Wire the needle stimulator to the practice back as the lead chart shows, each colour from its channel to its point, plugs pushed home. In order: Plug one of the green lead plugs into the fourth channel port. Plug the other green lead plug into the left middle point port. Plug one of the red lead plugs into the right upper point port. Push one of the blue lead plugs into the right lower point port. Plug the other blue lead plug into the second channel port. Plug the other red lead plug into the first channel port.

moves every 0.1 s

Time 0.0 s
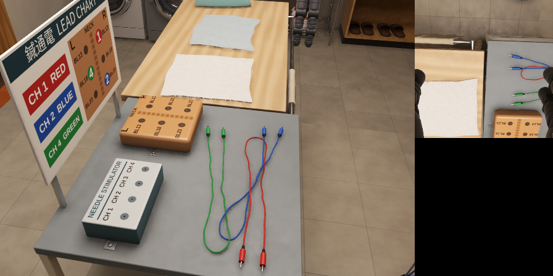C539 R565598489501600499480499402152t500408677i515590678m485590678e643463547

R501500499
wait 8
Rt500501500i500499500m500499500
R503501499498502503500t500509500i500491500m500491500
R506503500494506505500t500512500i500488500m500488500
R512506503488510509500t500511500i500489500m500489500e550517529
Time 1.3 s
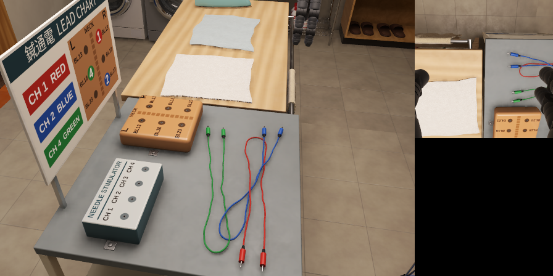C539 R565599489497600495476495403144t500416677i515582679m485582679e648466551

R516508505484514513500t500509499i500490499m500490499e569518533
R517508504483514513500t500507500i500489500m500489500e572525532
R515509503483513512500t500506500i500489500m500489500e569533530
R514511503483513511500t500506500i500489500m500489500e568541527
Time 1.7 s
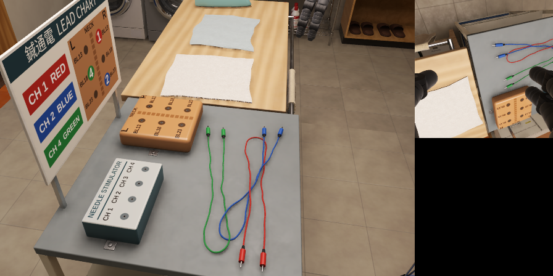C539 R571602491476594475460467414121t500426677i515569678m485569678e677476564

R513509502485512510500t500507500i500489500m500489500e562543522
R510508501489509507500t500507500i500489500m500489500e547538516
R506506499492506505500t500508500i500489500m500489500e532529510
R504505498493505504500t500508500i500488500m500488500e526527507
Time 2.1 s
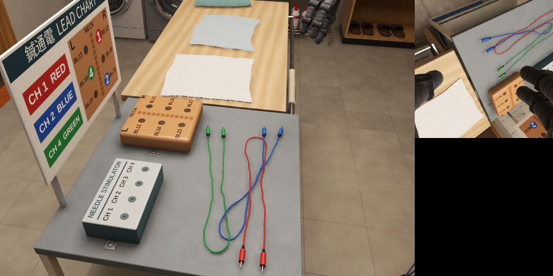C539 R575606491462585463454448428100t500434677i515556678m485556678e697491571

R504505500493505504500t500509499i500488497m500488497e528527507
R505505500493505504500t500509500i500488492m500488492e528528506
R505505500494504505500t500509500i500488486m500488486e527528504
R505505499494504504500t500509500i500488485m500488485e526523503
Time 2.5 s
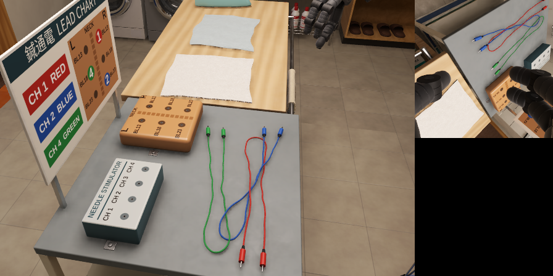C539 R576607492454578458453438438073t500445677i515540671m485540671e708502573

R504505498493505504500t500511494i500489489m500489489e520514500
R504506498493505504500t500512490i500490495m500490495e517501499
R504506498493505505500t500512485i500491498m500491498e512491497
R502510496488508507500t500512487i500494500m500494500e509491497
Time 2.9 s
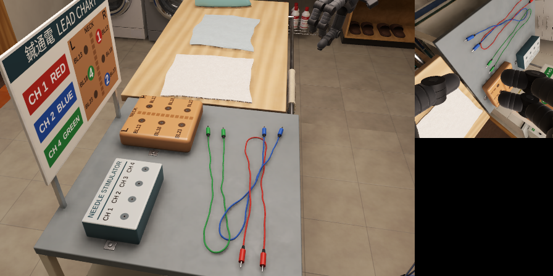C539 R578609492447571454452430447049t500457670i515529660m485529660e715504573

R500514494482511509500t500510491i500495500m500495500e508504499
R499517494480512510500t500508496i500495500m500495500e507519502
R494517492478513511500t500506499
R487518489475515511500t500505500
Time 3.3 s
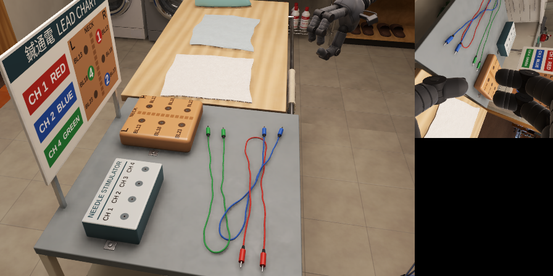C539 R576615489429547447457412480029t500470658i515522660m485522660e718513574

R482518487475514509500t500507500
R480516486479511505500
R479513485485507500500t500505500
R478511485490504496500t500501499i500497499m500497499
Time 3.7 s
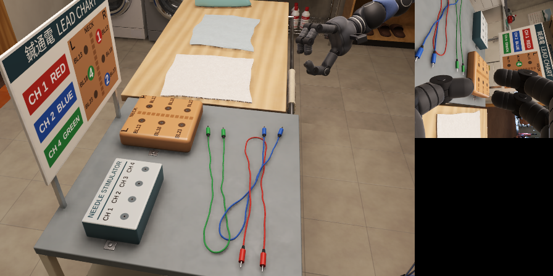C539 R567621484418526449462409514022t500477659i515521660m485521660e718542575

R477509486493503493500t500501500i500499500m500499500
R477508487495502492500t500502499i500497499m500497499
R477509487497501490500t500501500i500501500m500501500
R477509487499500488500e481528496
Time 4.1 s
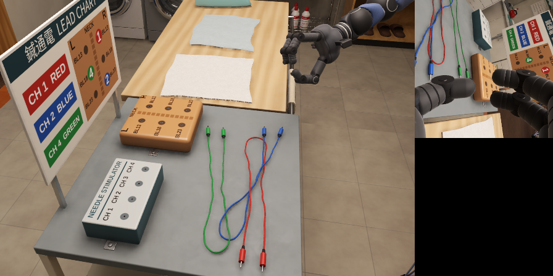C539 R558625479419529448454414523018t500478658i515519660m485519660e714560572

R477508488501500487500
R477507488502499486500
R478507487504499485500
R478507488505499485500
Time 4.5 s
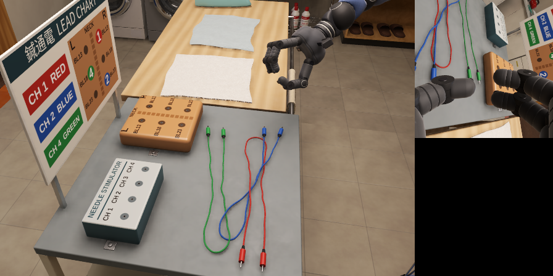C539 R546630473428547448436426522019t500478658i515520660m485520660e702573570

R478507488506499484500
R480507489507500484500
R480507489508500485500
R480507489508500485500
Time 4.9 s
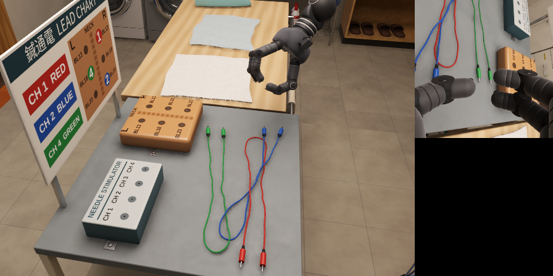C539 R537634468441566453421440516020t500478658i515520660m485520660e680583565

R479508488509500484500
R478510488510500483500
R477511488512501483500
R477512487512501483500
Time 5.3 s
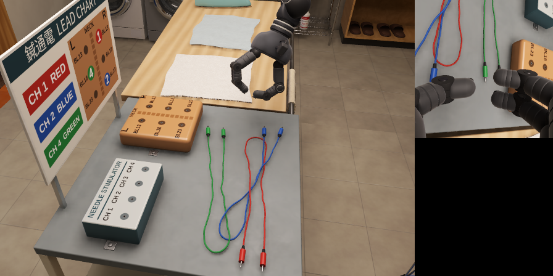C539 R528639464459583463409459509020t500478658i515520660m485520660e650587556

R478513487512502484500
R481515488512503485500e432484469
R484515488511503488500e442472476
R485514490510503489500e449463481
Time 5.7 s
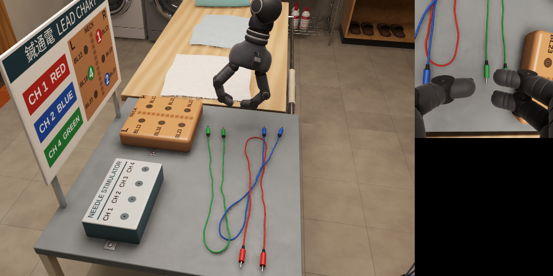C539 R520645460475594476403476507020t500478658i515520660m485520660e622581544

R486517491510504489500e451462479
R486521492510504490500e452462475
R489522493509505491500e458468474
R492520495508505493500e466477475
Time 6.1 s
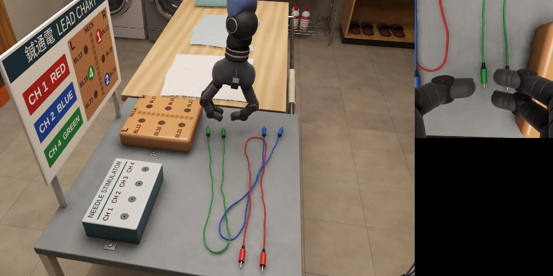C539 R514653457489599490401490510020t500478658i515520660m485520660e602565534

R496518495507504494500e472483477
R498514497506503496500e480489482
R500510498504502497500e486492487
R500506499503501498500e491491492
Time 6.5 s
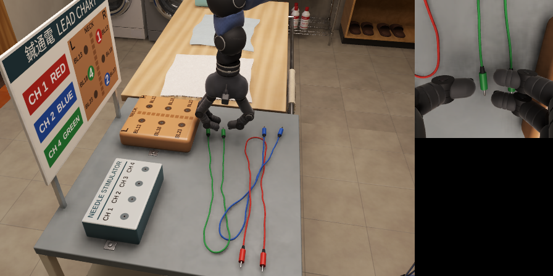C539 R512661457498600500401498516020t500478658i515520660m485520660e593559527

Re495494496
hold
R501500499
hold
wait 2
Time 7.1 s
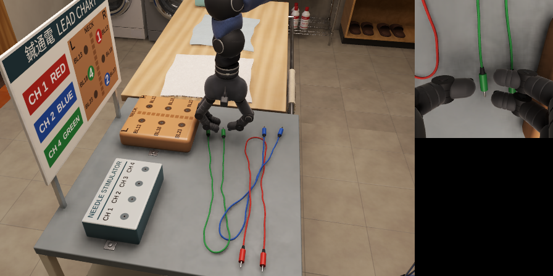C539 R512661457499600501401499516020t500478658i515520660m485520660e592558525

R501500498
hold
hold
R501500499
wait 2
R501502499
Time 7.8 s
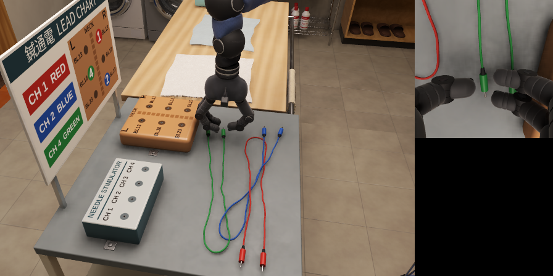C539 R512661456499600501401499516020t500478658i515520660m485520660e592558525

R501504499e499496500
R502505499e499496500
R502505498e500496501
R502506499500499500500e500496501
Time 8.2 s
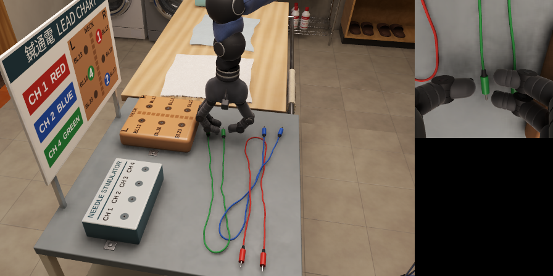C539 R513664456499600501401499516020t500478658i515520660m485520660e591557525

R501505499e499495500
R501505499e500498500
R501505499e500498500
R501506499e500499500
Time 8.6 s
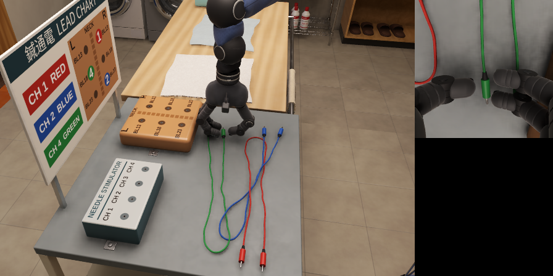C539 R513666456499600501401499515020t500478658i515520660m485520660e591555525

R500506499e500499500
R501506499e500499500
R501505499e500498500
R501506499e500498500
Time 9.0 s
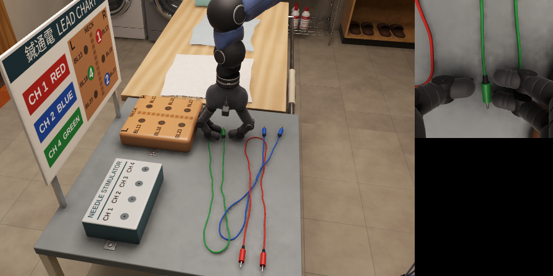C539 R513668456499600501401499515019t500478658i515520660m485520660e590554525

R501500499e500500500
Rm500501501e501504500
hold
R500500499
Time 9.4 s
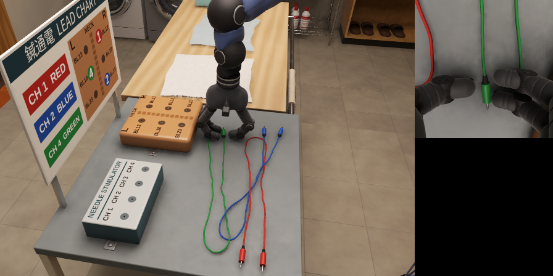C539 R513668456499600501401498515020t500478658i515520660m485520660e591555525

hold
hold
R501499499e500495501
R501497499e499490501
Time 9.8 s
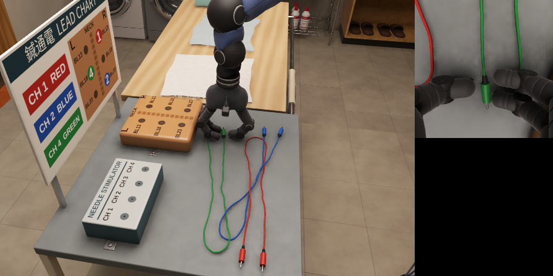C539 R513668456499600501401498515020t500478658i515520660m485521660e590554525

R503498499e500490502
R507500498e501491503
R509502498e501491503
R508503498e501490503
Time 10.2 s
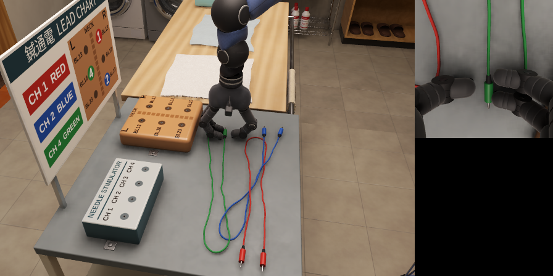C539 R515668456499600501401498515020t500478658i515520660m485521660e590550526

R505504498e499493500
R502505499500500500500e498493499
hold
Rt500499501
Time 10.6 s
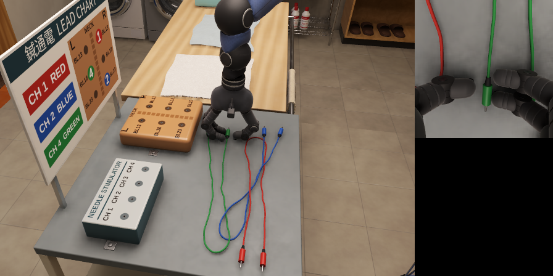C539 R516669456498600501401498515019t500479657i515520659m485521660e590546526

hold
Ri500501501
Rt500503501i500497501m500496500
R501503500t500504501i500496501m500495500
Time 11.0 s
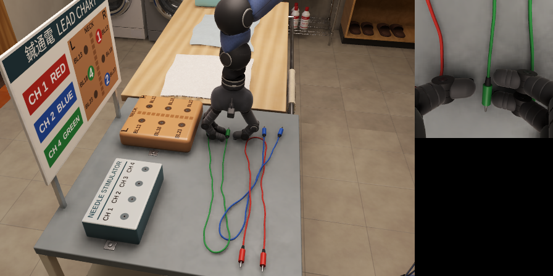C539 R516669456499600501401498515019t500479658i515520660m485520660e590546526

R501503501
Rt500503501i500495500m500495500
Rt500502501i500496500m500495500
Rt500502501i500496500
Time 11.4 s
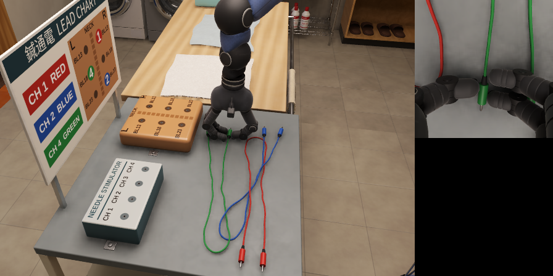C539 R516669456499600501401498515009t500483658i515515660m485515660e590546526

Rt500503501i500496501m500495501
Rt500498501i500496501m500501500
Rt500502499i500498499m500497499
Rt500510495i500492496m500491496
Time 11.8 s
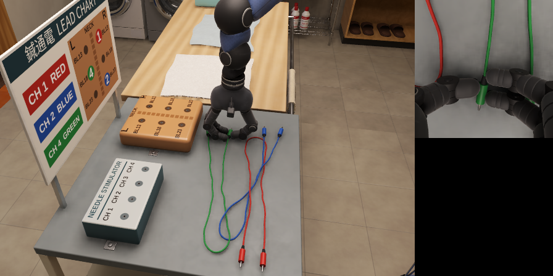C539 R516669456499600501401498515006t500484658i515512660m485512660e590546526

Rt500516491i500488493m500486493
R502503499t500518489i500486492m500485491
R502502499t500517490m500485492
R502498499
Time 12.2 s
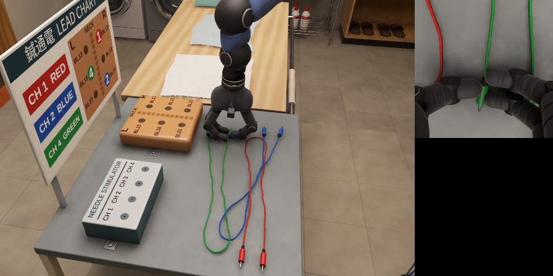C539 R516669456498600501401498515002t500487657i515511659m485511659e590547526

R501492498499500501500
R500483497497500503500i500486492m500484491
R499476497494500506500
R497469496490501509500e526491529
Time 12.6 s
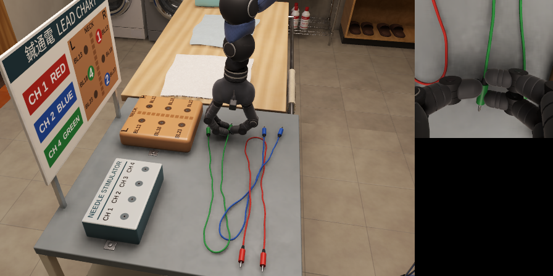C539 R516663455494600497401494516002t500487658i515510659m485511660e594545531

R494464494487502511500
R490463490483503514500
R487466487480505516500
R484468486478506516500
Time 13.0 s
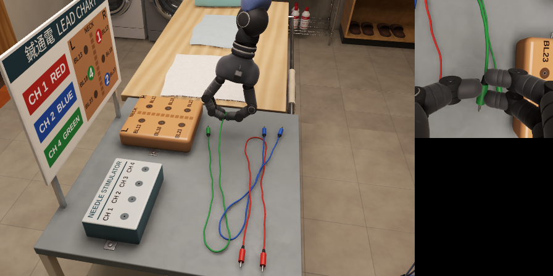C539 R511647451474593475405480524001t500487658i515510659m485511660e610545545

R481470483478507515500e540518527
R479473481478507514500e532519519
R477476478478506514500e528525514
R475480477478506514500e522530508
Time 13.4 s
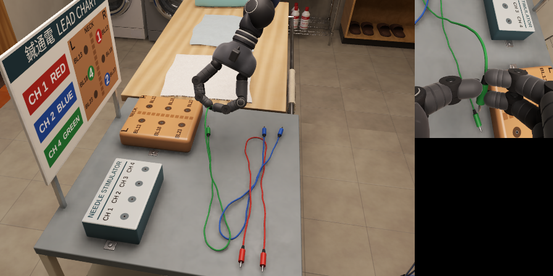C539 R501634443453575453413471541001t500487658i515510659m485511660e622552553

R474483476479506513500e515533502
R473487475479507512500e509534497
R472490474479507512500
R471494473480507512500
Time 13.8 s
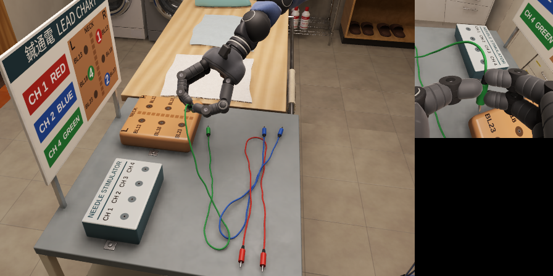C539 R489627432437550440423472557001t500487658i515510659m485511660e625565552

R470497473480507511500
R470501471480507510500
R470506471481508510500e490550470
R470512472483509510500e488551465
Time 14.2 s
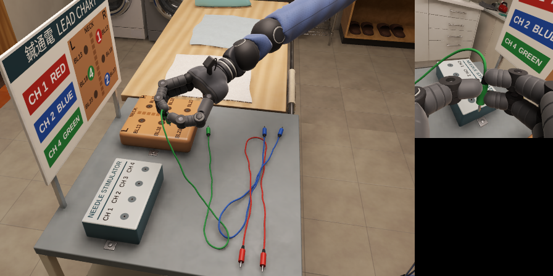C539 R475626420426523436433480571001t500487658i515510659m485511660e622584542

R472518473485508508500e489551461
R478524477488508506500e492548461
R483527482490507504500e495541465
R491527488493506503500e497531473
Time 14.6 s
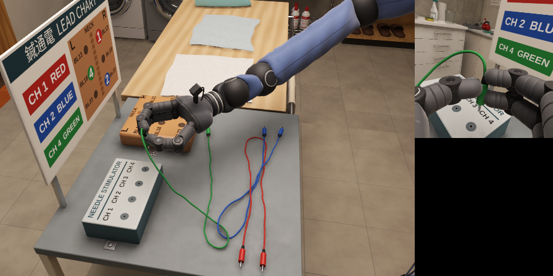C539 R464634412419506442441489580001t500487658i515510659m485511660e618603527

R495524493496505501500
R498516496
R500511498
R501505498500501500500
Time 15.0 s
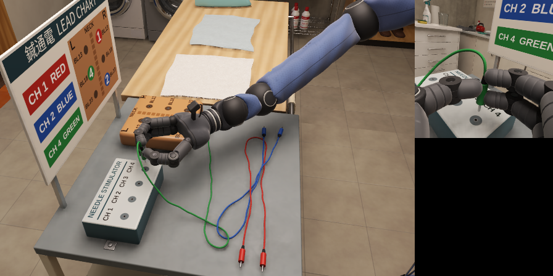C539 R463642410417503445445491583001t500487658i515510659m485511660e617609522

hold
hold
hold
R501501499
R501503499
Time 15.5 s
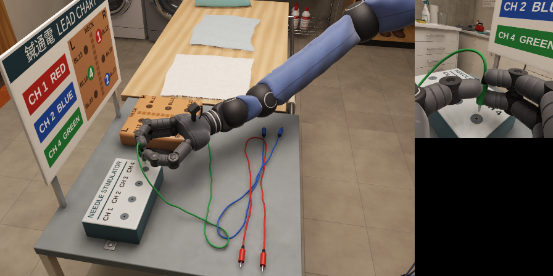C539 R463642410416503445445491583001t500487658i515510659m485511660e618609521

R501505498
R501506498
R500506498
R500506498
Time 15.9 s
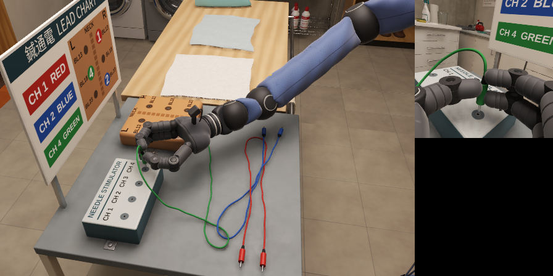C539 R463644409416503445445491583001t500487658i515510659m485511660e618610520

R500506498
R500506499
R499506499
R499506498
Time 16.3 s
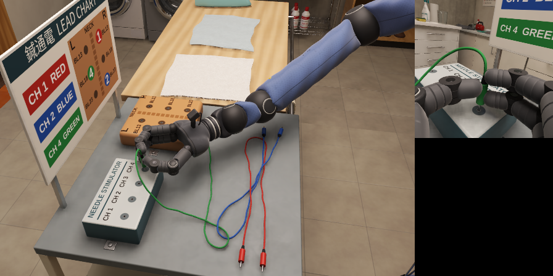C539 R462647409416503445445491583001t500486658i515510659m485511660e618612519

R500506498
R501499499
hold
Rt500518489i500486492m500484491
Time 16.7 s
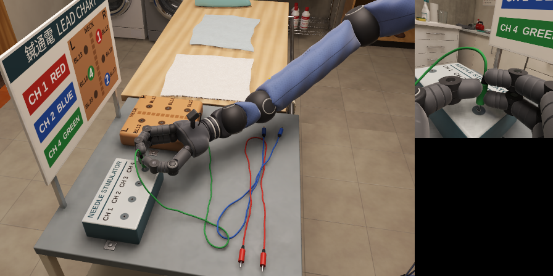C539 R462647409416503445445491583001t500486658i515510659m485511660e618612519

hold
hold
hold
R502501500
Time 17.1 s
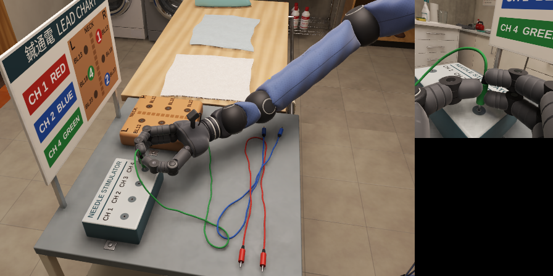C539 R462647409416503445445491583001t500487658i515510659m485511660e618612519

R504502501
R505502502
R504504501
R503507500t500518487i500484491m500483490
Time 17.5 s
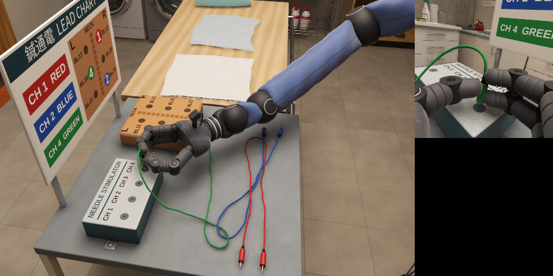C539 R463647409416503445445491583001t500487659i515510659m485511661e619612519

R503509500
R502509500
R502509500
R503511500
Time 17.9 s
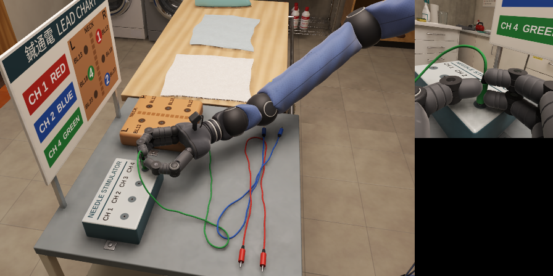C539 R463648409416502445445491583001t500487659i515510660m485511661e619613519

R503513500
R502514500
R502513500
R502515500
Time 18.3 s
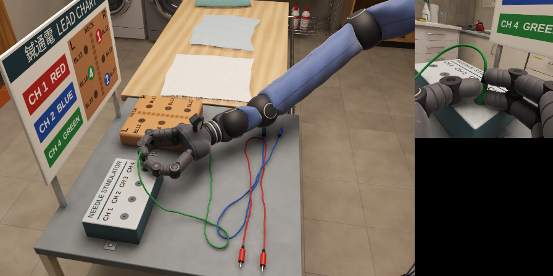C539 R463650410416502445445491583001t500486659i515510660m485510661e619614518

R502518500
R501501499500500500500
R501500500501500499500
hold
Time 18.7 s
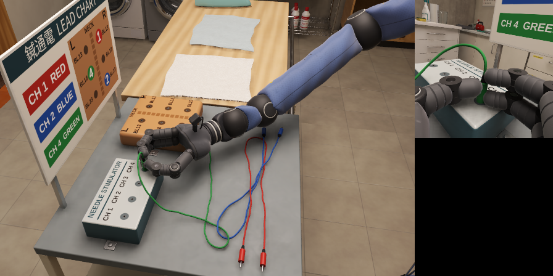C539 R463650410416503445445492583001t500486659i515510660m485510661e619615518

hold
R501501499
hold
R502501500i500485491m500483490
Rt500512491i500491494m500490493
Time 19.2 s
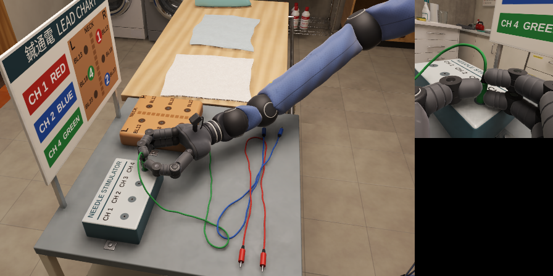C539 R463650410416503445445491583001t500486659i515510660m485510661e620615518

Rt500500497i500503498m500502497
Rt500492500i500510500m500509499
Rt500492501i500511501m500510500
Rt500491501m500510501
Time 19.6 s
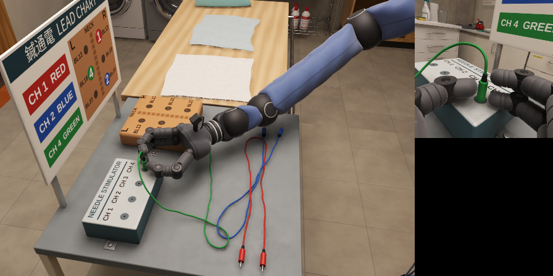C539 R463650410416503445445491583016t500480659i515518660m485518660e620614518

Rt500497500i500504501m500507501
Ri500501500m500505500
R501500499
R503499500501499500500t500501500m500499500
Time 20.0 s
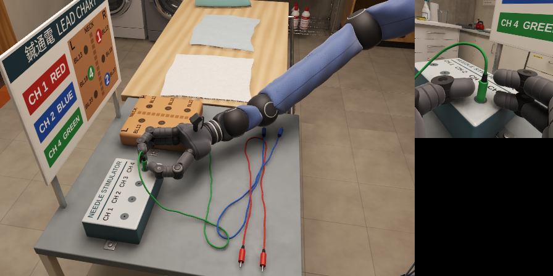C539 R464650410416503445445491583022t500478659i515520660m485524660e620614518

R505498502m500497500
R508496504502499500500
R512494506504498501500
R515488509506495501500m500499500e504480521
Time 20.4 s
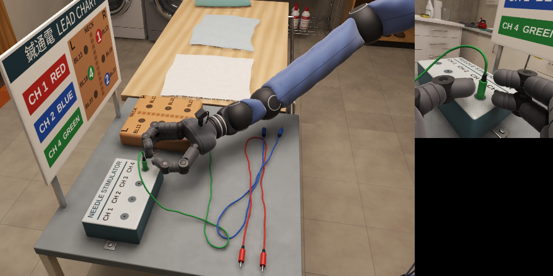C539 R468648412418505443443487581020t500478659i515520660m485521660e622612523

R515485511508493501500e502472526
R512480511512492501500e498464527
R509478511516490501500e495457528
R505475512520487501500e488447526
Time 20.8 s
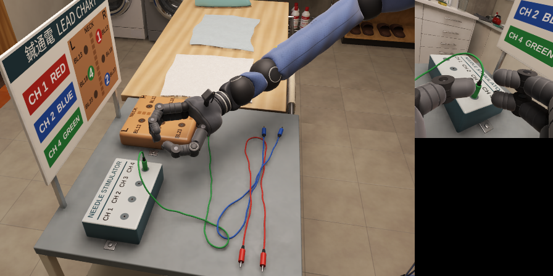C539 R473639417425516435434471569019t500478659i515520660m485520660e622597534

R501476512524486500500e482441521
R494478513525486500500e476440513
R489484514525487499500e472441505
R485495514526488496500
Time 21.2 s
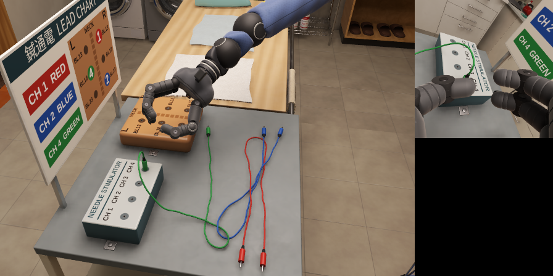C539 R471633423436536432425452545019t500478659i515520660m485520660e613574541

R482503513527488494500
R483511510527488493500
R485515508528488492500e453450467
R487519506527489490500e451452458
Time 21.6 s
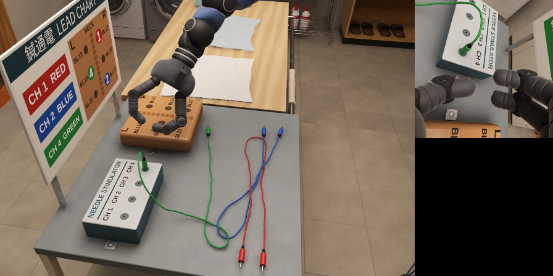C539 R464638428452566442415448511019t500478659i515520660m485520660e597553532

R488519504527490489500e451455449
R491520502526491488500e451463441
R492519501525492487500e455475434
R493520500522494487500e457483430
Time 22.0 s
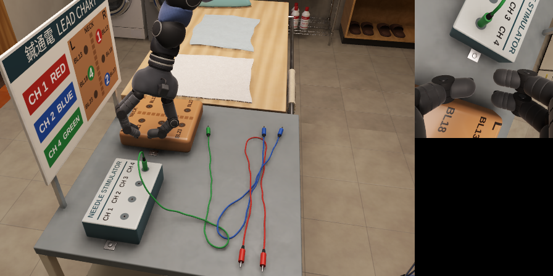C539 R459649431474591467408467479019t500478659i515520660m485520660e577539510

R495519499520496487500
R496519498519498488500
R496520497518501488500
R497520497516503489500
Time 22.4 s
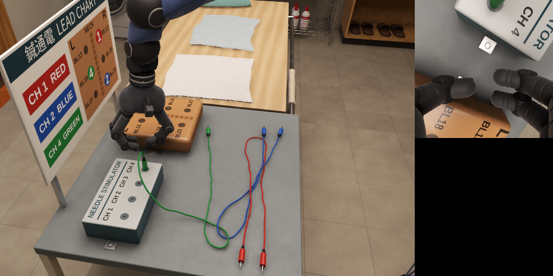C539 R458658432492599490404490472019t500478659i515520660m485520660e563536480

R499516496512504492500
R500512497508504495500
R500509498506502498500
R501505497
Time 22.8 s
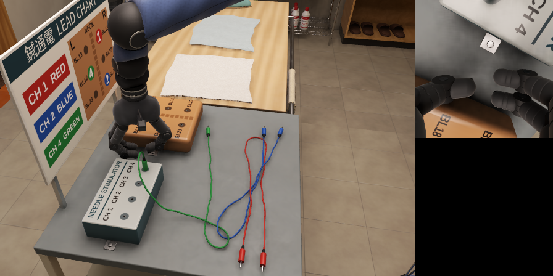C539 R458662433498600500403498476019t500478659i515520660m485520660e559541461

R501502498
R501501499
hold
hold
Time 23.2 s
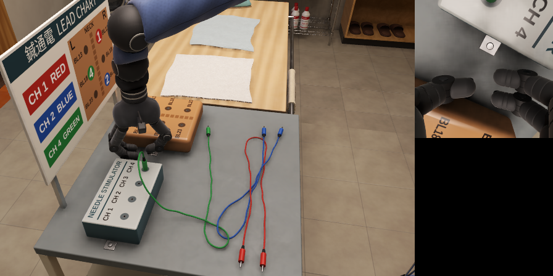C539 R458663432498600501403499476019t500478659i515520660m485520660e559541459

R501495499500497500500t500499500i500501500m500501500
R503488501501493500500
R509478505501487501500
R516472510501480502500e507466538
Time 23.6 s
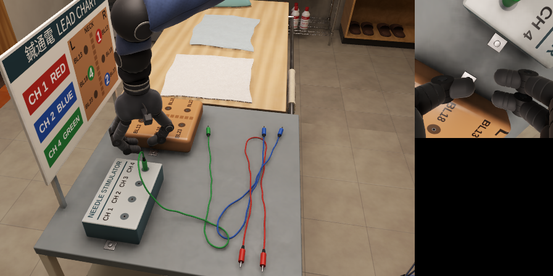C539 R460656434497600502408498462021t500478659i515521660m485521660e559536465

R527470521500475501500e513460551
R539473529501471500500e519460559
R546481535501470499500e524466561
R550490537500471498500e527472558
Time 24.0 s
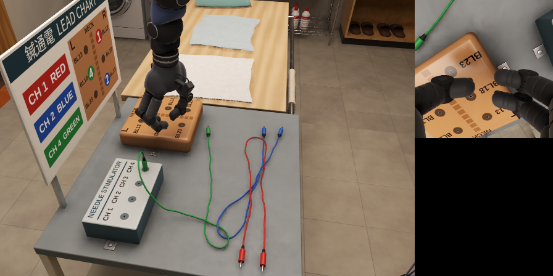C539 R477646447495600502432498426021t500478659i515521660m485521660e568518490

R551501537499473498500e528481554
R550509538499475498500e528487549
R544518533500479497500
R538525528500482497500
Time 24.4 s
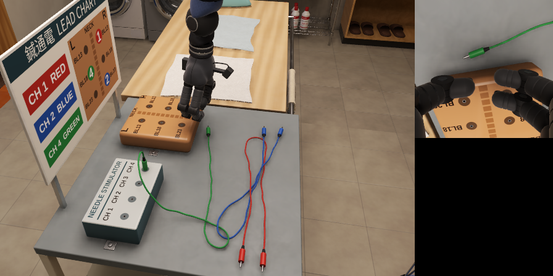C539 R497651462497600500462499407021t500478659i515521660m485521660e579512511

R528528519500485497500
R517527512500489498500
R508522505500493499500
R503515502500496499500e499514501
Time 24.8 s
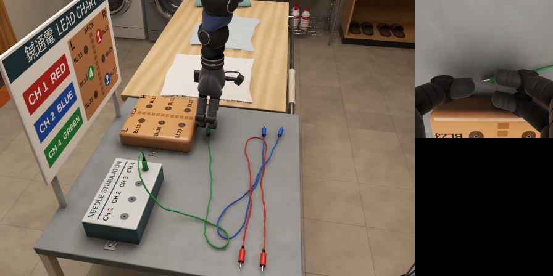C539 R503662467499600499477499403021t500478659i515521660m485521660e582516517

R501506500
hold
hold
hold
R500506498500499501500
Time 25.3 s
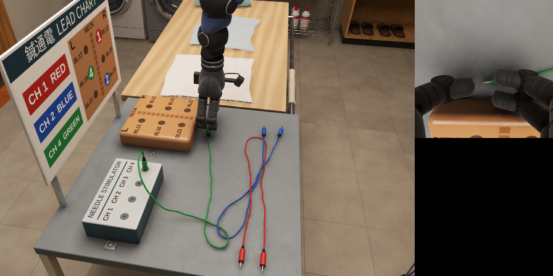C539 R504663467499600499477499403021t500478659i515521660m485521660e582518517

R500511497500497501500
R501512497
R501509498500500500500
R504505499500505501500
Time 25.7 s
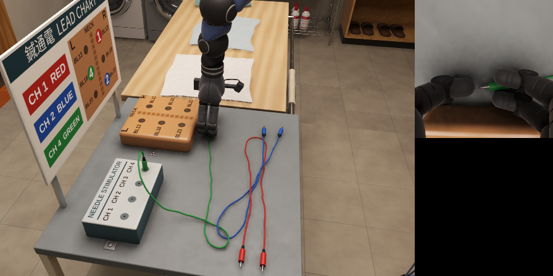C539 R503667466499600499480499402021t500478659i515521660m485521660e582521516

R507502498500509501500
R509501496500514500500
R510501494500518500500
R509501494500521500500e504506507
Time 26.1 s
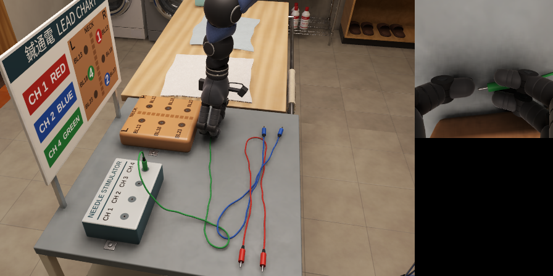C539 R507668465498600499460499408021t500478659i515521660m485521660e583524519

R509500494500524500500e504506507
R509499492500527500500e504509507
R509501492500529500500e503511505
R508500491499531500500
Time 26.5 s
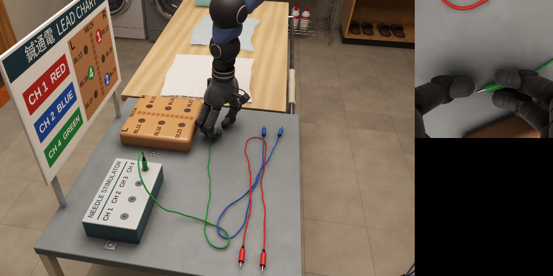C539 R510668462498600500427498431021t500478659i515521660m485521660e585527521

R507500490500533500500
R506500490500535500500
R505501489500537500500e500511499
R504500491500538500500e500510499
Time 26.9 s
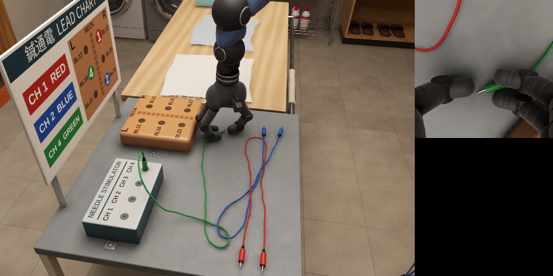C539 R513668459498600500404498471021t500478659i515521660m485521660e586533522

R502500492500540501500e499513499
R502503495500542500500e501515500
R500502497499540500500e501514500
R500505498500525500500i500501501
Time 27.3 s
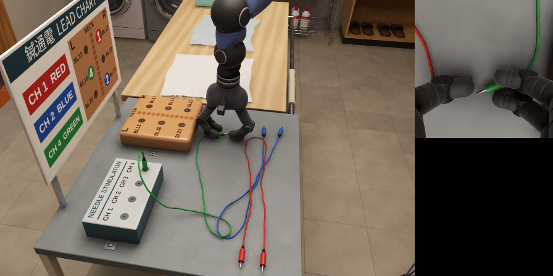C539 R513668456499600501408499538021t500478659i515521659m485521660e586538523

R501507499
R501505499500501500500i500502502
hold
Ri500503503
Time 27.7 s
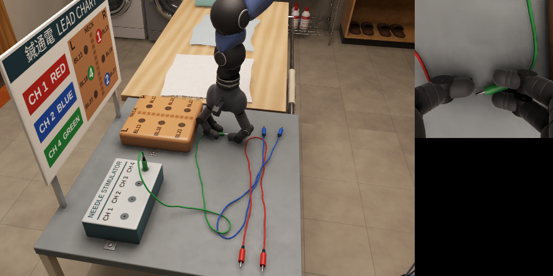C539 R513669456498600501411498545020t500478659i515520658m485521659e586540522

Rm500501501
R502503500i500504504
R502499500m500501502
R501494500i500504504
R501488499i500503502
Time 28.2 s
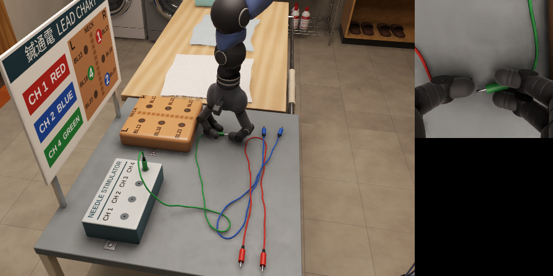C539 R513668456499600501411498545022t500477659i515522662m485522661e587539523

R502485498i500501500
R504486497i500499498m500499499
R504490497i500498498
R503495498
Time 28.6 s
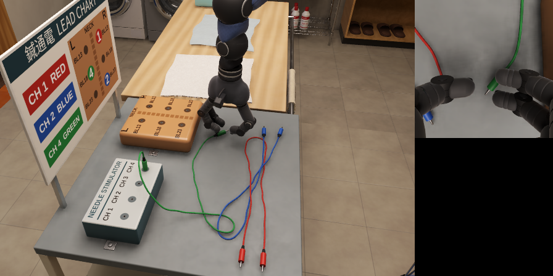C539 R514662456499600501411498545022t500477659i515522661m485522661e587537524

Ri500499499
hold
hold
R501500499500496500500t500501499i500499499m500499499
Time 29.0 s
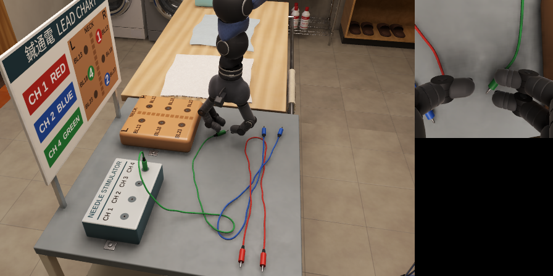C539 R514662455499600501410499544022t500477659i515522660m485522660e587536524

R501500499500491500500t500503499i500497499m500497499
R500500499501483500500t500501500i500499500m500499500e496492496
R500499499501475500500t500502499i500498499m500498499
R499498499501466499500t500499501i500501501m500501501
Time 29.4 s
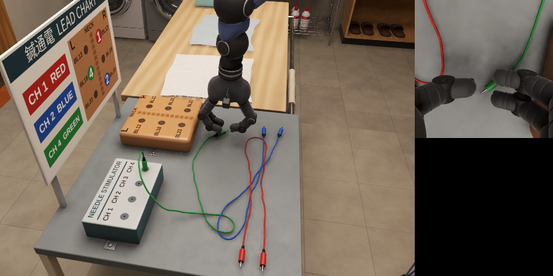C539 R514661456499600502401498515018t500479658i515520659m485520659e587534523

R499498500501459499500
R499499499501456499500e495484494
R499499500501455499500t500499500
R499499499501456499500e496483495
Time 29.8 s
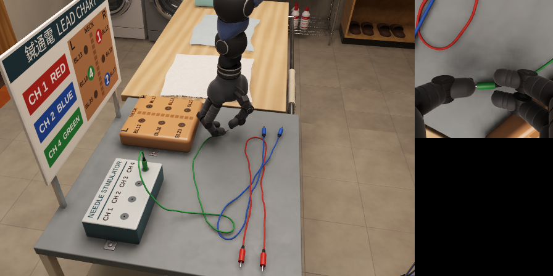C539 R514661456499600502410500457020t500478659i515521660m485520660e585528521

R499500500501456499500
R498499500501455499500
R499500499501455499500e496486493
R498499500501455499500
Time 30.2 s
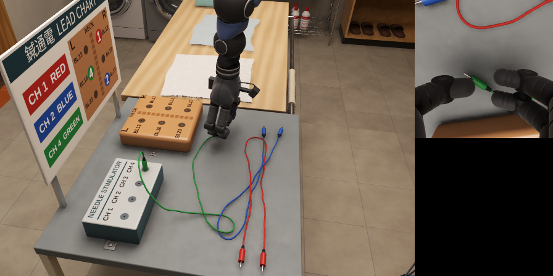C539 R513661456499600502464501407020t500478659i515521660m485521660e583521518

R499500500501456499500e496484492
R498500499501455499500
R499500499501456499500e494483488
R499500500501456499500
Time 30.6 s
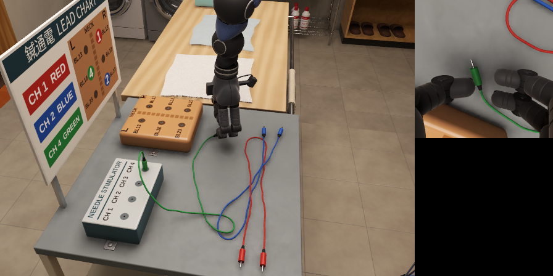C539 R512661456499600502523502403020t500478659i515521660m485521660e581514514

R499500500501455499500
R499500500500456499500e496484489
R499500500500456499500
R498500499501455500500
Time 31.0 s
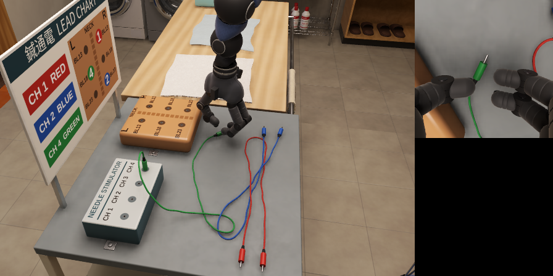C539 R511661457499600501584502446020t500478659i515521660m485521660e579507509

R499501499501456500500e495484486
R499500500501455499500
R499500500501456499500
R498501500501456499500e494485482
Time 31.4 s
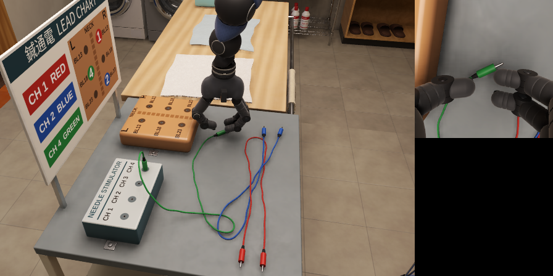C539 R510661457498600501599501511020t500478659i515521660m485521660e577500502

R499501500501455499500
R499500499501455499500
R499500500501455499500e498496493
R499501500501456499500e499504500
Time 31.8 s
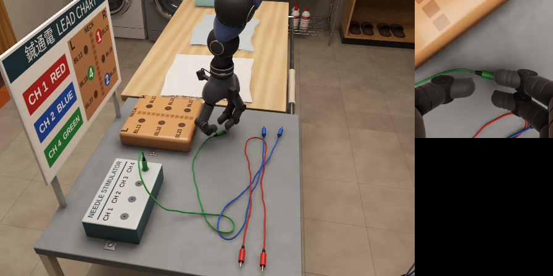C539 R509661457499600502569499572020t500478659i515521660m485521660e575495496

R499502500501456499500e499504500
R499502499500455499500e498503498
R500502499500455499500e499505501
R500502499501458499500e501514510
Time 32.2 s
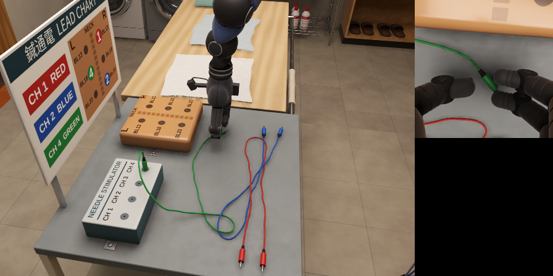C539 R509662457499600501509499600020t500478659i515521660m485521660e574496496

R500502499501462499500e504522519
R500501500501469499500e504522518
R500501500500476499500e504518515
R500500499500484499500e502513509
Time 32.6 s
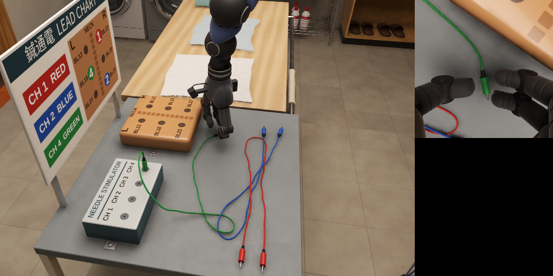C539 R508663458500600501466499594020t500478659i515521660m485521660e576504503

R501501498500491500500e501509505
R501500498500495500500
hold
hold
hold
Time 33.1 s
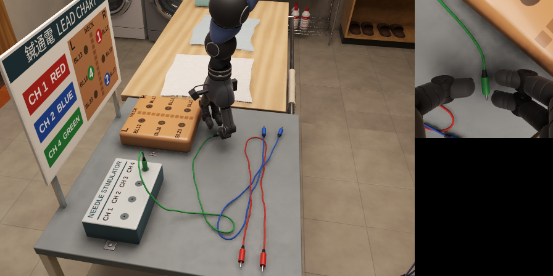C539 R508663457500600501460499592020t500478659i515521660m485521660e577506505

R501505499501497500500e500508503
R501510500501494500500e499513503
R501511500500495500500e499515503
R501509499e500514504
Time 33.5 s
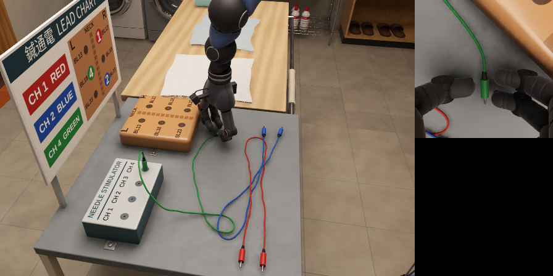C539 R509666458500600502454499589020t500478659i515521660m485521660e576510506

R502506497e500510503
R503503495
R503503494
R502503495
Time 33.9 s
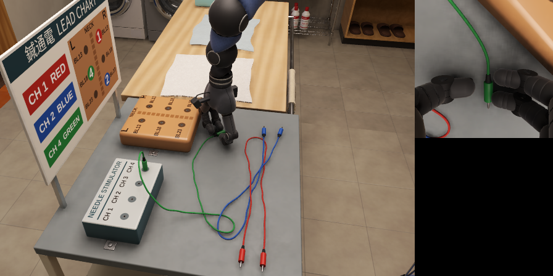C539 R509668456500600502454499589020t500478659i515521660m485521660e576512506

R502504497
R501505499
hold
hold
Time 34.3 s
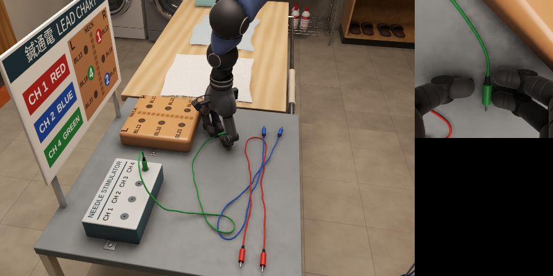C539 R510669456500600502454499589020t500478658i515520660m485520660e576513506

R501503499t500504501i500496500m500496500
Rt500505501i500495500m500495500
hold
Rt500503501i500495500m500495500
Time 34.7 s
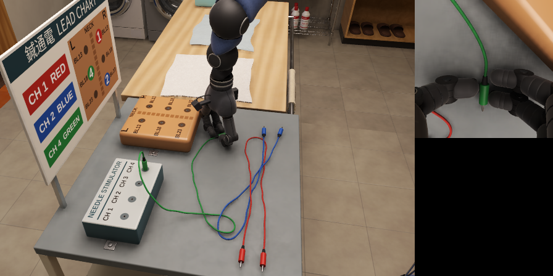C539 R510669456500600501454499589011t500483658i515516660m485516660e576513506

Ri500495500m500495500
Rt500502500m500495500
Rt500503500i500496500m500495500
Rt500498500i500496500m500501500
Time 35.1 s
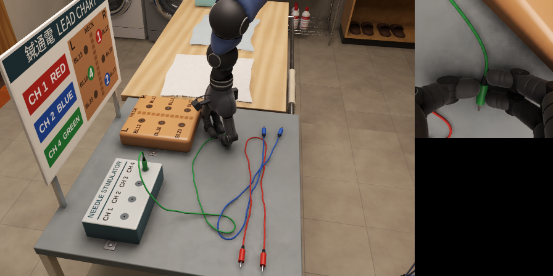C539 R509669456500600501454499589005t500484658i515512660m485512660e576513506

Rt500502499i500498499m500498499
Rt500509495i500492496m500492496
R501503499t500516491i500488493m500486493
Rt500517490i500486492m500485492
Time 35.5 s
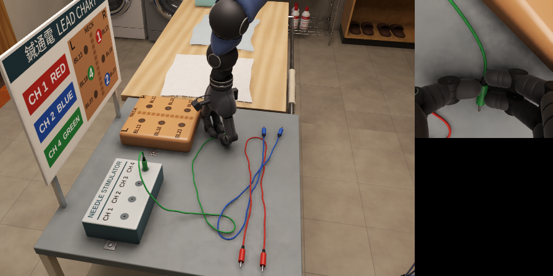C539 R509669456500600502454499589003t500485657i515510659m485511659e576513506

hold
Rt500516491
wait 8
R501502499
R501498499
R501493499500500501500
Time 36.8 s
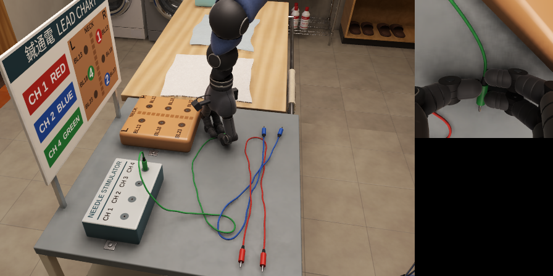C539 R509669456500600502454499589002t500486657i515510659m485511659e576513506

R501486499500500503500t500517490i500486493m500484492
R500479499501500506500
R499473499502500510500e514492520
R498468499502501514500e520495529
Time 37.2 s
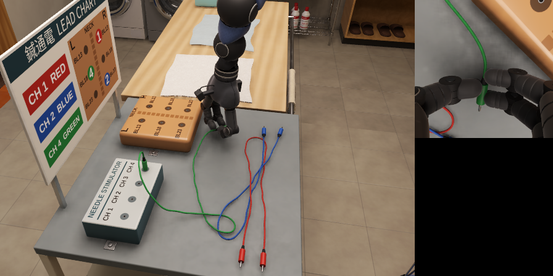C539 R509660456491600503455493589001t500486658i515510660m485511660e580508512

R497467500502504518500t500518489i500485492m500483491e523501533
R493466499503505522500e522502530
R491468499502507524500
R488469498501508525500
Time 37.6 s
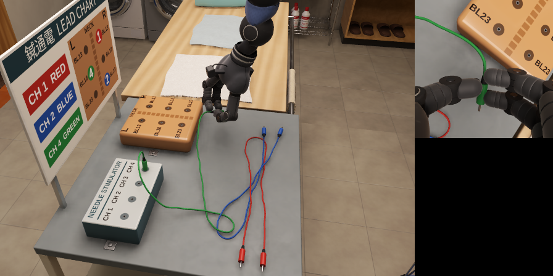C539 R505646456462592508466478591001t500486658i515509660m485511661e590507524

R485471499500509526500
R482473499498510526500
R479476499497511526500
R476479499497512526500
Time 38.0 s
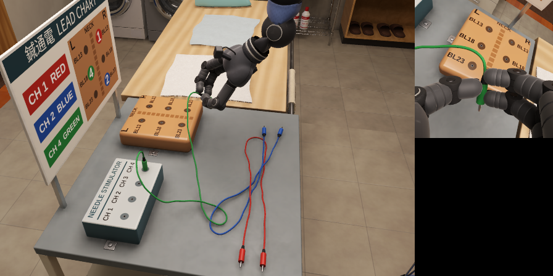C539 R496633456432572515490471595001t500486659i515509660m485511661e593509528

R473484499497513527500e488519491
R470489499498513527500
R468496499498514527500
R467504499498514528500
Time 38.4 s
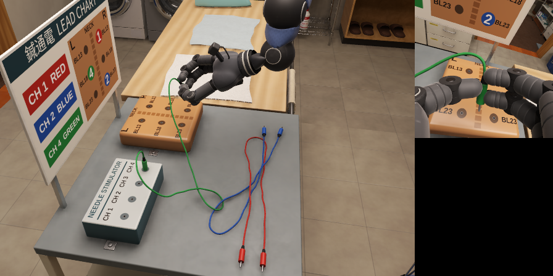C539 R484627457416547526516476596001t500486659i515509660m485511661e587519523

R469514499500514527500
R473521498501513524500
R481528497502512520500
R488529497503510516500
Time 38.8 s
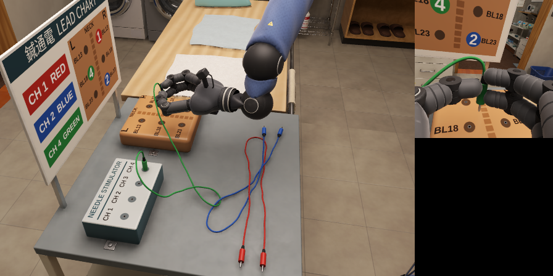C539 R471632458412517544542487590001t500486658i515509660m485511661e576538508

R494526498502507511500
R497520498501504507500
R499515498501502503500
R500509499
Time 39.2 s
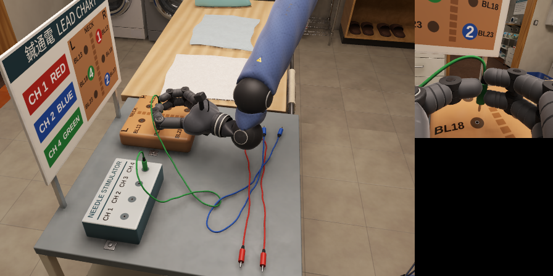C539 R468642458415503553552491585001t500486659i515509660m485511661e572549499

R501505499t500519488i500485491
hold
hold
hold
R500501499
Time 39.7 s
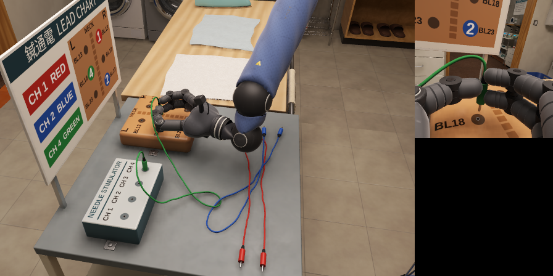C539 R468643458415503553552491585001t500487659i515509660m485511661e572550498

R500503499
R501505499499500501500
R501506500
R500505500
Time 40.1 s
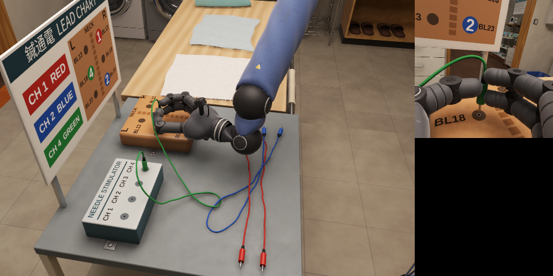C539 R468645458415503553552492585001t500487659i515509660m485511661e572550497

R500505500
R500505500
R499506500499500500500
R499505499
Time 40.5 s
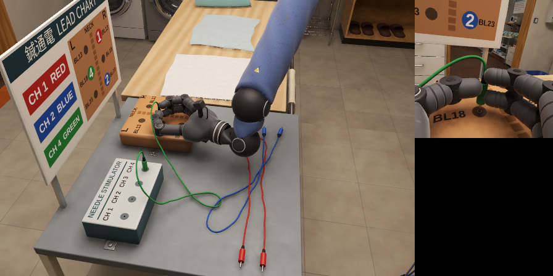C539 R467648459415503553552493585001t500487659i515509660m485511661e571551496

R500505499
R501500499
hold
hold
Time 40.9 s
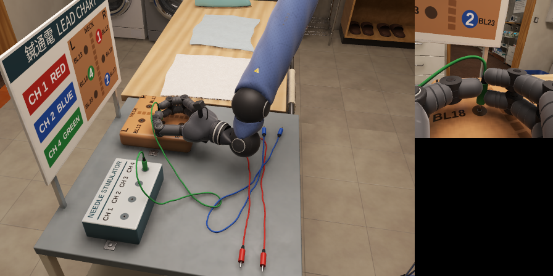C539 R468648459415503553552493585001t500487659i515509660m485511661e571552496

hold
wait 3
R502500498
R504501497
R505502496t500519487i500484490m500482489
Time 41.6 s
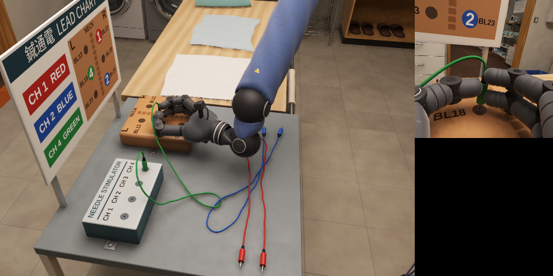C539 R468648458415503553552493585001t500487659i515509660m485511661e571552496

R505504496
R504507497
R503508498500500500500
R503509497
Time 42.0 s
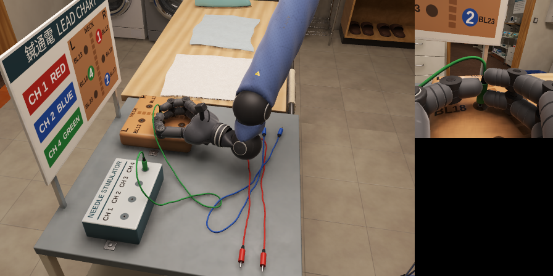C539 R468650458415502553553493585001t500486660i515509660m485510661e571553495

R503508497
R503510498
R503511498
R502511498
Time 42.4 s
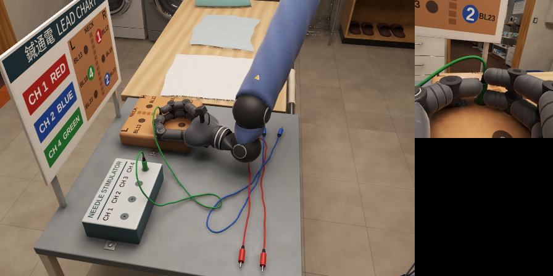C539 R468651458415502553553493585001t500486660i515509660m485511661e571554494

R502512498
R503514498
R501501499500500500500
R501500499500500499500
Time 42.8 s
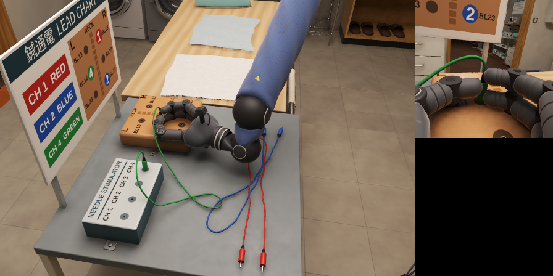C539 R468652458415502553553494585001t500486660i515509660m485511661e571554493

hold
hold
hold
hold
R502501498
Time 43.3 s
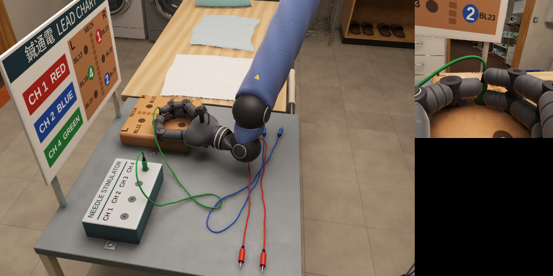C539 R468651458415503553553493585001t500486660i515509660m485511661e571554494

R503501498t500512491i500491494m500489493
Rt500500496i500503498m500502497
Rt500493499i500511499m500509498
Rt500491500i500512500m500511499
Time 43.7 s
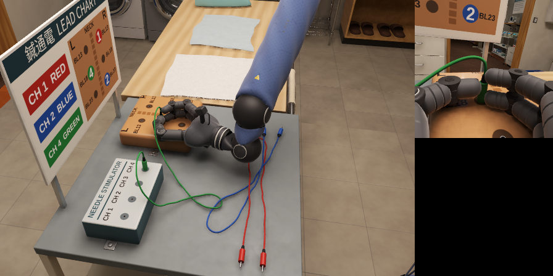C539 R469652458415502553553493585005t500485658i515512659m485513659e571554494

Rt500491501i500510501m500511500
Rt500496501i500504501m500508501
hold
R501500499t500501500
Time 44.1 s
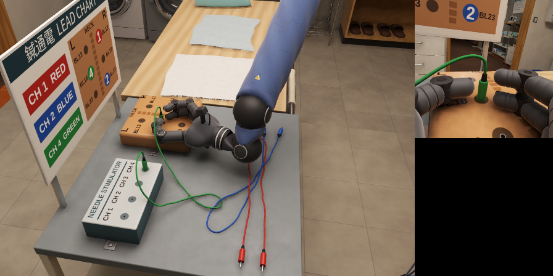C539 R469652458415503553553493585023t500477659i515521660m485523660e571554494

R504498497500499499500
R509496494498498498500m500500501
R516490489496497498500m500498500
R521485484495496498500m500497500
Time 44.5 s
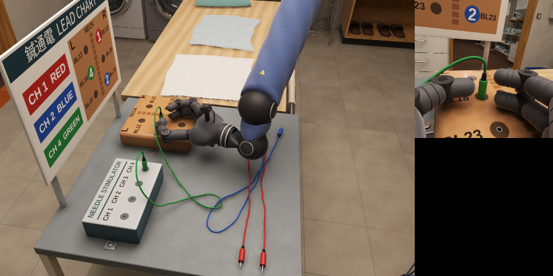C539 R473650455414506550550495586022t500478659i515521660m485524660e572552498

R524477477492494498500m500497500
R526472470487492497500
R527473465482490495500
R525477461478490493500
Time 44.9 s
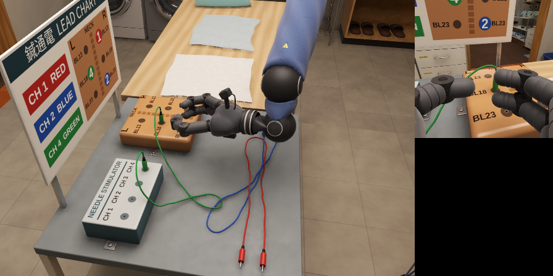C539 R484639443409520538540510591021t500478659i515521660m485521660e576541507

R523482458474491491500
R522487457471492489500
R520491458472494488500e526526530
R518493459475496487500e516528516
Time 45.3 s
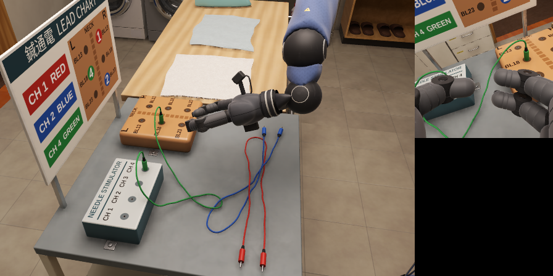C539 R493634425412544516535540585020t500478659i515521660m485521660e586547521

R517496459478499487500e505529499
R516498459480501486500e500532489
R517502459481503484500e494532481
R517504457482507482500e482521469
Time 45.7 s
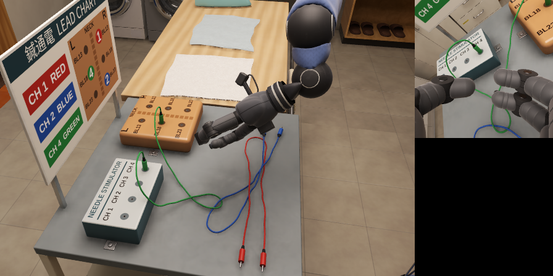C539 R499633409421561501544555571020t500478659i515521660m485521660e586560517

R517507454482510480500e475505459
R517510452484514478500e465477453
R518514453486517477500e462458447
R517517454489520476500e464455444
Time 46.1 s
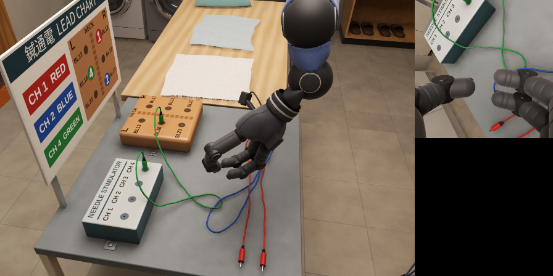C539 R507637389442581494570554546020t500478659i515521660m485521660e573553498

R516520456490523475500e469457439
R515524457492528474500e472458435
R513528461494530475500e477463435
R511531467496529477500e483475439
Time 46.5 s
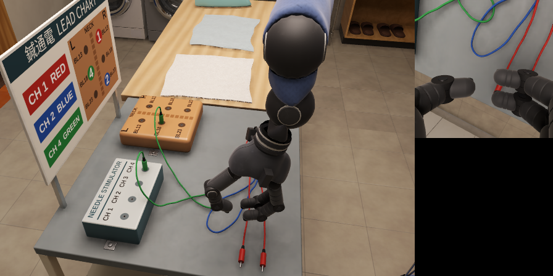C539 R516649369477597497597524502020t500478659i515521660m485521660e561536471

R507530476497526480500e490499454
R504527484499522485500e495515467
R503524492500515490500e497512477
R502516496500508495500e498501486
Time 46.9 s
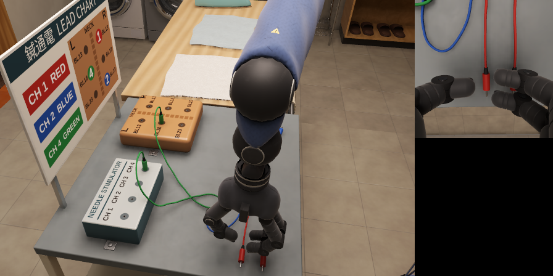C539 R518660362498600499596502471020t500478659i515521660m485521660e558538455

R501509498500503498500e499496492
hold
R500501500
R501502500
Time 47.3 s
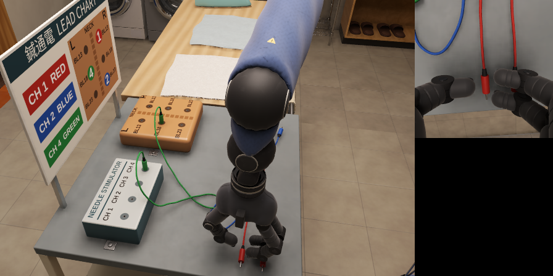C539 R518663361501600499594499467020t500478659i515521660m485521660e557537453

hold
hold
R501504499499499500500
R501509500
R501511500
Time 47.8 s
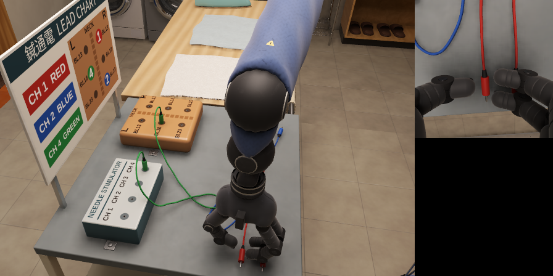C539 R518664361501600499595498468020t500478659i515521660m485521660e557538453

R501509500500500501500
R498505501
R494503502
R493503501
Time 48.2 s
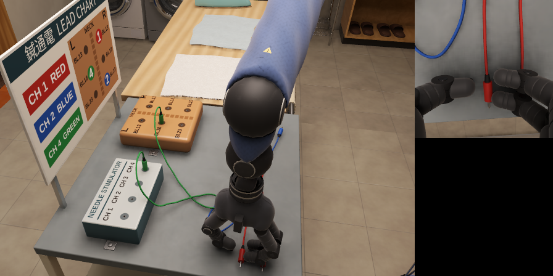C539 R517668362501600499595499468020t500478659i515521660m485521660e558540453

R493503501
R496504501
R499505500
R501504499
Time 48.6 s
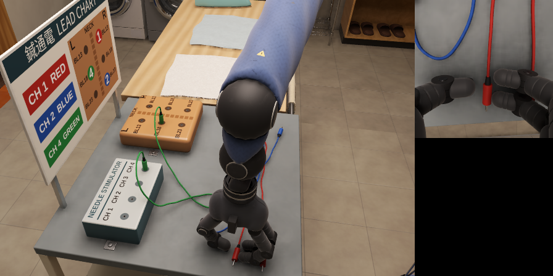C539 R515669362501600498595499468020t500478659i515521660m485521660e558541453

hold
hold
Rt500504500i500495500m500495500
R501503499
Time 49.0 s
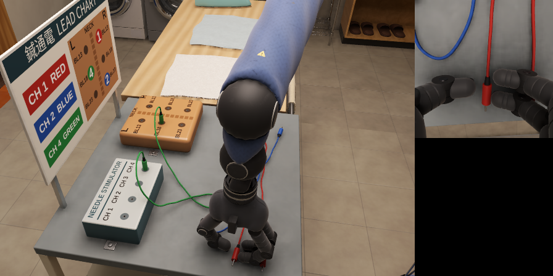C539 R515669362501600498595499468019t500479658i515520660m485520660e558541453

Rm500495500
Rt500503500i500496500m500495500
Rt500503501i500496501m500495501
Ri500496501
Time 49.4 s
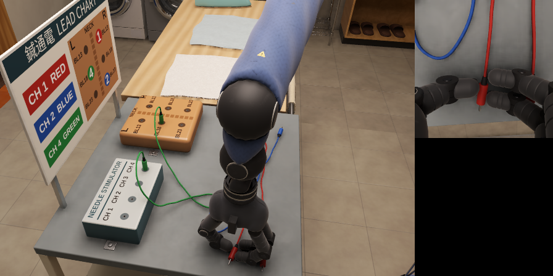C539 R515669362501600498595499468007t500483658i515514660m485513660e558541453

Rt500503501i500496501m500495501
Rt500498500i500495500m500501500
Rt500502499i500498499m500497499
Rt500510494i500492495m500491495
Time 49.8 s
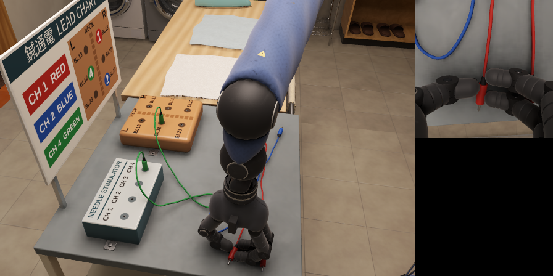C539 R515669362501600498595499468005t500483658i515511660m485512660e558541453

Rt500517490i500488493m500486492
Rt500518489i500486492m500485491
hold
Rm500485492
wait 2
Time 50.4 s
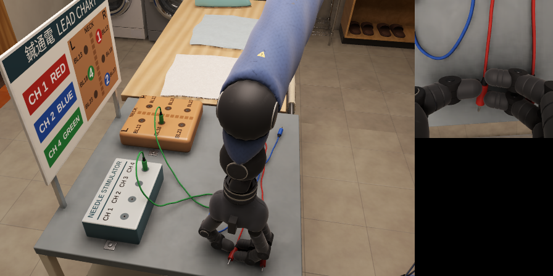C539 R515669362501600498595499468002t500486657i515510659m485511659e558541453

hold
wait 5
R501499500
R500493500499500500500
R499483502496501500500
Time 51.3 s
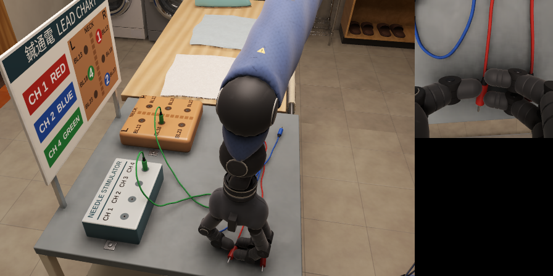C539 R515667362501600497595498468002t500486657i515510659m485510660e558540454

R498472507494505500500
R494464516491512498500
R488457527487520496500e513491560
R483458537483529492500
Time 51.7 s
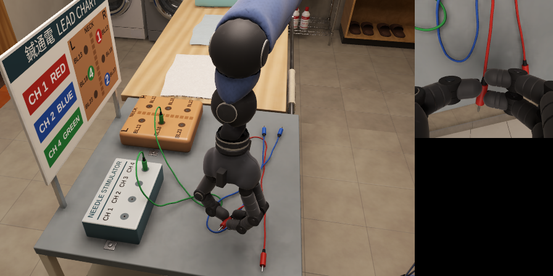C539 R511650371501598481585489448002t500486657i515510659m485510660e561536472

R480463543481536487500
R478471547480540483500
R476474549479540481500t500517489i500486492m500485491
R474478553478541479500
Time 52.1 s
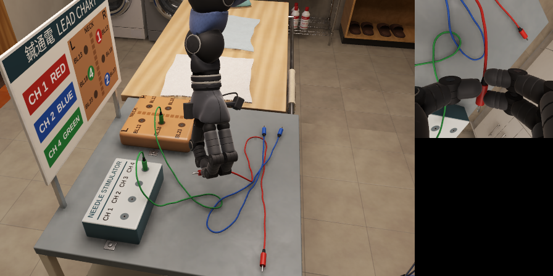C539 R502638388505589455543458420001t500486658i515509659m485510660e574545503

R475483554478539478500
R474487555478537477500e536535544
R474489555478535475500
R474491554477533474500
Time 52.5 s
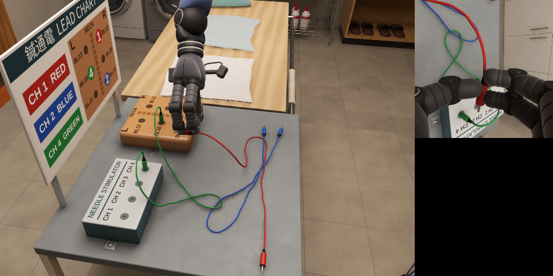C539 R490630411499569428479429432001t500486658i515509659m485510660e589560522

R474494555477531474500
R473497556476528474500
R474500554476525475500
R474503555476524474500
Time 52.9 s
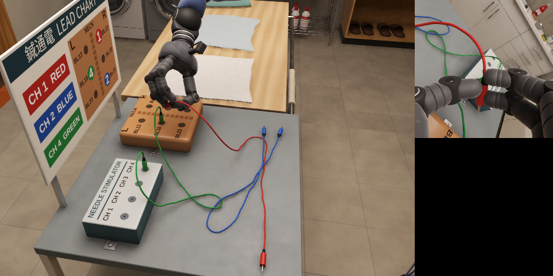C539 R478627436487544411430432477001t500486658i515509659m485511660e600574528

R474505554476522474500
R474509553476519476500
R474513552477517478500
R475518549479516480500
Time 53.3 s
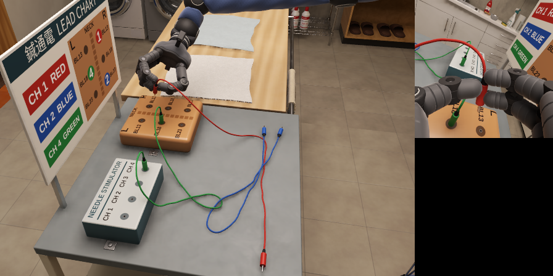C539 R465630463470517406409466524001t500486658i515509659m485511660e600583523

R478523543482514483500e484506477
R483526534486512487500e482504476
R488527523491509491500e484503477
R493525512494507494500e489506481
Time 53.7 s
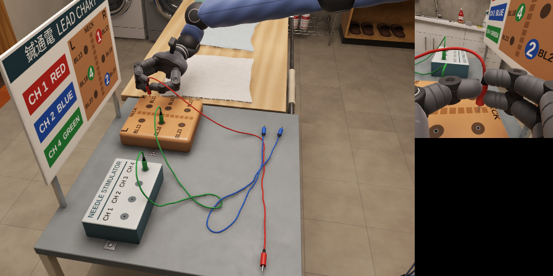C539 R458640477458506409410488541001t500486658i515509659m485511660e593584514

R498518503497504497500e494507487
R501512500t500517490i500487493m500485492
R501506498500501499500t500513493i500490495m500488494
hold
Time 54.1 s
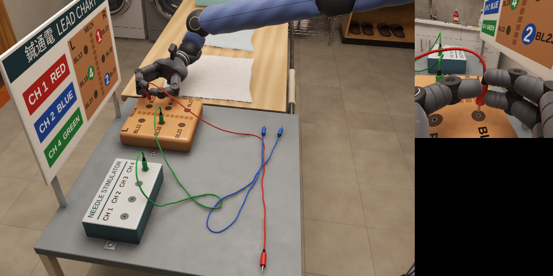C539 R457645477456505411411492544001t500486658i515510659m485511660e591586510

R501500498
hold
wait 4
R502500498501500501500
R501502497501500503500
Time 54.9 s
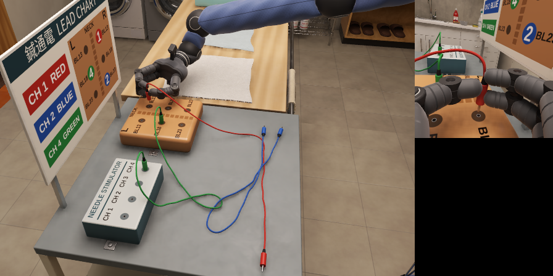C539 R457645477456505411411491544001t500486658i515510660m485511660e592587510

R501503497501500503500
R501504497
R501505498
R500505498
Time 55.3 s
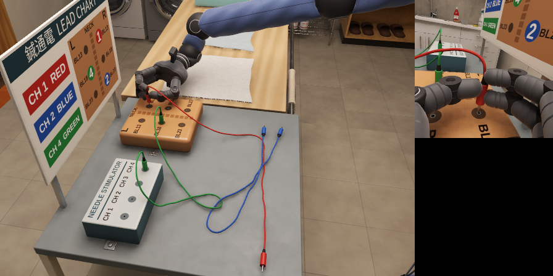C539 R457647477456505411411488544001t500486658i515510660m485511660e591587509

R500505498
R501505498
R501505497
R502498499t500515491i500487493m500485492
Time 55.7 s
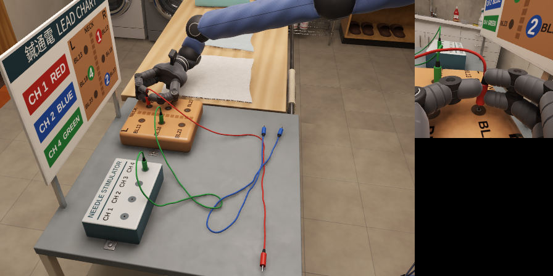C539 R457648476456505411411488544001t500486658i515510660m485511660e590587507

hold
Rt500516490
R501500498
hold
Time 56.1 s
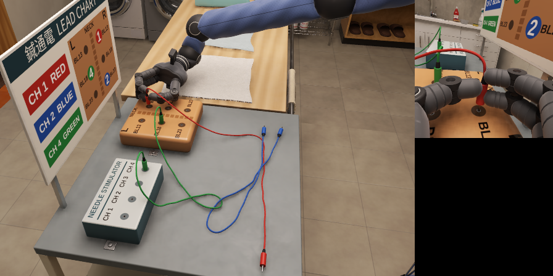C539 R457648477455505411411488544001t500486658i515509660m485511661e590587508

hold
hold
R502500500
R503501502
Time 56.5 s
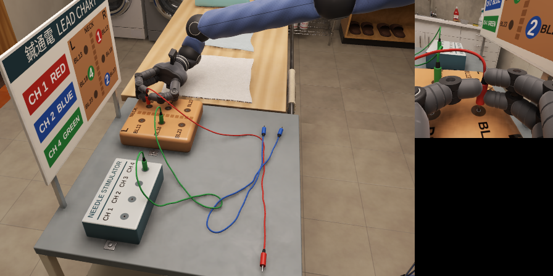C539 R457648477455505411411488544001t500486658i515509660m485511661e590587508

R503502503
R502504502t500518488i500486491m500483490
R502506501t500519487i500485491m500483490
R502507500
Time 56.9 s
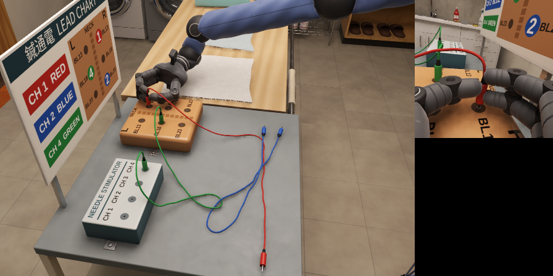C539 R457649477456505411411488544001t500486659i515509660m485510661e590587507

R502507500
R502508500
R502510500
R502511500
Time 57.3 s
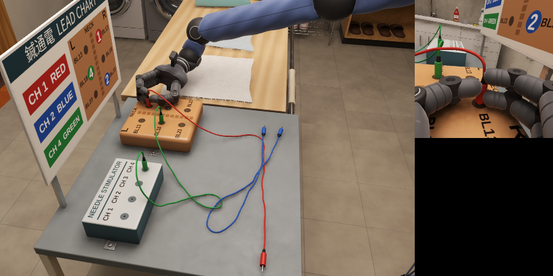C539 R457651478456505410411488544001t500486659i515509660m485510661e589587506

R502510500
R502512500
R502515500
R501500499500500500500
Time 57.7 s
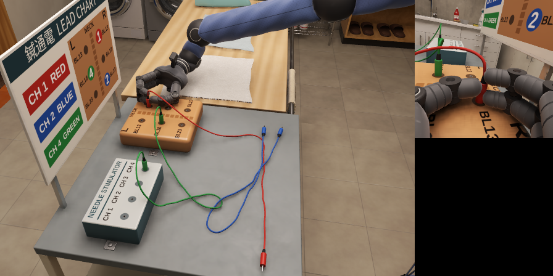C539 R457651478456504410411488544001t500486659i515509660m485510661e588587504

hold
hold
R502500499501500500500
hold
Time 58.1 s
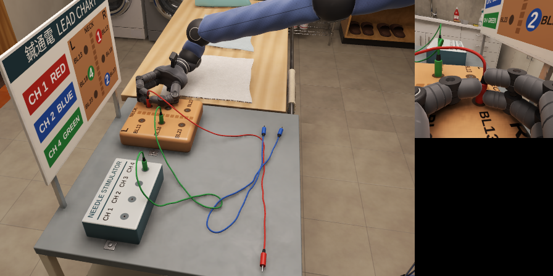C539 R457651478456504410411489544001t500486659i515509660m485510661e589587506

hold
R501499499500500500500
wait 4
R502500499t500515490i500490493m500489492
R503500499501500501500t500503496i500501498m500500497
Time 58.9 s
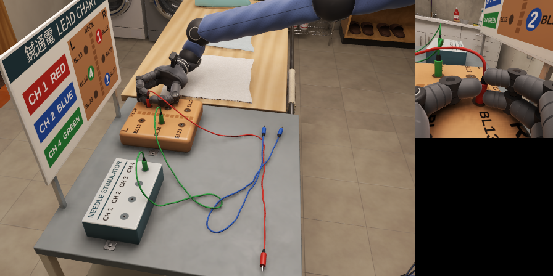C539 R457651478456504410411489544001t500486659i515509660m485510661e589587506

Rt500494499i500510500m500509499
Rt500492499i500511500m500510499
Rt500491500i500511501m500511500
Rt500496501i500505501m500505501
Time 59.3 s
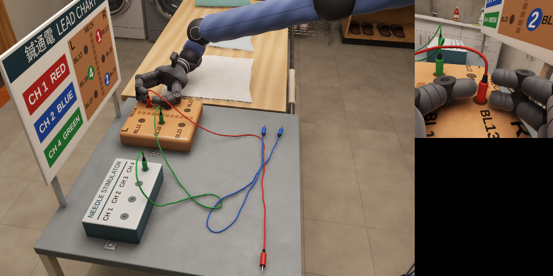C539 R457651478456505411411488544017t500479658i515519660m485519660e589588507

Ri500501500m500501500
R502500499i500499500
R503499502501500500500t500501500
R505496506502500500500
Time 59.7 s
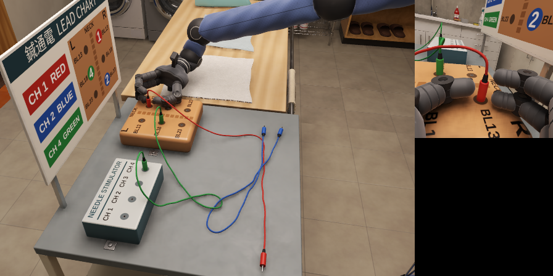C539 R458651478456505410411488543020t500478659i515520660m485520660e590587507

R510490513503498501500
R516484518504496501500
R526474516506493501500
R536468510508489499500
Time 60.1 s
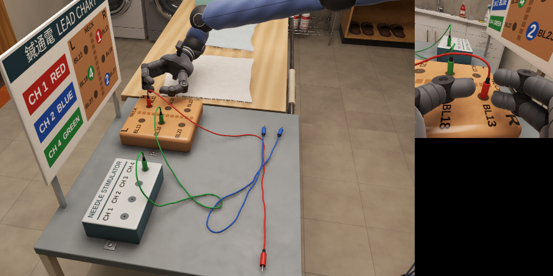C539 R464644485460510409409484538019t500479659i515520660m485520660e595583518

R544469501511488494500
R548475492514488490500
R551482486516490486500
R550488483519493483500e530482533
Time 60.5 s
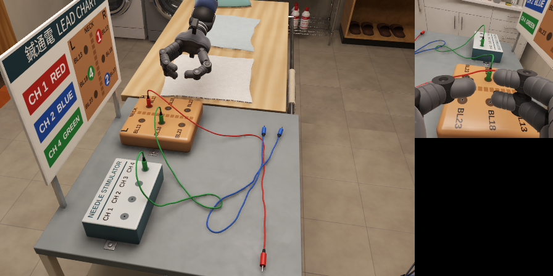C539 R484634484477532408403492522019t500479659i515520660m485520660e610576537

R551493482522496482500e528479531
R551495480524498483500e522469528
R552500478525499485500e516462524
R550503478525500487500e510463517
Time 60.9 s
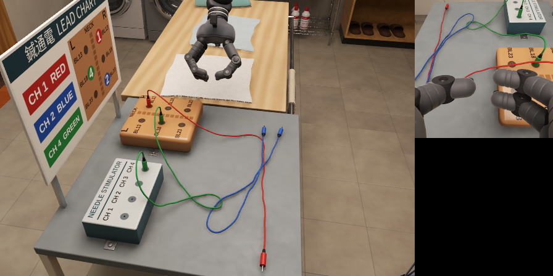C539 R503633477489562422402508519019t500479659i515520660m485520660e623565551

R550507478525501489500e505465512
R550510477525501492500e499469507
R549514477526502494500e496470503
R548518477525502496500e488468498
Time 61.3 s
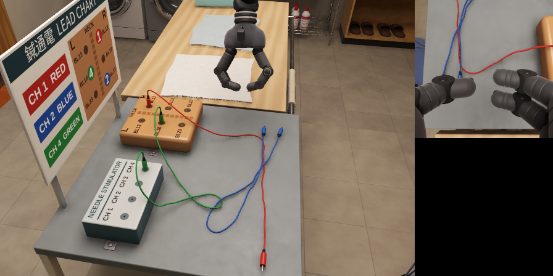C539 R525637468498587450404513526019t500479659i515520660m485520660e625551555

R545521478524501498500e482469493
R543526479523501500500e476476487
R539530481521501501500e473487483
R532532484517501501500e470491479
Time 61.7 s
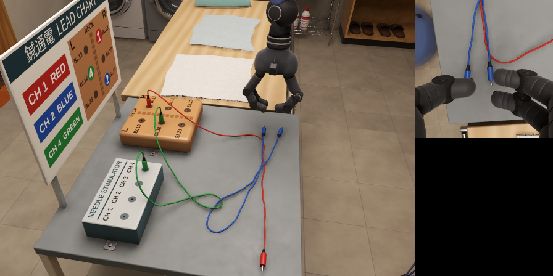C539 R546650459498599486406503533019t500479659i515520660m485520660e616541551

R522532489513501500500e472493480
R513527492509501500500e476501480
R508521495506501499500
R504514497503500499500
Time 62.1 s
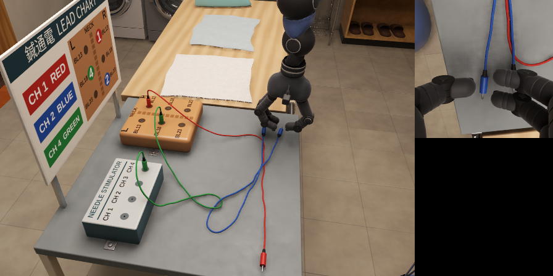C539 R553662457498600501406498535019t500479659i515520660m485520660e606541543

R501507499
hold
hold
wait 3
R500501499
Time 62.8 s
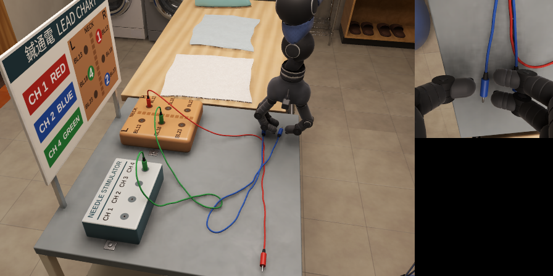C539 R553663456499600502406498534019t500479659i515520660m485520660e606542542

hold
hold
R501502500500503500500
R501504500500506500500
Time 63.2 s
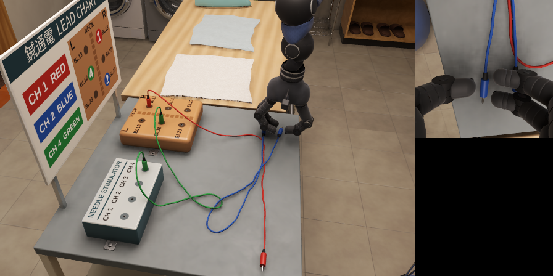C539 R553664457499600502406498535019t500479659i515520660m485520660e606543542

R501504498500506500500e506524502
R501504499500505500500e514546504
R502505503500504500500e516545504
R501507503e508522501
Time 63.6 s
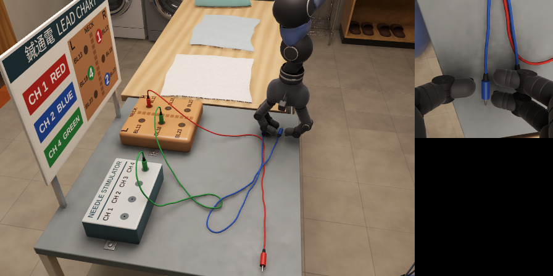C539 R553665457499600501409499542019t500479659i515520660m485520660e610557544

R502508499501501500500e501508499
R505505496e503513499
R507503496e507520500
R507503497e507516501
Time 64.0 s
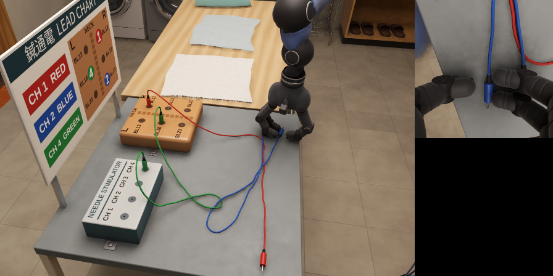C539 R555668456500600502410499544019t500479659i515520660m485520660e612563543

R506504497500499500500e504508501
R504505497e503506501
R502505498500500500500
hold
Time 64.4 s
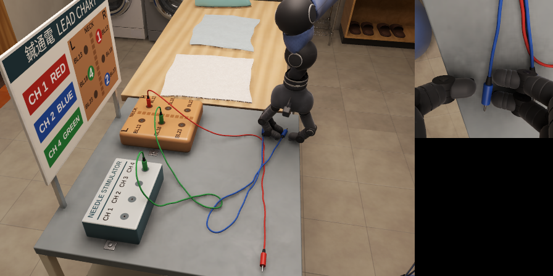C539 R557669456500600501410499543018t500479658i515520660m485520660e613566543

Rt500499501
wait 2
R500503498t500503501i500496500m500495500
Rt500504501i500496501
R500503498i500496501
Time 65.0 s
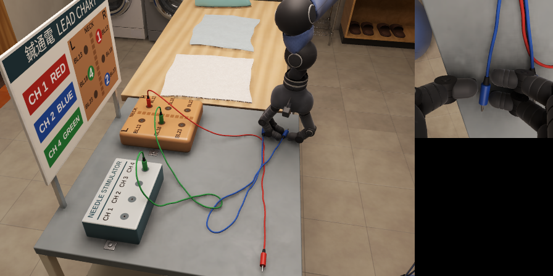C539 R557669456500600501410499543012t500482658i515517659m485516660e613566543

Rt500503501i500496501m500496501
Rt500502501i500496501m500496501
Rt500502501i500496501m500495501
Rt500500501i500495500m500495500
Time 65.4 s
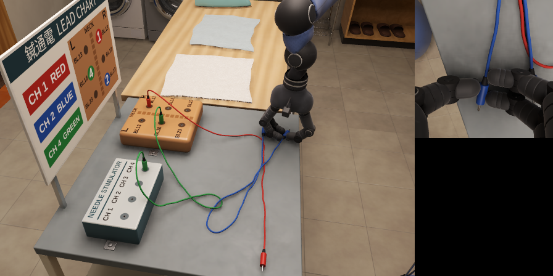C539 R556669455499600501410499543006t500484658i515513660m485512660e613566543

Rt500499500i500500501m500499500
Rt500506497i500495497m500494497
Rt500513493i500490494m500489494
Rt500518489i500485492m500485491
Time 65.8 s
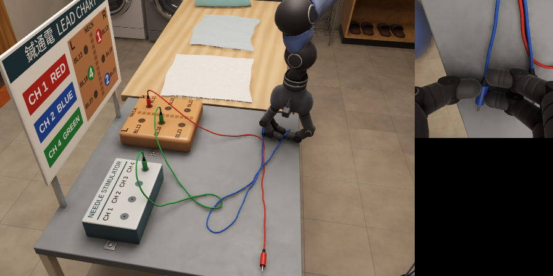C539 R556669455499600501410499543003t500486657i515511659m485511659e613566543

R501501499
R501497500500500501500t500516490
R501491500499500502500
R500481500497500504500t500516491i500487493m500486493
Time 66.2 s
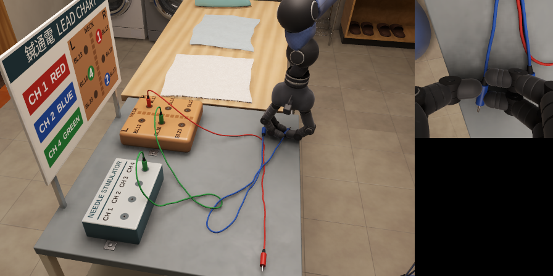C539 R557668456498600501410498543002t500486657i515510659m485511659e614565544

R498473501494501506500t500512493i500490495m500489495
R494466503490503509500
R489461503485505512500t500513492i500489494m500488493e549486535
R484461505481508515500t500515491i500487493m500486492e562489538
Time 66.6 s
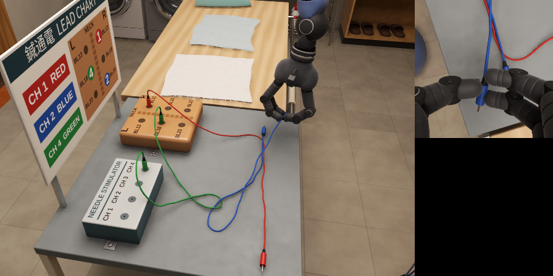C539 R552651457482597484413492549002t500486658i515510659m485511660e627560555

R479462507478509516500t500517490i500486492m500485491e570493537
R474466508477509517500t500517489i500485492m500484491
R470470508478509517500
R466475509479509517500t500517489
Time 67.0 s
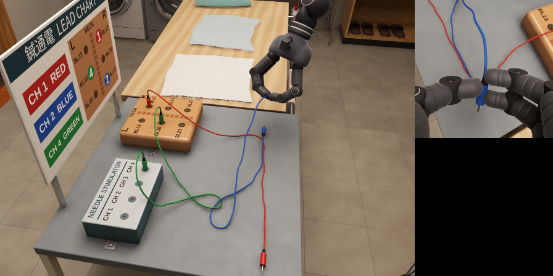C539 R541638459460584463422490562001t500487658i515510660m485511660e652559566

R463478510479508518500
R462482510480508519500
R460486511482508519500e526514503
R458490510483508519500
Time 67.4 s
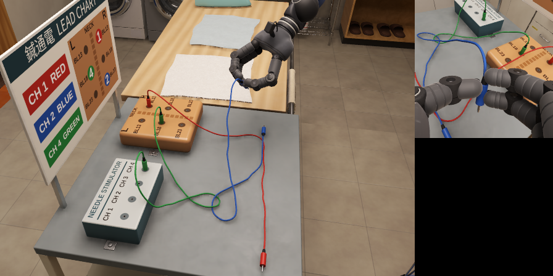C539 R524629463437559450433491573001t500487658i515510660m485511660e666564569

R457494510484508519500
R458499510486508520500
R457505511487509520500
R457511510488509519500e488544481
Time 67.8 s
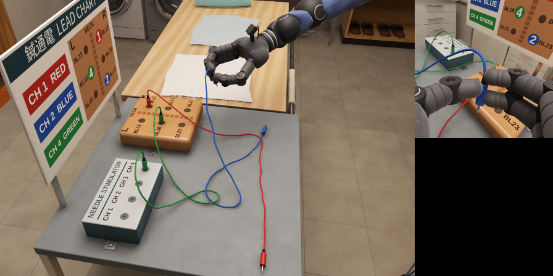C539 R502627469418525449446490583001t500487658i515510660m485511660e666577565

R460518508490510518500e483545477
R466524506493510514500e483546474
R474529504495509510500e486542475
R483529502496507507500
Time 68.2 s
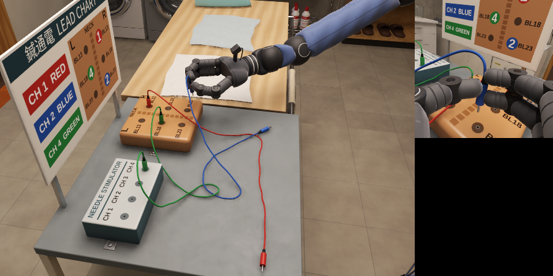C539 R488636473410506458457490590001t500487658i515510660m485511660e659594556

R492525501498505504500
R497519499499503501500t500517489i500486492
R499511499t500515491i500488493m500486492
Rt500513492i500489494m500488493
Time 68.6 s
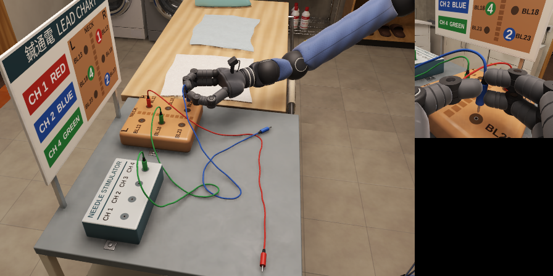C539 R486643473408503461460490591001t500487658i515510660m485511660e657601551

hold
hold
hold
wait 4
R501501498
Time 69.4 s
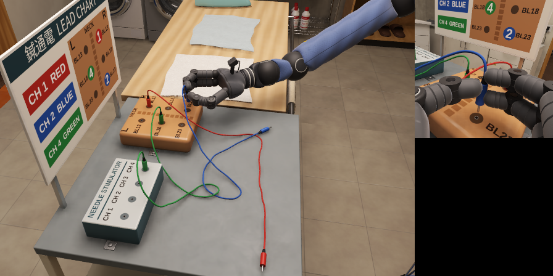C539 R486643473408503461461490591001t500486658i515510660m485511660e657601551

R500503498
R499505498501500501500
R499505498502500501500
R500505497502500501500
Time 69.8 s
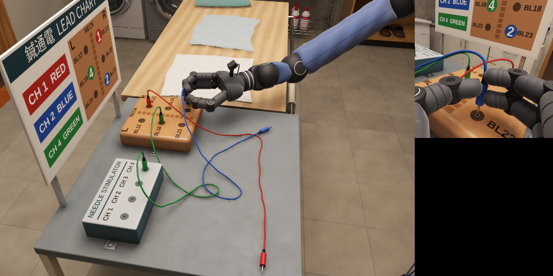C539 R485645472408503461461489591001t500486658i515510660m485511660e657602550

R500505498
R499506498
R499505498
R499505498
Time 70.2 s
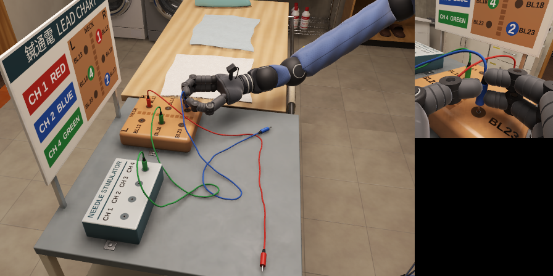C539 R485647472408503461461488591001t500486658i515510660m485511660e656604549

R500505499
R500506499
R501499499t500515491i500488493m500486493
Rt500516490i500487492m500486492
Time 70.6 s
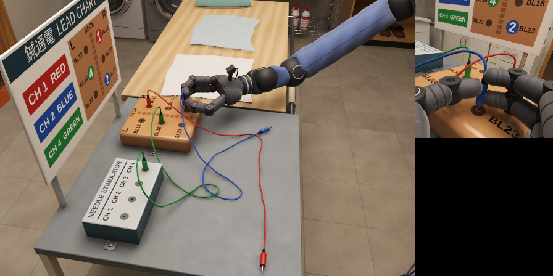C539 R485648472408503461461488591001t500486658i515510660m485511660e656604549

R501499499
Rm500485492
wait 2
R501500499
R503501500
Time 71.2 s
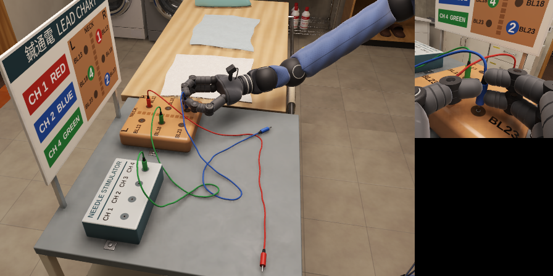C539 R485648472408503461461488591001t500486658i515510660m485511661e656604549

R505502501
R506503501t500517489i500486492m500484491
R505505500t500519487i500484491m500483489
R503508499
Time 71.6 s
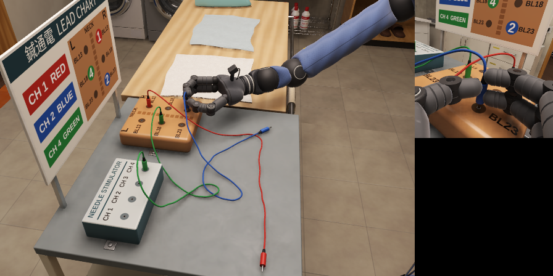C539 R486648472408502461461488591001t500486659i515509660m485510661e657605549

R502509499t500520486
R503509500
R503510500
R503512500
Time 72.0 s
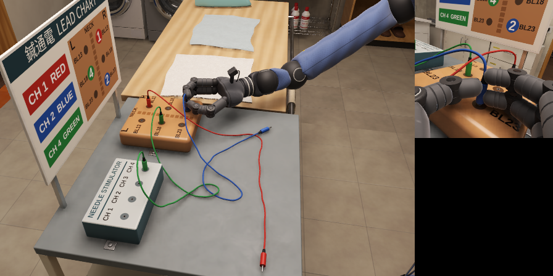C539 R486650472408502461461488591001t500486659i515509660m485510661e657606548

R503513500
R502511500
R502514500
R503516500
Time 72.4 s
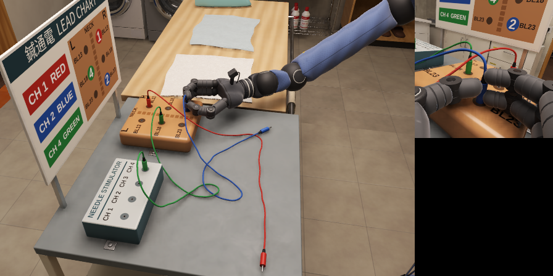C539 R486651473408501461461488591001t500486659i515510660m485510661e657607547

R500501499500500500500
R501500499501500499500
hold
hold
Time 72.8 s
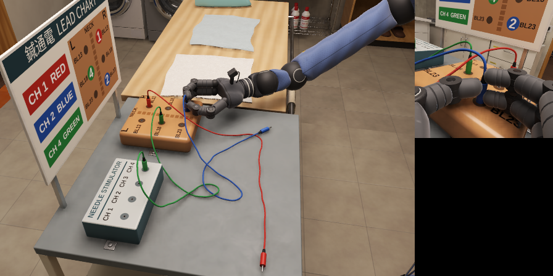C539 R486651473408502461461488591001t500486660i515509660m485510661e657607548

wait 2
R502501500t500520486m500483489
R503501499501500499500t500516488i500488492m500486491
Rt500505495i500498497m500497496
Rt500495499i500508499m500507498
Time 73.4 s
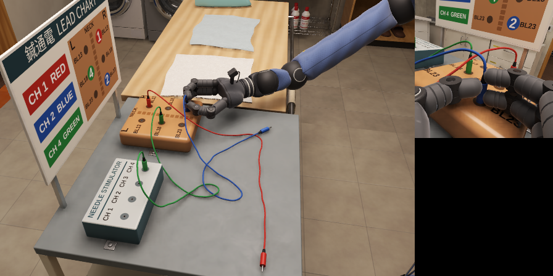C539 R486651472408503461461488591001t500486659i515510660m485510661e657606548

Rt500492500i500511500m500510499
Rt500491501i500511501m500510500
Rt500495500i500506501m500506501
hold
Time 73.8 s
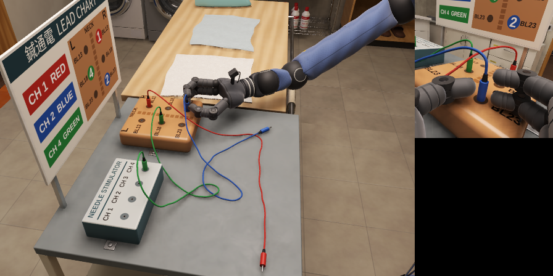C539 R486651473408503461461488591020t500478659i515520660m485520660e658606548

hold
R501499499
R503499500
R506498501501499500500
R508497502503498500500
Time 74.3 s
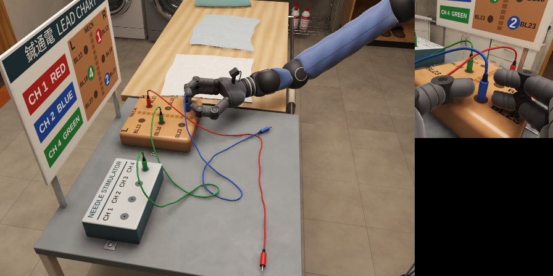C539 R488651473408504460460487591020t500478658i515521660m485520660e659605549

R511494504506498500500
R513492505509497501500
R514490504515495503500
R513489504522493505500e504471517
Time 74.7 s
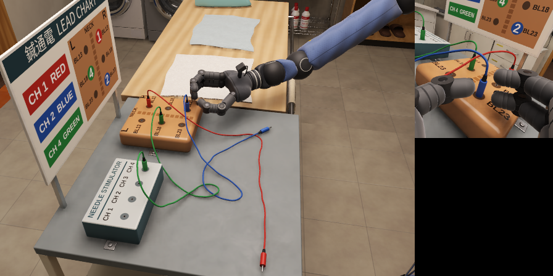C539 R493647475410508457457473586020t500478658i515521660m485520660e662598554

R513487503529492508500e501466518
R513486503535490511500e501464518
R513487501538488512500
R512486500538487513500
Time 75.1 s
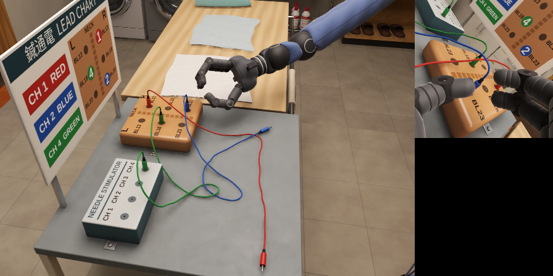C539 R498642476414517451454430555020t500478658i515521660m485520660e663584562

R512487499537487513500
R513487499537486514500
R514488498537485514500e502469511
R514489497536484514500e500470509
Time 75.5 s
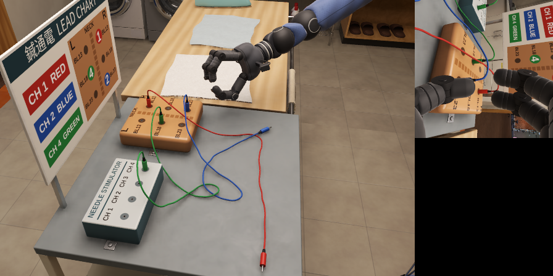C539 R504637476420528448467406499020t500478658i515521660m485520660e664572567

R514490496535482515500
R515491495534482515500
R516493494534481515500
R516493493533480515500
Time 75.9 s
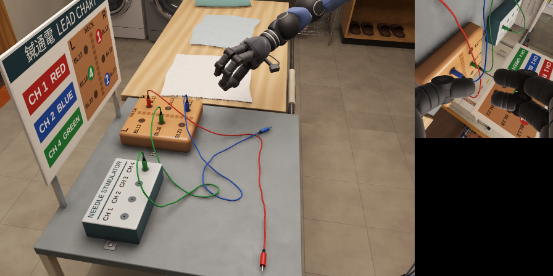C539 R509633474425537445492413451020t500478658i515521660m485520660e665562569

R516496494533479514500
R516497493532478515500e496480503
R516500493531476515500
R516501492531475514500
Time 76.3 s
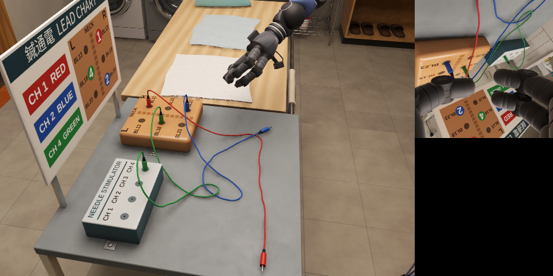C539 R517632472433548444531449420020t500478658i515521660m485520660e664554571

R515503492530475514500
R515504492530474514500
R514505493529473514500
R514506492528471514500e486485498
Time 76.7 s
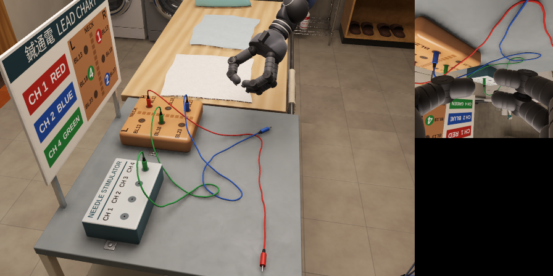C539 R524634469444562445571503430020t500478658i515521660m485520660e661549571

R513507492527470513500
R512508492527469512500
R513510493527467512500
R512510493526466512500
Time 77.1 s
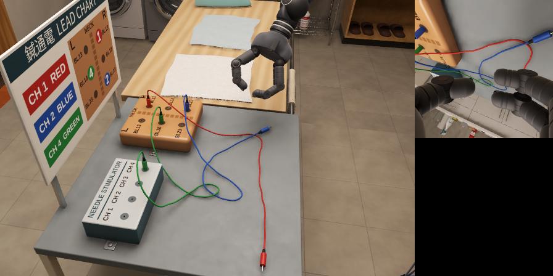C539 R529638466454572448589536471020t500478658i515521660m485520660e654543569

R511511493525465511500e472486491
R510512493525464509500e468484489
R509513493525462509500e465482487
R508514493524461508500
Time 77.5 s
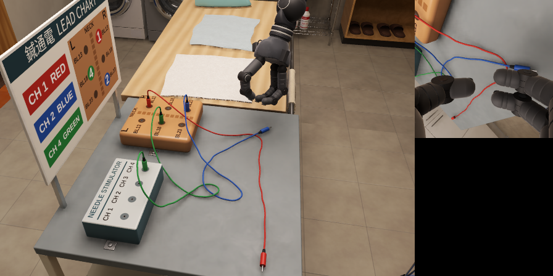C539 R535644464469585457575550543020t500478658i515521660m485520660e642537565

R507514494523460506500
R506514494522459505500
R505515494521458504500e456482476
R506516494520458502500e454480472
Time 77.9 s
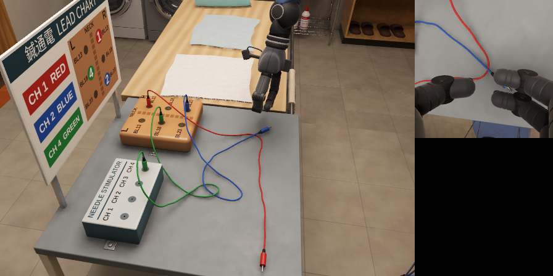C539 R538651462483594471528533590020t500478658i515521660m485520660e625530557

R505516494520456501500
R503516495519457500500
R502516495516461498500
R501514496513466497500
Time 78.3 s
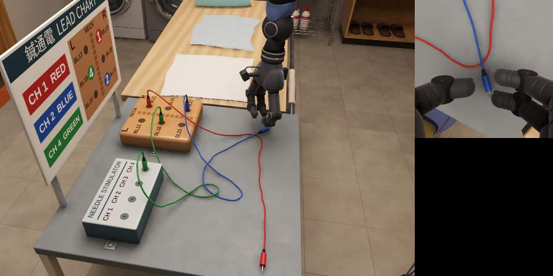C539 R540658461495599490467508594020t500478658i515521660m485520660e607524544

R502513497511473497500e468490470
R502511497508481497500
R500507497505489498500
R500504499503496499500
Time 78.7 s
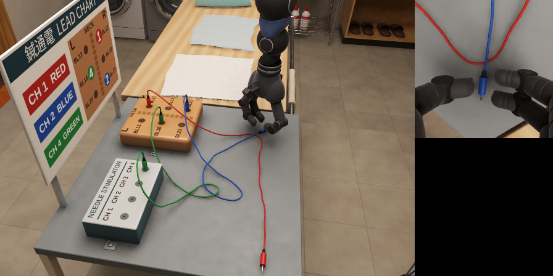C539 R540662461500600500440500580020t500478658i515521660m485520660e596521534

R501502499
hold
hold
R500505500500503501500
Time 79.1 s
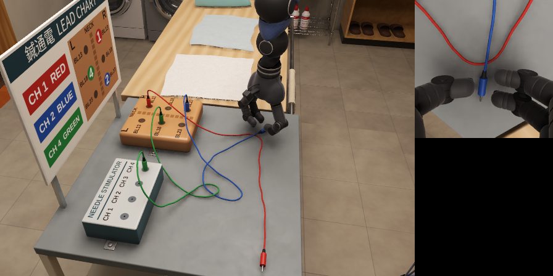C539 R540663461501600502439499579020t500478658i515521660m485520660e595522533

R501510500500506501500
R501512500500505500500
R501511499
R501509499
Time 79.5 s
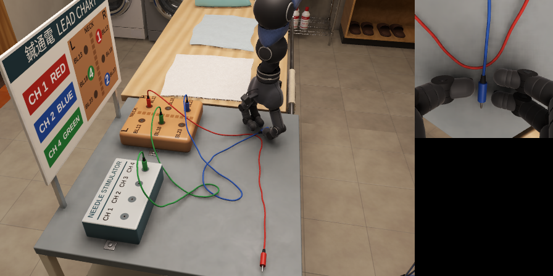C539 R540668461501600502444499583020t500478658i515521660m485520660e595525533

R501507499500500501500
hold
Rt500500501
hold
Ri500499500
Rt500504501i500496500m500496500
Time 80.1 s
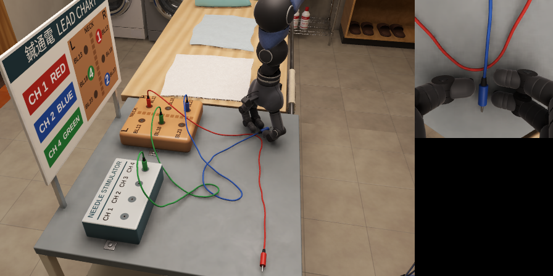C539 R540669461500600501444499583019t500479658i515520660m485520660e595526533

R501502500i500495500m500495500
R501503501t500504501i500495500m500495500
Rt500503500i500495500m500495500
Rt500502501i500495500m500495500
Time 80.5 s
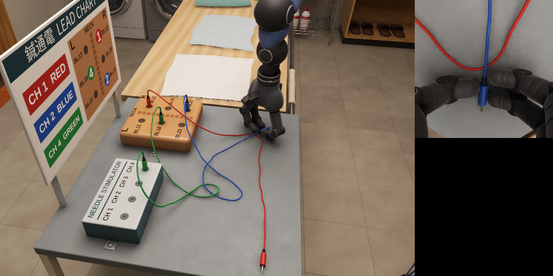C539 R540669461500600501444499583010t500483658i515515660m485515660e595526533

Rt500502500m500495500
Rt500503501i500496500m500495500
Rt500498500i500495500m500501500
Rt500499500i500500501m500499500
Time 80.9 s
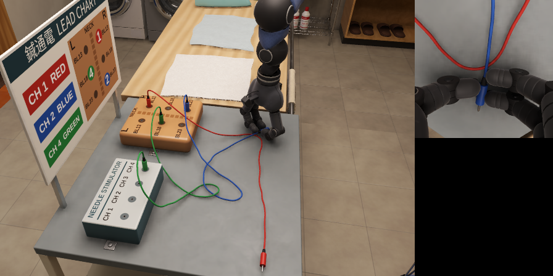C539 R540669462500600502444499583005t500484658i515511660m485512660e595526533

R502503499t500506497i500495497m500494497
Rt500514493i500490494m500488494
Rt500518489i500486491m500485491
R501501499t500517490i500486492m500485492
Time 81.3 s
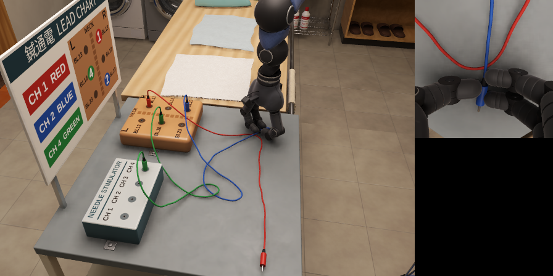C539 R540669461500600502444498583002t500486657i515510659m485511659e595526533

R500497498
R499490498500499501500
R499481496500498503500t500515491i500487493
R498474494499498506500t500512493i500490495m500488494
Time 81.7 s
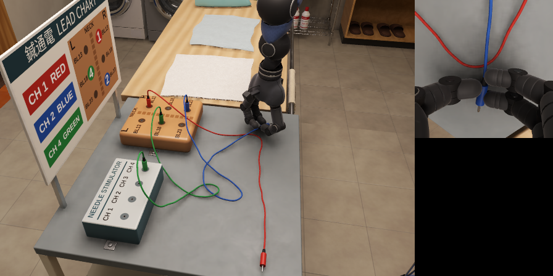C539 R540664461496600501443497582002t500486657i515510659m485511660e597524534

R494467489499497510500m500489494
R488462485498497513500t500513493i500489495m500488494
R484464480498497516500t500512493i500490495e510483507
R482467476498498518500t500514492i500488494m500487493
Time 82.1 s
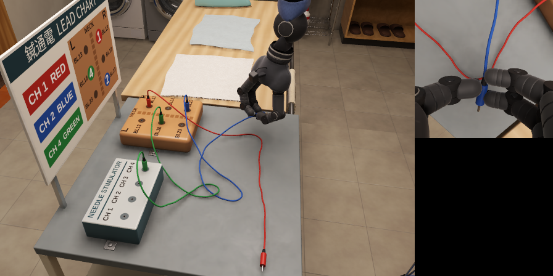C539 R534650455479598499441488580002t500486658i515510660m485511660e601516538

R480471472497499519500t500516490i500486492m500485492
R477474471497500519500t500518489i500485491m500484491
R476479470497501518500
R475481467496502517500
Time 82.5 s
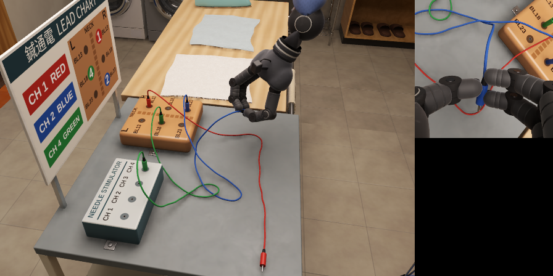C539 R522637441451587495447475581001t500486658i515509660m485511660e601515538

R475483466495503517500e489509491
R474486466495503517500e487511489
R473488465495504516500
R472490464495505516500
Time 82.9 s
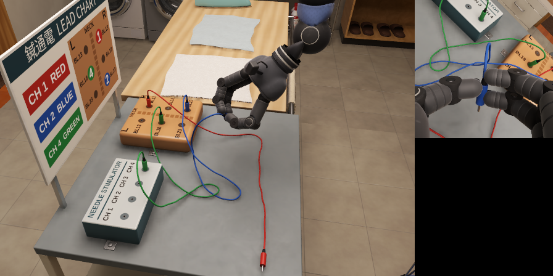C539 R509630427432573493459469586001t500486658i515509660m485511660e595519532

R473492464495505516500
R473494463495506515500
R472495463494507515500
R471497462494508515500e474521467
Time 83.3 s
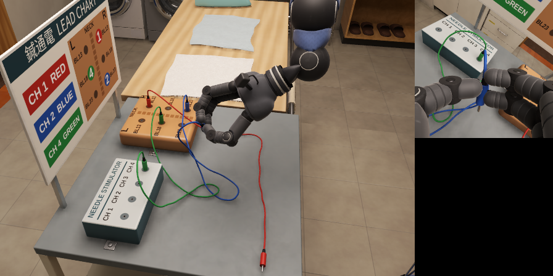C539 R498626413419558495472469591001t500486658i515509660m485511660e585528521

R472499463494509514500
R472500462494510514500
R472502462495510514500
R472504460495511514500
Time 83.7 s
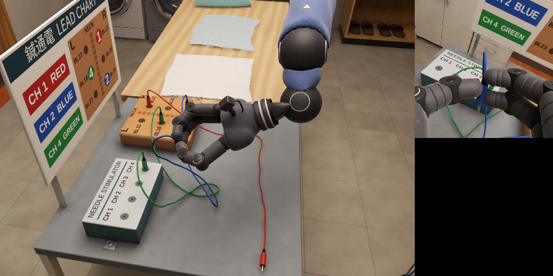C539 R483625396408539505494473596001t500486658i515509660m485511660e574538503

R472506460494513515500
R472509461495514515500
R472512461496516514500
R471515462496518514500
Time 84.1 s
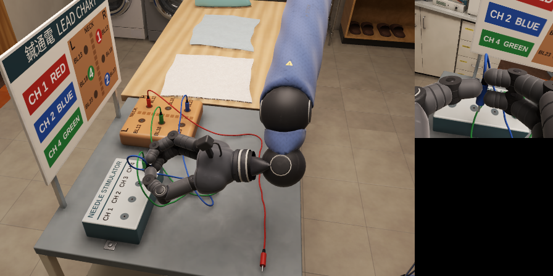C539 R469629380405521525521482596001t500486658i515509660m485511660e564553477

R472522469497520514500
R475527478499521513500
R484527498500519510500
R492523517500516508500
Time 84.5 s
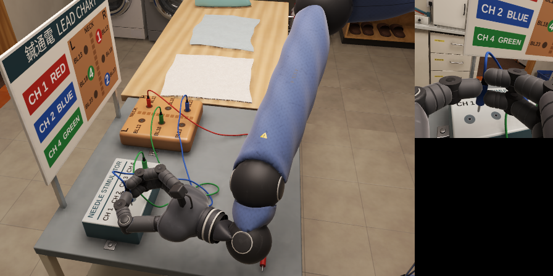C539 R460638377415507552551490586001t500486658i515509660m485511660e563572448

R496516527501511505500
R498510523501507503500
R499506516500504501500t500517489i500486492
R501504510500502500500t500514492i500488494m500487493
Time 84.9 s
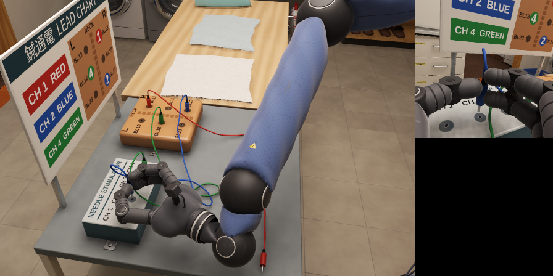C539 R459642386420503560559491580001t500486658i515509660m485511660e564577446

R501501505t500513492i500489494
hold
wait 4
R501500500
hold
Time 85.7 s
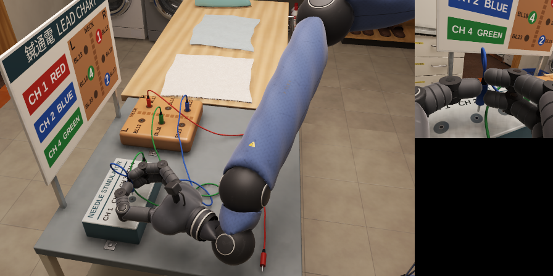C539 R459642387420503560559491580001t500486658i515509660m485511661e565578447

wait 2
R501501500
R500504500
R500506500501500500500
R500506499
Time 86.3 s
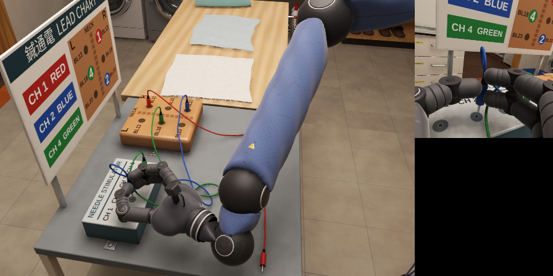C539 R459643387420503560559491580001t500486658i515509660m485511661e565578446

R499505499501500499500
R499505499
R500505500
R500506500
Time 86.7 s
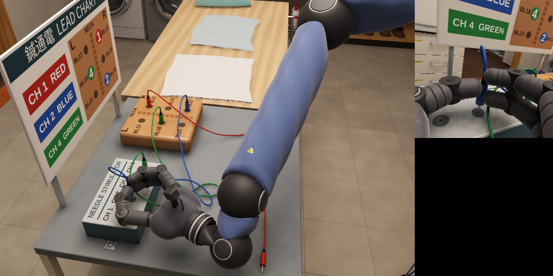C539 R458646387420503560559489580001t500486658i515509660m485511661e565579445

R500506500
R500506500
R501500500t500515491i500488493m500486492
Rt500516490i500487492m500485491
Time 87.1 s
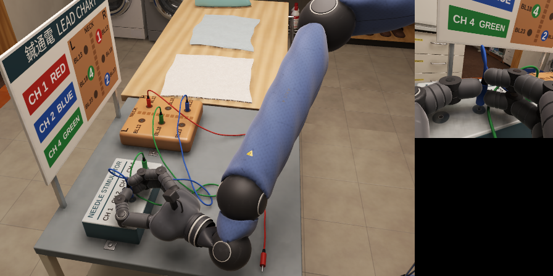C539 R458647387420503560559489580001t500486658i515509660m485511661e565579444

R501499500
hold
hold
hold
Rt500514491i500488493m500486492
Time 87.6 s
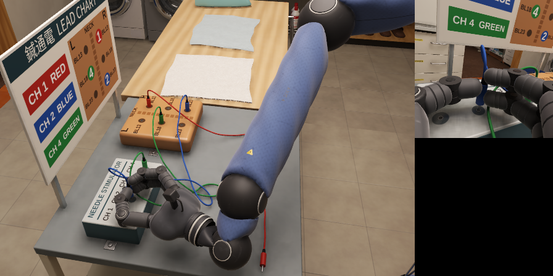C539 R458647387420503560559489580001t500486658i515509660m485511661e565579444

R503500498t500513492i500489494m500487493
R505501497
R504503497t500514492
R502505498t500515490i500488493
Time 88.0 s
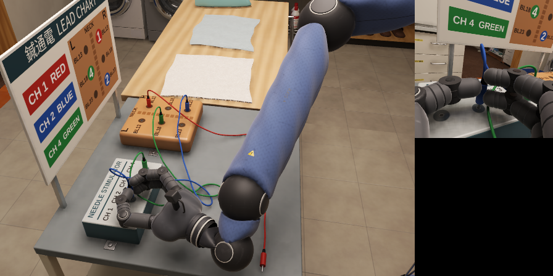C539 R459647387420503560559490580001t500486659i515509660m485510661e565580444

R502507499t500517489i500487492m500485491
R502508499t500519487i500485491m500484490
R501508499m500483490
R502509499
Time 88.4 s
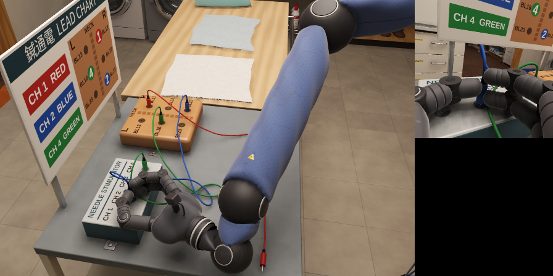C539 R459649386420503560559490580001t500486659i515509660m485510661e565580443

R502510499t500519487
R502511499
R502511499
R502513499
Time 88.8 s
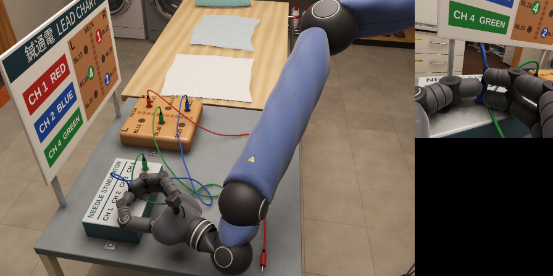C539 R459650386420503560560490580001t500486659i515509660m485510661e566581442

R500501499500500500500
R501501499
hold
hold
hold
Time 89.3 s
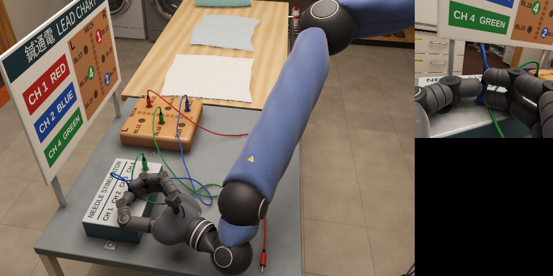C539 R459650386420503560560490580001t500486659i515509660m485510661e566581442

hold
R501500499
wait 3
Rt500520487i500484491
Rt500516489i500488492m500486491
R502501499t500505495i500498497m500497496
Rt500495498i500509499m500507498
Rt500492499i500511500m500510499
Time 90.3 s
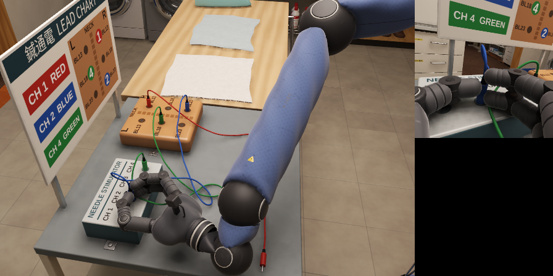C539 R459650386420503560560490580003t500485658i515511659m485512660e566581442

Rt500491500i500512501m500511500
R501501500t500495501i500506501m500509501
Rm500506500
Rt500501500m500504500
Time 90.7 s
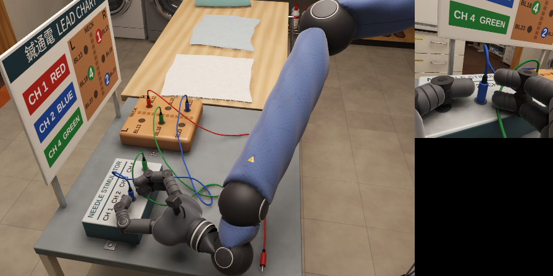C539 R459650386420503560560490580021t500478658i515521660m485522660e566581442

R502500499500499499500t500501500i500499500
R505499497499498499500m500501501
R509496494498497499500
R514493492498495499500m500499501
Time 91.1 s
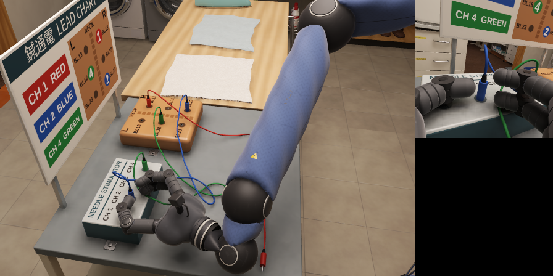C539 R460650385419504558558490581021t500478658i515520660m485524660e565580445

R518487489496492499500m500497500
R521482488493489499500m500497500
R523478489489486498500
R524479490484484497500
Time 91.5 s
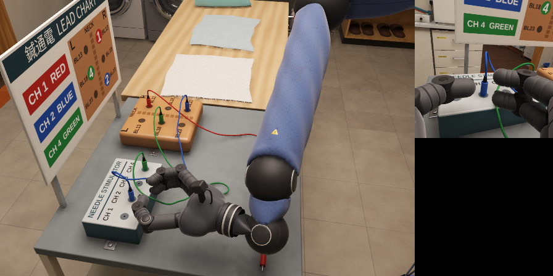C539 R470642380410513543543498590020t500479658i515520660m485521660e564572458

R525479491480484495500m500499500
R526481492476484493500
R528483492474486491500
R530487491475488488500e520503557
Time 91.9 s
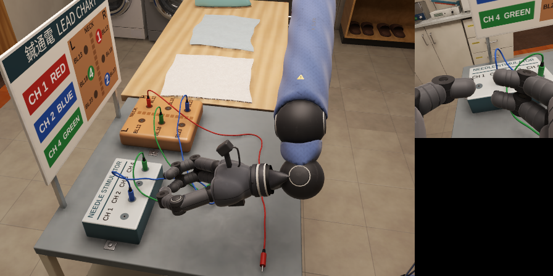C539 R479635376406529517525524594019t500479658i515520660m485520660e566560480

R530491490477490486500e528528553
R530494490478493486500e530540542
R530497490480496485500e528546526
R528500491483498484500e522544510
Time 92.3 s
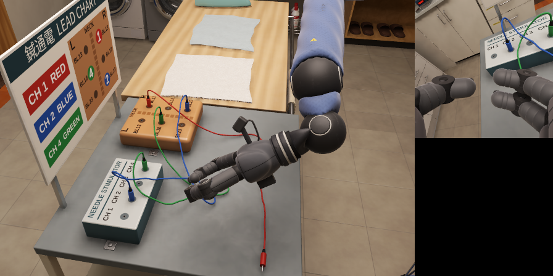C539 R494632370415551491523552582019t500479658i515520660m485520660e579577497

R526502492485501484500e513535498
R524505493486503483500e505521489
R524507492488505482500e498515482
R525510491489508480500e492508476
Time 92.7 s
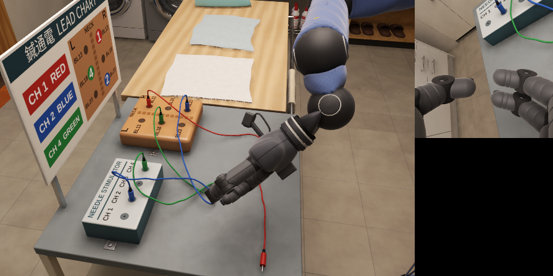C539 R506634367429567481539561569019t500479658i515520660m485520660e582588495

R527514490490511477500e481486475
R526515490492514476500e471459476
R525517490494517475500e468447475
R523520491496520475500e470445473
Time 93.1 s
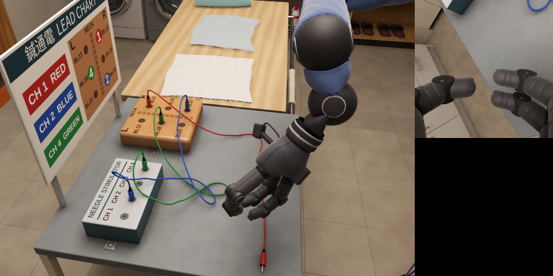C539 R516640364447583481566554552019t500479658i515520660m485520660e573576486

R522523492497522475500e473446468
R519525492499526474500e475447465
R516526493500528474500e478449461
R512526494501528477500e482455460
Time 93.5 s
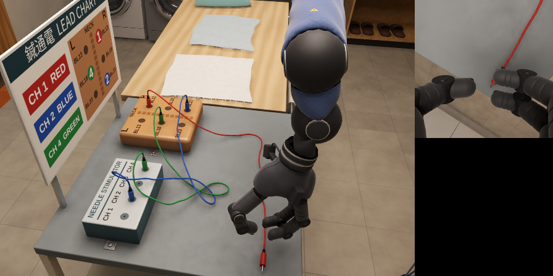C539 R527652360479597491596522515019t500479658i515520660m485520660e563554472

R507526496503525481500e487466463
R504522497503521486500e492478471
R502517498502516490500e495485479
R501512500501508494500e497491487
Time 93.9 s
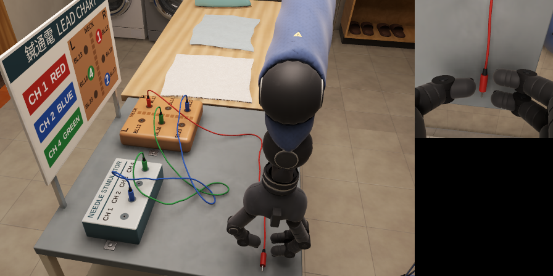C539 R530661359499600498599501484019t500479658i515520660m485520660e559543459

R500507499501503497500e498492491
R501503500e499495496
R501502500500500500500
hold
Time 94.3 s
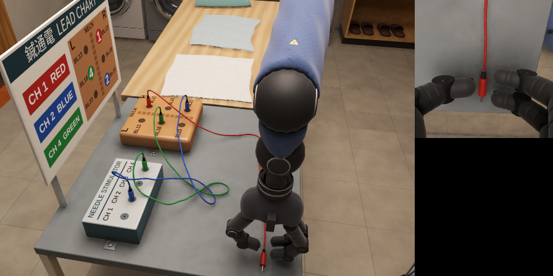C539 R530663359502600499598498482019t500479658i515520660m485520660e558541457

hold
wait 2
R501505499500501501500
R502510498
R502513498
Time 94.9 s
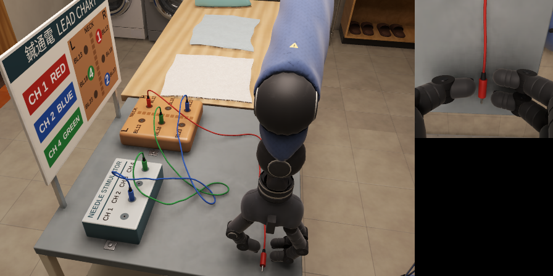C539 R530665359501600499598499481019t500479658i515520660m485520660e558542457

R501512499
R500510500
R500507500
hold
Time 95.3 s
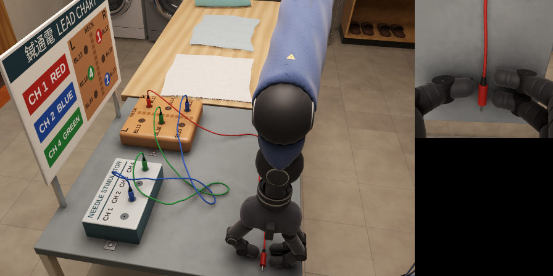C539 R530669359501600499598499481019t500479658i515520660m485520660e558545456

hold
R501503499t500504500i500495500m500495500
hold
hold
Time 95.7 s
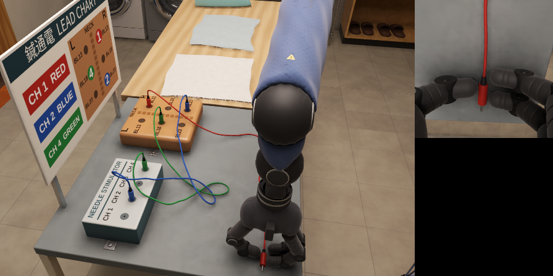C539 R530669359501600499598499481012t500482658i515516659m485516660e558545456

Rt500503501i500496501m500496501
Rt500503501i500496501m500496501
Ri500496501m500496501
Rt500498500i500495500m500500501
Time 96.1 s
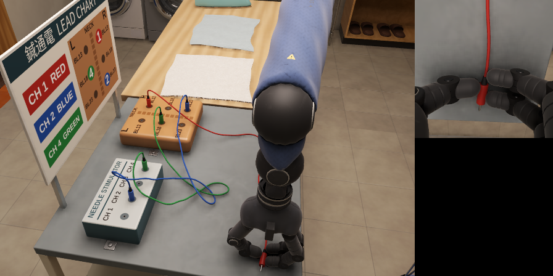C539 R530669359501600499598499481006t500484659i515512660m485513660e558545456

Rt500499500i500499500m500499500
Rt500507496i500495497m500494497
Rt500514492i500490494m500489494
Rt500519489i500486492m500485492
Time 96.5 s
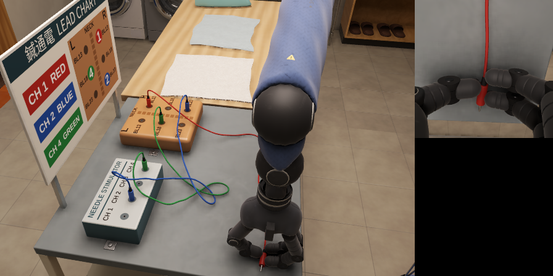C539 R530669359501600499598499481003t500486657i515510659m485512659e558545456

Rt500517490i500487493
Rt500514492i500489494m500488494
Rt500512494i500490495m500489495
Rt500510495i500492496m500491496
Rt500507496i500494497m500493497
Rt500505498i500496498m500494498
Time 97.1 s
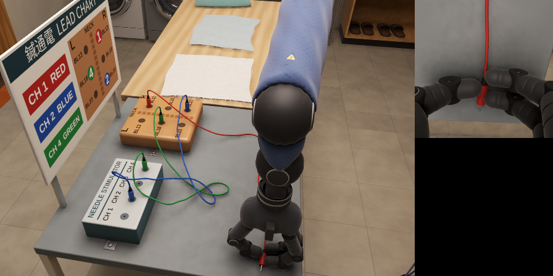C539 R530669359501600499598499481003t500486657i515510659m485512660e558545456

Rt500503499i500497499m500496499
Rt500502500i500498500m500497500
hold
Rt500503499m500497499
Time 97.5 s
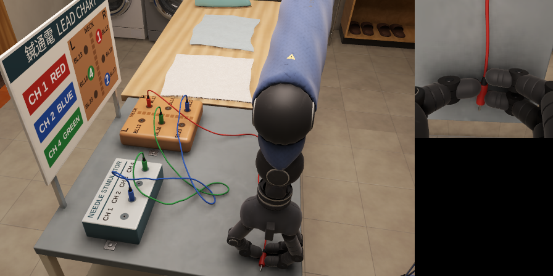C539 R530669359501600499598499481004t500485658i515511660m485512660e558545456

hold
R502501500
R502496500
R501488500500497502500
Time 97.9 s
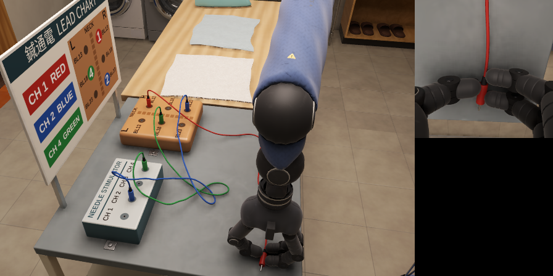C539 R530668359501600499598499481004t500485658i515511660m485512660e558545456

R499479500499492505500
R496472501499486509500
R493466502499480514500
R488462503499474519500e503461521
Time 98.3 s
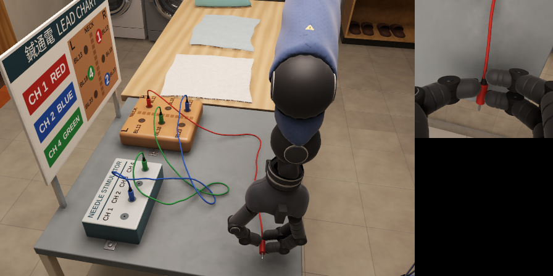C539 R528659359490599497599509497004t500485658i515511660m485512660e559534462

R484463505501470523500
R480466506503469525500
R476469506505471526500
R472473506507476526500
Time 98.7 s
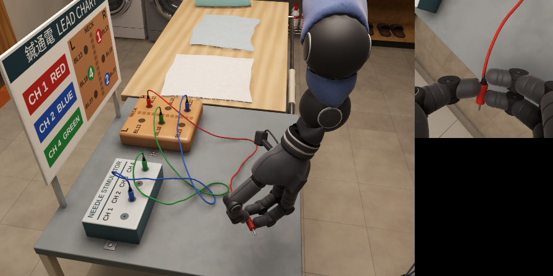C539 R519643362460591488582541540004t500485658i515511660m485512660e561519471

R470476506508479525500e505480512
R468479507511482525500e504481506
R465482508513486526500e501485496
R464487507515490525500e498488484
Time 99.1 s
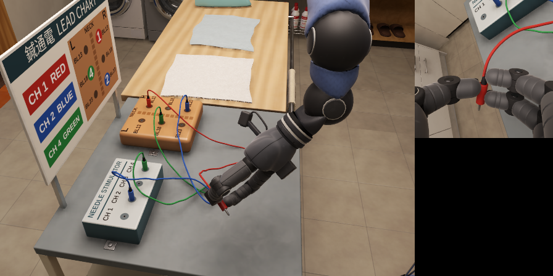C539 R503631365430570485542558570004t500485658i515511660m485512660e563510473

R462489506517493524500e495489472
R461492506519496523500
R460496506521499522500
R460500506524503521500
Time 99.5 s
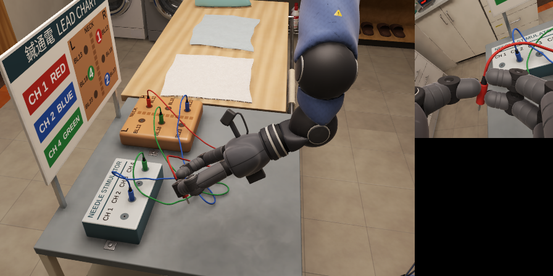C539 R487626369413549493521548585004t500485658i515511660m485512660e560507458

R459503505526507520500
R461508503525510517500
R465513503523513513500
R470516503520514511500
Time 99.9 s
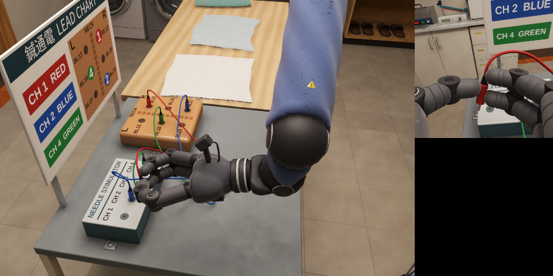C539 R469627372404524516520518596004t500485658i515511660m485512660e556529437

R478519502517513508500e505576460
R483521500514512506500e510576472
R487522501511511505500e512569480
R491524503509509504500e513554481
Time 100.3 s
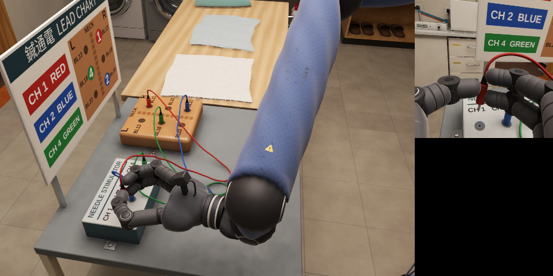C539 R458635374408508538538497592004t500485658i515511660m485512660e559559425

R495522501507507503500e511538482
R499517500504504501500e508522489
R501511501501502500500e504509496
hold
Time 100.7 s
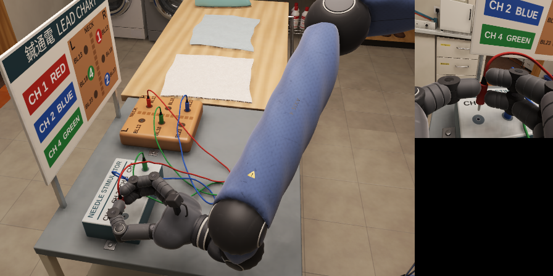C539 R457642374411504545545491589004t500485658i515511660m485512660e563570421

R502502500
hold
hold
hold
hold
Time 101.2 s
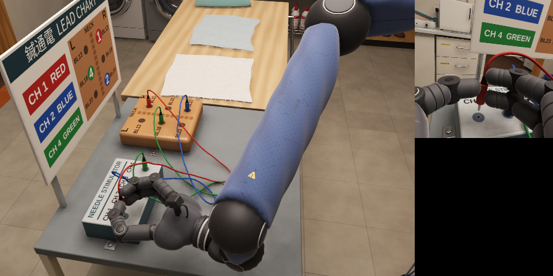C539 R457643374411504545545491589004t500485658i515511660m485512660e563570421

R501503500501500500500
R501505501
R500505501501500500500e500500500
R500505501e500500501
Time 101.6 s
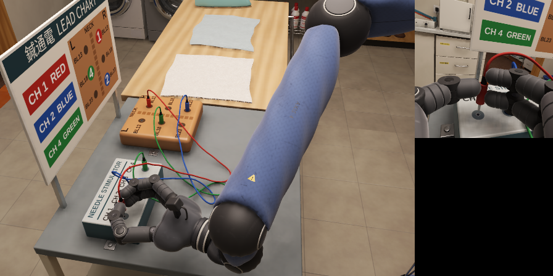C539 R456644375411503545545490589004t500485658i515511660m485512660e563571420

R500506501
R501506500
R500505500e500500501
R500505500e500500503
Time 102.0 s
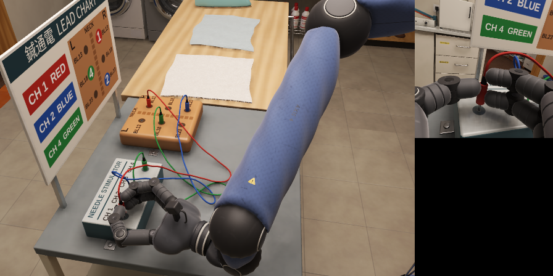C539 R456647375411503545545490589004t500485658i515511660m485512660e563571420

R500505501e500500501
R500506501e500499500
R501499499e500498500
Rt500504498i500497498e500498499
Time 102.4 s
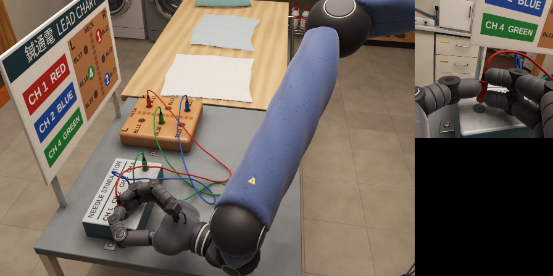C539 R456647375411503545545490589004t500485658i515511660m485511660e563571421

R502498500i500496498m500496498
Rt500505498
hold
Rt500506497i500495498m500495498
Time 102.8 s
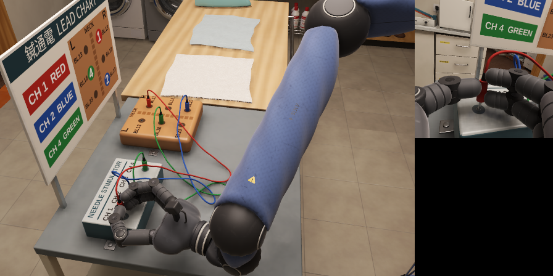C539 R456647375411503545545490589003t500486659i515511660m485511660e563571421

hold
R501500499t500507496i500494496m500494497
Re500500503
R501500499
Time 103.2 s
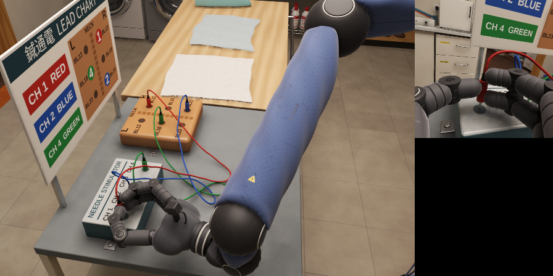C539 R456647375411503545545490589003t500486659i515510660m485511660e563571422

Rt500508495i500493496m500493496e500500505
hold
R501501500e500500504
R501503499t500510495i500492496m500492496e500500503
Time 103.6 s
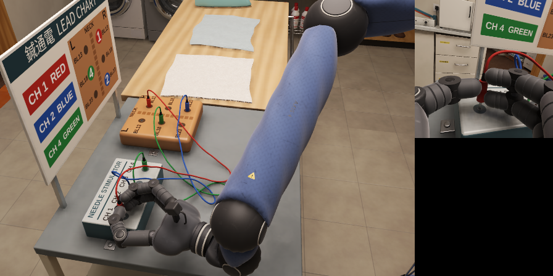C539 R456648375411503546545490589003t500486659i515510660m485511660e563572424

R502505500e500501501
R502505499t500511493i500491495m500491495e500501500
R501499500e500498499
R501498500e500498499
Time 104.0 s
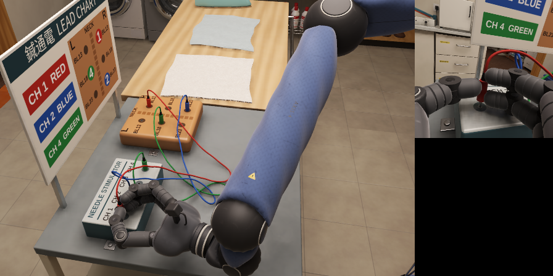C539 R456648375411503545545490589002t500486659i515510661m485511660e563572424

Rt500512492i500490494m500490494
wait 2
Rt500513492i500489494m500488494
hold
R504500499t500514490i500489493
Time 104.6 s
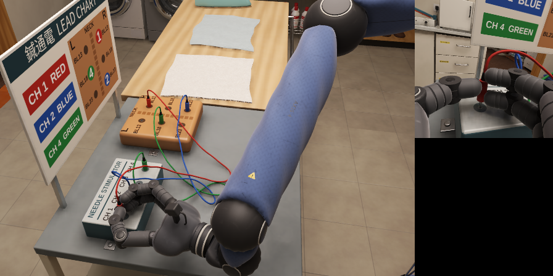C539 R456648375411503545545490589002t500486659i515510661m485511660e563572424

R506500499
R505502499t500515490i500488493m500487493
R504505499t500516489m500487492
R504507499
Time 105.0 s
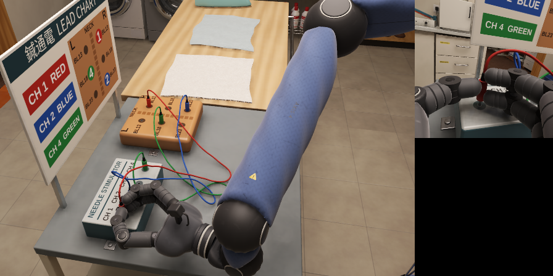C539 R457648375411503545545491589002t500485660i515510660m485510661e563573425

R503508499t500517488i500488493m500487491
R503508499
R503508499t500518487i500487492m500486491
R503510499
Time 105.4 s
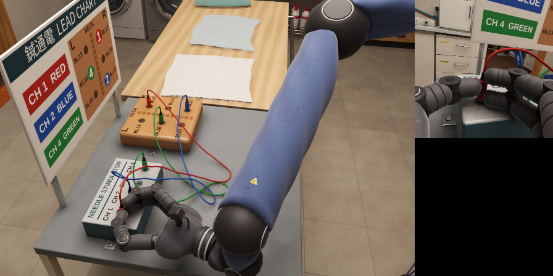C539 R457650374411503545545491589002t500486660i515510660m485511661e563574423

R503511500t500519486i500486492m500485490
R503510500
R503512500i500485491
R500501500500500500500
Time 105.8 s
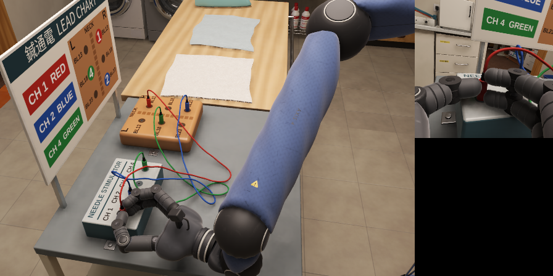C539 R457651374411503545545490589002t500486660i515510660m485511661e564574422

R502501500
R502501500
hold
hold
hold
R501500500
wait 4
Rt500511493i500492495m500491495
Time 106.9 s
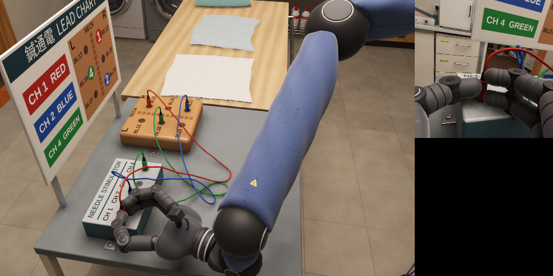C539 R457651374411503545545490589002t500486660i515510660m485511661e564574423

R503501500500500500500t500501500i500499500m500499500
Rt500499500i500501500m500501500
Rt500497500i500503500m500503500
Rt500496499i500504499m500505499
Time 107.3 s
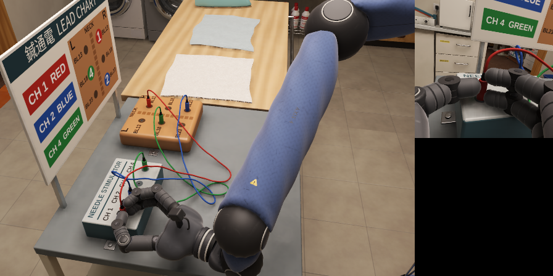C539 R457651374411503545545490589004t500484660i515511660m485511661e564574423

Rt500493499i500508499m500509499
Rt500493499i500510500m500513499
Rm500512499
R502501500t500498500m500510500
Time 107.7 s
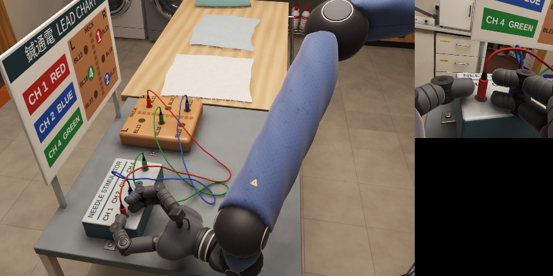C539 R457651374411503545545490589021t500477659i515520660m485521659e564574423

hold
R503500499500499499500
R508498496500496498500m500501501
R515492494499493498500
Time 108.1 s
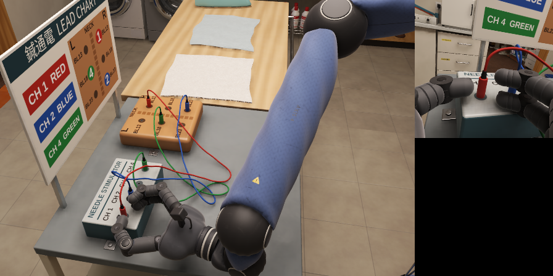C539 R459651374410504543542489590025t500476659i515522660m485527660e563573425

R522483491498489498500m500497501
R527470489497487497500m500496500
R530454489497486497500m500496500
R528445491497486496500
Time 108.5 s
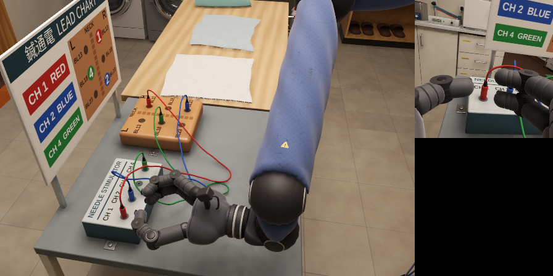C539 R470638369404510525524492597024t500476659i515522660m485523660e559559440

R524443494497487494500m500498500
R521450495497490493500
R520461497498492492500
R518474498498494493500
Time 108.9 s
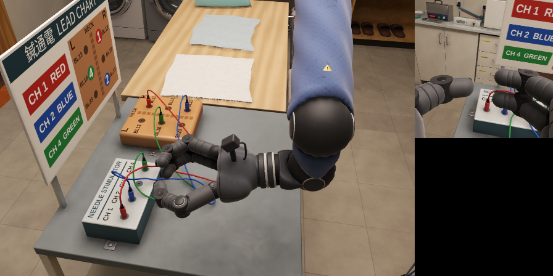C539 R479617366402520508507494600023t500477659i515522660m485522660e557531452

R514485498499496495500
R510494499500498496500
hold
hold
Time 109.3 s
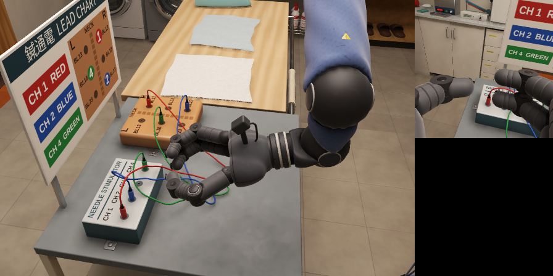C539 R484613366404526504503495600023t500477659i515522660m485522660e558524455

hold
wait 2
R501500499
R501500498
hold
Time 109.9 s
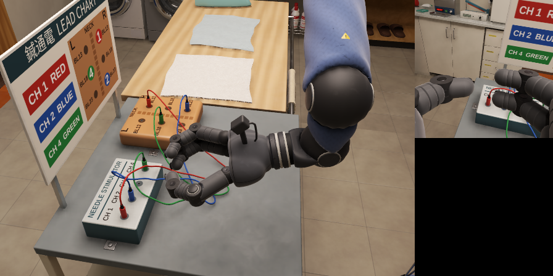C539 R483613366404526504503495600023t500477659i515522660m485522660e558524455

hold
hold
hold
hold
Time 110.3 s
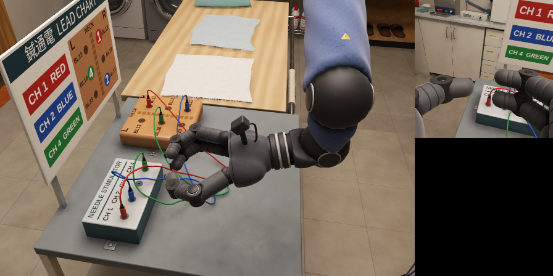C539 R483613366404526504503495600023t500477659i515522660m485522660e558524455

hold
hold
hold
hold
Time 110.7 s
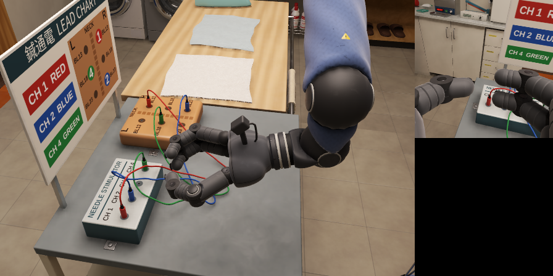C539 R483613366404526504503495600023t500477659i515522660m485522660e558524455

done
